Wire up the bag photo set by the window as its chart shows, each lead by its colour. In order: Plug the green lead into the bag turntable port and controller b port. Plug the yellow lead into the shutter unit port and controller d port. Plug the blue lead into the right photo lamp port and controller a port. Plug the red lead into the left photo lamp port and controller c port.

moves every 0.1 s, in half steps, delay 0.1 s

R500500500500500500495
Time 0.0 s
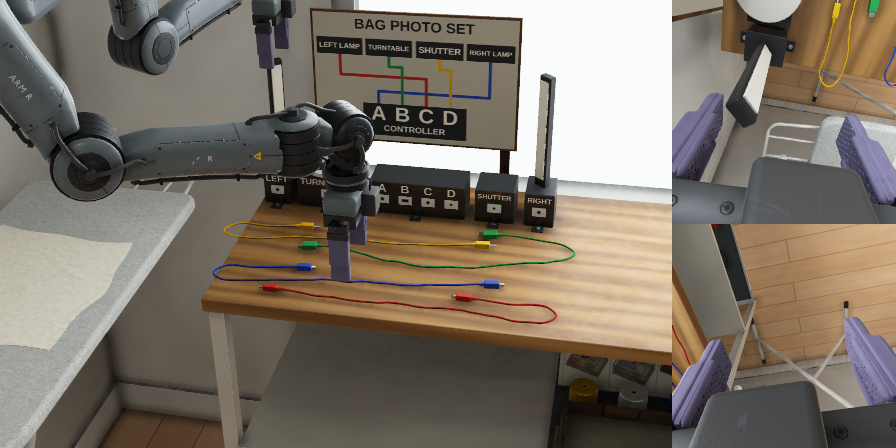C530 R495726615500600500475500403094e411663585 L461710778500600500475500403094e411670704

R489498491 L499490486
R471496479500500497487 L498476462500500500497
R453494466498500496500 L496472435
R442492460498500493479 L497474415498500499491
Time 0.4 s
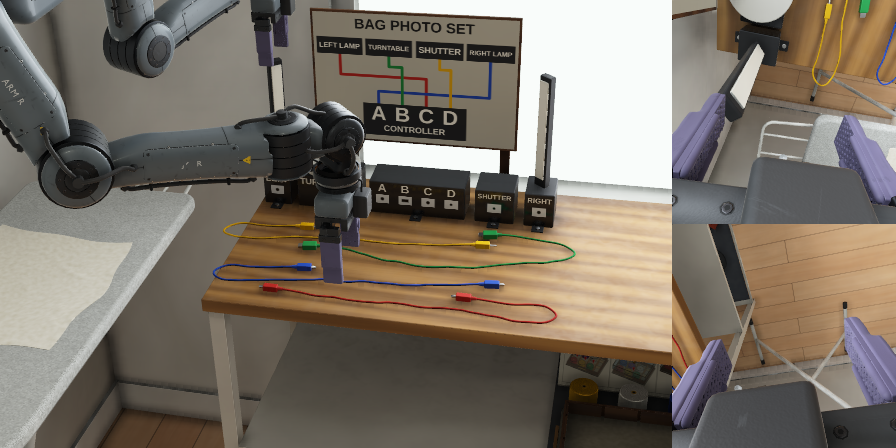C530 R491726612501600500475500403089e407665584 L461706773500600500475500403091e409671702

R440492456498500493500 L503486404498500496500
R440492456498500496500 L507502400498500496500
R457494467500500497500 L507508425498500496500e460496460
R480498486 L502504468e470496499
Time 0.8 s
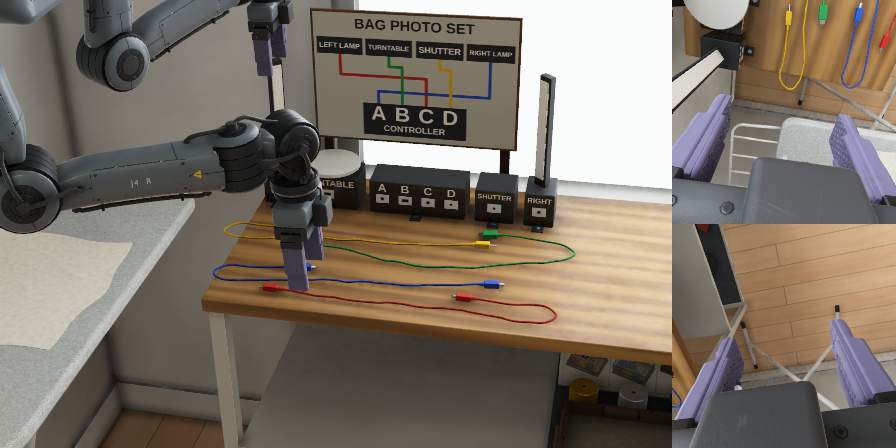C530 R478724602506600499475500403073e391670577 L462704752503600499475500403082e401671690

Le477498525
Le479498535
Le478498536
R500498500500500500492 L501502498500500500491e480496538
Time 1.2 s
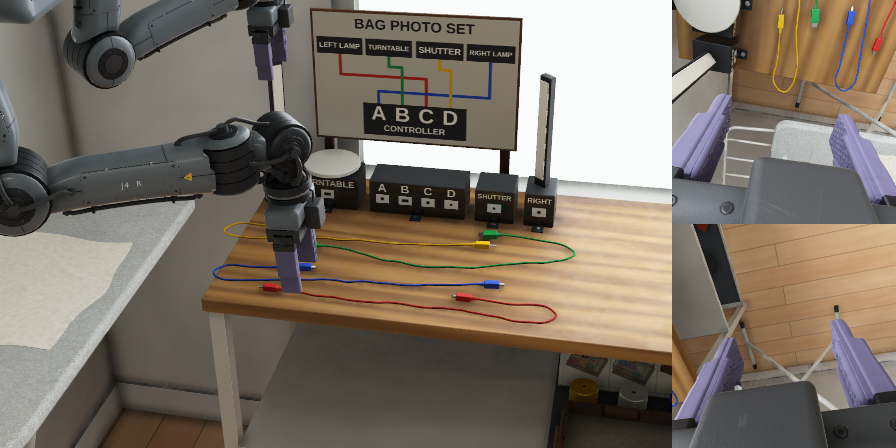C530 R477724601506600499475500403073e387670576 L462704750503600499475500403082e394670693

R482496488500500497500 L504506470500500497500e474496510
R457494467498500496484 L505514427498500493482e465494474
R438494452497500495500 L504520400498500493500e457490457
R439490455498500493486 L508518398498500493473
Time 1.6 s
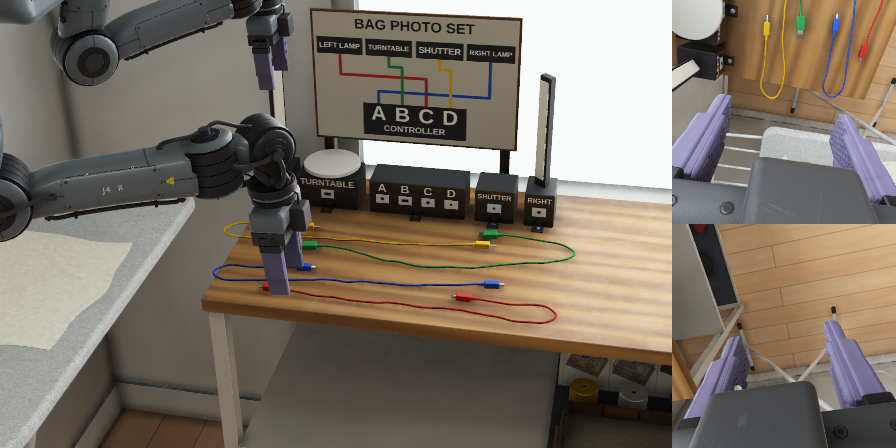C530 R471722596508600498475500403057e382671574 L463706739506600498475500403082e388669695

R439490458499500494500 L511516401498500493500
R439492455499500494492 L511518398498500493475
R439492455497500495500 L510518400498500493500e460486496
R439490458497500495492 L510518400498500493491e462486508
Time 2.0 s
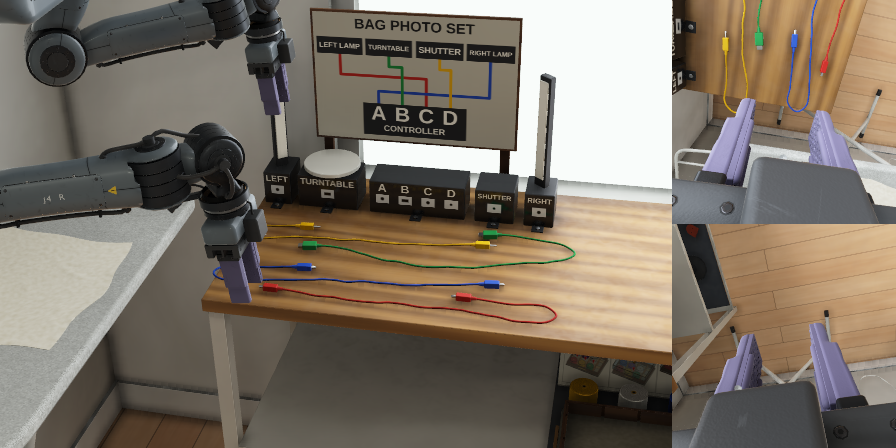C530 R457720587513599497475500403041e364670569 L465710717511599497476500403046e378666687

R442490458499500494500 L510516400498500493500e470488514
R442492458499500494495 L510516400496502492492e480492525
R448494463498500496500 L510516405498502493500e489496535
R455494466498500496497 L508516411497500495496e500498541
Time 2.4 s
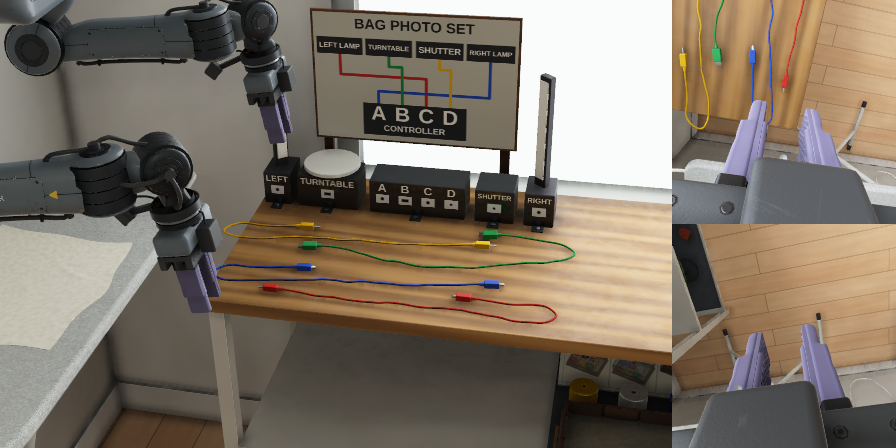C530 R444718577518598496475500403028e347665566 L467714695517599496475500403029e371663692

R463494475498500496500 L508512427497500495500
R471496479 L506510443498500496500
R483496486 L505506465
L503500490
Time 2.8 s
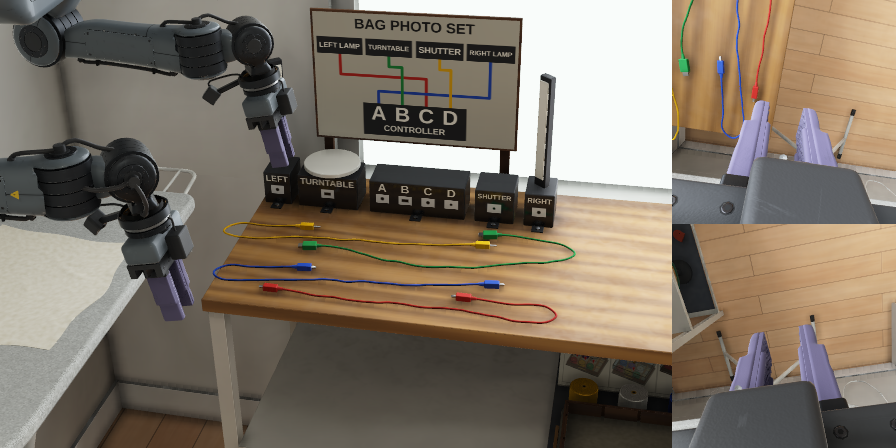C530 R437717571520598495475500403025e337661565 L469717680520598495475500403025e373664703

L501498498498500499500
hold
hold
hold
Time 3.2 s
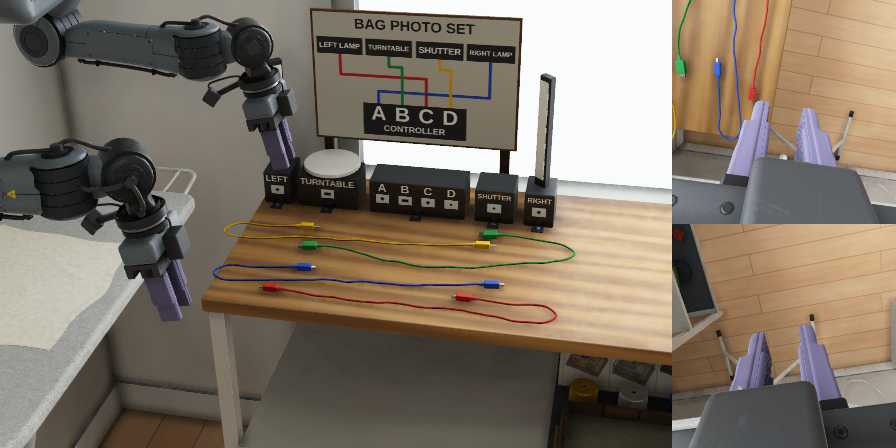C530 R436717571520598495475500403025e336660566 L469717679520598495475500403025e373664702

L500500500
B500500501
B503499505
B507498511
B511496519
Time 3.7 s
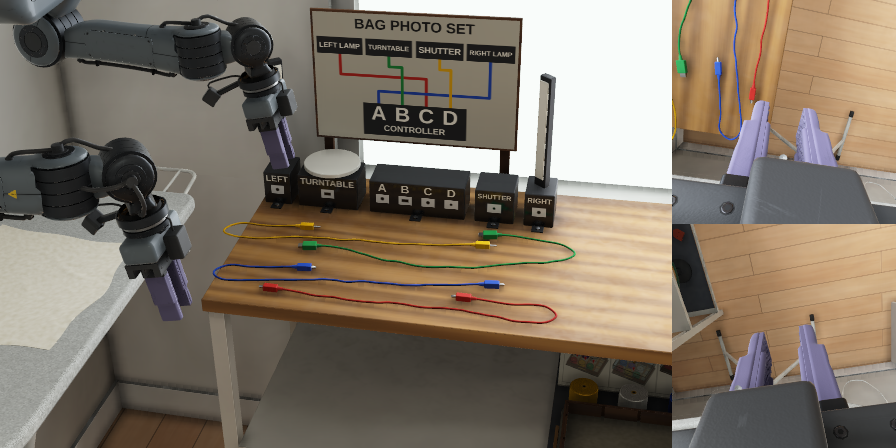C530 R437717572519598495476500403025e337660566 L469717680520598495476500403025e373664702

B515495527
B519494534
B523492540
B527491546
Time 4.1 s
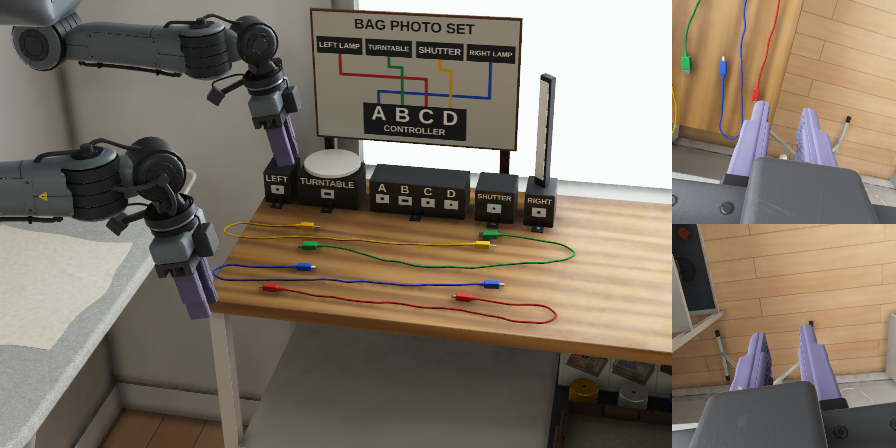C530 R448717572520598496484500401025e348660559 L471717683521598496484500401025e374664698

B530491552
R502500501501500498500 B533490558
B536489563
B539489568
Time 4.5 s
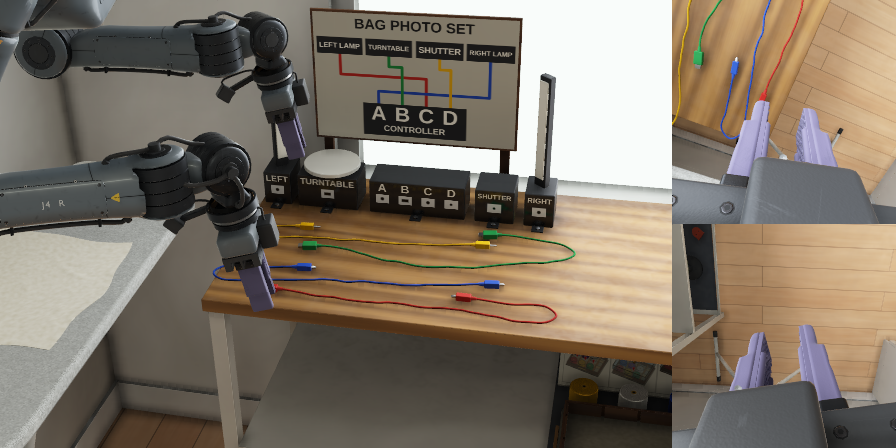C530 R469717577521598500500500400025e373660547 L475717689521598500499500400025e376664688

B542488571
B543488574
B544487577
B546487579
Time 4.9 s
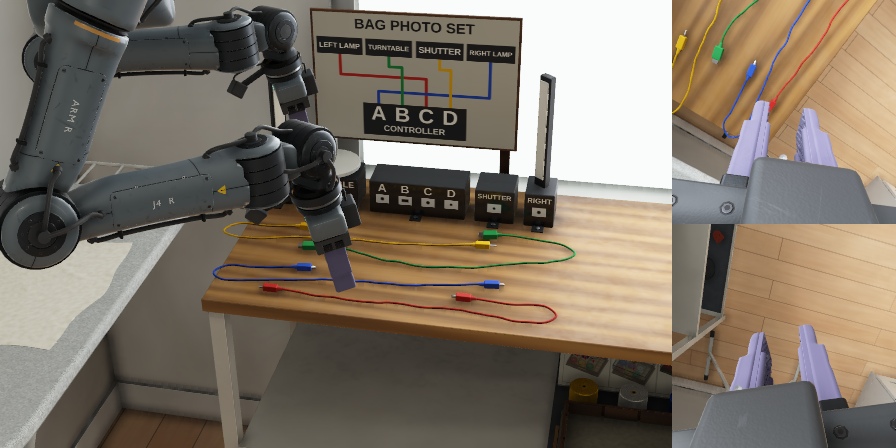C530 R497717588520598505521500402025e409660539 L478717699521598504521500402025e382664677

B547487581
B547487582
B547487582
B547487581
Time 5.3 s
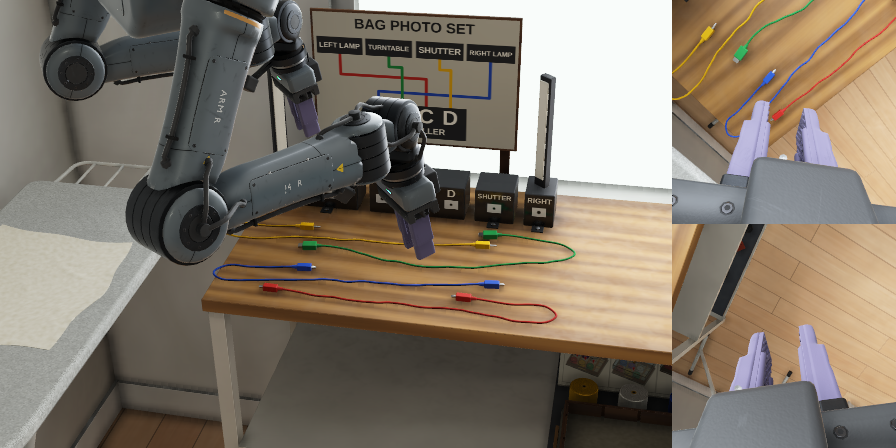C530 R525717609519598509545500411025e452660539 L479717712519598509545500411025e391664666

B546487580
B545487578
B544488576
B542488572
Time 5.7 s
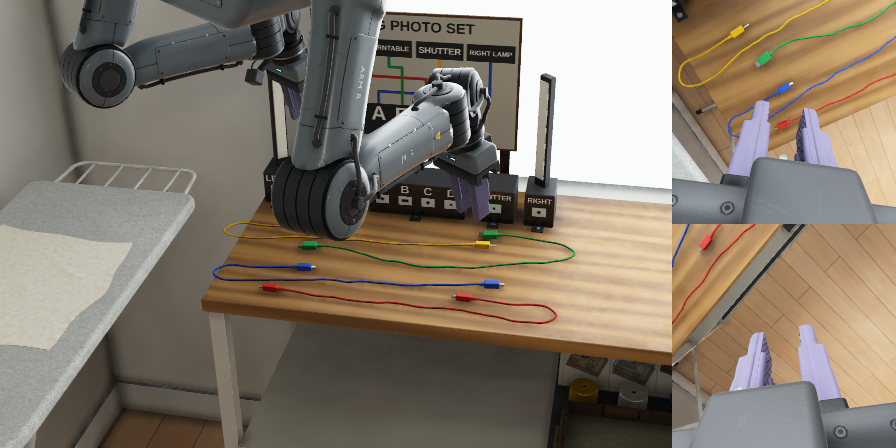C530 R546717635516598514566500425025e493660549 L476717723516598514566500425025e403664657

B540489568
B537489564
B534490560
B531490554
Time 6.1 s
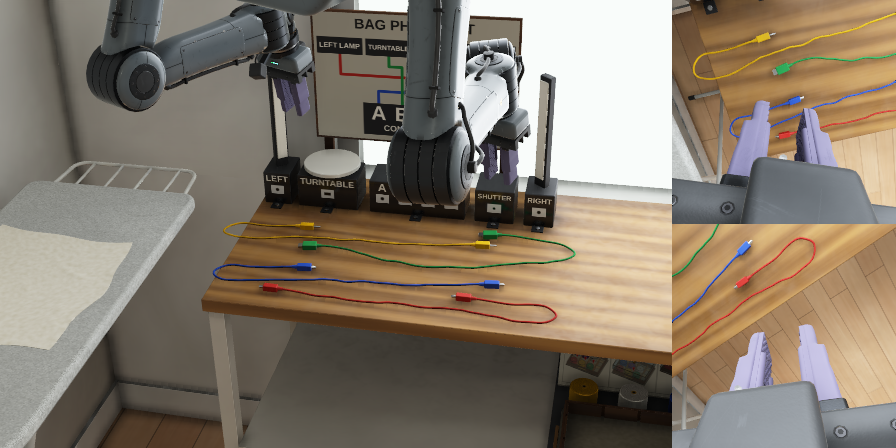C530 R559717662512598517580500440025e526660567 L472717733513598517580500440025e414664653

B527491548
B524493542
B520494536
B516494529
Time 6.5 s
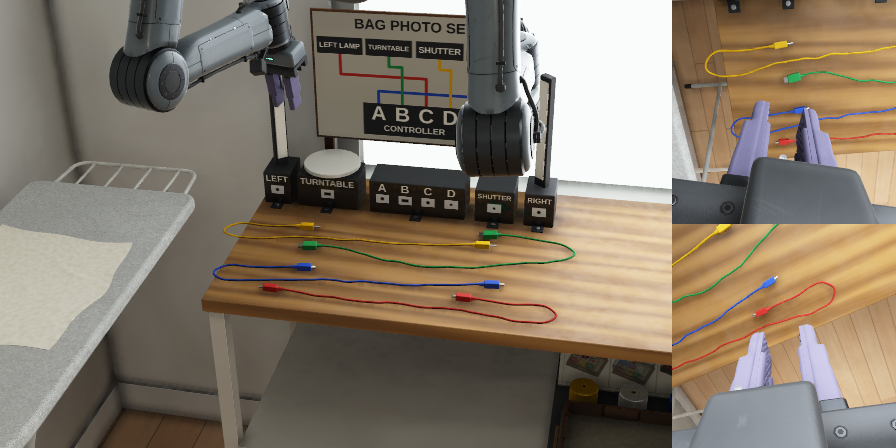C530 R565717682510598518589500454025e546660583 L468717739510598518589500453025e423664651

B512495522
B508497514
B504499507
hold
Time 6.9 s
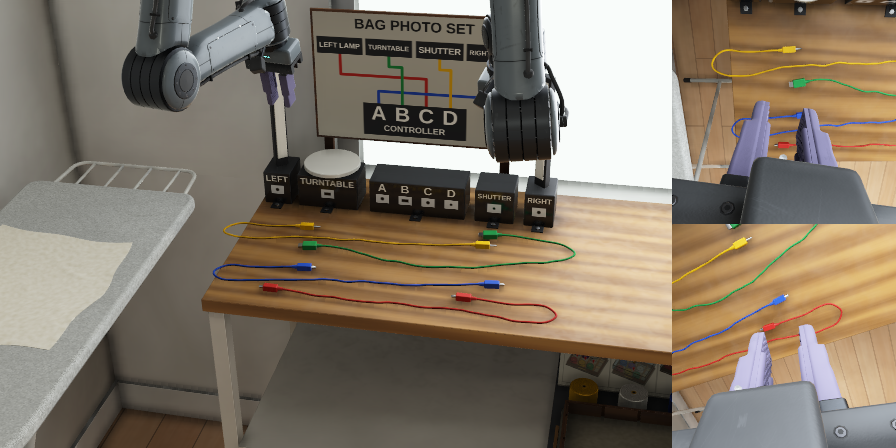C530 R566717692508598519592500460025e555660592 L465717742509598519592500460025e427664651

hold
hold
hold
hold
R500506500e500506500 L500506500e500506500
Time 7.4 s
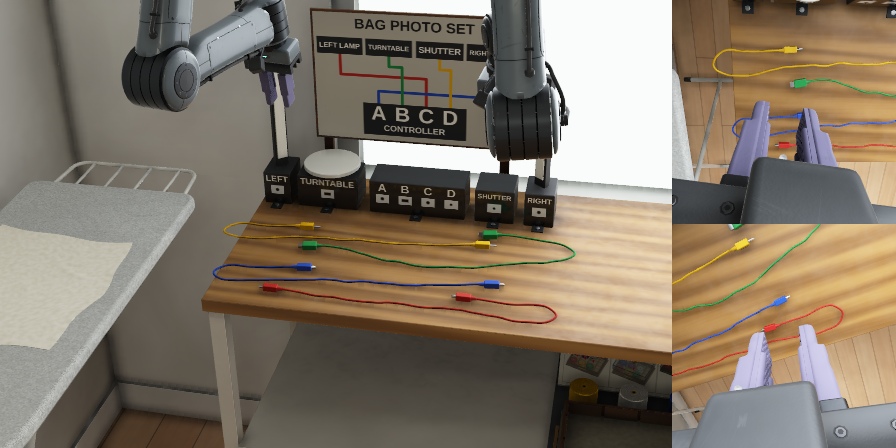C530 R566717692508598519592500460025e555660592 L465717742508598519592500460025e427664651

R500518500e500518500 L500518500e500518500
R500528500e500530500 L500528500e500530500
R500538500e500538500 L500538500e500538500
R500546500e503542500 L500546500e508540496
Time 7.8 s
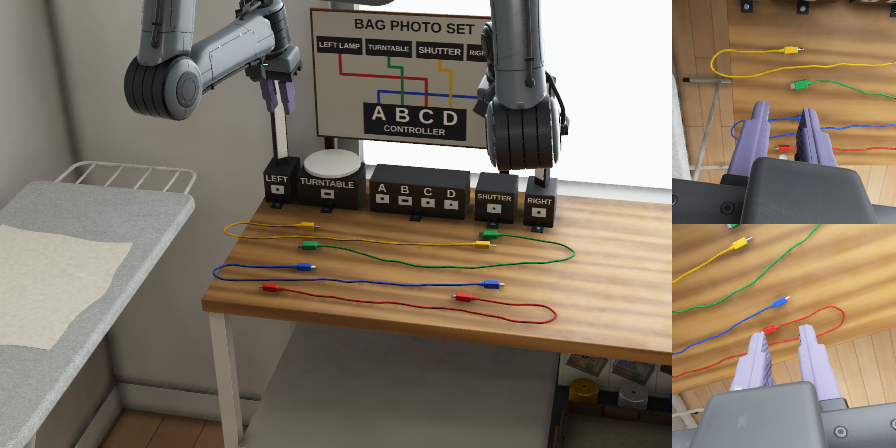C530 R566722692508598519592500460025e555664592 L465722742508598519592500460025e427667650

R500552500e508540499 L500552500e516540493
R500546500e506540499 L500546500e508540496
R500542500e502540501 L500542500e501540498
R499538502e497540500 L500538500e497540500
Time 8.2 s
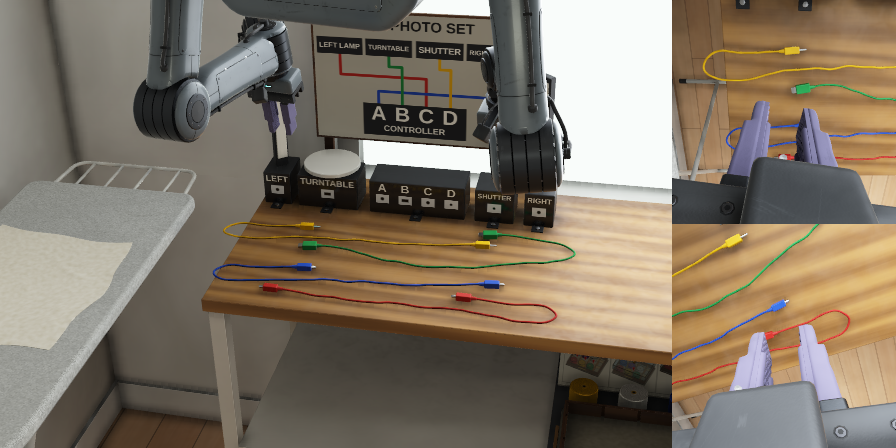C530 R566733692508598519592500460025e557673592 L465733742508598519592500460025e429676649

R500538500e497540500 L500538500e500540500
R498540499e500540500 L500540500e501540498
R500538500e500540500 L500540500e499540502
R500538500e500540500 L500540500e499540502
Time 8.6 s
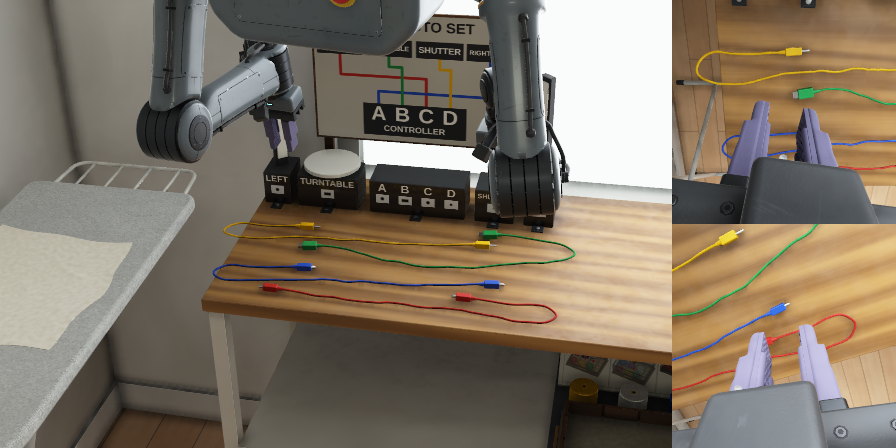C530 R566742692508598519592500460025e557682592 L465742742508598519592500460025e430685649

R499540502e500540500 L500540500e500540500
R500540500e500540500 L500540500e500540500
R500538500e497540500 L500538500e497540500
R500536500e497540500 L500536500e496540502
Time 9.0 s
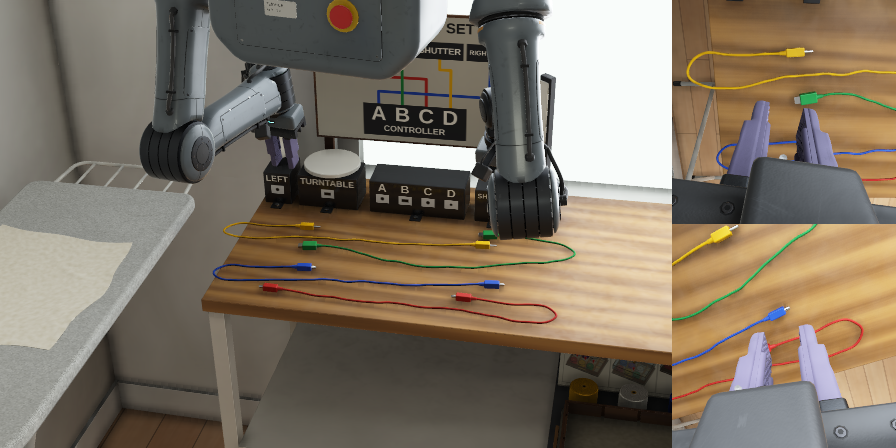C530 R566751692508598519592500460025e556691592 L465751742508598519592500460025e430694649

R498540499e500540500 L500540500e500540500
R500542500e501540498 L500542500e501540498
R502540501e500540500 L500540500e499540502
R498536499e497540500 L498534499e495540503
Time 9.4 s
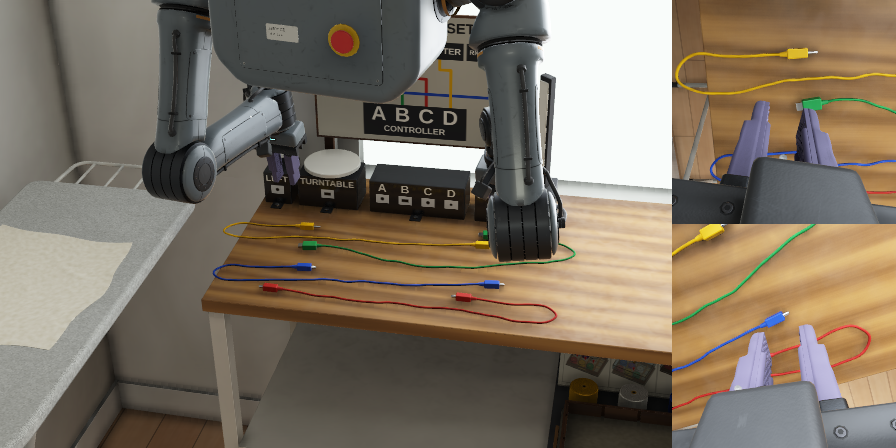C530 R566759692508598519592500460025e556700592 L465760742508598519592500460025e429703649

R500528500e492540501 L500526500e484540507
R500518500e489530501 L500518500e484528507
hold
hold
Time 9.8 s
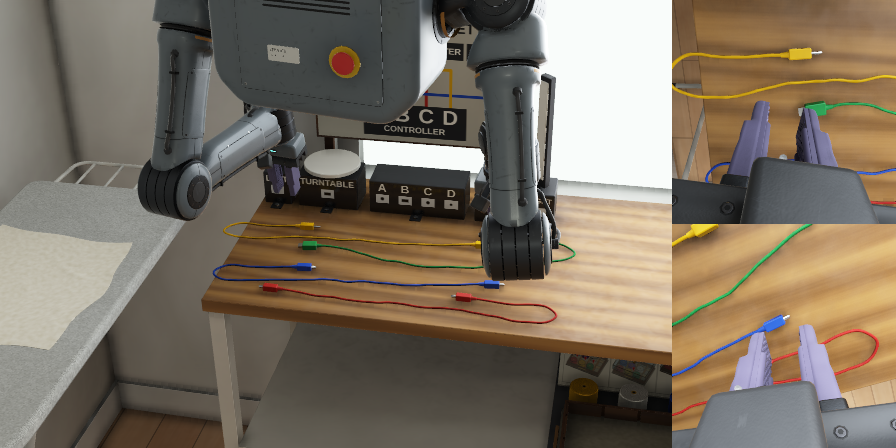C530 R566765692508598519592500460025e555708592 L465765742508598519592500460025e427711651

hold
hold
hold
R501504511500486500503 L504504498500486500503
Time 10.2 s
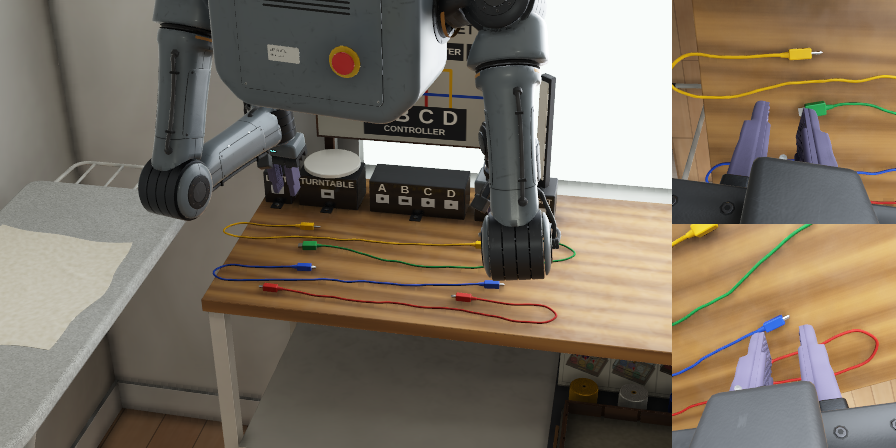C530 R566765692508598519592500460025e555708592 L465765742508598519592500460025e427711651

R501508524498472499500 L508508496500472500500
R496510530498466499500 L504508498500466500500
R499508533498464499500 L505510497498464499500
R502510530498462499500 L508510494498462499500
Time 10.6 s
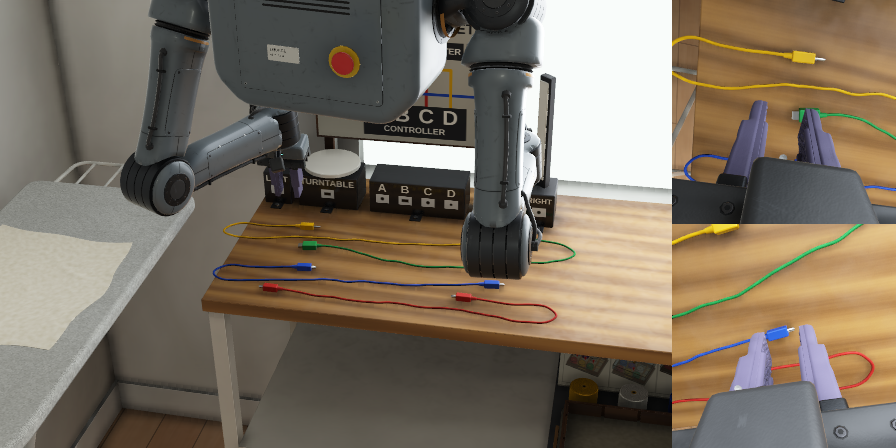C530 R566766697504598520598499480028e549711598 L466766741504598521598500480028e419712657

R499510530498462499500 L509510495498462499500
R498508532500464500500 L507510495498464499500
R500508531498464499500 L508510494498464499500
R500510528498464499500 L508508494500464500500
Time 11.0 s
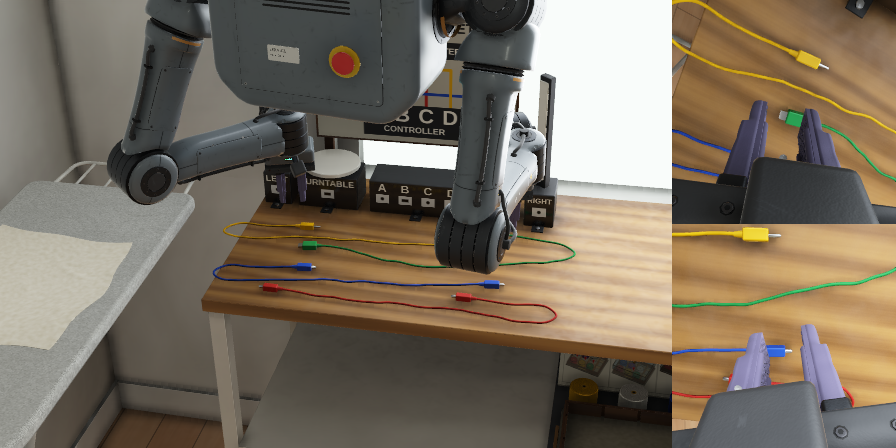C530 R566768704499598520600499509028e541714608 L468768740499598520600499509028e411712669

R502510530498464499500 L507508495499462502500
R499510530498462499500 L507510495497462500500e485494560
R499508530498462499500 L507510495498464499500e494496536
R501508527498464499500 L509510489498464499500e496498533
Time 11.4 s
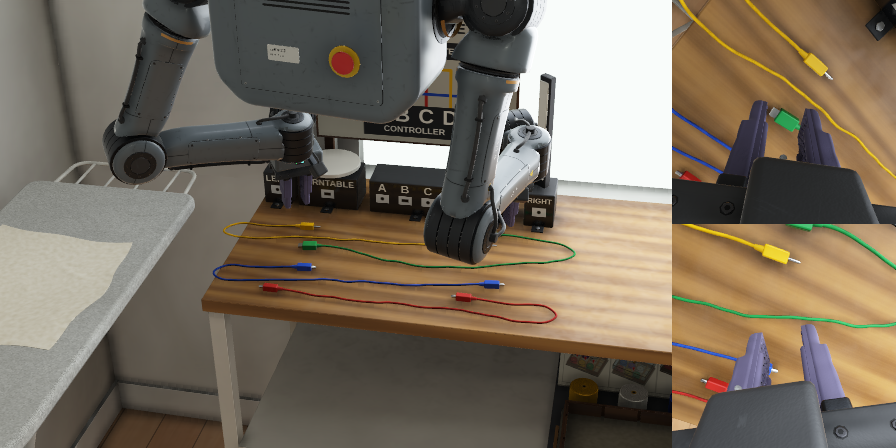C530 R565770711495598518593498538028e538716619 L469770739493598518593499537028e405711685

R500510528498464499500 L508508494498462499500e501498534
R499510530498464499500 L508508496498462499500
R500510528498464499500 L511508493498464499500
R500510528497464500500 L509510492500464500500e506500518
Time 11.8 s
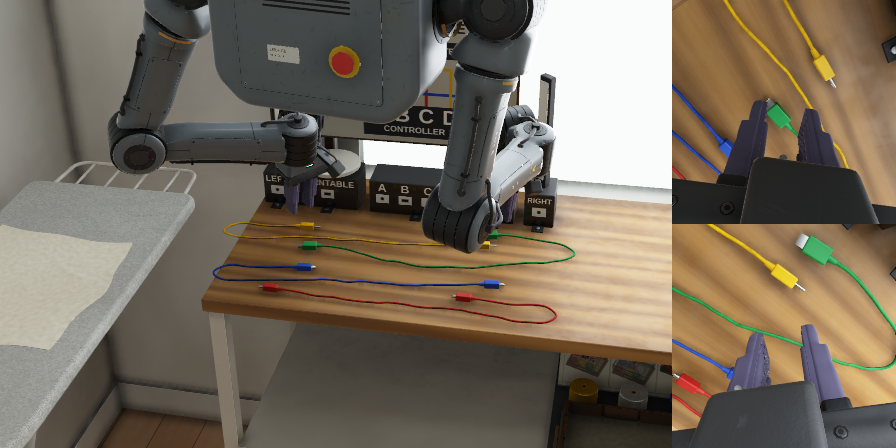C530 R565773717491599514578498562028e538717630 L471772737489598515578499562028e405710692

R500508528499464502500 L508510494500462500500e508502512
R500508528500462500500 L506510492498462499500e513504516
R502510530498462499500 L509508492498464499500e514504509
R502510530498464499500 L509508492498464499500e513504500
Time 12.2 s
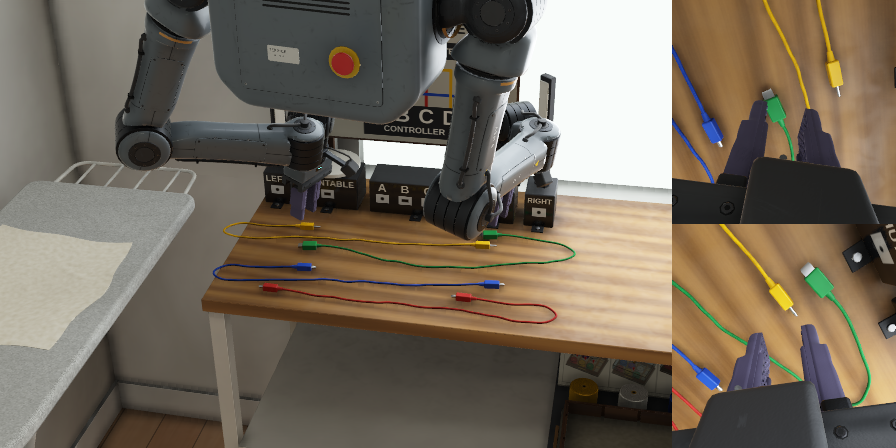C530 R565775724488599510557499582028e540718640 L473775735485598511558499582028e407711697

R500508528498464499500 L508510494500464500500e516506503
R500508526498464499500 L509510492500462500500
R502508530498464499500 L508508494498462499500
R503508528498464499500 L509508495498464499500e515508491
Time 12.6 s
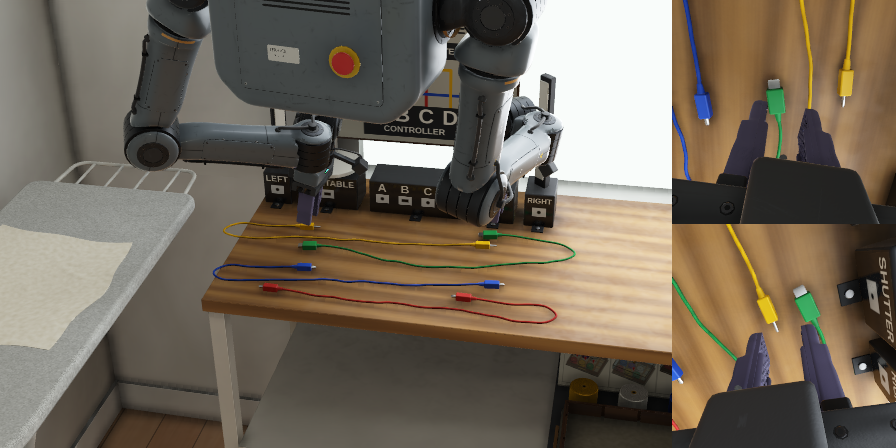C530 R565777730486599505532499595028e545717649 L475777734483598506532500595028e411712698

R503508525500466500500 L508508494500466500500e513506490
R499508520500472500500 L506508492500474500500
R499506517500480500500 L505504497500480500500
R501504511500488500500 L503502497500488500500e505504491
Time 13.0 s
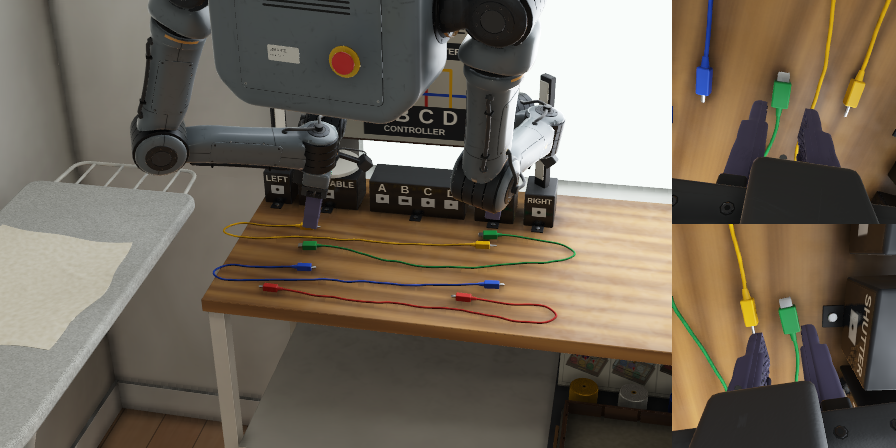C530 R565778735486599501509500600028e551715656 L476778733483598502509500600028e414713697

L501502498500494500500
hold
R500500500500500500500
hold
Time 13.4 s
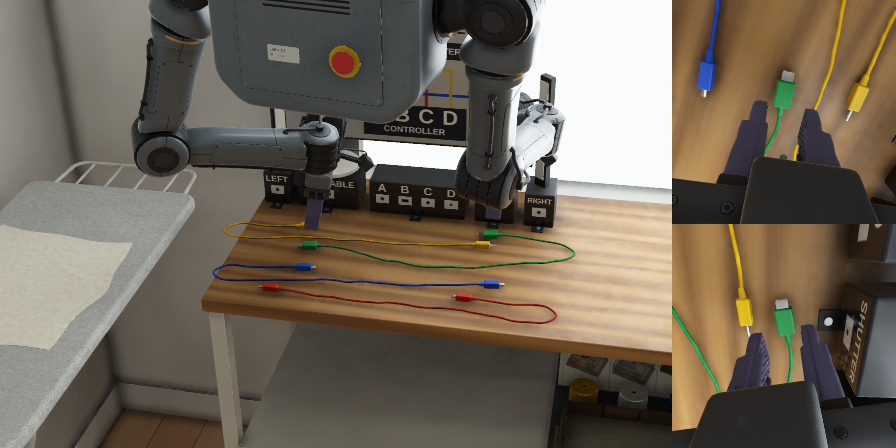C530 R566779736486599501505500600028e553715658 L477779732482598501504500600028e415713696

hold
R498518499 L499518502
R498536499 L497536500500502500500
R503540497500502500500 L501540496
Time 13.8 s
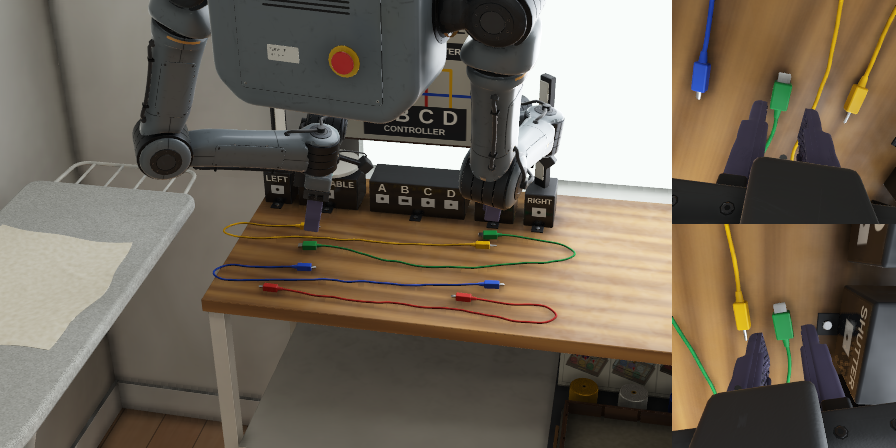C530 R565782737486599501505500600028e555715658 L476781733482598501505500600028e416714694

R501536498 L500536497500502500500
R499530502 L499530502
R499526502 L499526502
R500522500 L500522500
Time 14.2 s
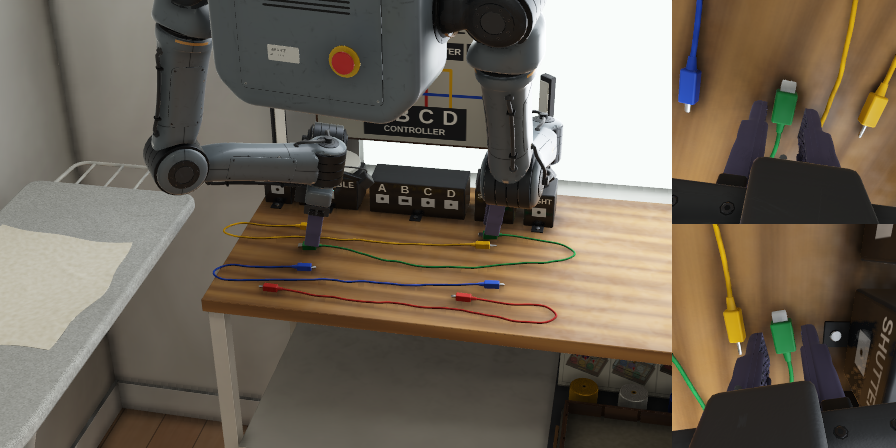C530 R565789736486599501506500600028e562715656 L476789732482598501506500600028e422717684

R501518498 L498520499
R500510500
L500502500
R499500502
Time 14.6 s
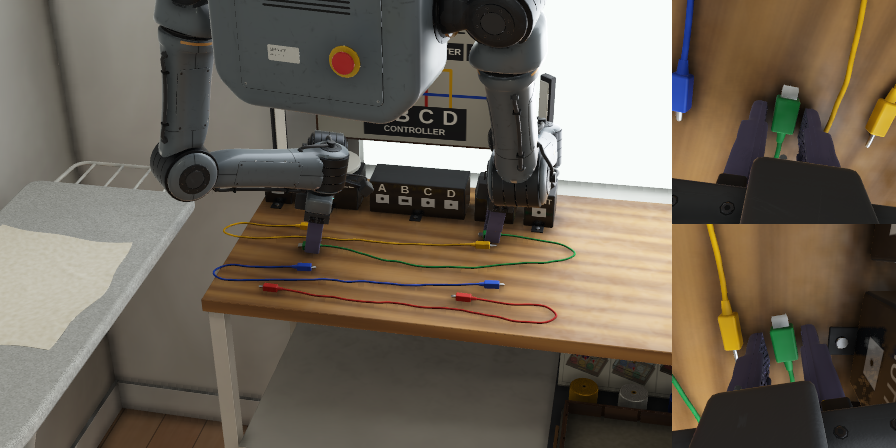C530 R566792736486599501506500600028e565715656 L476792732482598501506500600028e426717680

R500500500500500500472 L500500500500500500472
hold
hold
hold
hold
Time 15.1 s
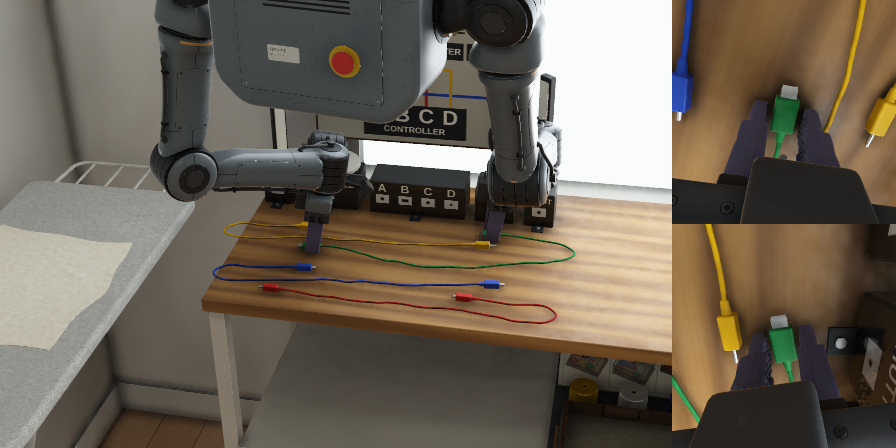C530 R566792736486599501506500600018e565715656 L476792732482598501506500600021e426717680

hold
hold
hold
R496472489500510500500 L502470501500510500500
R491444480500520500500 L502442504500522500500
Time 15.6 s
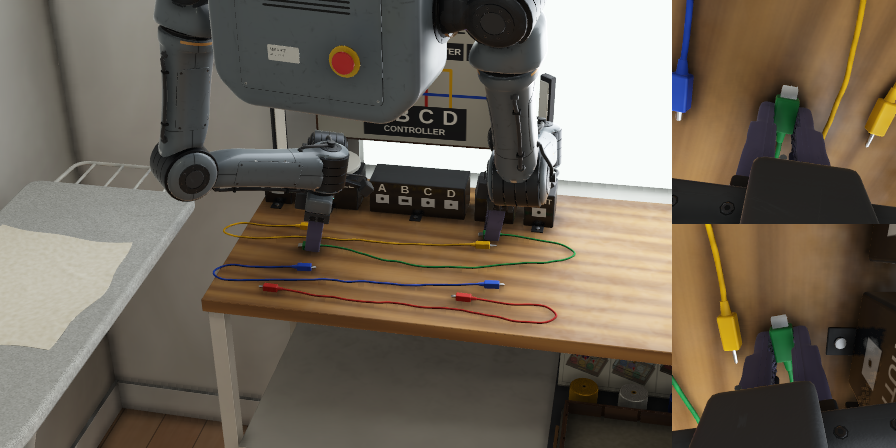C530 R566791736486599501507500600017e565715656 L476791732482598501507500600017e426717680

R475442480500530500500 L494440513500530500500
R467450483498536499500 L496452517500536500500
R470466489498536499500 L501470514498538499500
R473484499500536500500 L501486511500538500500
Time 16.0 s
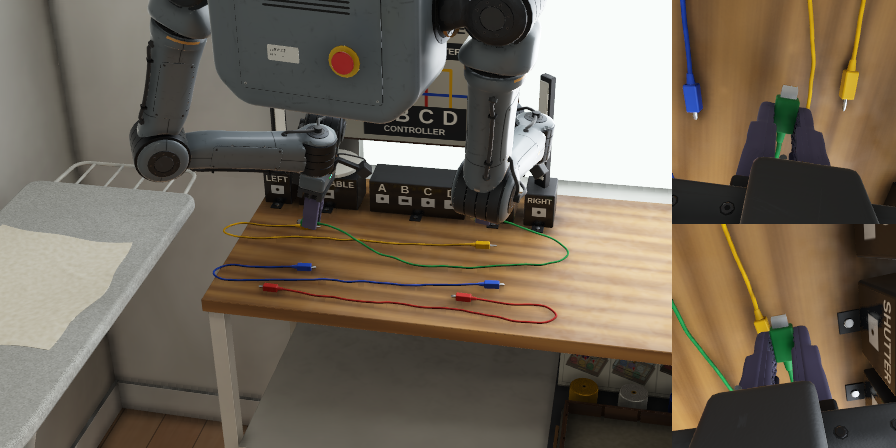C530 R560779732487599505530500595017e551717650 L476780735483598506531499595017e415714692

R472492503500538500500 L504496508500538500500
R467496506500538500500 L501496511500536500500
R465498508500538500500 L501496511500536500500
R464500507500536500500 L501498511500538500500
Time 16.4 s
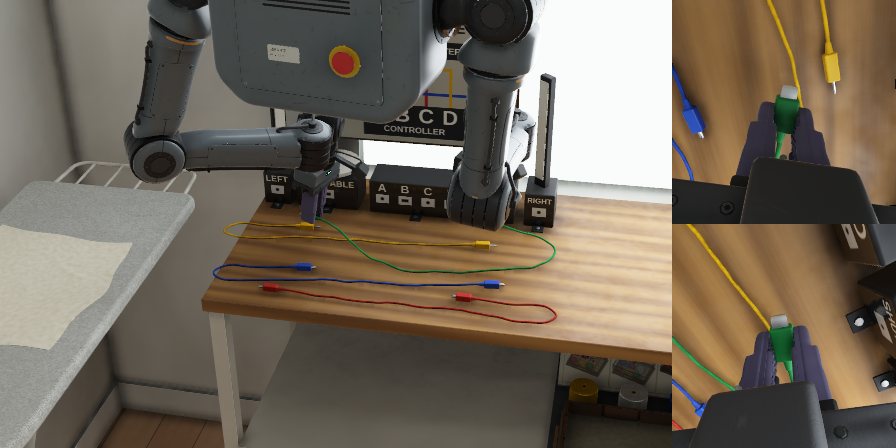C530 R553778733489599508556500583017e548718645 L476778737486598510557500582017e413714690

R462500508500536500500 L501498511500538500500
R462500508500538500500 L500498513500536500500
R461500510502536501500 L501498514500536500500
R462500508502536501500 L503498513501538498500
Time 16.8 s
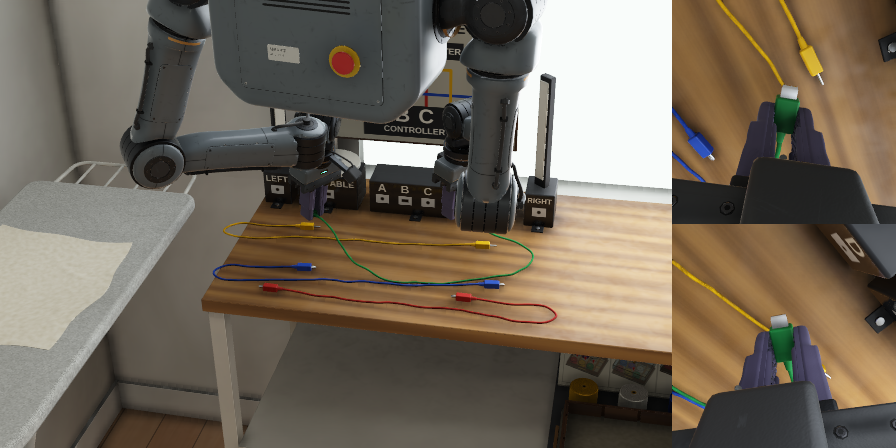C530 R545778735492599511578500563017e550718642 L476778740489598513578500563017e412714686

R464500507500536500500 L501500511501538498500
R462500508500536500500 L500500513502536501500
R464500509502538501500 L503500515502536501500
R464498509502538501500 L503500515500536500500
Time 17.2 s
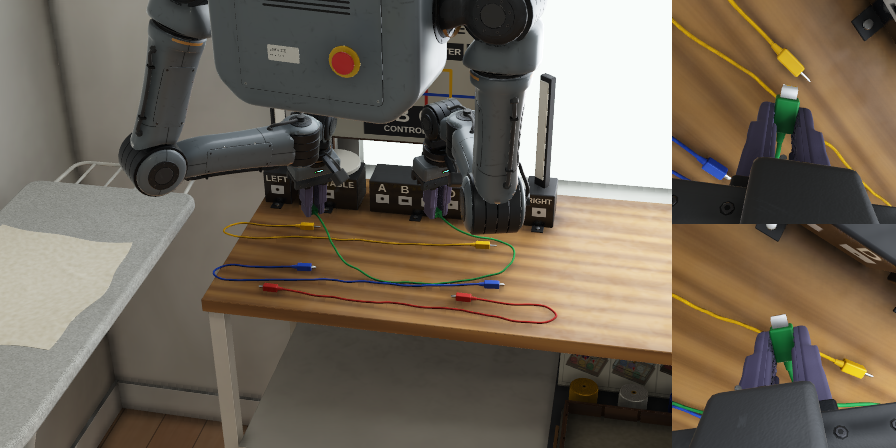C530 R537778736495599513592500539017e553718641 L477778743493598517593500538017e413714679

R464500507500536500500 L502500510500536500500
R464500507500536500500 L501502511500538500500
R462500508500536500500 L501502514500538500500
R465500508500536500500 L503502513500536500500
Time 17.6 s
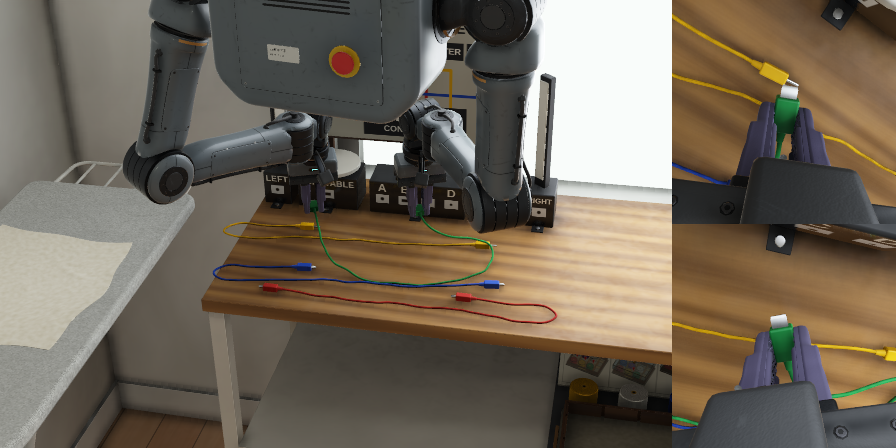C530 R528778738499599514599500511017e554718643 L477778746498598518600500510017e417715673

R467500509500536500500 L502502510500536500500
R470504512500536500500 L503502513500536500500
R475512524500530500500 L506510528500530500500
R481520536500522500500 L507518545500520500500
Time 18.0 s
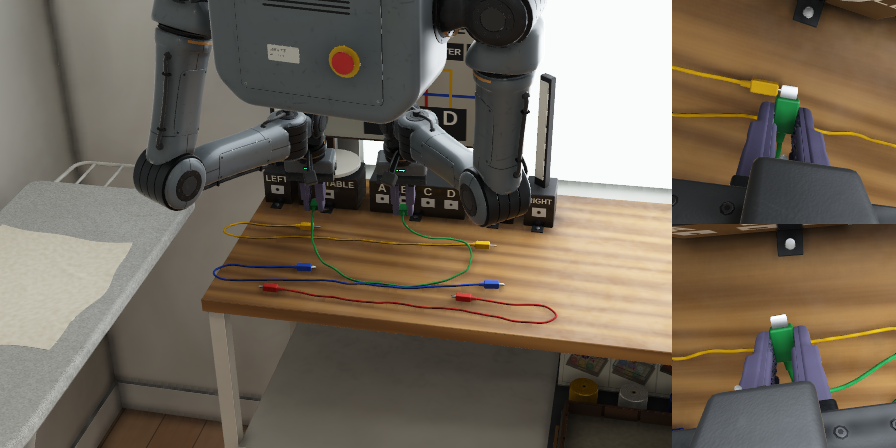C530 R521779740503599514599500483017e554717648 L478779749503598517598500482017e422715668

R494526549502512501500 L513526554500510500500
R505530551502504501500 L513528554
R511520540 L511518543
R508506528500500500500 L508506528
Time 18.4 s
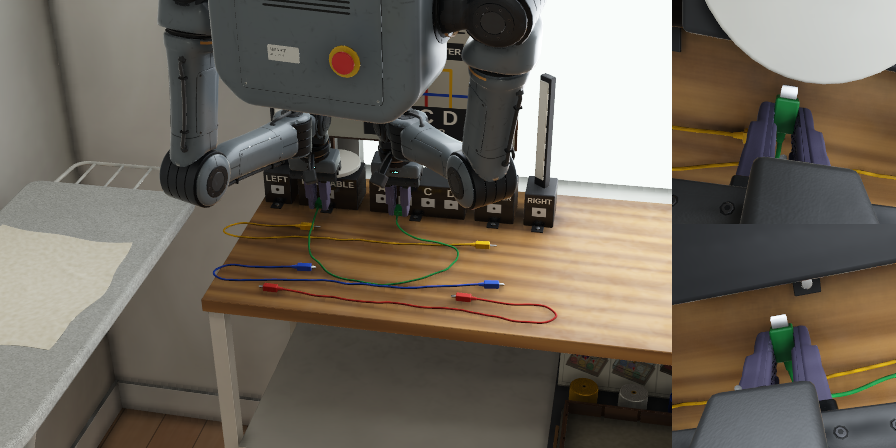C530 R521784751504599514597500475017e550715658 L480784760504599517597500475017e432718673

R504500514 L504502514
R502500507 L501502506
hold
hold
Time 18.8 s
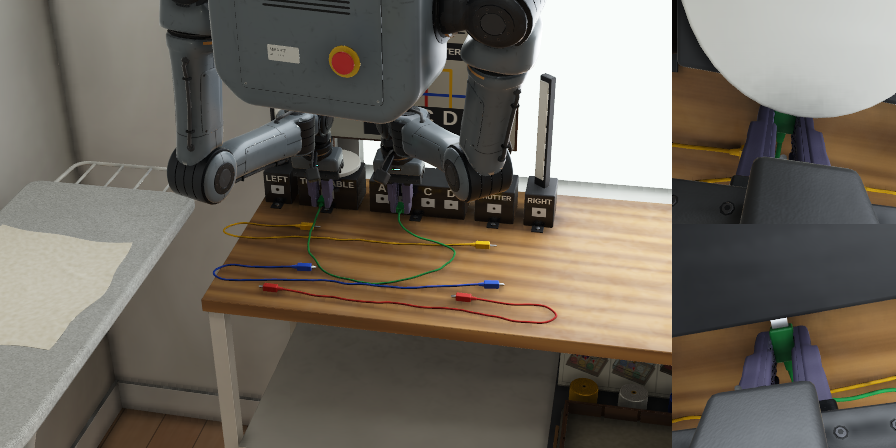C530 R522785754504599514597500475017e549714662 L481785763504598517597500475017e434718676

hold
R504500508 L502498510
R506500515 L506498518
R506500521 L506498521
R505500519 L505500517
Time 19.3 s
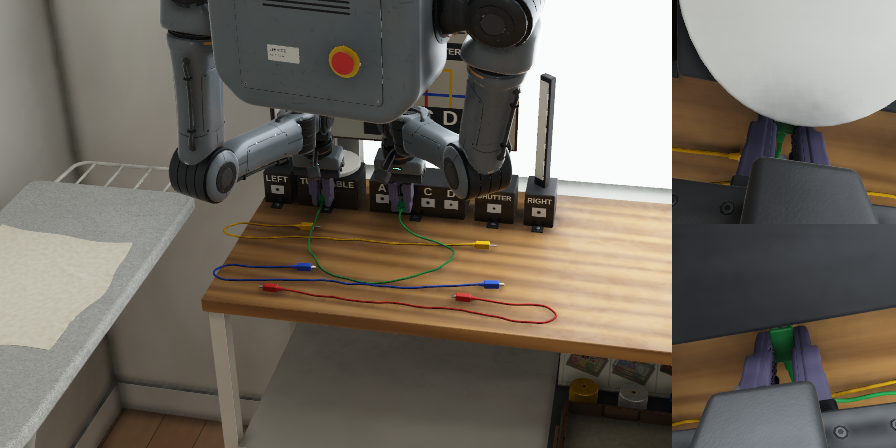C530 R522785755504599514597500475017e549713663 L482785765504598517597500475017e435718678

R506498521 L505498522
R507498526 L506498528
R509498533 L506498531
R509498536 L508498535
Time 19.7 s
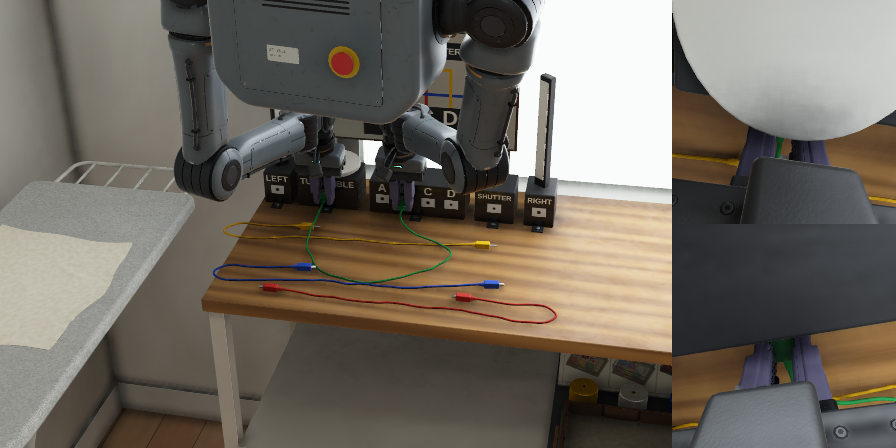C530 R523785756503599512597500475017e548712666 L482785766504599516597500475017e437718680

R509498536 L506498531
R506498528 L506498528
R503498518 L503498518
R501498508 L501498508
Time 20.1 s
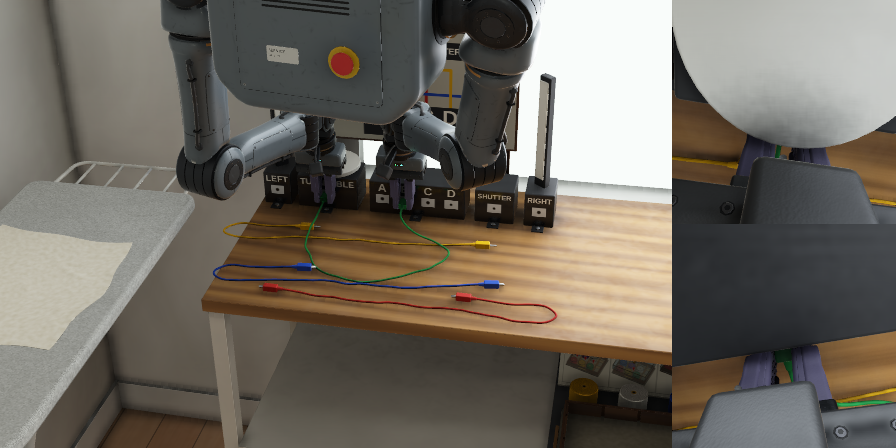C530 R523785758504599512597499475017e548711668 L483785767504599515597500475017e438718682

R500500503 L500498503
R498500499 L498498499
hold
hold
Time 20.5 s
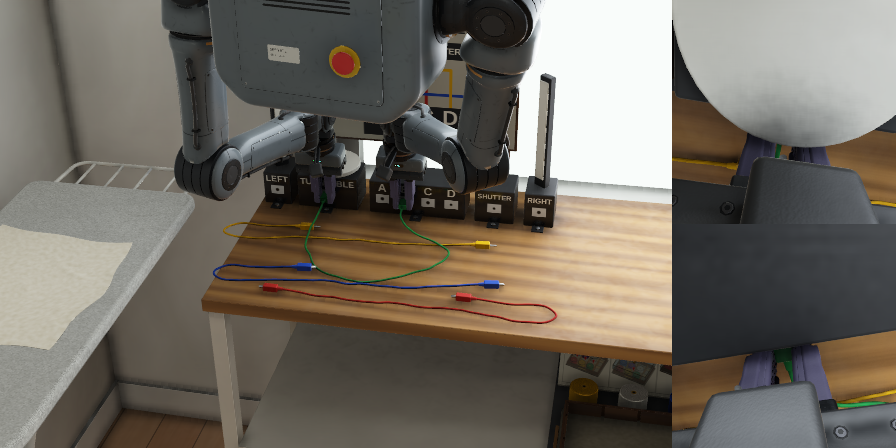C530 R523785758504599514597500475017e548712666 L483785767504599517597500475017e437719680

hold
L498498499
hold
R500498500 L499498502
R500500500500500500511 L499498502500500500511
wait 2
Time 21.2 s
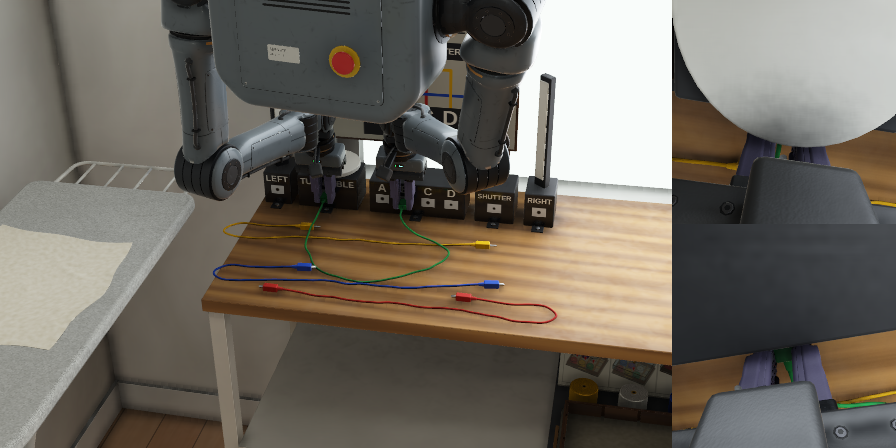C530 R523785758504599514597500475017e548712666 L483785767504599517597500475017e437718679

hold
hold
hold
R500500500 L501502498
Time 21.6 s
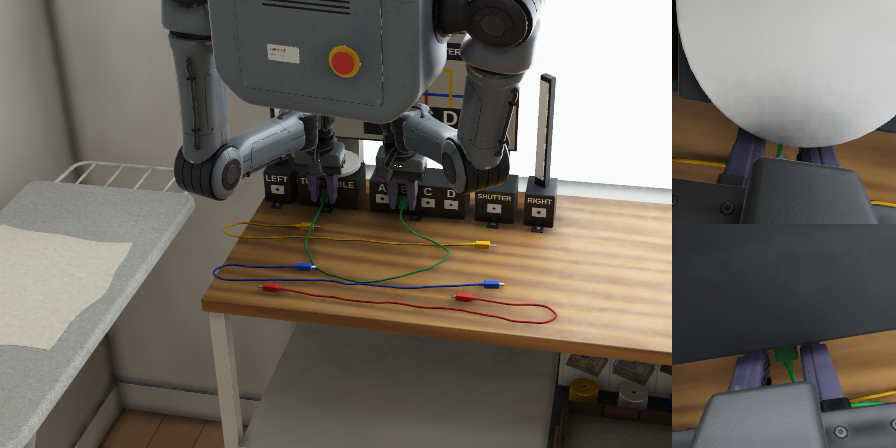C530 R523785758504599514597500475028e548712665 L482785767504598517597500475028e437718680

hold
hold
hold
R500470497 L499470494
R500444490500502500500 L496444489500502500500
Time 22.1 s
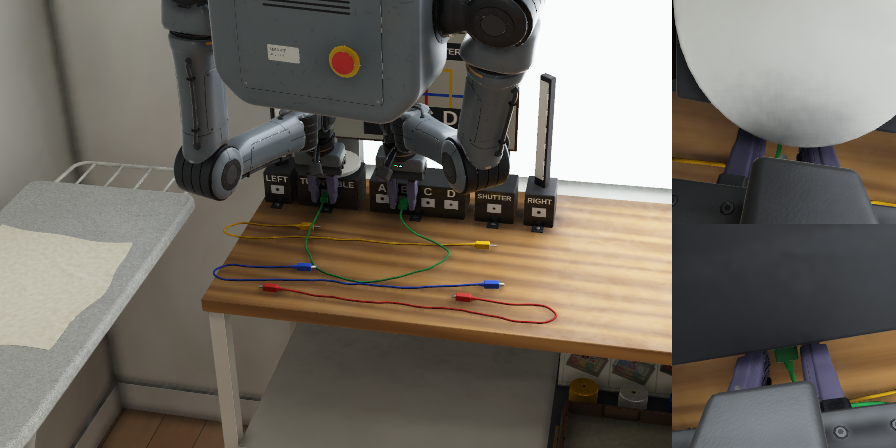C530 R523785758504599514597500475028e548712666 L482785767504598517597500475028e437718680

R510448482500512500500 L490454484500512500500
R519468477500520500500 L487474481500520500500
R515484484 L493488487500514500500
R505496494499504502500 Le507502495
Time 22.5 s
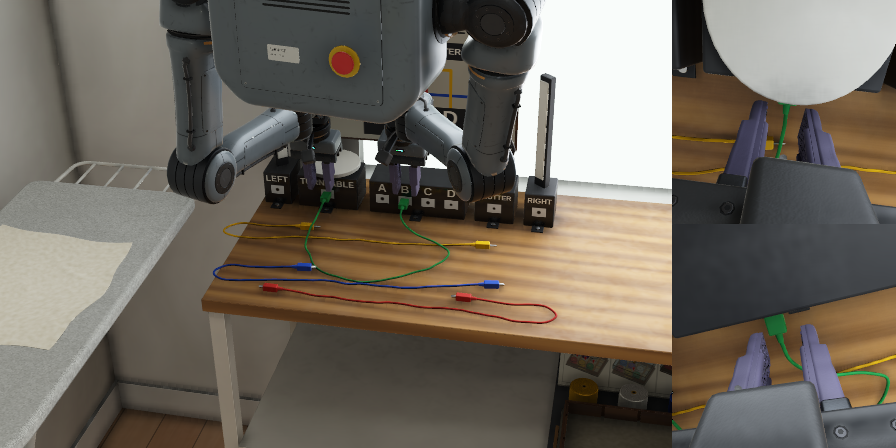C530 R525775754505599514595500467028e551714661 L481775764506598517595500467028e434718675

hold
Le513502503
Le516500505
L501500498e516500505
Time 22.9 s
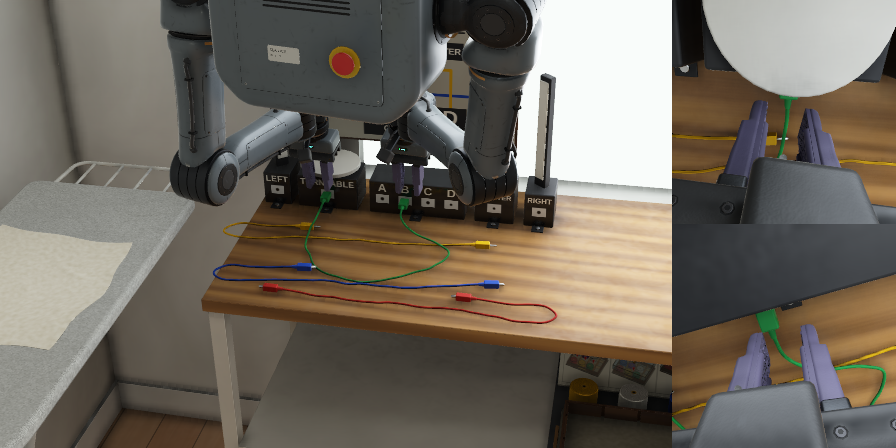C530 R526774754504599513594501466028e551715660 L480775764506598517594500466028e436718675

Le516500508
R500500500500502500495 L500500500499502502495e518500507
R511498493498514499500 L498500496499516502500e518500500
R524498483500530497500 L498500493499530502500
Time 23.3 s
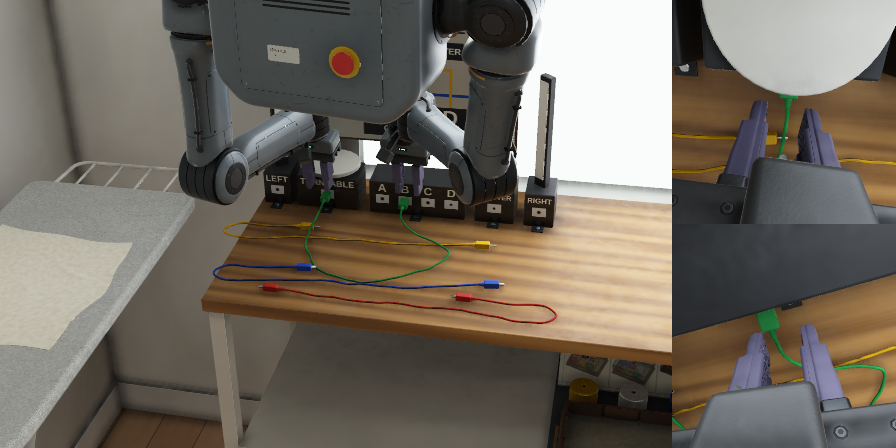C530 R526774753504599513594501465028e551714660 L480775763506598516594500465028e440718675

R530502476500536500500 L495502491499536502500
R530506473500538500500 L493502489502538501500
R533506475500538500500 L493502489500538500500
R534506474500536500500 L492500491500538500500
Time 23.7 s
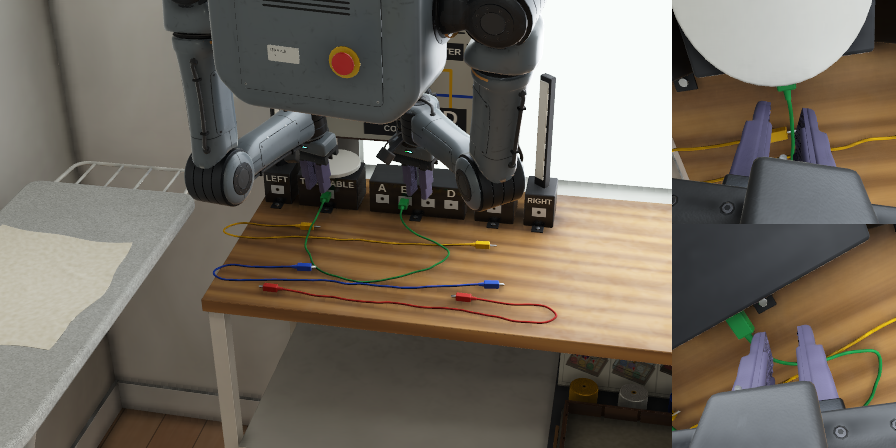C530 R532774749508599512582500443023e554716657 L480775761509599514582501442023e442718672

R533504475500536500500 L493502489499536502500
R531506474500538500500 L492504488499536502500
R531504474500538500500 L492504488500538500500
R534506474498538499500 L492504488500538500500
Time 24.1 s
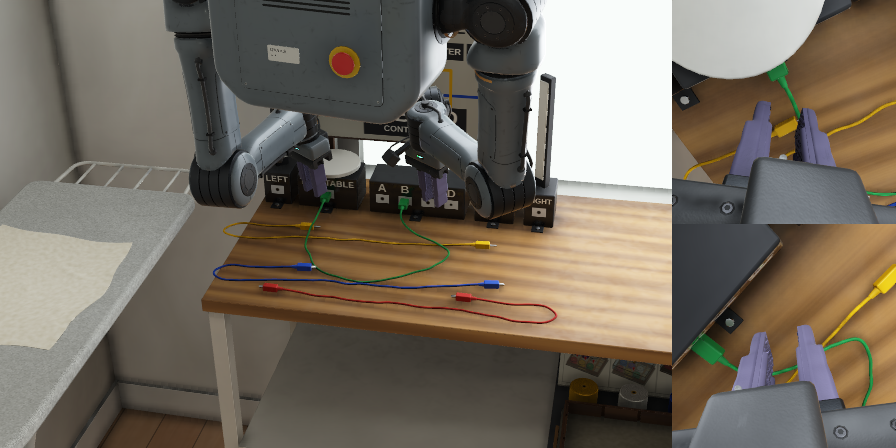C530 R539775744511599509562500422023e557717652 L478775759512599510562501421023e444717668

R533504475500536500500 L492506488499536502500
R533504475500536500500 L490506490499536502500
R531506474500538500500 L492506488500538500500
R531506474500538500500 L493504487500538500500
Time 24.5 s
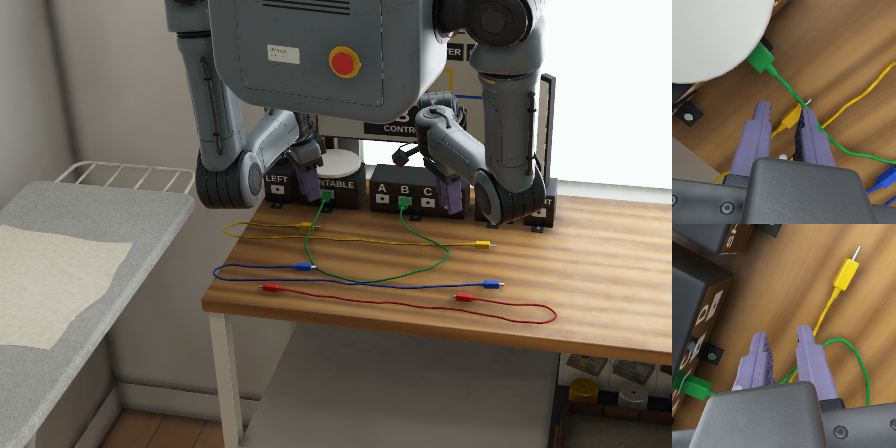C530 R546776738513599505537500407023e561717649 L476777757514599506537500407023e447717666

R533504472498536499500 L490504487500536503500
R531504474498536499500 L490504490500536503500
R530506476500536500500 L490504490499536502500
R529504477500534500500 L493504489498534499500
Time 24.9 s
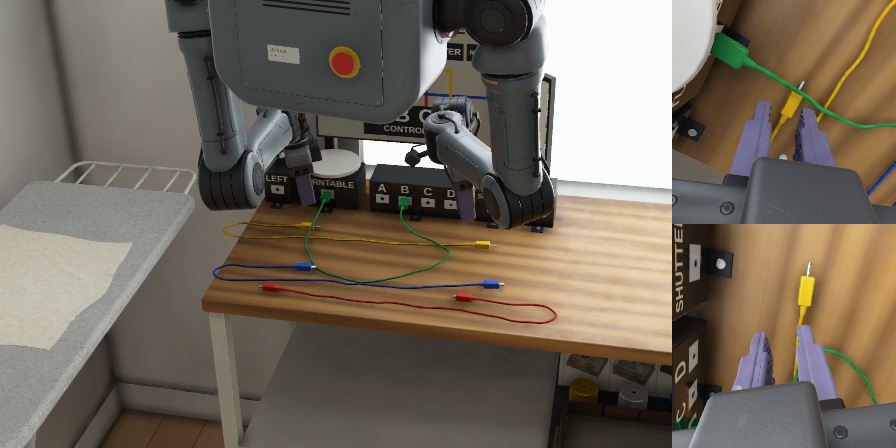C530 R554778732514599501509500400023e563717646 L474778754514599502508501400023e448716664

R524504481500528500500 L495504491500528500500
R517504485500520500500 L495504493500520500500
R509502492500512500500 L494502495500512500500
R505500497
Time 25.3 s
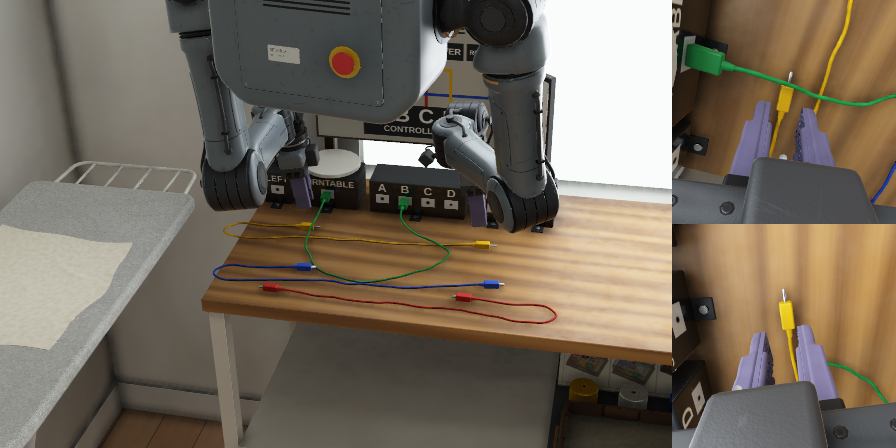C530 R559779728513599498487500401023e565717643 L473779752514599498486500401023e449716664

L500500500500502500500
hold
hold
R500518500 L500518500
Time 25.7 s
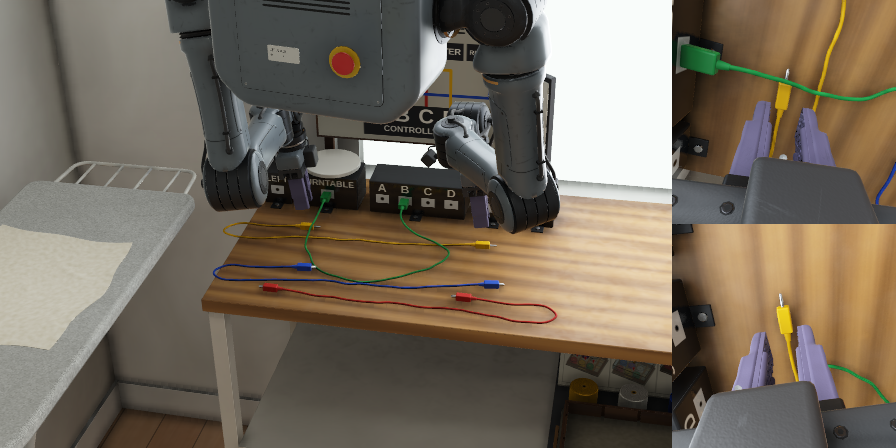C530 R560779727513599498485500401023e565717643 L472779751514599498484500401023e450716663

R500536500500502500500 L499536502
R498540499 L499540502
R500536500 L499536502
R503532500 L500532500
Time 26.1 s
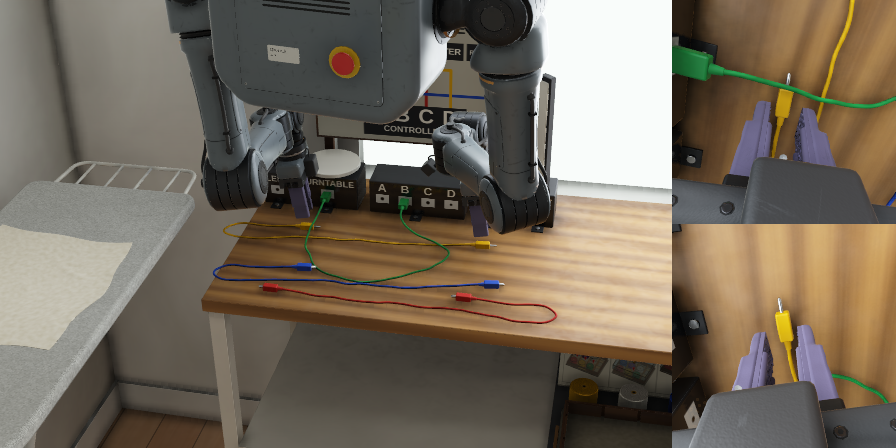C530 R560785727513599498484500401023e561718643 L472785751514599498484500401023e449716665

R500528500 L500526500
R500522500 L500522500
R499518502 L500518500
L500510500
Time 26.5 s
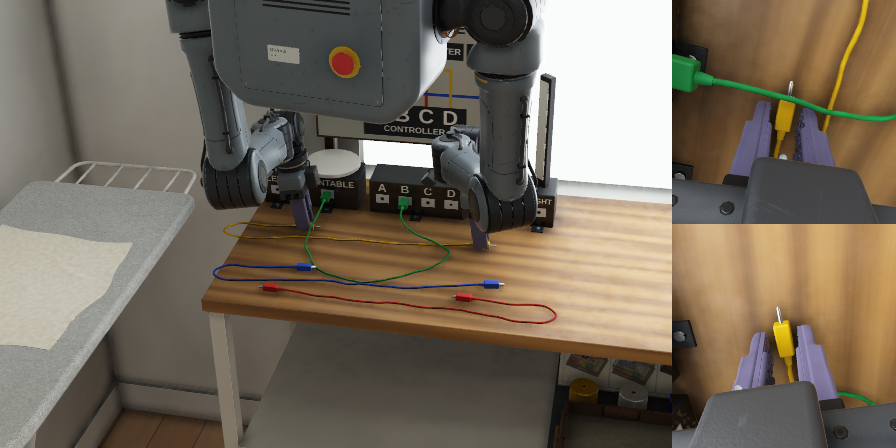C530 R560791727513599498484500401023e556718643 L472791752514599498484500401023e449717666

R498502499
hold
R500500500500500500477 L500500500500500500477
hold
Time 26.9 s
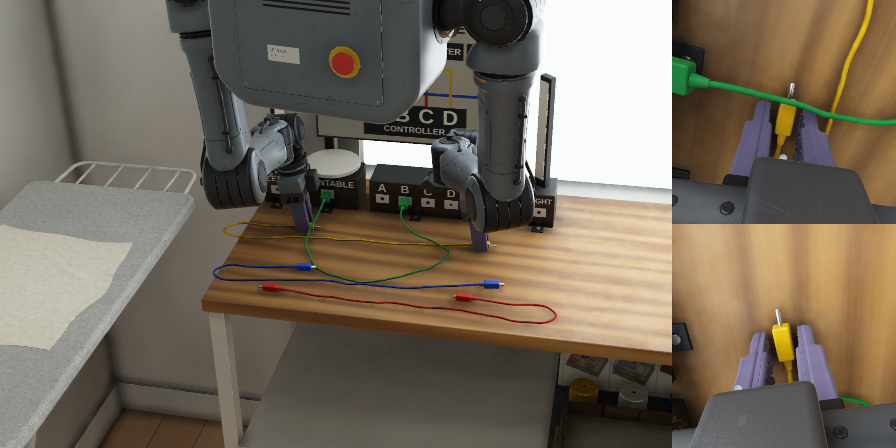C530 R560792727513599498484500401023e556718643 L472792752514599498484500401023e449717666

hold
hold
hold
hold
hold
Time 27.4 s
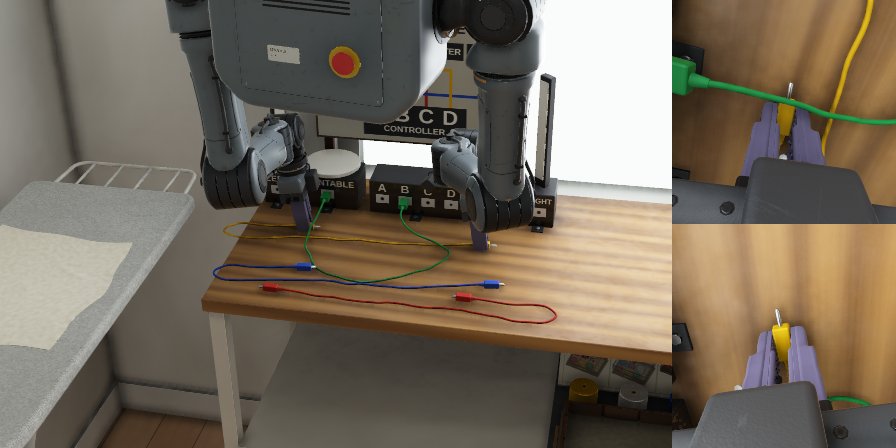C530 R560792727513599498485500401012e556718643 L472792752514599498484500401012e449717666

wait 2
Le489502504
hold
Le481504510
Le477504515
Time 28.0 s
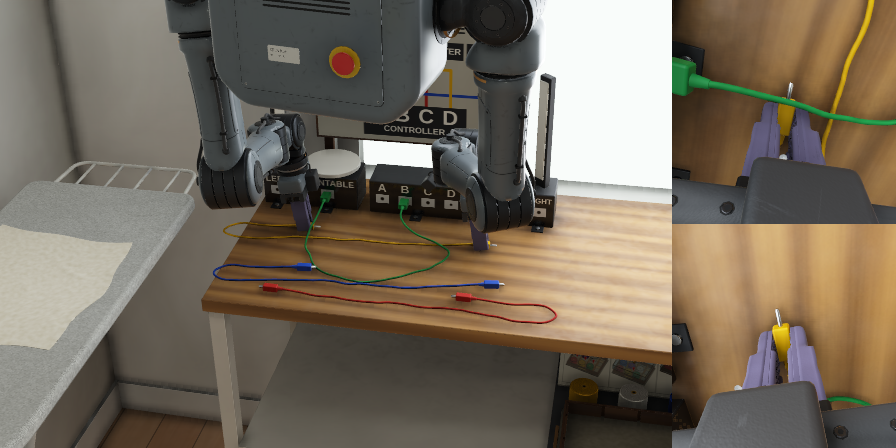C530 R560792727513599498484500401012e556718643 L472792752514599498484500401012e447717667

R500500500 Le479504516
Le479504519
Le478502521
Le475502524
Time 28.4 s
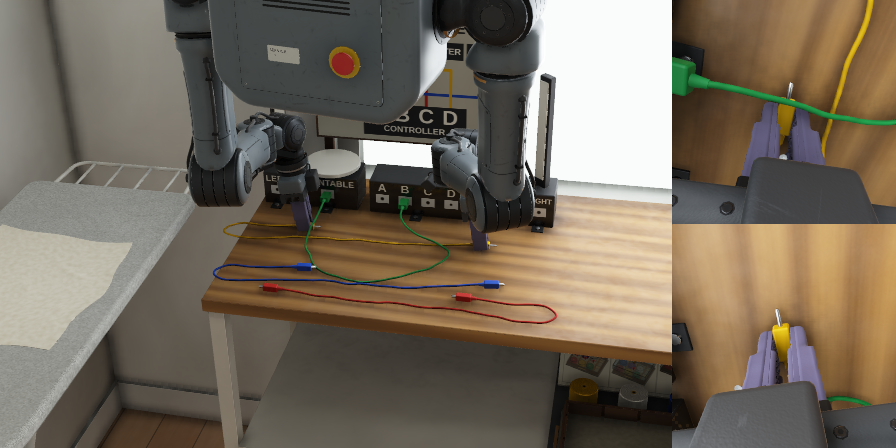C530 R560792727513599498485500401012e556718643 L472792752514599498484501401012e442718670

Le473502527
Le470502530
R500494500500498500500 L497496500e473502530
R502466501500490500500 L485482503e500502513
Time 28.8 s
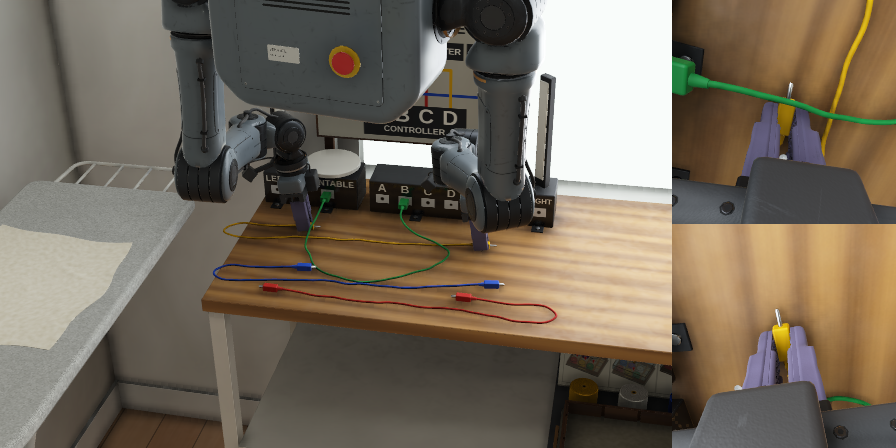C530 R560792727513599498485500401012e556718643 L472792752514599498484501401012e435718676

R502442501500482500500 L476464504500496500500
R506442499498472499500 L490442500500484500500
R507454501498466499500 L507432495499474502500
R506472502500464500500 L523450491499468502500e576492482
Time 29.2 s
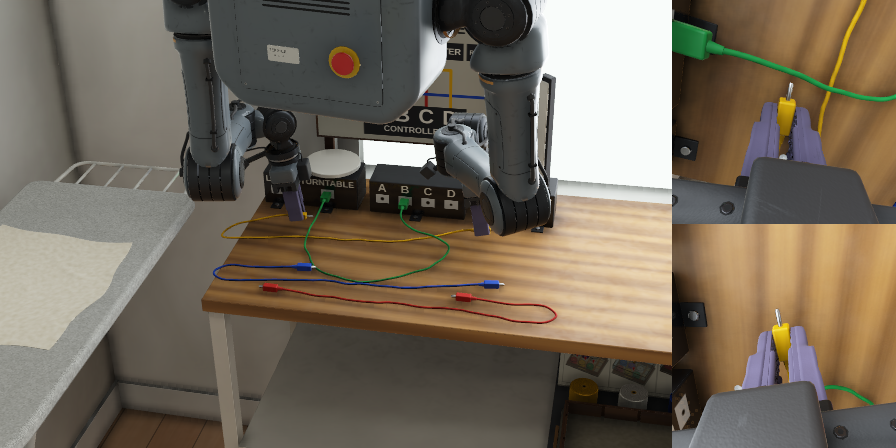C530 R560782727514599500498500400013e563718641 L469784752514599499489501401013e443718675

R503488503500462500500 L532474490499466502500e516496487
R497496500500462500500 L530488491499466502500e478500482
R502496501500464500500 L538494492500466500500
R504496501500464500500 L546498491501466498500
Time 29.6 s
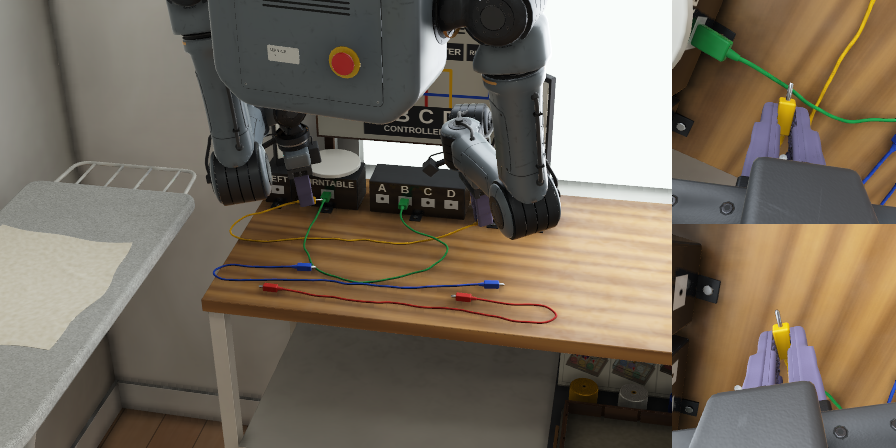C530 R561778728514599504527500404012e565718638 L475777750513599502514500401012e450717671

R503498503499464502500 L547500489501466498500
R500498503499462502500 L546502488500466497500
R502498501500462500500 L546502488498466499500
R504500501500464500500 L549500488500466500500
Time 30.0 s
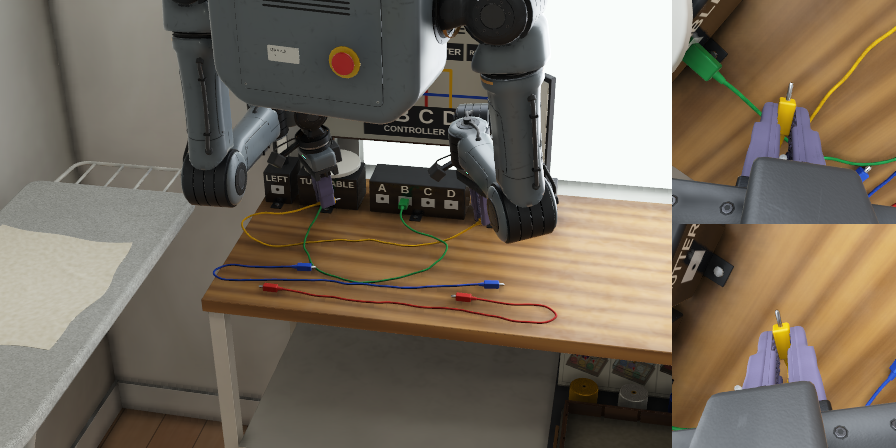C530 R561778728512599507553500415012e563718635 L485777748512599506540500408012e439718670

R504500501500464500500 L547500489501468498500
R502500501502464501500 L544502490501468498500
R503500503502464501500 L546502488500466500500
R503502503500462500500 L547500487500466500500
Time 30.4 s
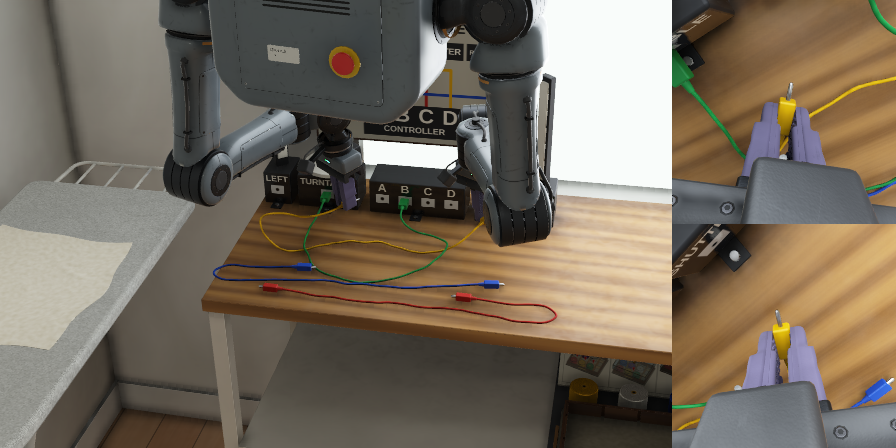C530 R562778728509599510575500433012e561718633 L495777745511599509562500422012e432718675

R502502504500462500500 L547500489501466498500
R502502504500464500500 L544502490498466499500
R503504505500466500500 L544502490498468499500
R507510513500468500500 L547500487500468500500
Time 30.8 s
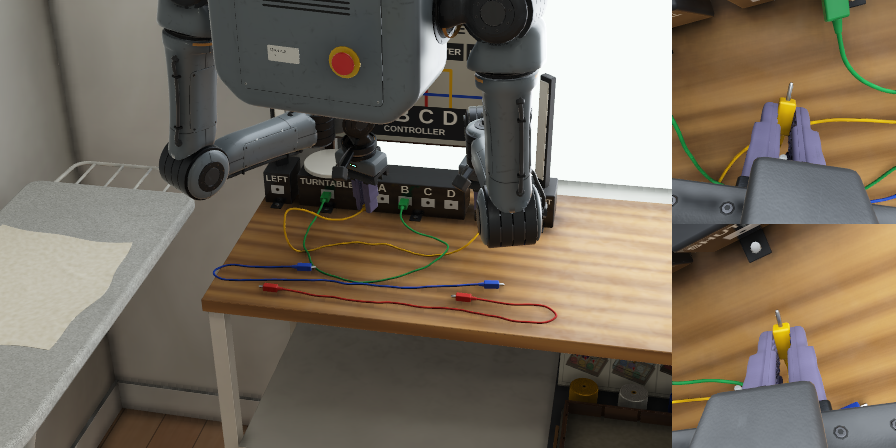C530 R562778729506599512591500458012e558719632 L505777743508599511581500441012e431718682

R509518523500474500500 L544500487500468500500
R512526539500486500500 L542500490501468498500
R513530547 L538500492501472498500
R511518540 L531500494500478500500
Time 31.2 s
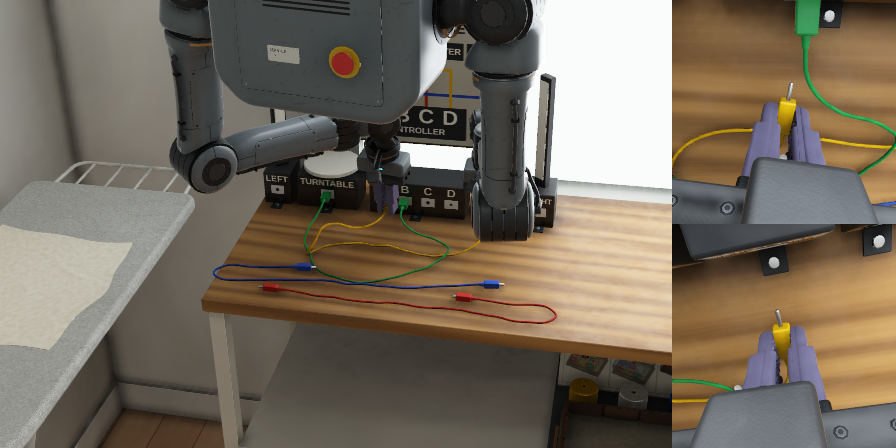C530 R564782734503599513597500475012e556719637 L515778740505599513593500463012e434718689

R507506526 L521500494500484500500
R504502514 L512500494500492500500
L504502498500496500500
L503500500
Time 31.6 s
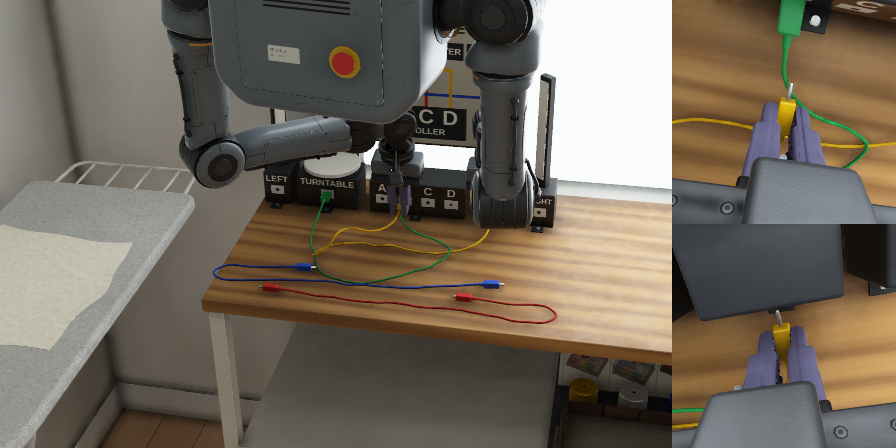C530 R566785741503599513597500475012e557718644 L520778739503599514597500475012e437718692

hold
hold
R502500501
R504500508
R506500515
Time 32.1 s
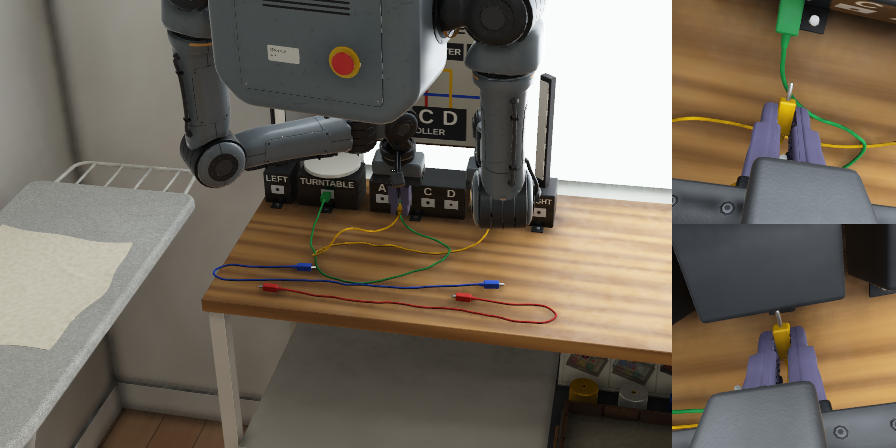C530 R566785741503599513597500475012e557718644 L521778739503599514597500476012e437718692

R506500518
R506500518
R507498523
R508494528
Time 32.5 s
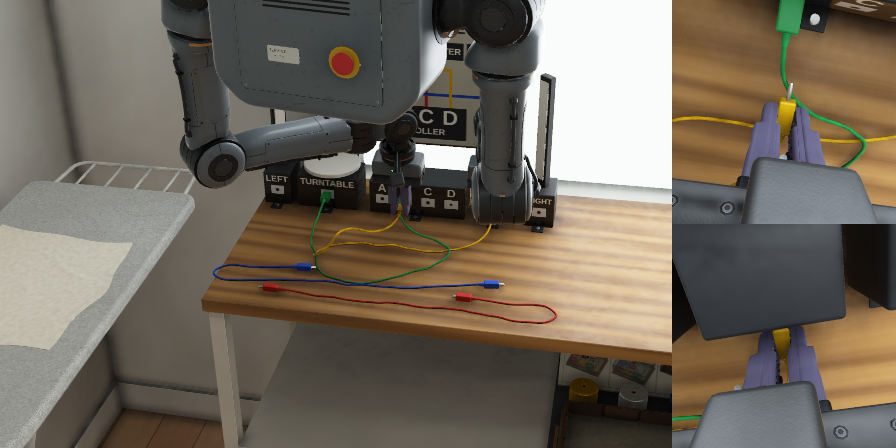C530 R567786743503599512597500476012e557717648 L521778739503599514597500476012e437718692

R509494533
R511494537
R511496537
hold
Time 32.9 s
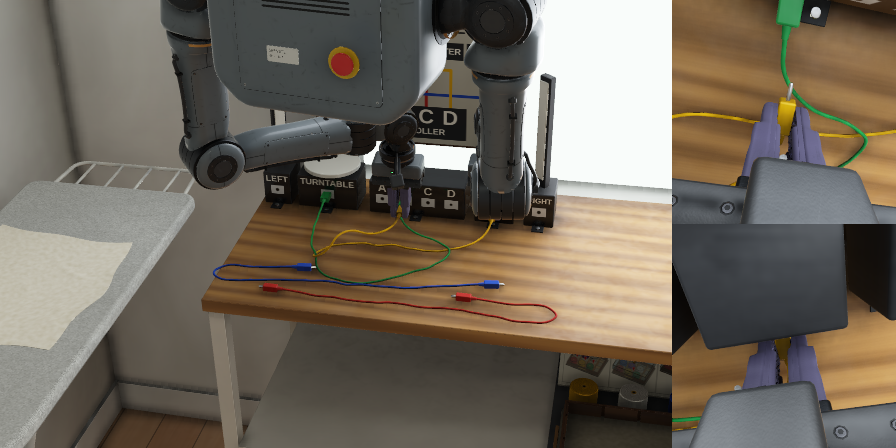C530 R567785744502600510597500476012e557717651 L520778737503599514597500476012e437718692

R508496528
R506496521
R506496515
R504496511
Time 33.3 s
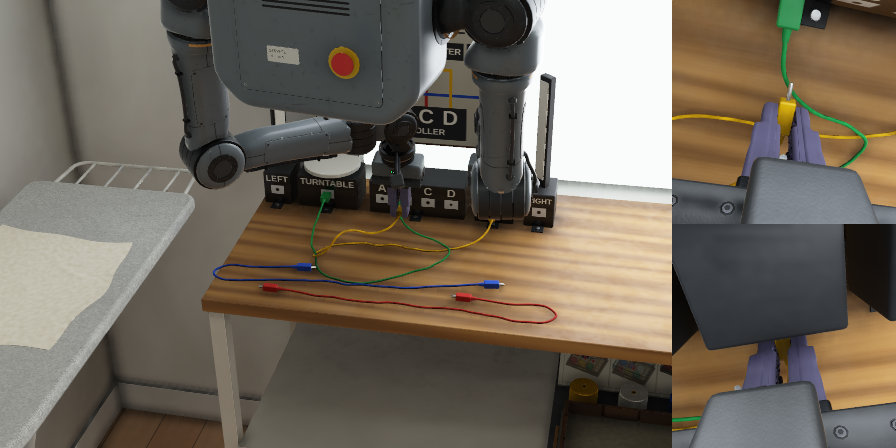C530 R567785744502600509597500476012e557717650 L520778738503599514597500476012e437718692

hold
hold
R505496517
R507496523
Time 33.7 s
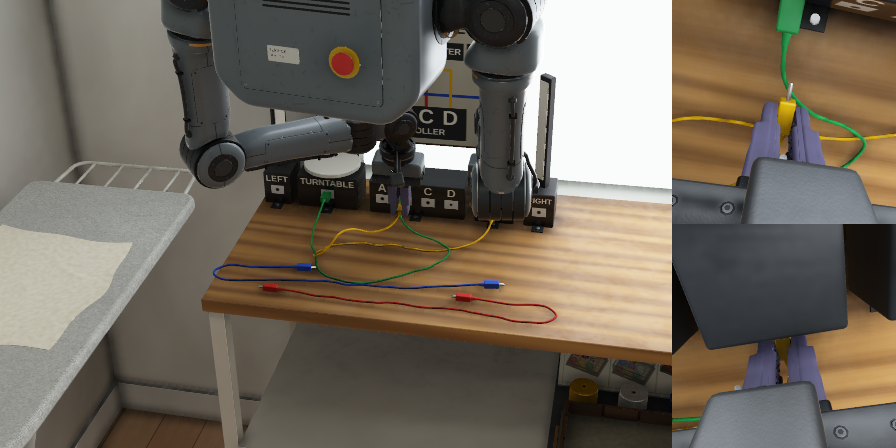C530 R567785744502599510597500475012e557717650 L521778739503599514597500476012e437718692

R509496530
R509496536
R513496541
R513494547
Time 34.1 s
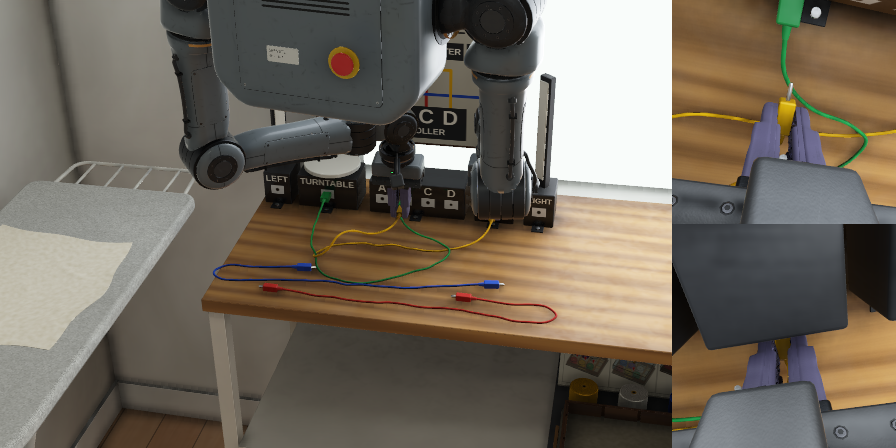C530 R567785744502600510597500475012e557717651 L520778737503599514597500476012e437718692

R515496548
R513496547
R511496534
R507496523
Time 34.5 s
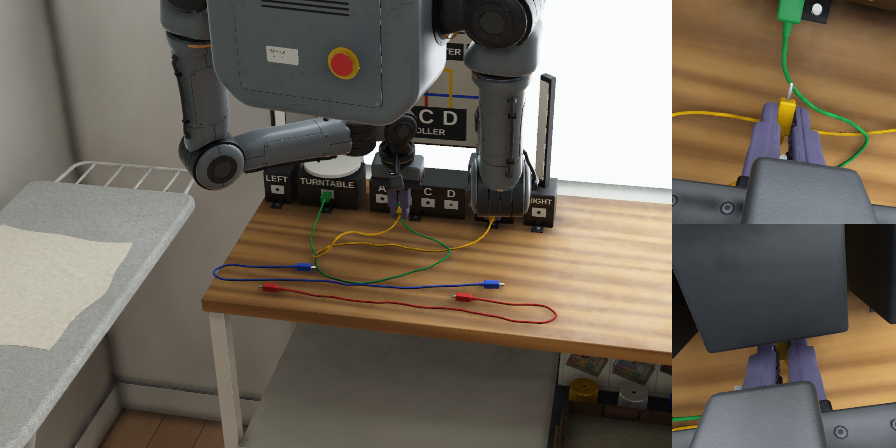C530 R567785744502600507597500475012e557716653 L520778737503599514597500476012e437718692

R506496515
R504496511
R502496510
hold
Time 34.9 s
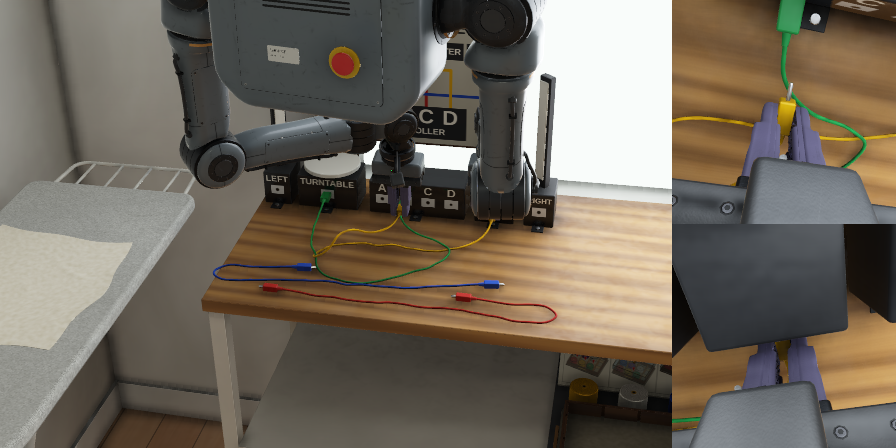C530 R567785744502599510597500475012e557717650 L521778739503599514597500476012e437718693

hold
R505496517
R506496521
R508496528
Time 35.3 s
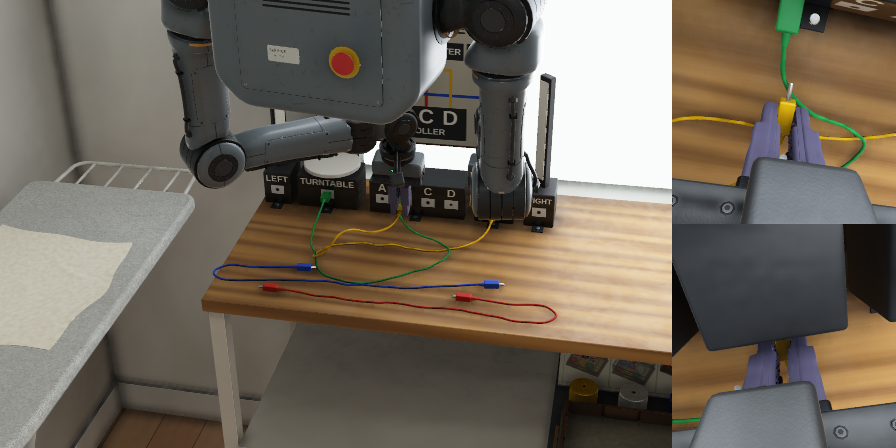C530 R567785744502599510597500475012e557717650 L521778739503599514597500476012e437718692

R509494533
R511494540
R515494545
R515494551
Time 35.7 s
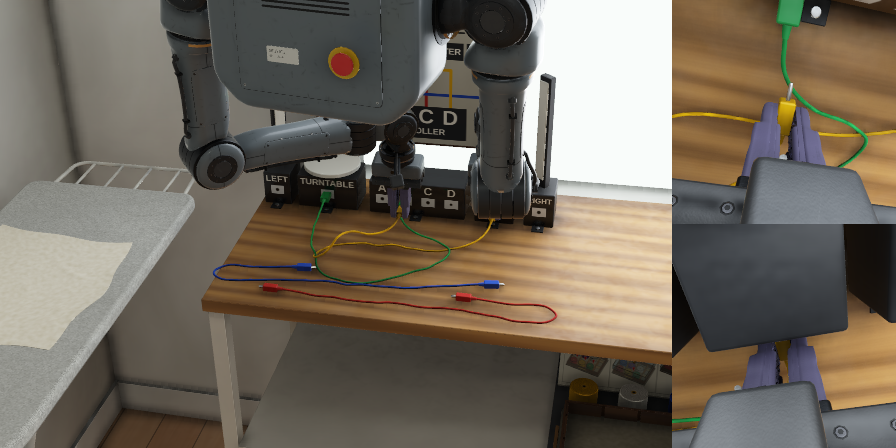C530 R567785744502600509597500475012e557717652 L520778737503599514597500476012e437718692

R516494557
R516494557
R515494551
R511494534
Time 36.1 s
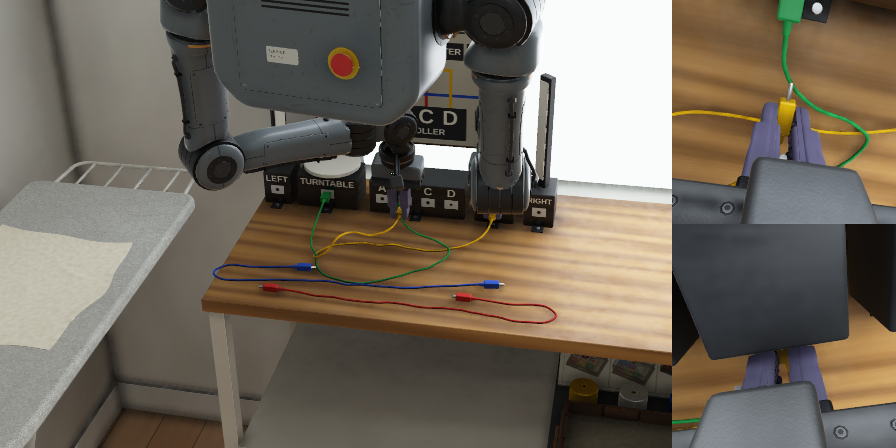C530 R567786745502600507597500476013e557716654 L520778737503599514597500476012e437718692

R506494518
R502494510
R500494503
R500494503
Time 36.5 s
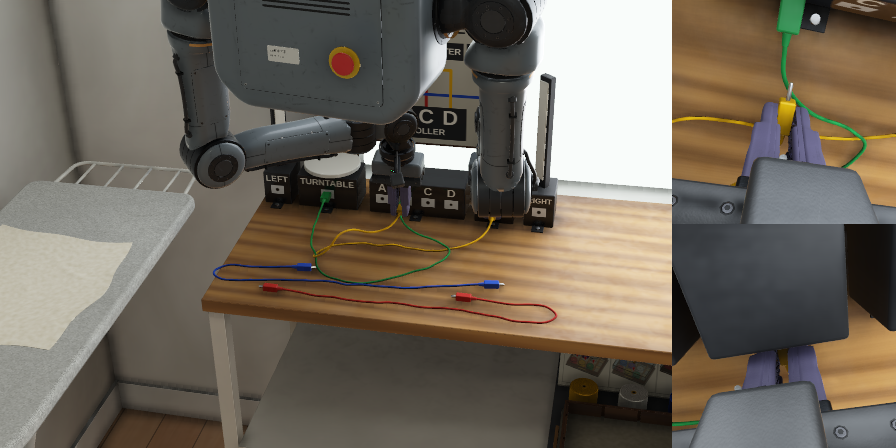C530 R567786745502600510597500476012e557717651 L521778739503599514597500476012e437718693

hold
hold
R502494510
R505494517
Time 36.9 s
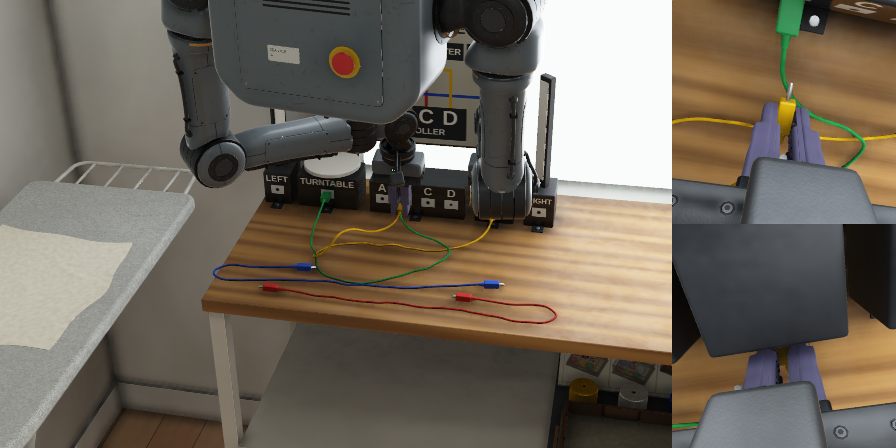C530 R567785745503599511597500475012e557717650 L521778739503599514597500476012e437718692

R507494523
R509494530
R511494537
R513494544
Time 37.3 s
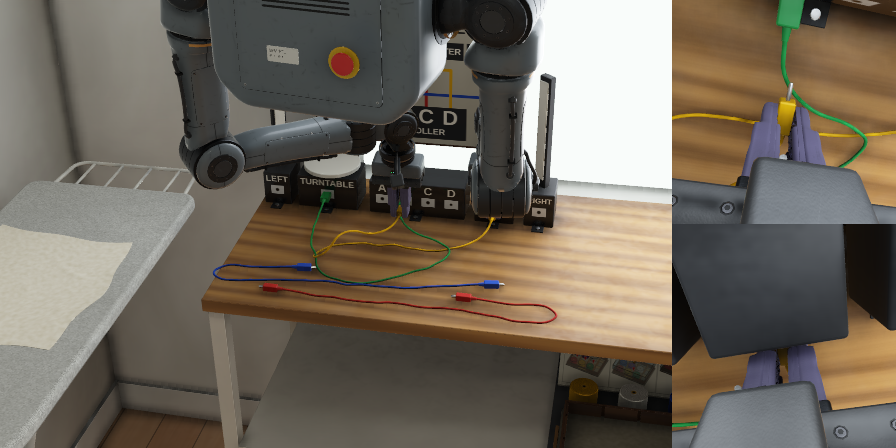C530 R567785746502599510597500475012e557717652 L520778738503599514597500476012e437718692

R515494551
R516492557
R516492557
R515492551
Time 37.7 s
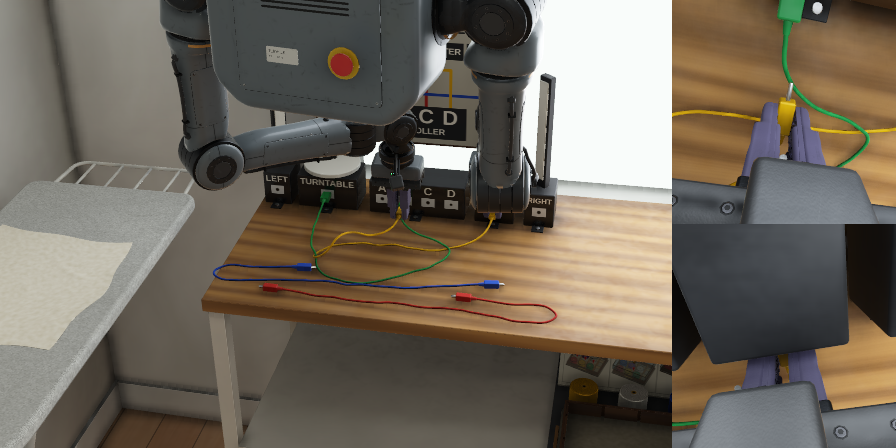C530 R568785746502600507597500475013e558716655 L520778737503599514597500476012e437718692

R510492532
R504494511
R500494500
R498494490
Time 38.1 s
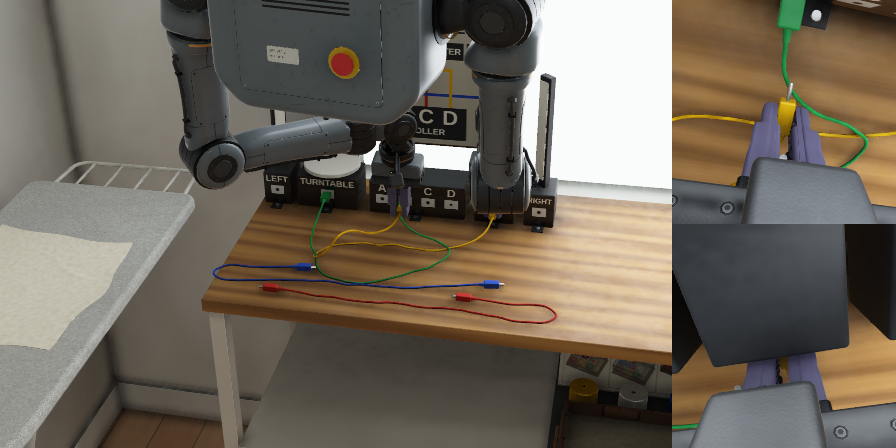C530 R568786747502600509597500475012e557717653 L520778739503599514597500476012e437718692

R498494490
hold
hold
hold
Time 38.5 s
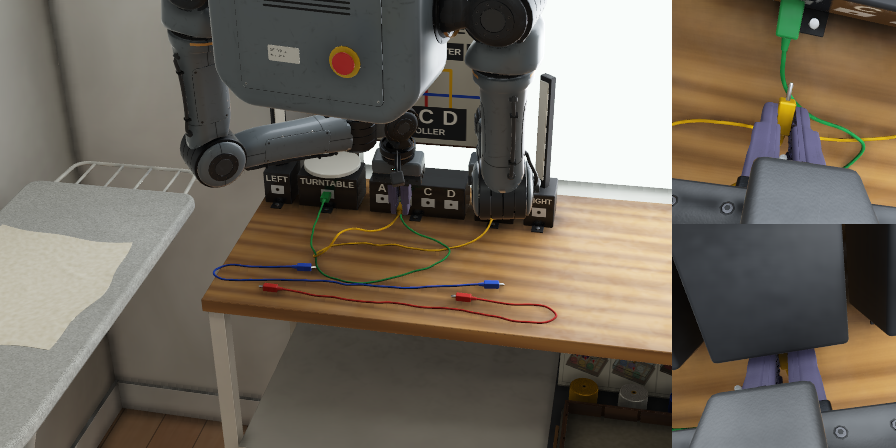C530 R568785747503599513597500475012e558717650 L521777740503599514597500476012e437718693

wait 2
R499494494
R500496500500500500511
R502496501
hold
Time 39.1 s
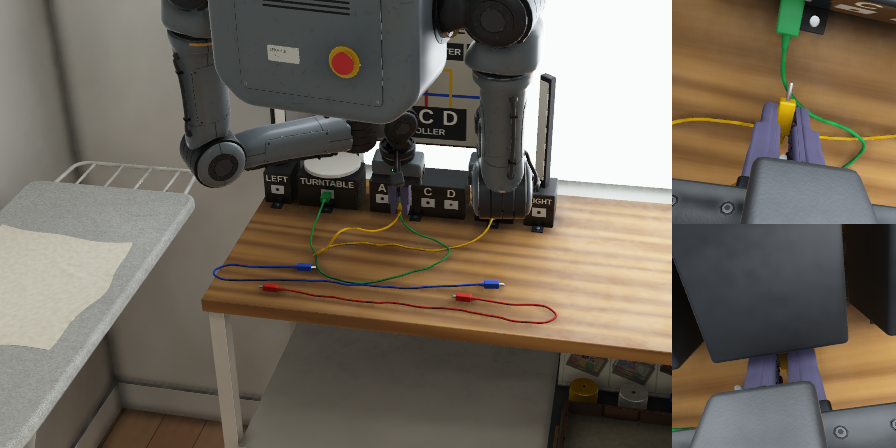C530 R568785747503599513597500475012e557717650 L521778739503599514597500476012e437718692

hold
hold
hold
hold
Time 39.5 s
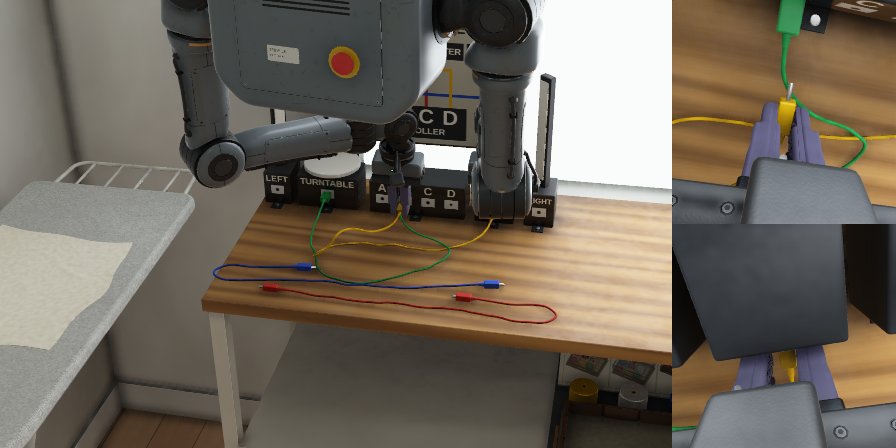C530 R568785747503599513597500475023e557717650 L521778739503599514597500476012e437718692

hold
R501508496501500498500
R498514490504500498500
R497518487504500498500
R496514489504500498500
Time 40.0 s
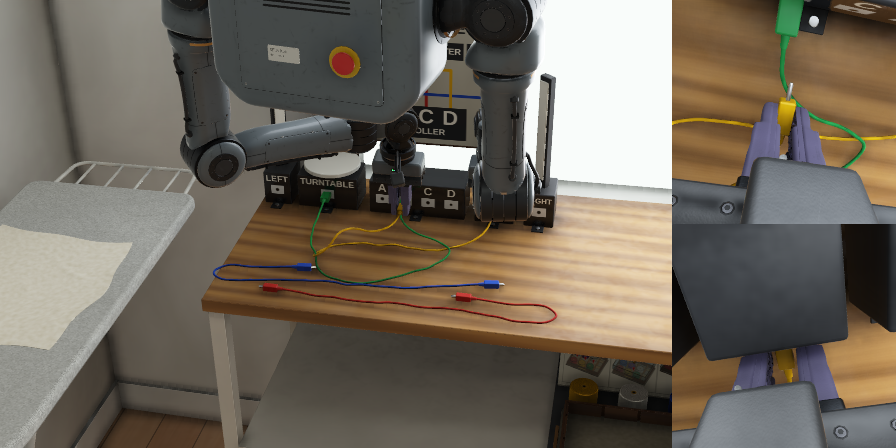C530 R568787746504599515597500475023e558717649 L521778739503599514597500476012e437718692

hold
hold
hold
R500500500500500500477
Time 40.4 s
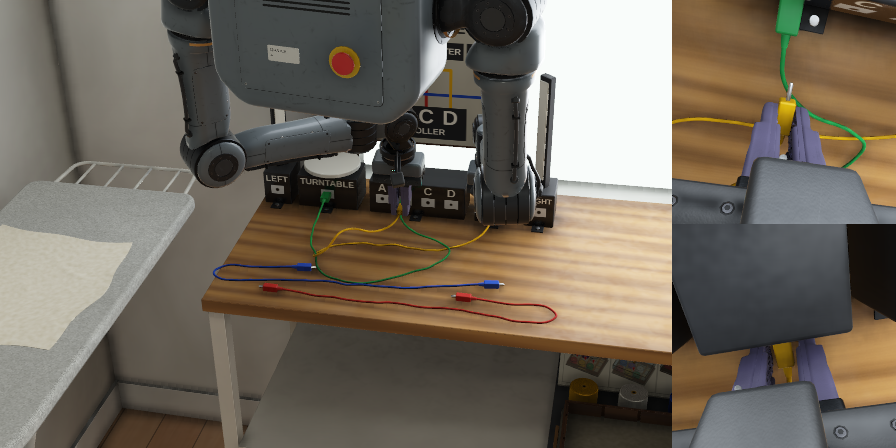C530 R567788745505598517597500475023e558718647 L521778739503599514597500476012e437718692

hold
hold
hold
hold
hold
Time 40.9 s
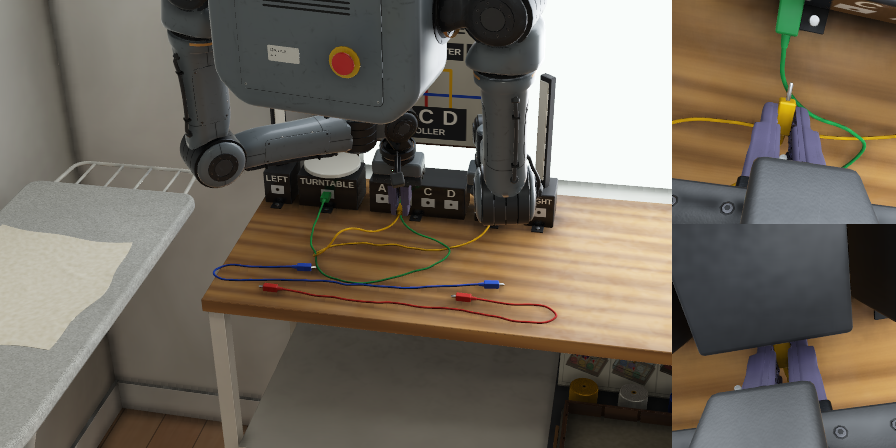C530 R567788745505598517597500475012e558718646 L521778739503599514597500476012e437718692

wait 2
R501500498496500502500
R500498500490500502500
R501498506
R504500514497500500500
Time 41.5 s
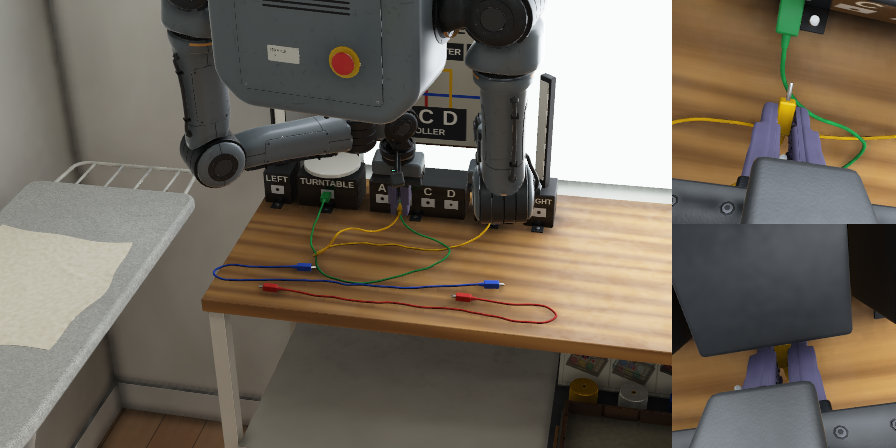C530 R567788745504599513597500475012e558717648 L521778739503599514597500476012e437718692

R506500521
R507500526
R509500530
R509500533
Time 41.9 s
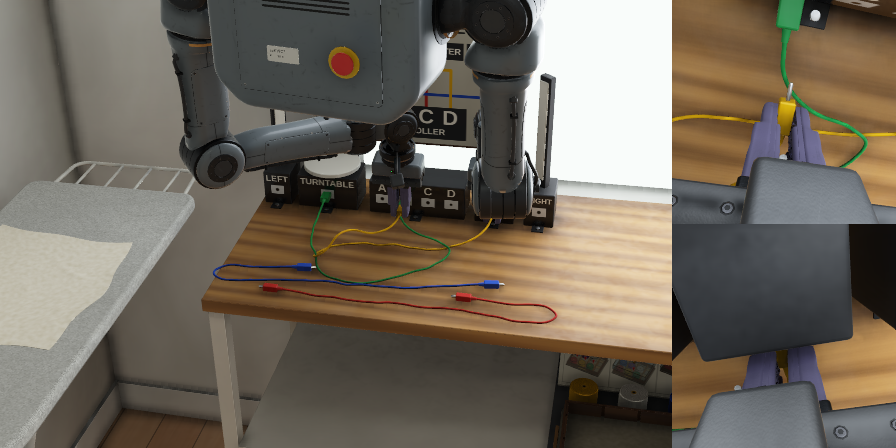C530 R567788745503599511597500476012e558717651 L521778738503599514597500476012e437718692

R508500528
R507500526
R505500517
R502500507
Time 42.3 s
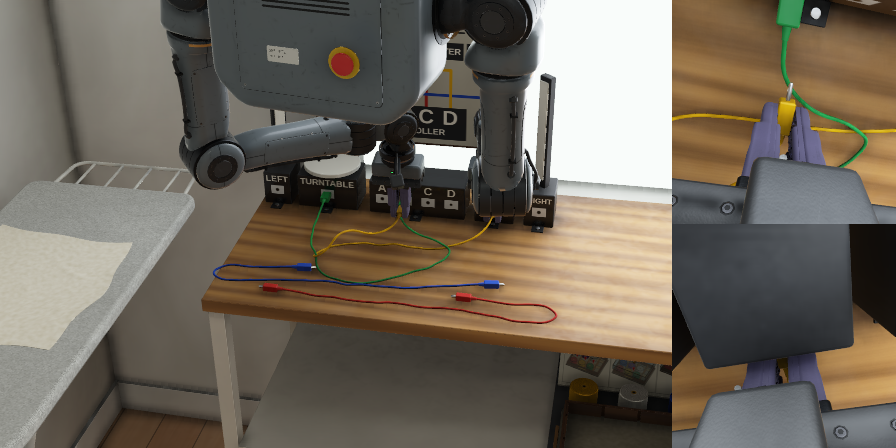C530 R568788746503599511597500475012e558717652 L520778738503599514597500476012e437718692

R502500501
R500500497
R498500496
hold
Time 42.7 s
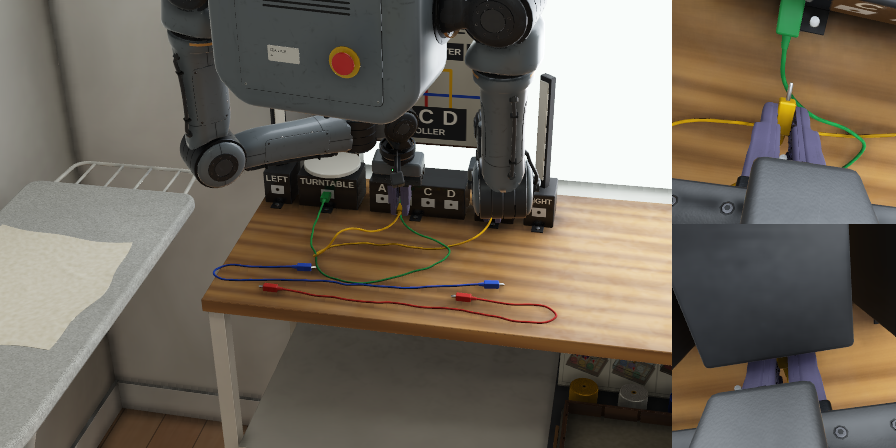C530 R568788746503599512597500475012e558717650 L521778739503599514597500476012e437718693

hold
R500500500
R502500501500500500511
hold
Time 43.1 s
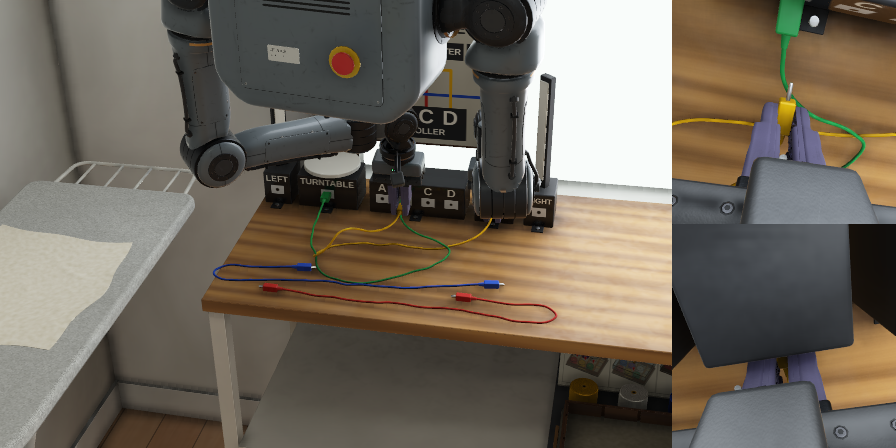C530 R568788746503599512597500475012e558717650 L521778739503599514597500476012e437718692

R502500501
hold
hold
hold
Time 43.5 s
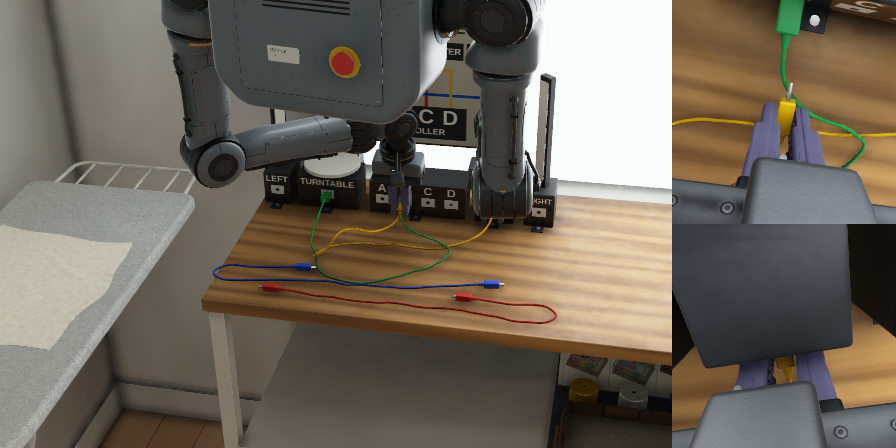C530 R568788746503599512597500475023e558717650 L521778739503599514597500476012e437718692

hold
hold
R498472496
R499446492
R512438476
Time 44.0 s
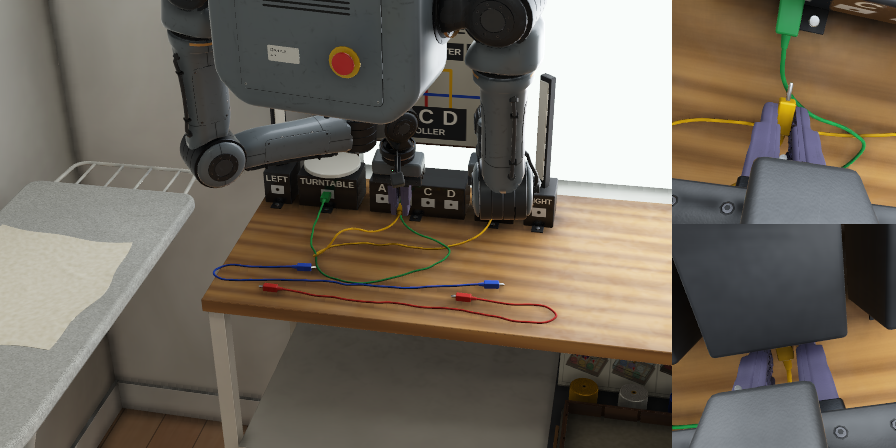C530 R568783746503599513597500475023e558717650 L521778739503599514597500476012e437718692

R527442460 L506500499
R545464441 L531504494
R558490431 L560510492
R559502434 L585516494
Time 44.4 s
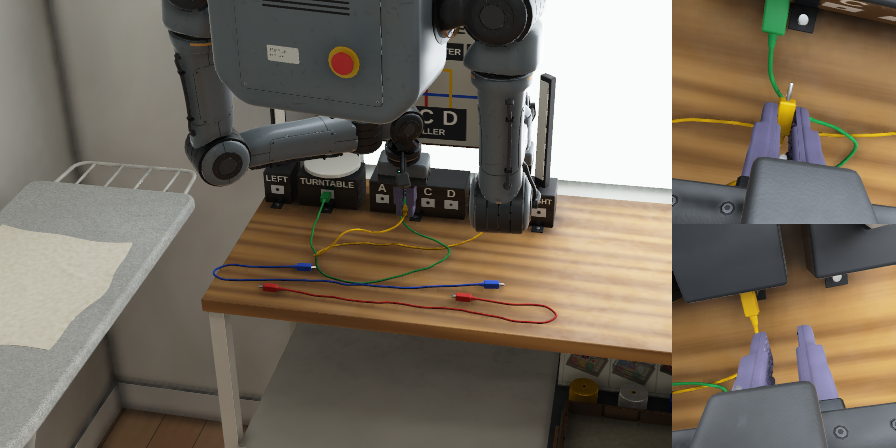C530 R575773736503599513597500475023e556718641 L525778739503599514597500476012e439718694

R550502445 L592520501
R537502461 L573524518
R526502472 L546524535
R511502486 L521516538
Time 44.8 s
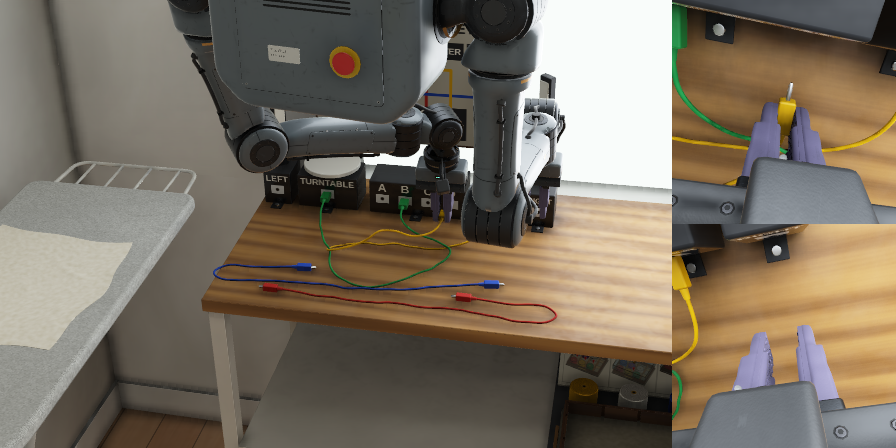C530 R585774724503599512597500475023e552719633 L543783741503599514597501476012e456715700

R503500497 L508506528
L503502515
L502500507
hold
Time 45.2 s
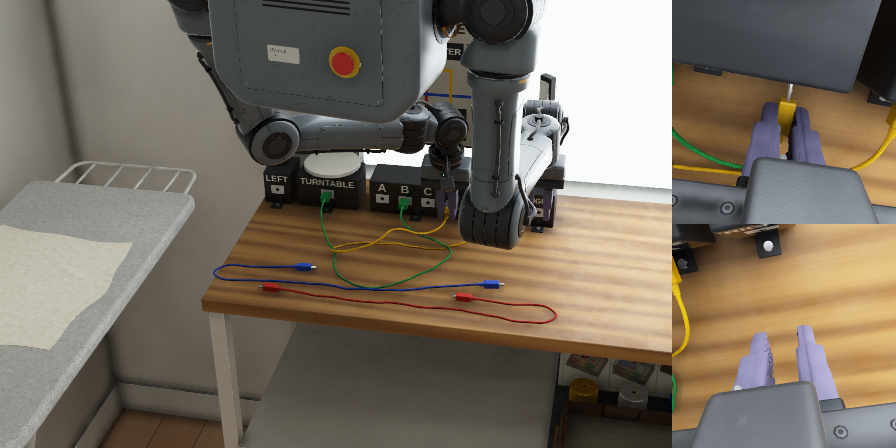C530 R586774723503599512597500475023e552719632 L545785746503599514597500476012e461714703

hold
L502500507
L507498513
L507498516
L505500517
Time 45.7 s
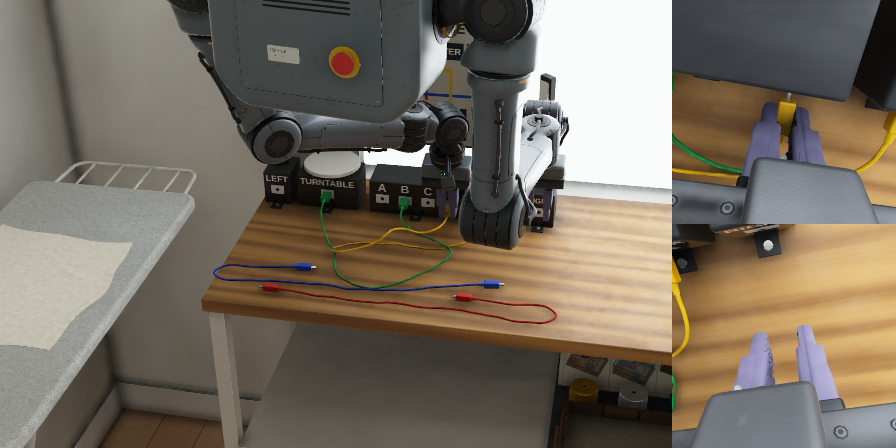C530 R586774723503599512597500475023e552719632 L545785748503599514597500476012e462713704

L505500519
L505498519
L505498519
L507498523
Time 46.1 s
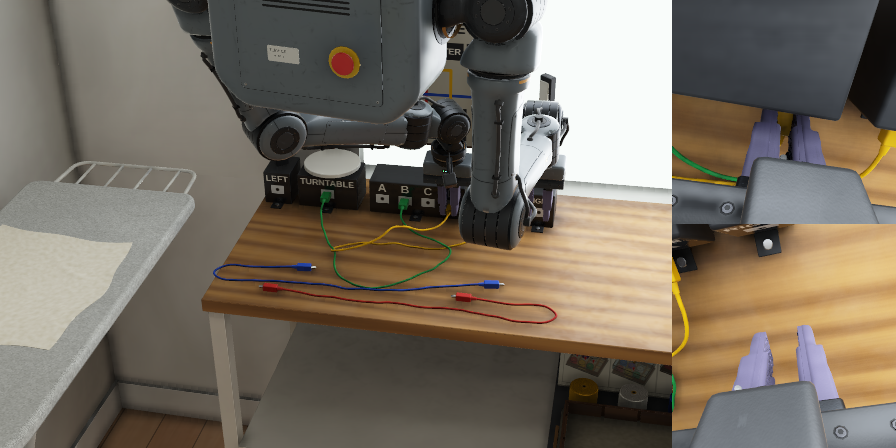C530 R586774723503599512597500475023e552719632 L546785750503599513597500475012e464712705

L507498529
L509498530
hold
hold
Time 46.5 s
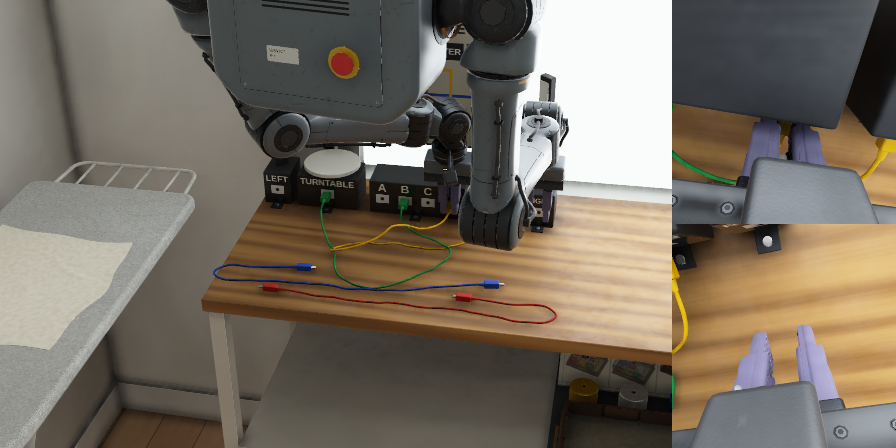C530 R585774722503599512597500475023e552719632 L546785751502599513597501475012e466711706

L505498517
L504498508
L502498501
L500498497
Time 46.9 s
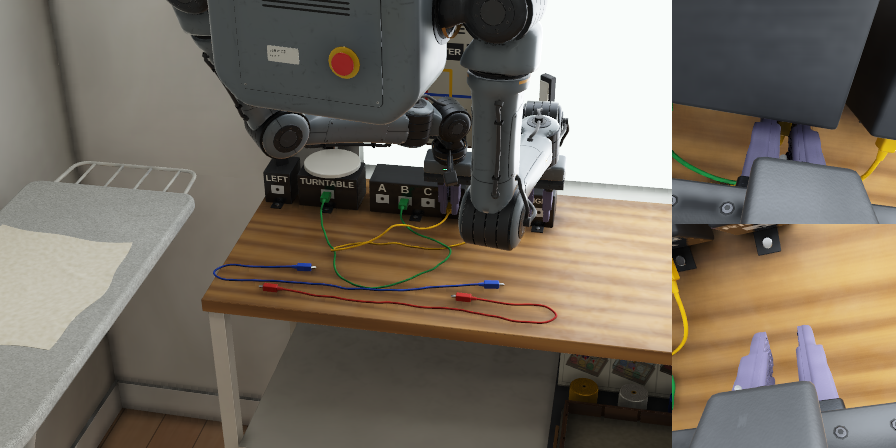C530 R586774723503599512597500475023e552719632 L546785751503599513597501475012e465712706

hold
L500498497
L500498497500500500500
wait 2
L500498500
L502498501500500500511
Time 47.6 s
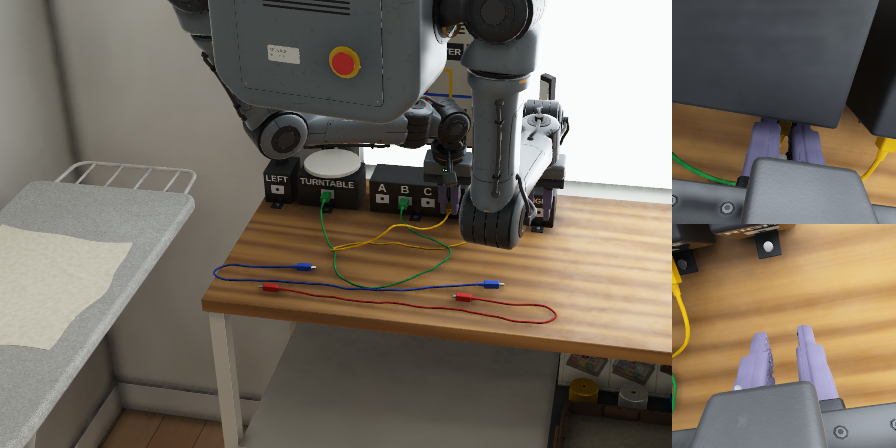C530 R586774724503599512597500475023e552719632 L546785751503599514597500475012e464712705

hold
hold
hold
hold
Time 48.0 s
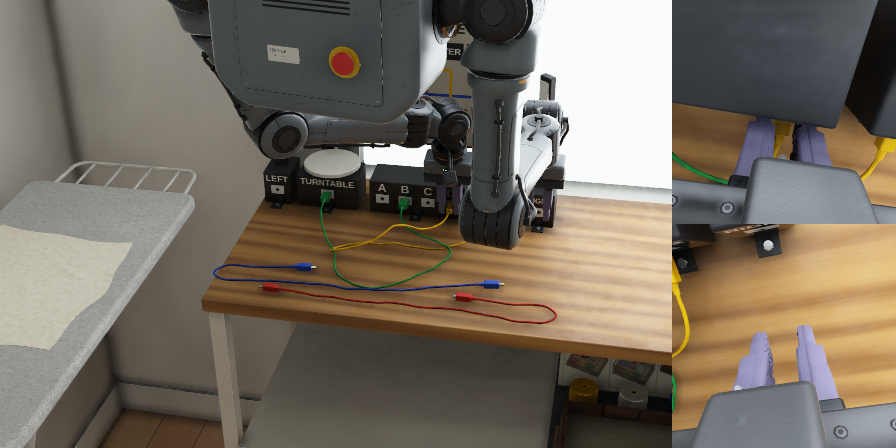C530 R586774723503599512597500475023e552719632 L546785751504599514597500475023e465712705

hold
hold
R492500491500512500500 L498472496
R485502483500524500500 L492446491500502500500
R481506476500528500500 L477448481500510500500
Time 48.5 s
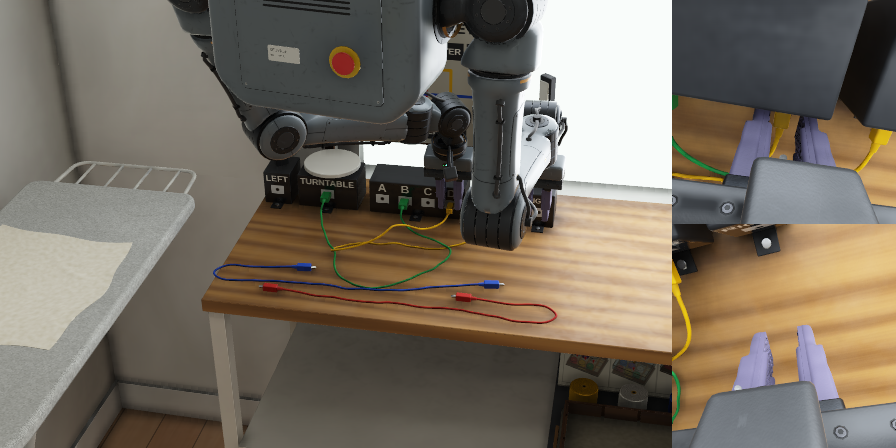C530 R585774722504599512595500469023e552719631 L546780751504599514597500475023e464712705

R479504475500530500500 L461464476499520502500
R479504475500532500500 L446482471499530502500
R481504476500532500500 L437498469500536500500
R479504475500532500500 L434506470500536500500
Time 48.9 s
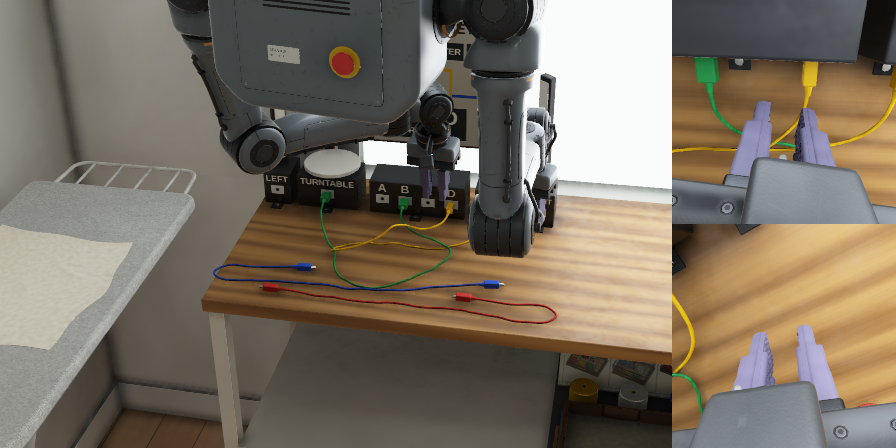C530 R581775717507599511585500448023e554718624 L537773745506599513591500458023e454716699

R479504475500532500500 L434506470500536500500
R479504475500532500500 L436506468500536500500
R479504475500532500500 L434506467499536502500
R479504475500532500500 L434506467499536502500
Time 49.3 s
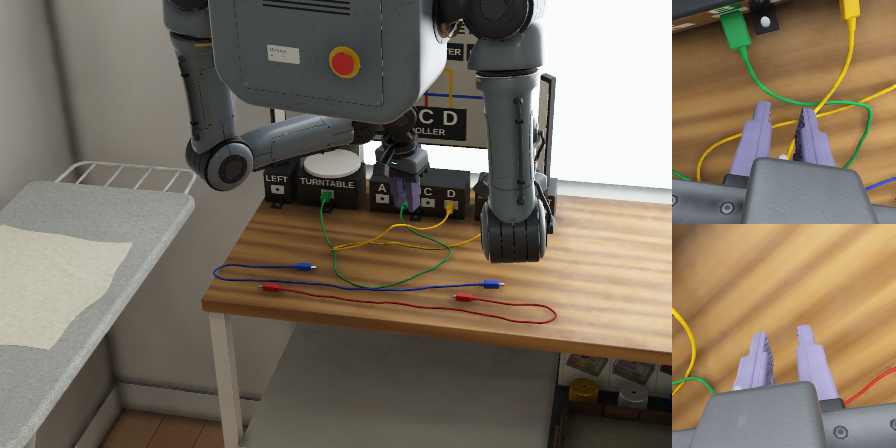C530 R576776711510599509570500428023e558717618 L522775738510599511576500435023e440718690

R479504475500534500500 L436506468500538500500
R479504475500532500500 L434506470500538500500
R479504475501532498500 L433506468500536500500
R480502474501532498500 L434506467500536500500e464490455
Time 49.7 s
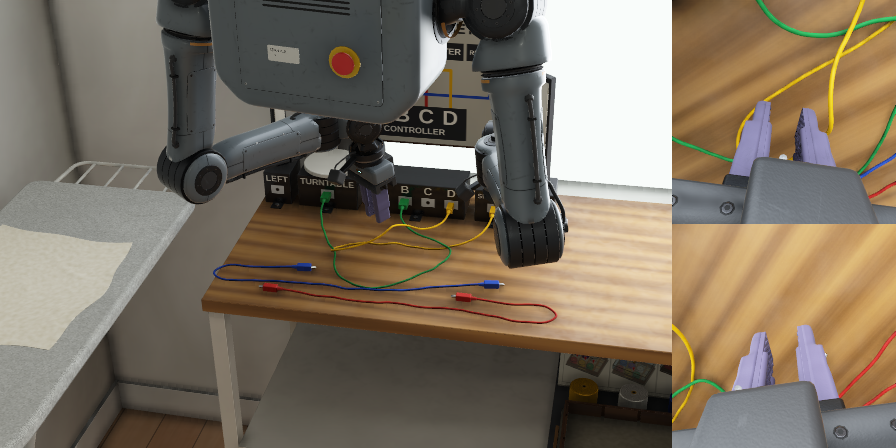C530 R571777706512599506549500413023e562716613 L508776731512599508554500416023e430718678

R480502474500532500500 L434506467499536502500e467490458
R479504478499532502500 L434506470500536503500e471486453
R479504475500532500500 L436506468500536500500e472484452
R477504474500532500500 L434506467500536500500
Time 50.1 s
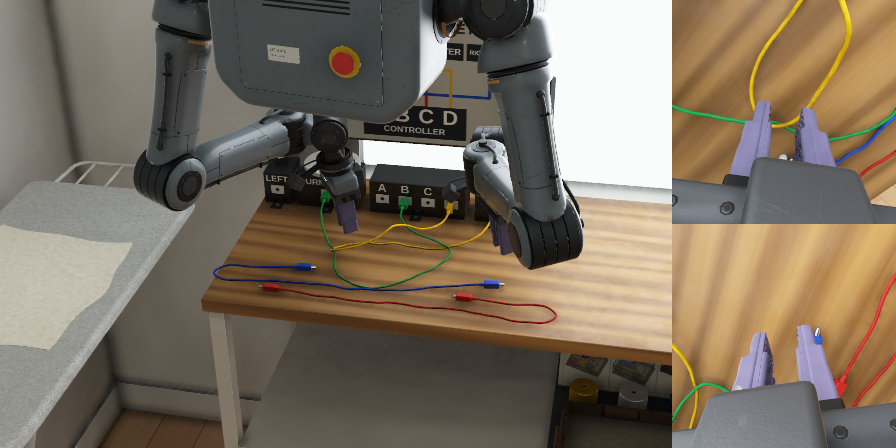C530 R567777700513599503526500403023e568714611 L493777723513599504528500404023e422715667

R481504476500532500500 L434506467499536502500
R481504479500530500500 L436504471499536502500
R484502479500528500500 L443504472500532500500
R485502483500522500500 L452504476500526500500
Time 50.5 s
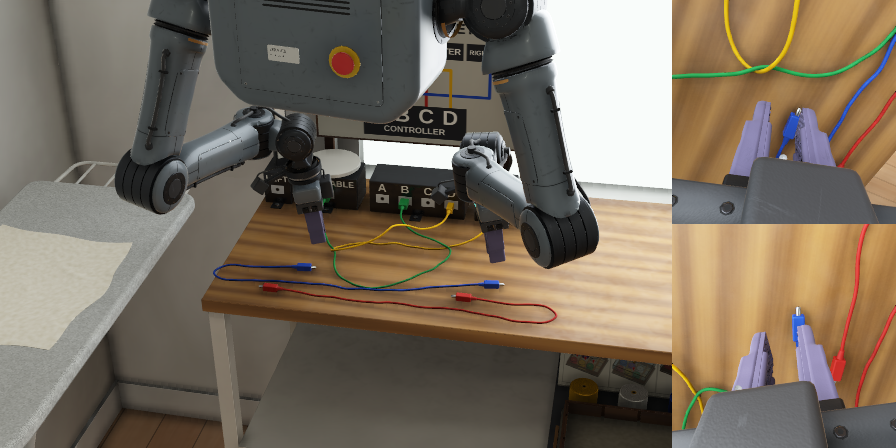C530 R562778695514599500502500400023e573713610 L479778716514599500501500400023e416711658

R487502487500516500500 L464504484500518500500
R494500492 L482502490500510500500
R500500497500504500500 L494502495
L498502499500502500500
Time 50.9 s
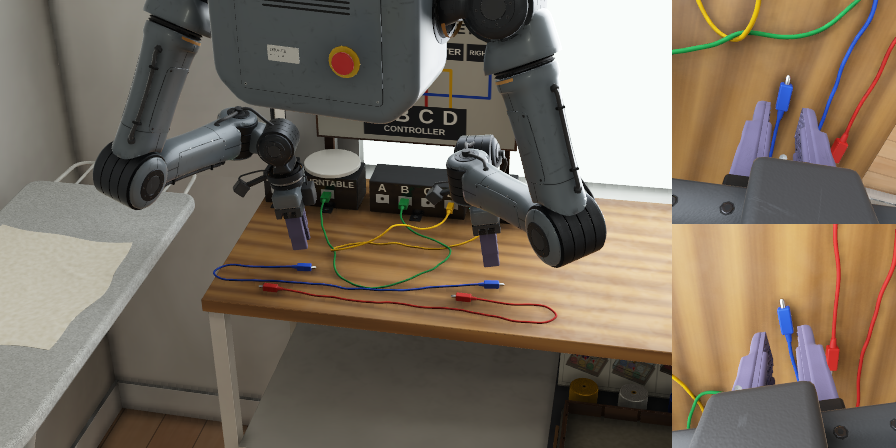C530 R560778692514599499492500400023e575712609 L472778713514599499488500401023e408708657

hold
hold
hold
R498520499 L502518501
R497538500 L499536502500502500500
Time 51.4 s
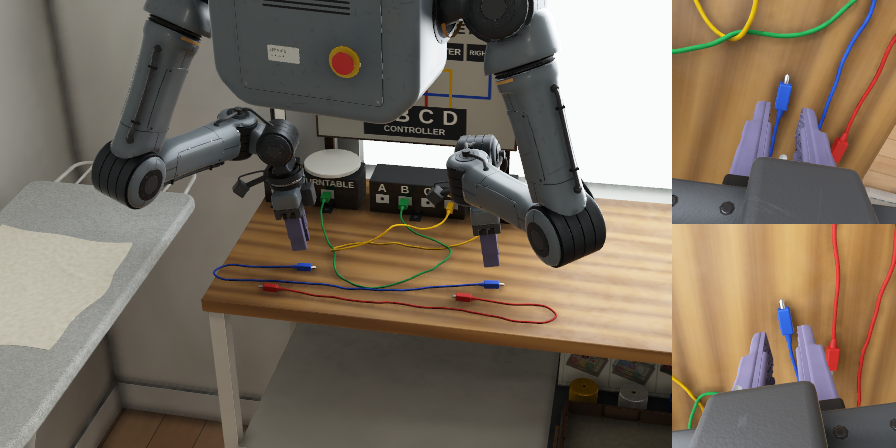C530 R560778692514599499491500400023e575712610 L472779713514599499488500401023e407708658

R494540501 L496540502
R499534502 L499536502
R503530500 L501530498
R500528500 L500526500500500500500
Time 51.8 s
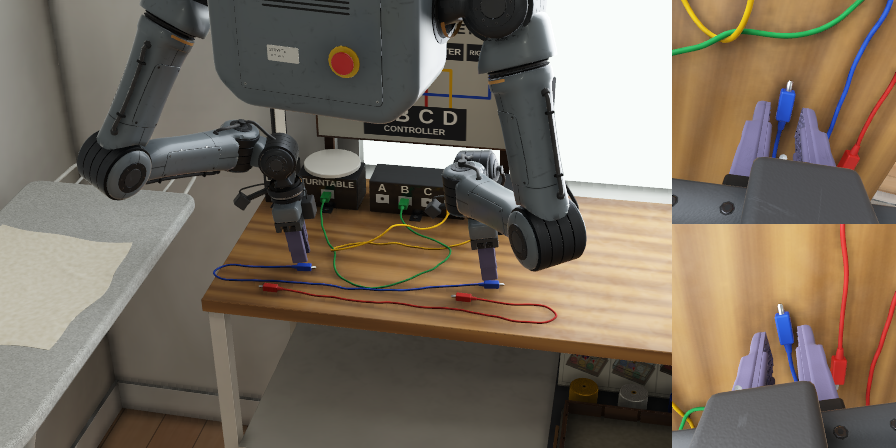C530 R560787692514599499491500400023e568714609 L472787713514599498487500401023e400706664

R498524499 L498522499
R500518500e494500498 L500516500
L500510500
hold
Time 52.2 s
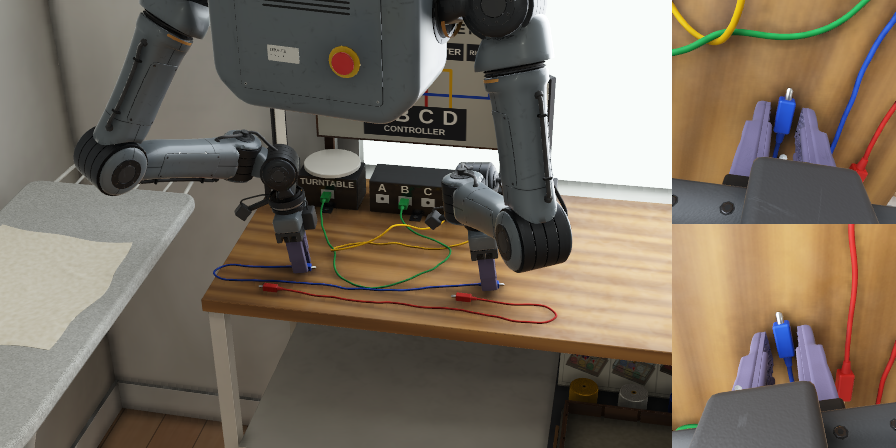C530 R560792692514599499491500400023e564714609 L471792713514599498487500401023e399706667

hold
R497500500500500500477 L500500500500500500477
L500500500
hold
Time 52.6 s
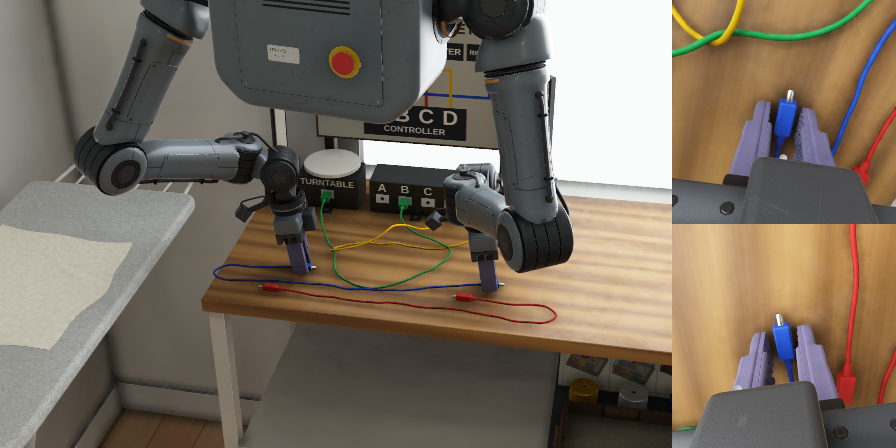C530 R560792692514599499491500400023e564714609 L472792713514599498487500401023e398706667

hold
hold
hold
hold
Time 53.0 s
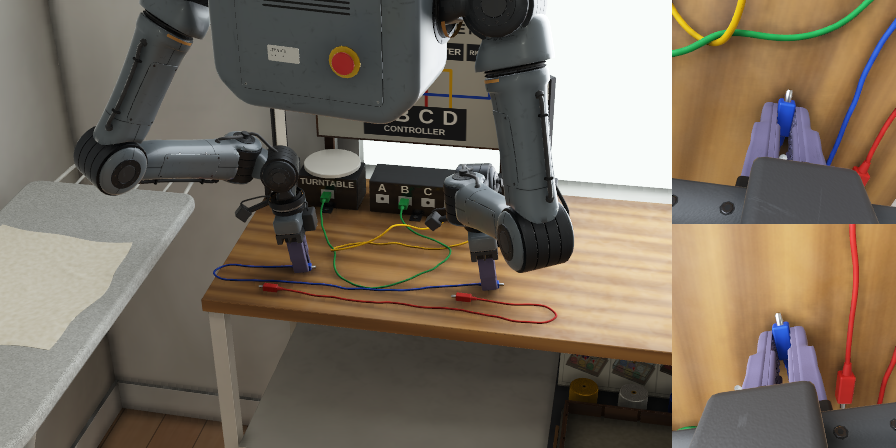C530 R560792692514599499491500400012e564714609 L472792713514599498487500401012e398706667

hold
R502472501500492500500 L501468498500492500500
R503442503500482500500 L504440501500482500500
R514438511500474500500 L514438511500472500500
R521448522500468500500 L524450522500466500500
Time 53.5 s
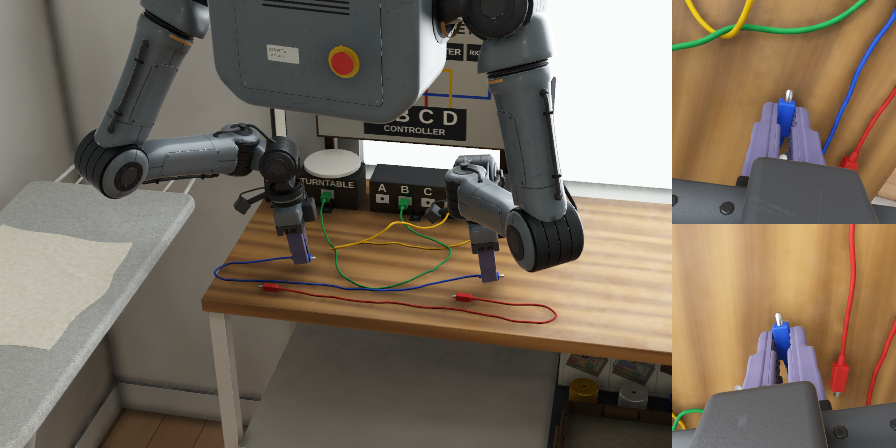C530 R560786692514599500498500400012e569713608 L472786713514599499493500400012e401706662

R520466526500464500500 L527468524499464502500
R517484524500464500500 L527484524499462502500
R519496524500464500500 L530494527500462500500
R521498528500464500500 L531498528502462501500
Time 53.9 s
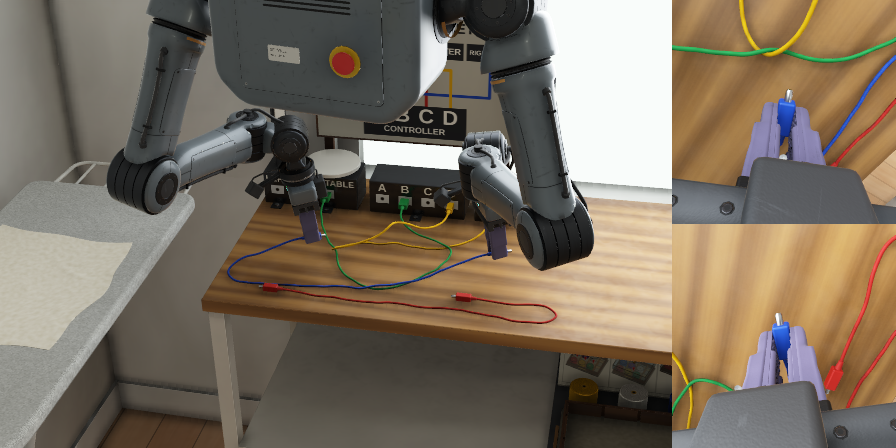C530 R564778697514599504524500403012e570713608 L478778718514599502521500402012e414710655

R524498530500464500500 L534500531502464501500
R526498531500464500500 L534500531501464498500
R526500531500464500500 L536498529501462498500
R524500530501464498500 L536498529500462500500
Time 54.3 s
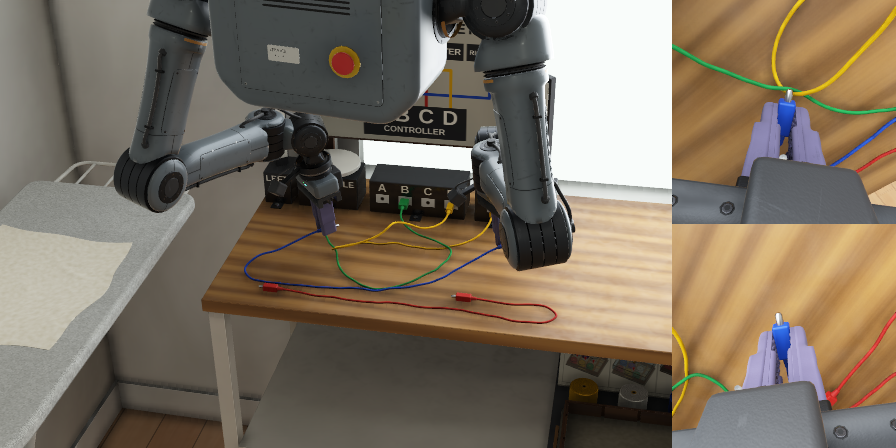C530 R569777704512599507550500413012e564715610 L485778724512599507548500412012e415712661

R526498531501464498500 L534500531500464500500
R527498530500464500500 L536500529500464500500
R524500530500464500500 L533500529500462500500
R523500532500464500500 L533500529501462498500
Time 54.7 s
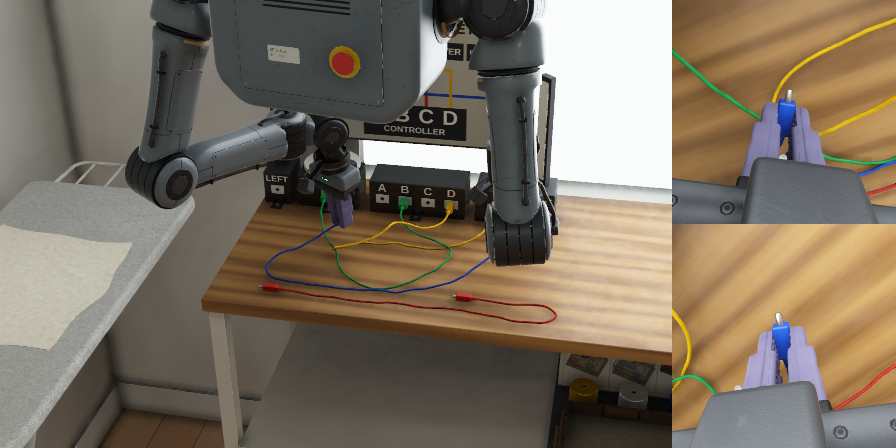C530 R575777711510599510572500431012e558717615 L493778731509599510571500430012e419715670

R526500529498464499500 L534500528501464498500
R524500530500464500500 L534498531500464500500
R523500529500464500500 L533500529500462500500
R522504530500466500500 L530504530500464500500
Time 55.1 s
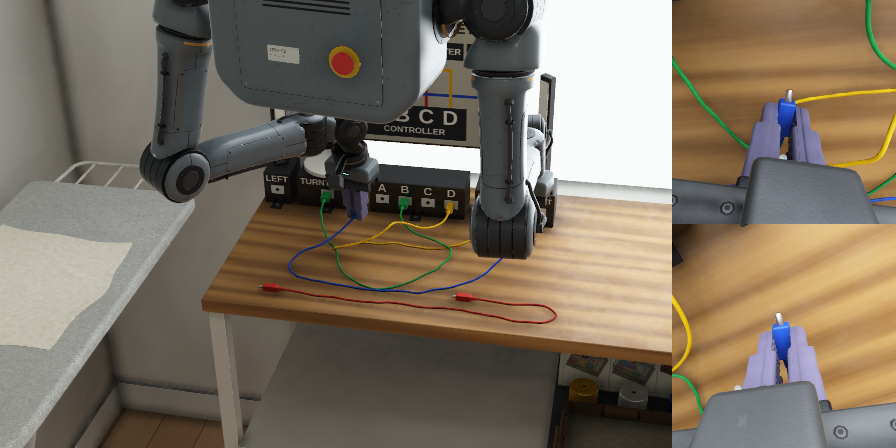C530 R580777718507599513589500454012e554718623 L500778738506599512588500453012e424717679

R522512539500472500500 L529512537500472500500
R524520550500482500500 L532520547500480500500
R523526557501490498500 L528528554500490500500
R518528554 L518530554
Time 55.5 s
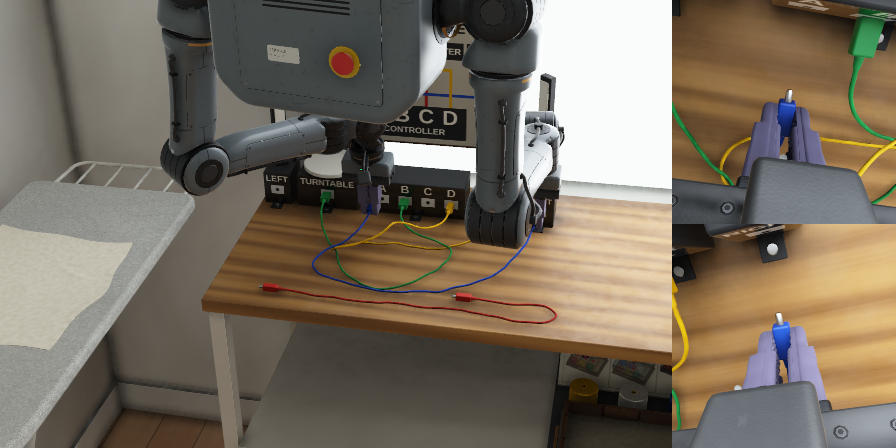C530 R585780726504599513596500474012e555719634 L507780746503599513597500474012e431718687

R510518539 L510520542501500498500
R505506525 L506506528
R503502513 L504500514
R502500507 L502500504
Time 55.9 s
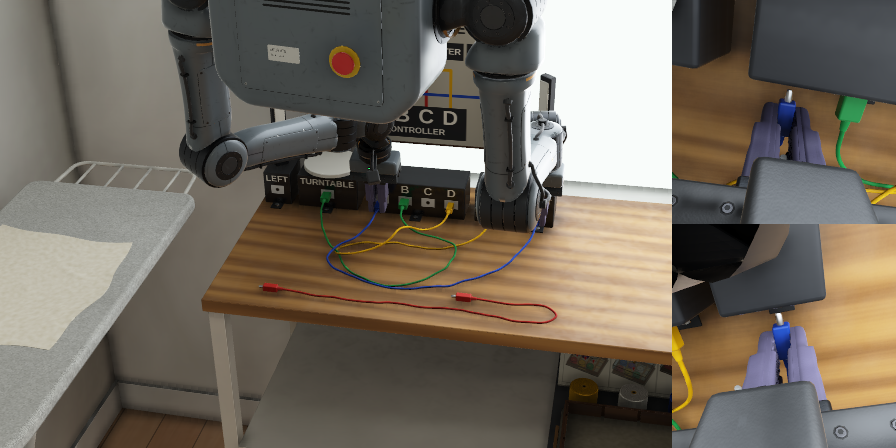C530 R588784736504599514597500475012e559718642 L510785756503599514597500475012e438718692

hold
L499500502
hold
L500500500
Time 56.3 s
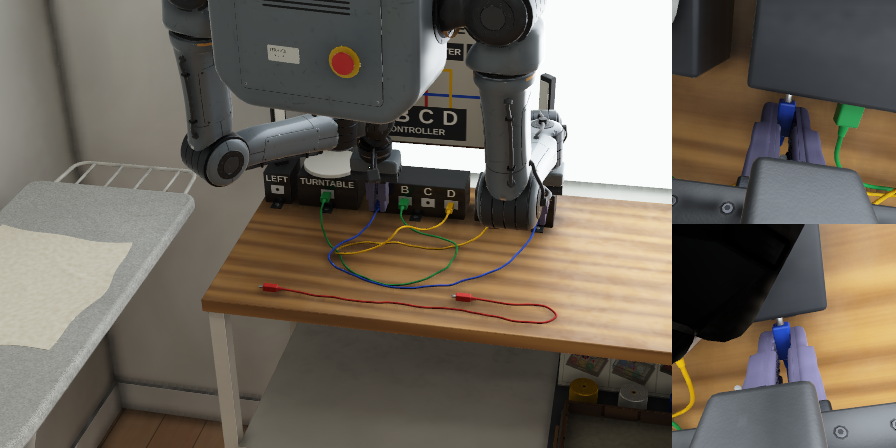C530 R588784737504599514597500475012e560718643 L510785756504599514597500475012e438718693

L500500500
R502502507 L502500507
R504502514 L504500514
R506500518 L506500518
R505502517 L506500518
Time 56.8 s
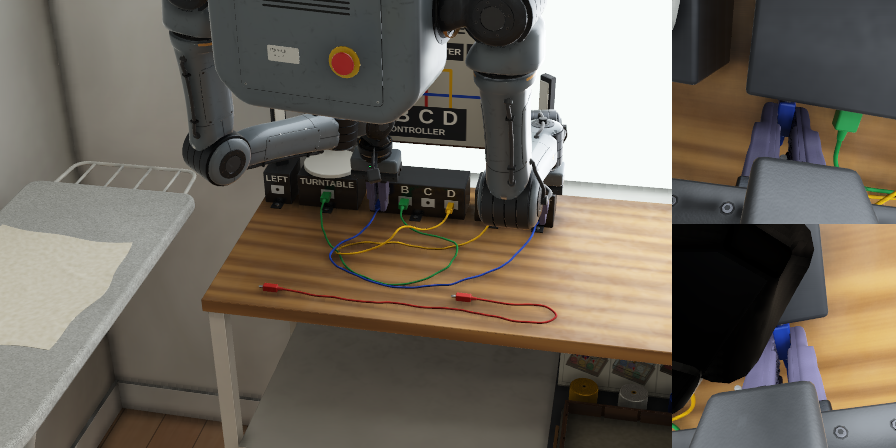C530 R589785738504599514597500475012e560718645 L511785758504599514597500475012e439718694

R505498519 L505498519
R507498523 L507498526
R507498529 L508498532
R509498533 L509498536
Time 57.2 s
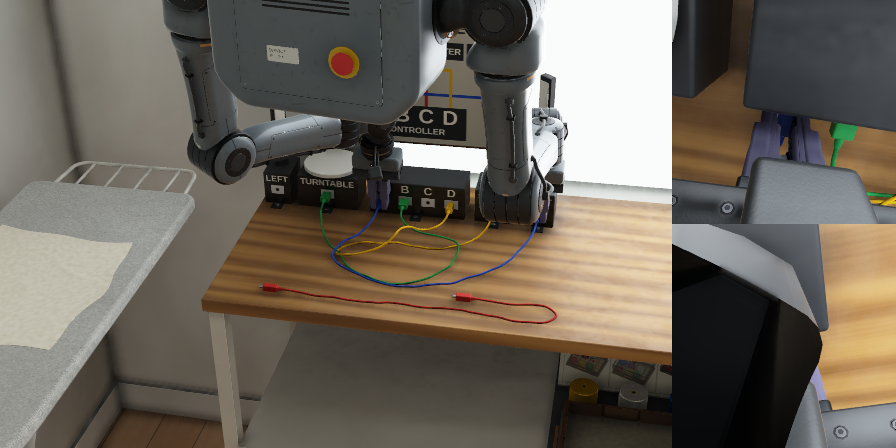C530 R589785739504599513597500475012e561717648 L511785759503599513597500475012e441718695

hold
hold
R505498517 L503500518
R502500507 L501500508
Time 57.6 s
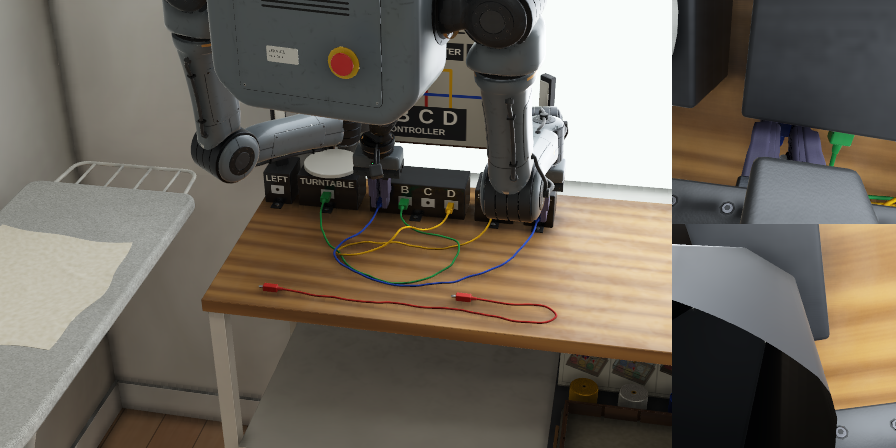C530 R589785740504599512597499475012e562717649 L511785760503599512597500475012e443718696

R500500500503500500500 L500500503
R500500497 L498500499
R498500496 L498500499
hold
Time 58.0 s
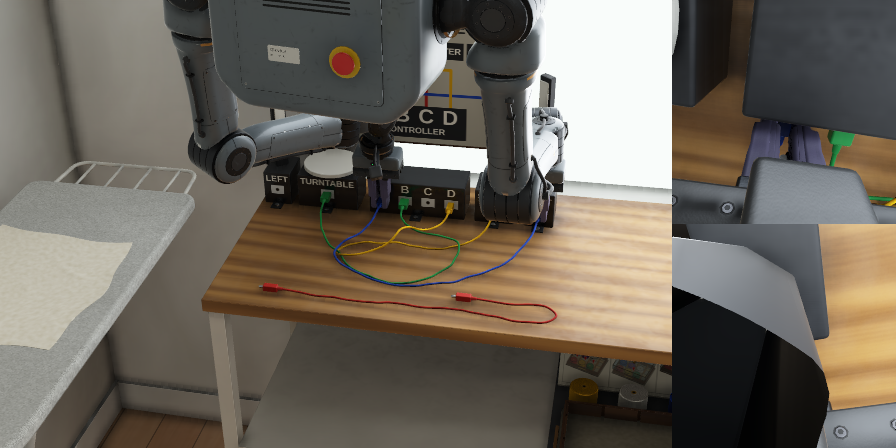C530 R589785740504599514597500475012e561717647 L511785760504599514597500475012e441718695

hold
hold
R500498500 L500500500
R500500503500500500511 L499500502499500502511
hold
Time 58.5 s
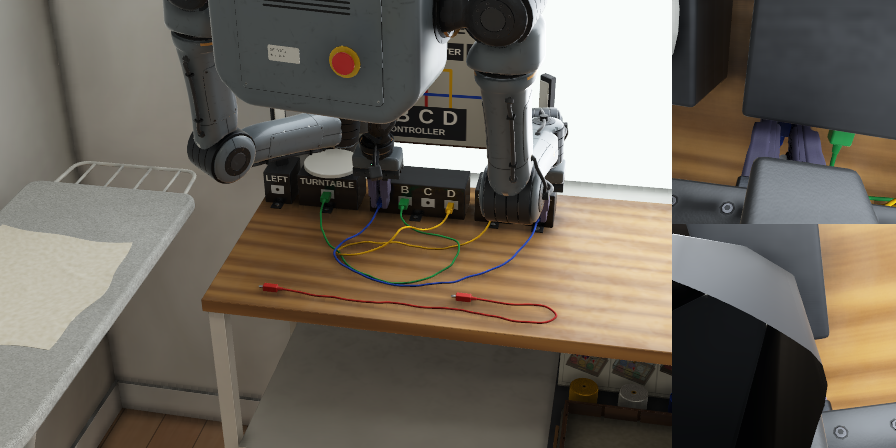C530 R589785740504599514597500475012e561717647 L511785760504599514597500475012e441718695

hold
hold
hold
hold
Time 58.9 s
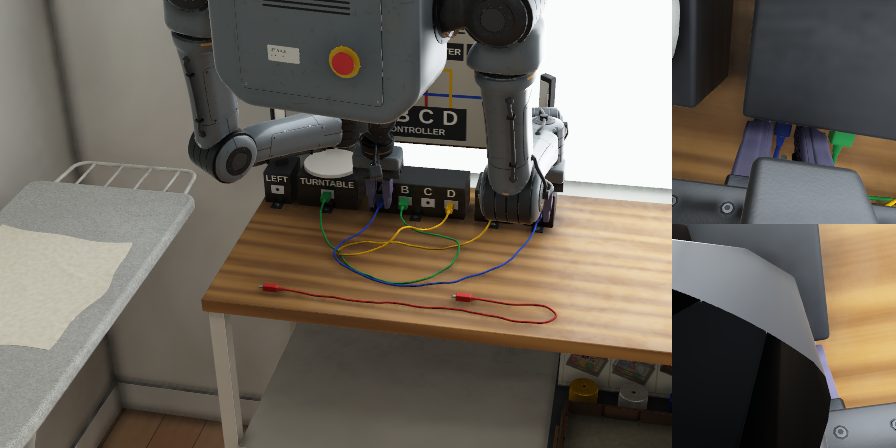C530 R589785741504599514597500475023e561717647 L511785760503599513597500475023e441718695

hold
L502500501
hold
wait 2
R498474496 L498472496
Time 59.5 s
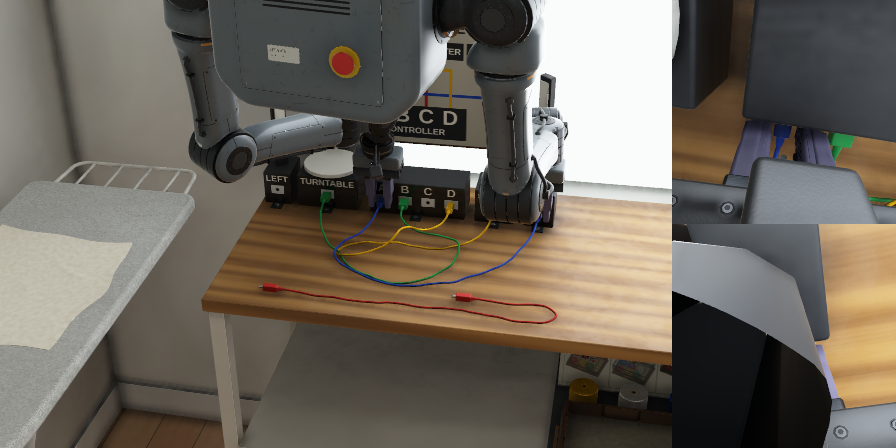C530 R589785741504599514597500475023e561717647 L511785761503599513597500475023e441718695

R498450490 L496446489500498500500
R488448480499492502500 L485446477500490500500
R480460468499484502500 L472462464500480500500
R470480460500476500500 L463482457500472500500
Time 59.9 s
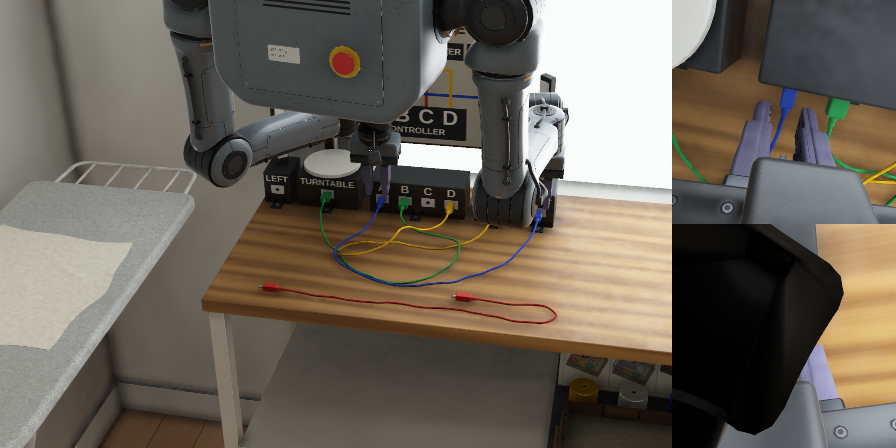C530 R588775737503599514598500479023e558718645 L509775757503599514598500480023e439718692

R467496458500468500500 L460498452500466500500
R469502456498466499500 L458502450500464500500
R466504457500466500500 L455504451500464500500
R464504455500466500500 L455506451500464500500
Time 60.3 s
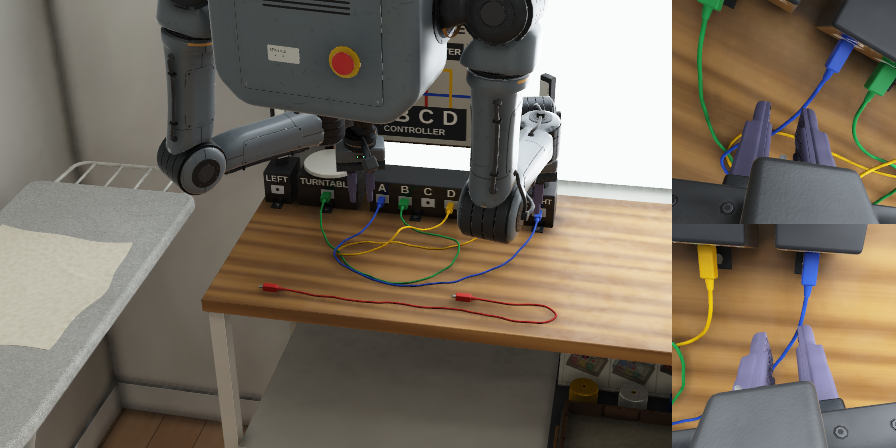C530 R581774728500599514600499503023e552719637 L500774746499599514600500506023e429718686

R464504455500466500500 L455506451500464500500
R465504454500466500500 L456504449500464500500
R465506454499466502500 L456504449499464502500
R465506454499466502500 L456506449499464502500
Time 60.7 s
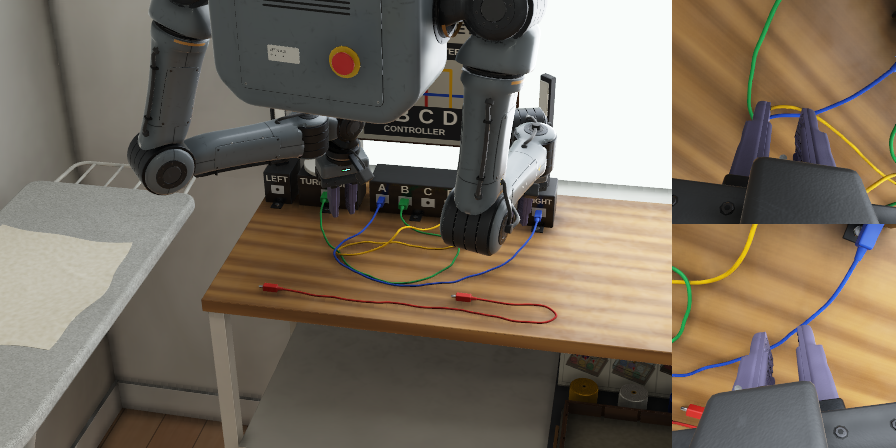C530 R573775717496599514596500529023e545718628 L490775735496599513594500534023e416715682

R464504455500466500500 L458504450500464500500
R465504454500468500500 L458504450500464500500
R465506454500468500500 L456506449500464500500
R465506454498466499500 L455504451500464500500
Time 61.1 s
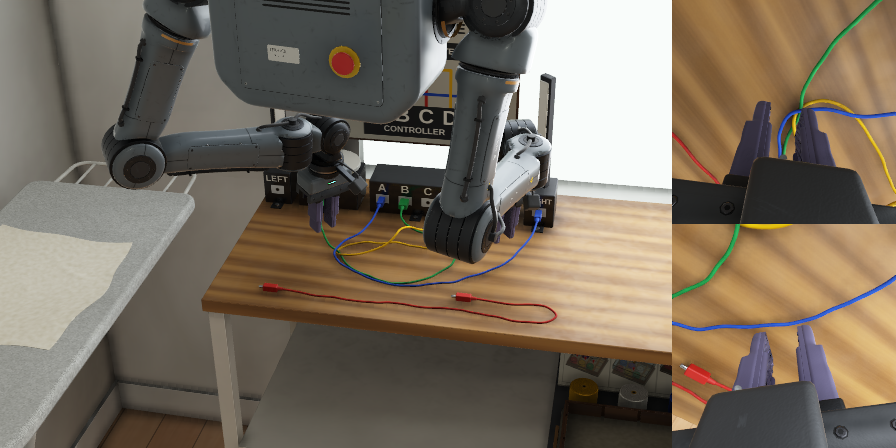C530 R565776707493599512585500553023e538716620 L481776723492599511581500559023e405711681

R465504454498466499500 L455504451500466500500
R465504454499466502500 L456506449500466500500
R465506454499466502500 L456506449500464500500
R465506454500466500500 L456504449499464502500
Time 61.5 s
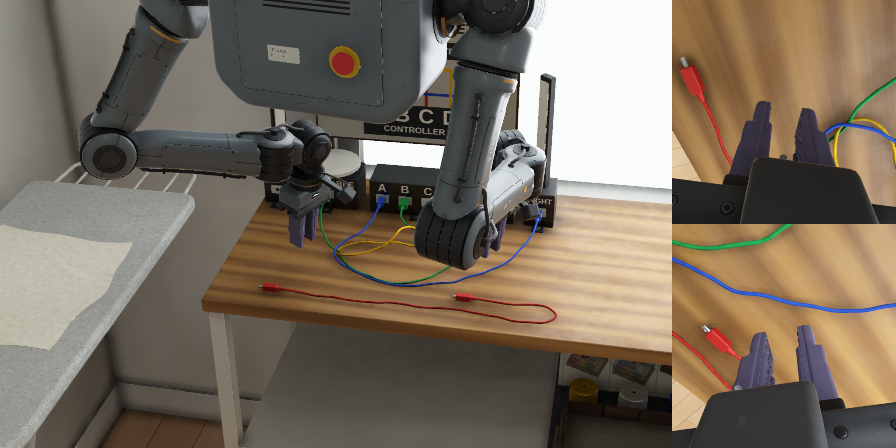C530 R557777697490599509568500573023e534714613 L471777712489599509562500578023e395706680

R467504452500466500500 L459504449499464502500
R467504455500468500500 L461504450500466500500
R468504461500472500500 L460504454500468500500
R475504467499478502500 L468504463500474500500
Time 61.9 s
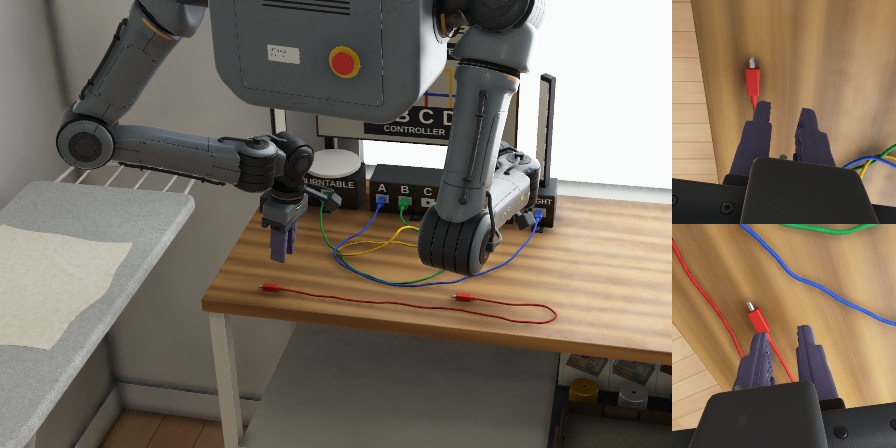C530 R550778686488599507547500588023e534711603 L462778701487599505538500592023e388700680

R483504476499482502500 L477502474500482500500
R490502490500490500500 L486502486500490500500
R497500495500496500500 L495502493500496500500
L501500498500498500500
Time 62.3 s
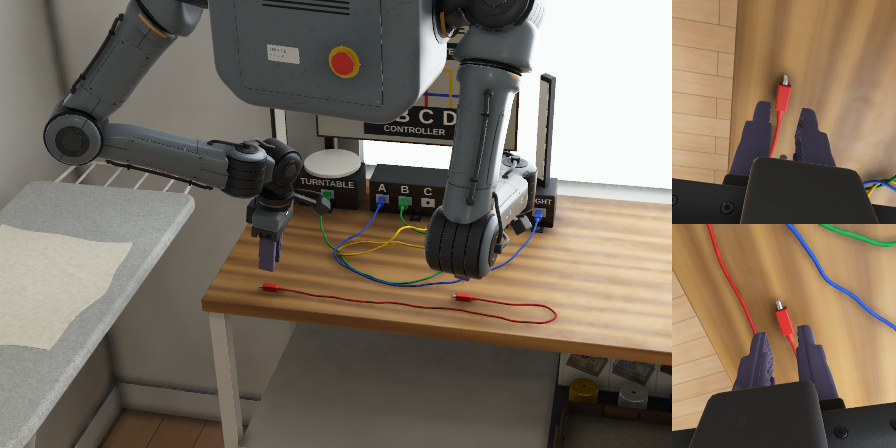C530 R547778682487599505537500593023e537709599 L457779696487599504527500596023e384697677

hold
hold
hold
R500518500500492500500 L500518500
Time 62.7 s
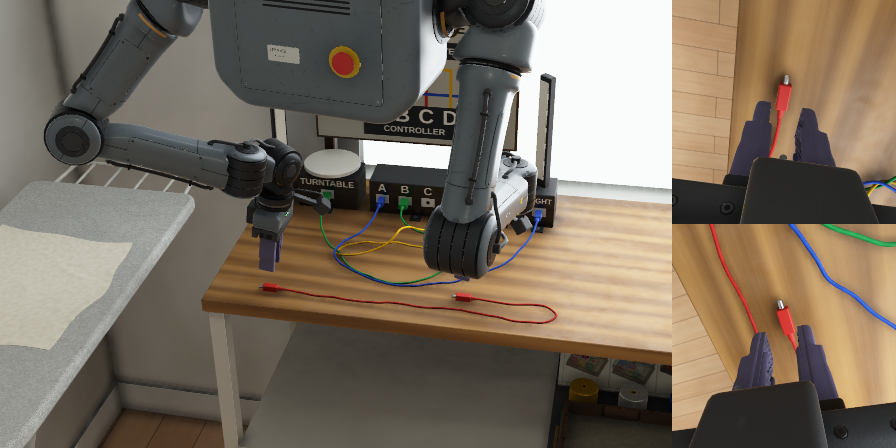C530 R547778682487599505537500593023e536709599 L457779696487599504526500596023e384697677

R502536501500486500500 L500538500500498500500e514506455
R506540499500486500500 L503542497e517506454
R502536501500488500500 L500536500e519508461
R499532502500492500500 L499530502
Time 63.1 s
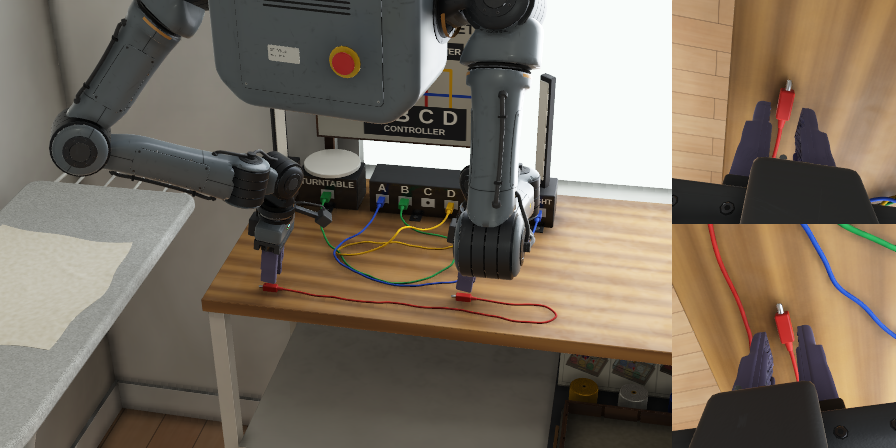C530 R547785682487599504528500596023e546711598 L458786695487599503525500597023e387698670

R500528500 L498526499
R500524500 L500522500
R500518500 L499518502
R500510500 L500510500
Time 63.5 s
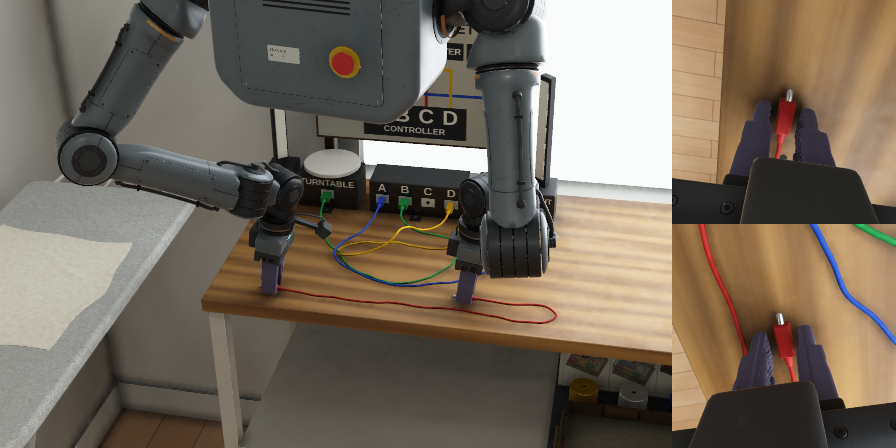C530 R547791682487599503526500597023e555711598 L457791695487599503526500597023e390700664

hold
hold
R499500502500500500477 L499500502500500500477
hold
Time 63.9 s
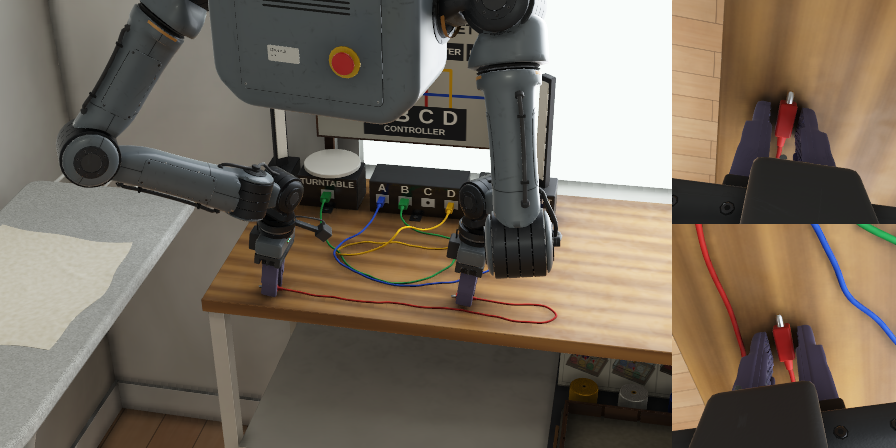C530 R547792682487599503526500597023e557711598 L457792695487599504526500597023e391700663

hold
hold
hold
hold
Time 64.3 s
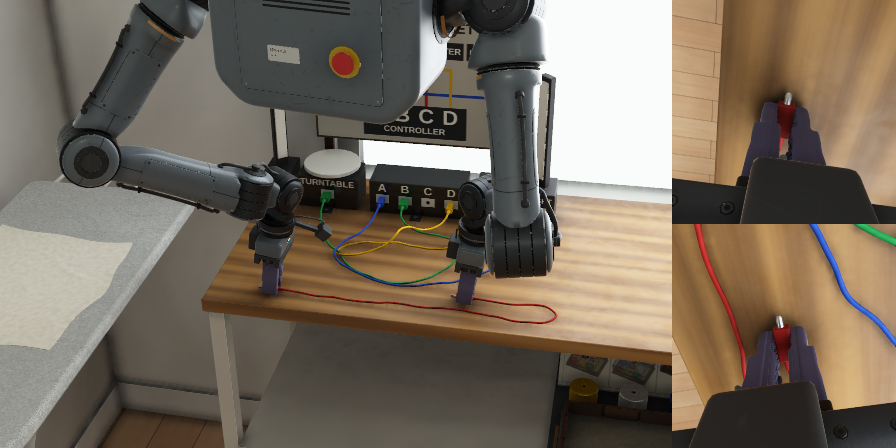C530 R547792682487599503526500597012e557711599 L457792696487599504526500597012e391700663

hold
hold
R500470500500510500500 L502470501500508500500
R500442503500520500500 L502442504500518500500
R493438518500528500500 L495438519500528500500
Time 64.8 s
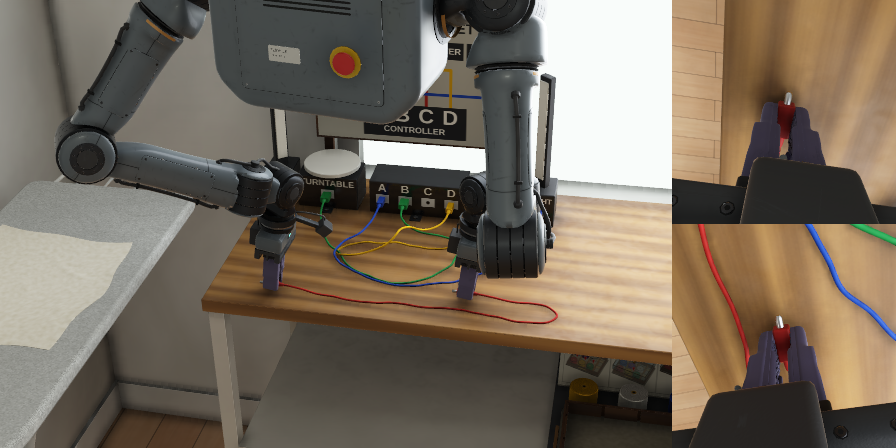C530 R547788682487599504531500595012e554711598 L458788695487599504530500595012e389700665

R490448531500532500500 L493446533500534500500
R491466536500536500500 L498466540500536500500
R490484538500536500500 L497486544500536500500
R489494542500536500500 L499496548500536500500
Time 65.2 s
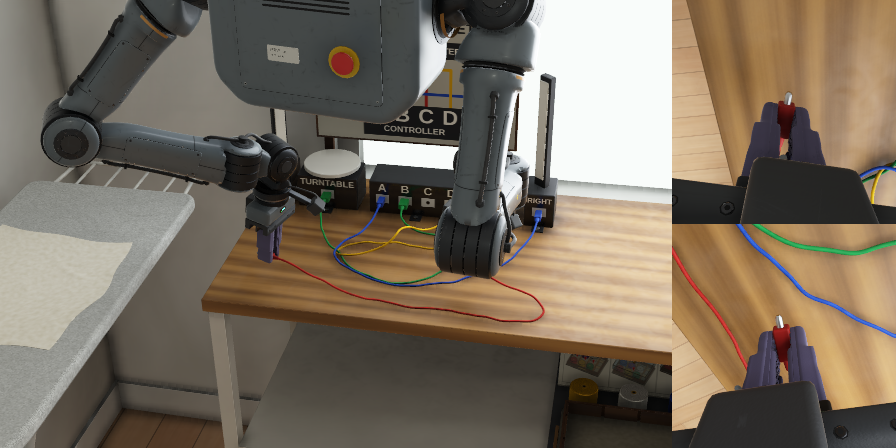C530 R545778689488599507554500584012e540711600 L457778703488599507553500585012e383696673

R486498548500536500500 L497498554500536500500
R485498553501536498500 L494498557500536500500
R485500550500536500500 L494500555500536500500
R486500548500536500500 L496500556502538501500
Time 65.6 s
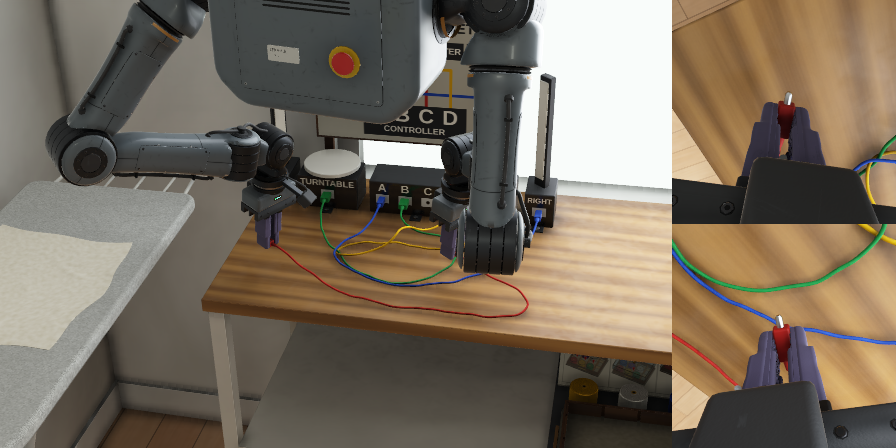C530 R542778699491599510575500566012e547714605 L456778715491599510575500566012e389698660

R484500551500536500500 L493500559502538501500
R484498551500536500500 L493500559500536500500
R485498550500536500500 L497500554500536500500
R486500548500536500500 L497500554500536500500
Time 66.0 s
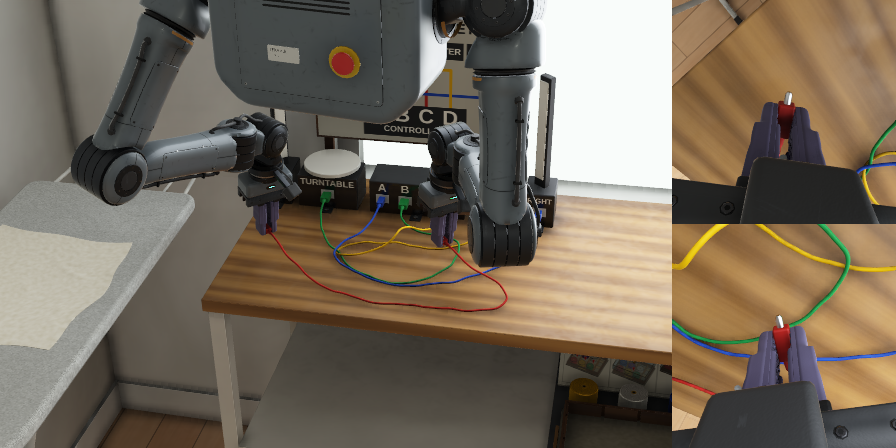C530 R538778711494599512591500542012e553717614 L454778727494599512591500543012e401703652

R485500550502536501500 L493498556500536500500
R485498550503536500500 L496498556500536500500
R485500550501536498500 L497500554500536500500
R485500550500536500500 L496500556500536500500
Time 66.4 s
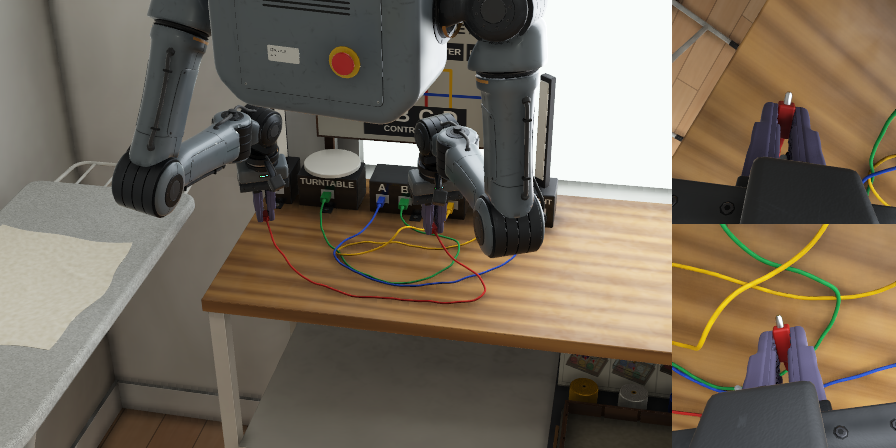C530 R535778721498599514599500515012e557718625 L453778740498599513599500515012e416709651

R485498550500536500500 L496500556500536500500
R485500547500536500500 L495500553500536500500
R489504548500534500500 L498504553502534501500
R493514553500526500500 L502512558502526501500
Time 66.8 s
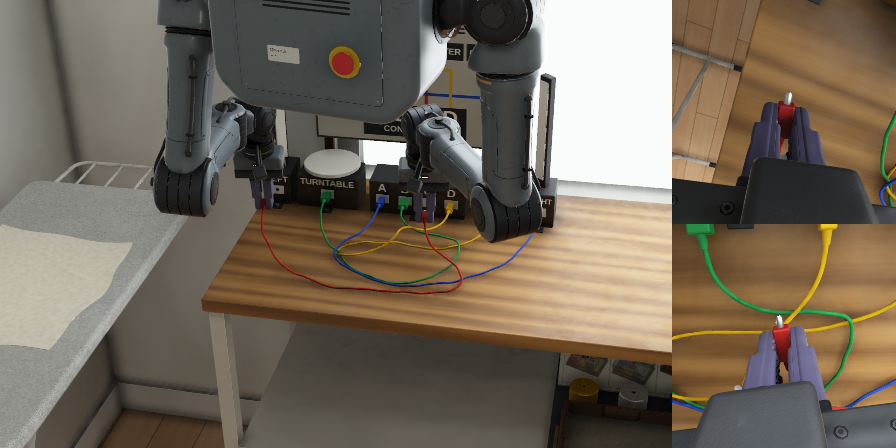C530 R532778732502599513599500487012e557719637 L452778752502599513599500487012e430714657

R499522561502518501500 L502522564500518500500e508516569
R506526562502510501500 L508528563500510500500e499512571
R511528553 L511528556e491506562
R511518537 L511518540e495504545
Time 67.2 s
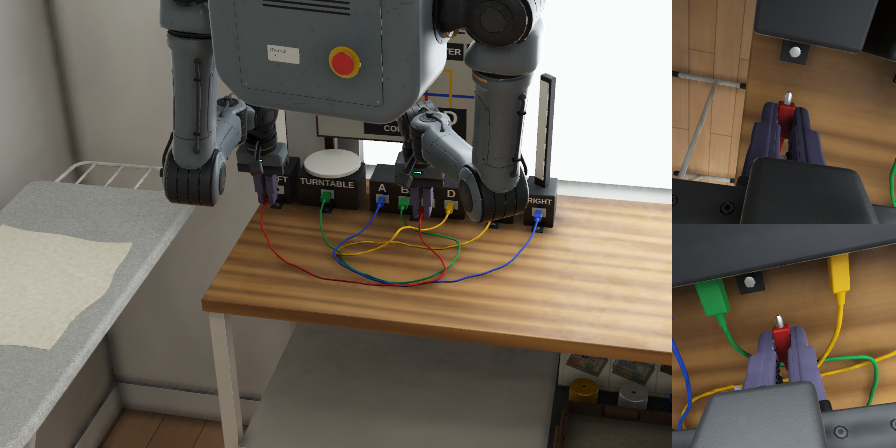C530 R532783746503599513597500475012e554717650 L453783765503599513597500475012e431718671

R508506525 L508506525e500502528
R504502514 L504502511e501500514
R501502506 L501500506e502500507
Le503500503
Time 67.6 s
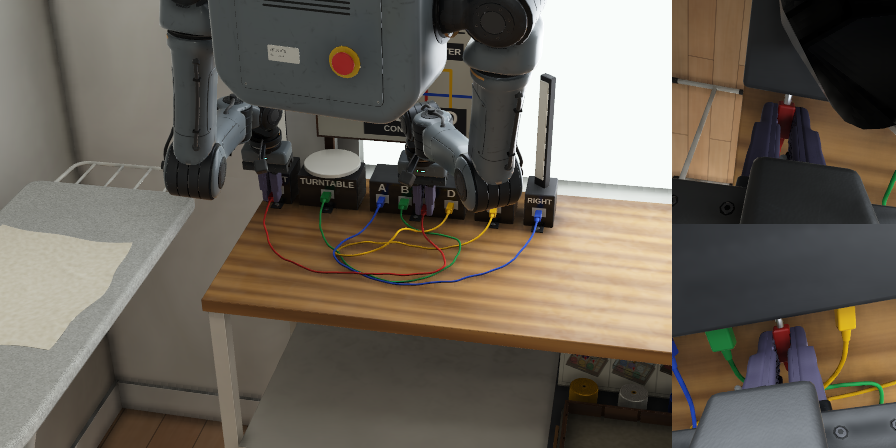C530 R533785751503599513597500475012e553716656 L455785770503599513597500476012e431718679

L500500500
hold
hold
R504500508 L504500508
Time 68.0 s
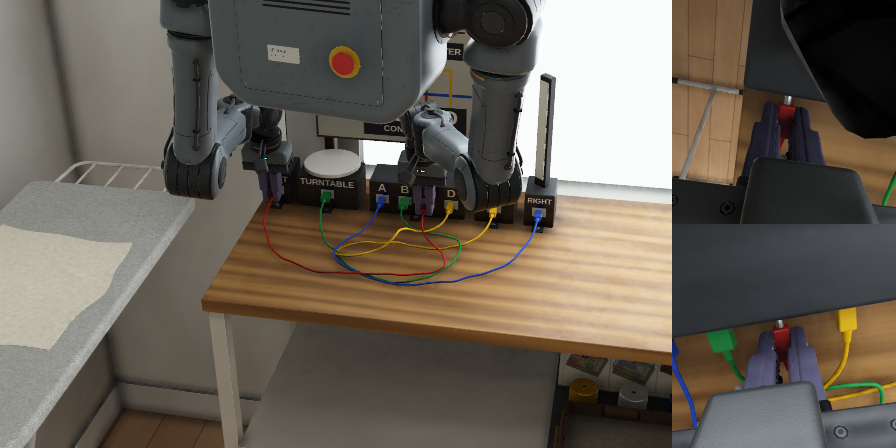C530 R533785751503599513597500475012e552716656 L455785771503599513597501476012e431718679

R506500515 L506500515
R506500518 L508498519
R505500517 L506500518
R505498519 L505498519501500498500
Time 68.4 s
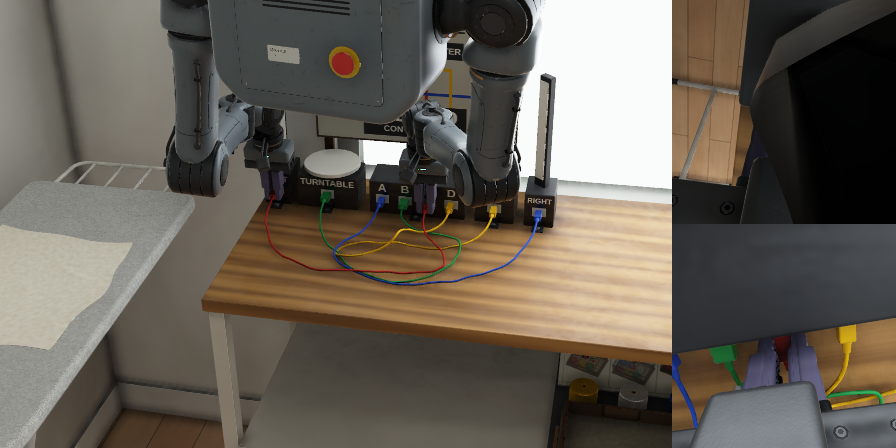C530 R534785753503599513597500475012e552715659 L456785773503599513597501476012e432718681

R508498525 L507498523
R507498529 L508498528
R509498533 L508498532
R509498533 L507498529
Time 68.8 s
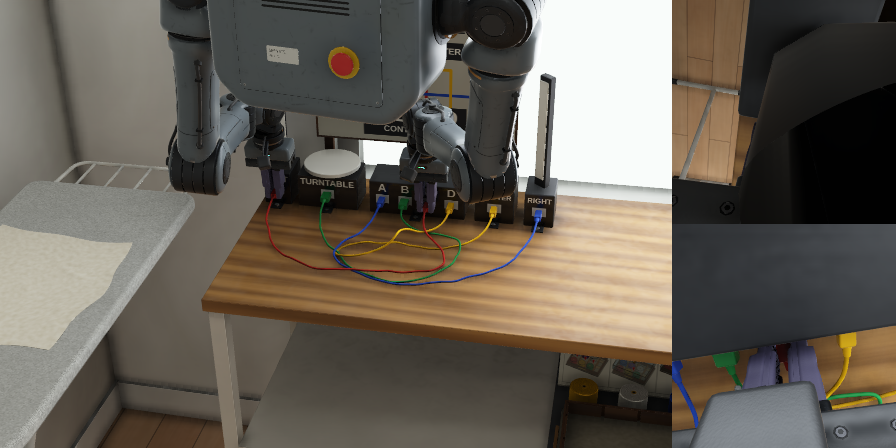C530 R535785754503599511597500475012e552714661 L456785775503599512597500476012e433718684

R507498523 L507498523
R505498517 L503498515
R502498507 L502498507
R502498501 L500498500
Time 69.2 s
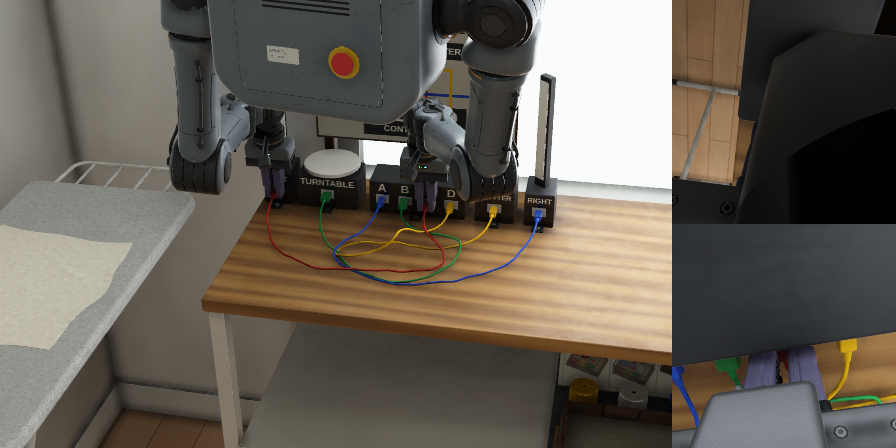C530 R535785755503599512597500475012e551714662 L456785775503599512597500476012e433718684

R500498497 L498500496
R500498497
L498498496
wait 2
R501498498 L500498497
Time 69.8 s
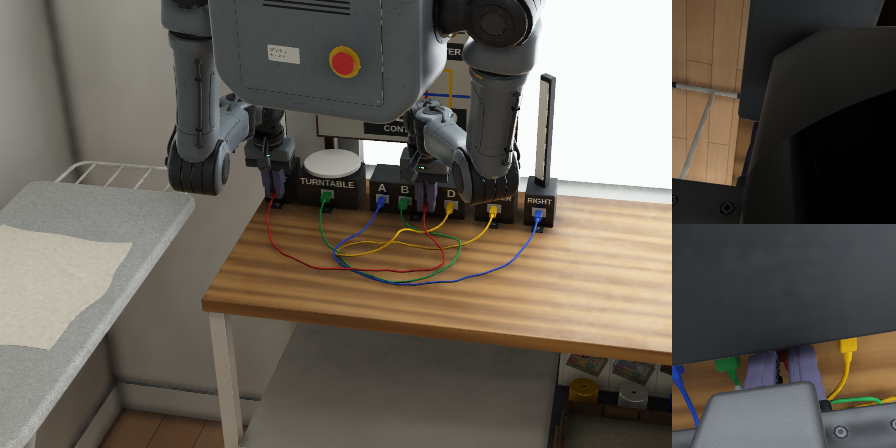C530 R535785755503599513597500475012e552715660 L456785775503599514597500476012e432718682

R502498501500500500511 L500500500500500500511
hold
hold
hold
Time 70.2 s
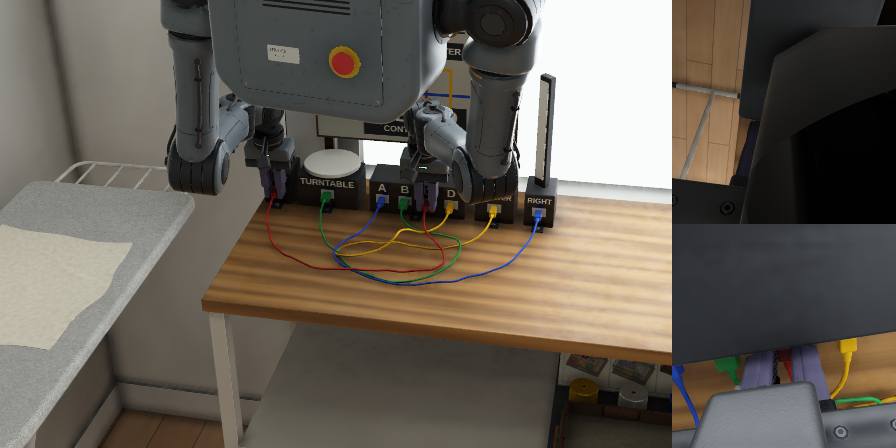C530 R535785755503599513597500475022e552714660 L456785775503599514597500476023e432718683

hold
hold
R498476496 L500478497
R498448490 L501454493
R498430480 L504442480
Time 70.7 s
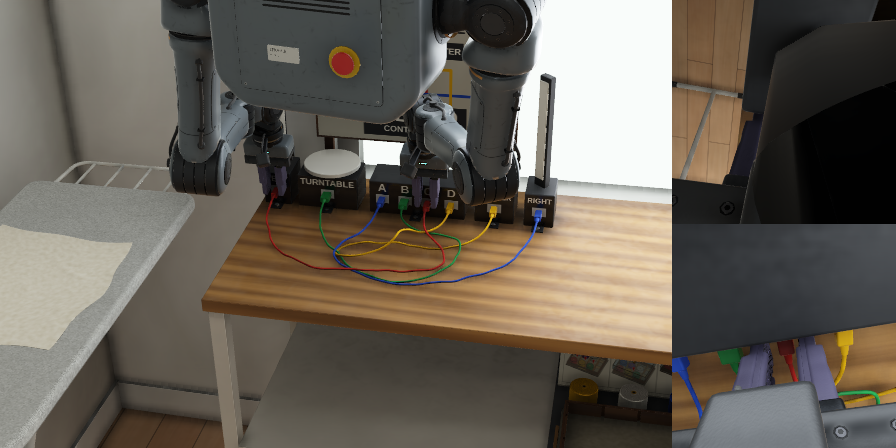C530 R534781754503599513597500475023e552715660 L456782774504599514597500476023e433718682

R498422467498500499540 L507436467499500502540
R497420453498500499540 L513442449499500502540
R497422443500500500540 L519450436500500500540
R497422438500500500540 L521456430500500500540
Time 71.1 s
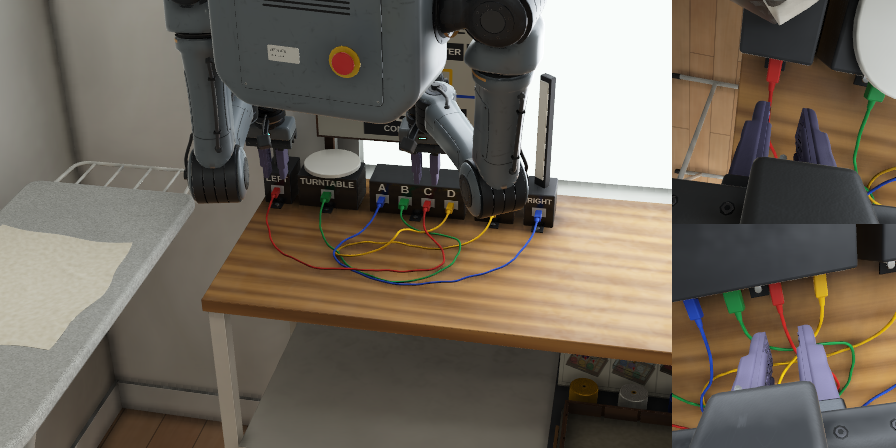C530 R534763746504599514597500476031e554717653 L459768766503599514597500476031e441718673

R497424441498500499540 L522458432498500499540e522488441
R498432449497500500540 L520464441498500499540e520486450
R498440455499500502527 L516470451499500502527e503488458
R498456465 L512478463e487492469
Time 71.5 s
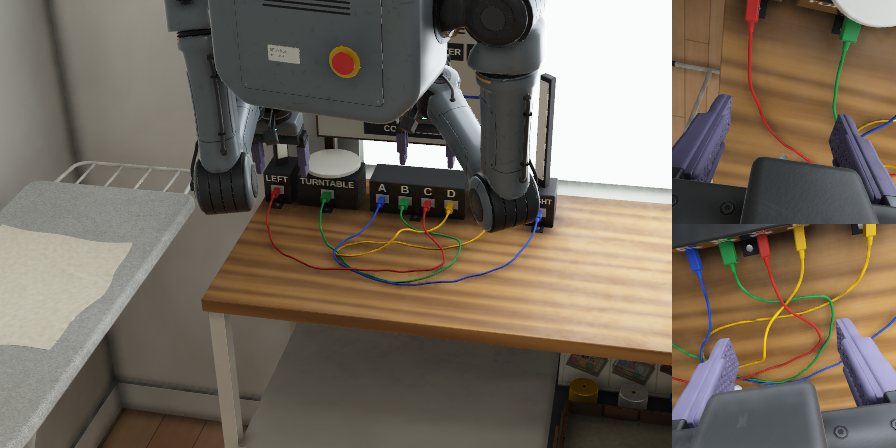C530 R534747734503599513597500476089e557718644 L463759751504599514597500476089e446715660

R499468476 L509484474e489494476
R499484489 L504492488e497496487
R500496497 L503498497e501498496
R500500500
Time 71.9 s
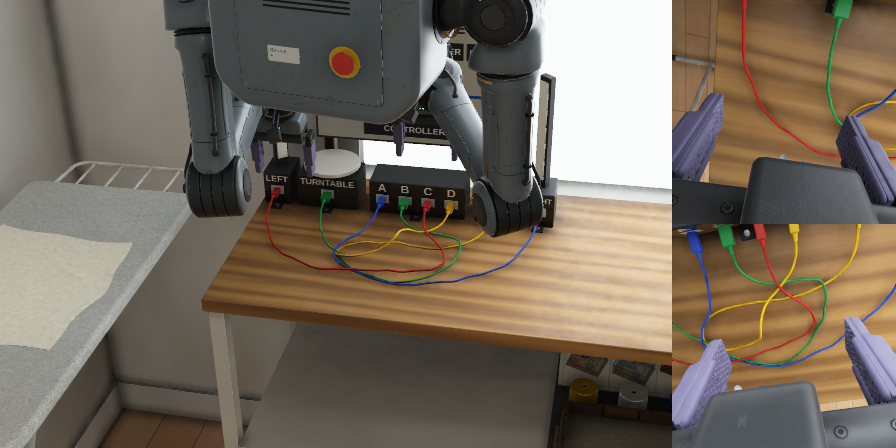C530 R533742729503599513597500476094e558718641 L465757747503599513597500476094e443714655

hold
hold
hold
hold
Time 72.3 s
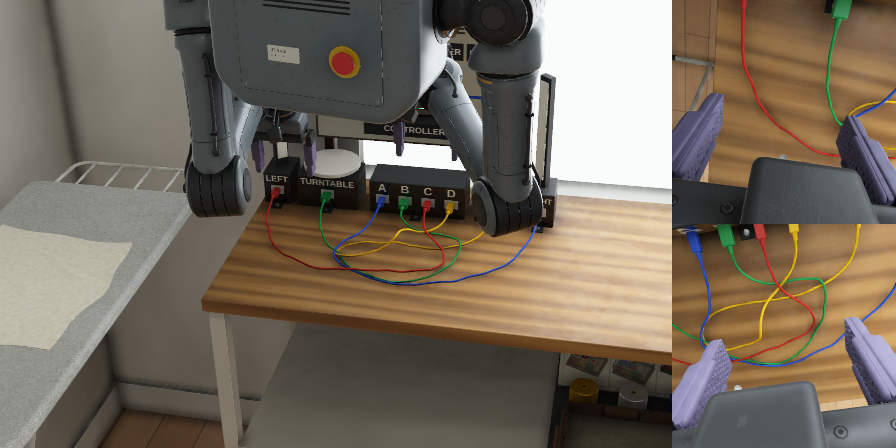C530 R533741729503599513597500476094e558718641 L465757747503599513597500476094e443714655

hold
hold
hold
hold
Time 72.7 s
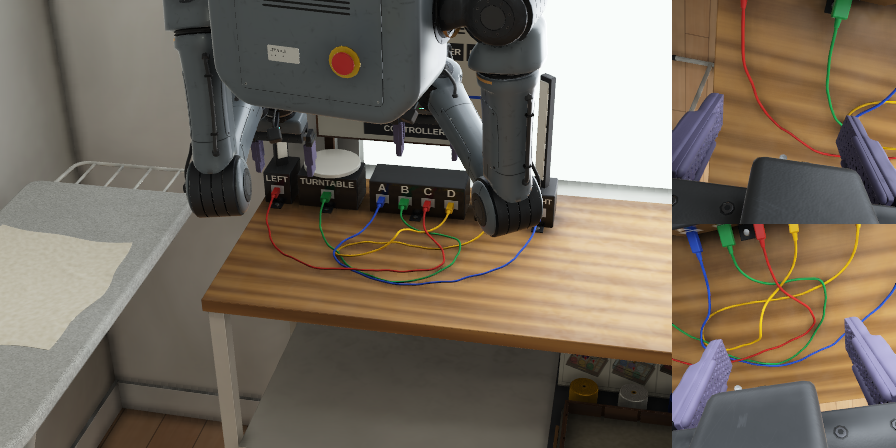C530 R533741729503599513597500476094e558718641 L465757747503599513597500476094e444714655

done
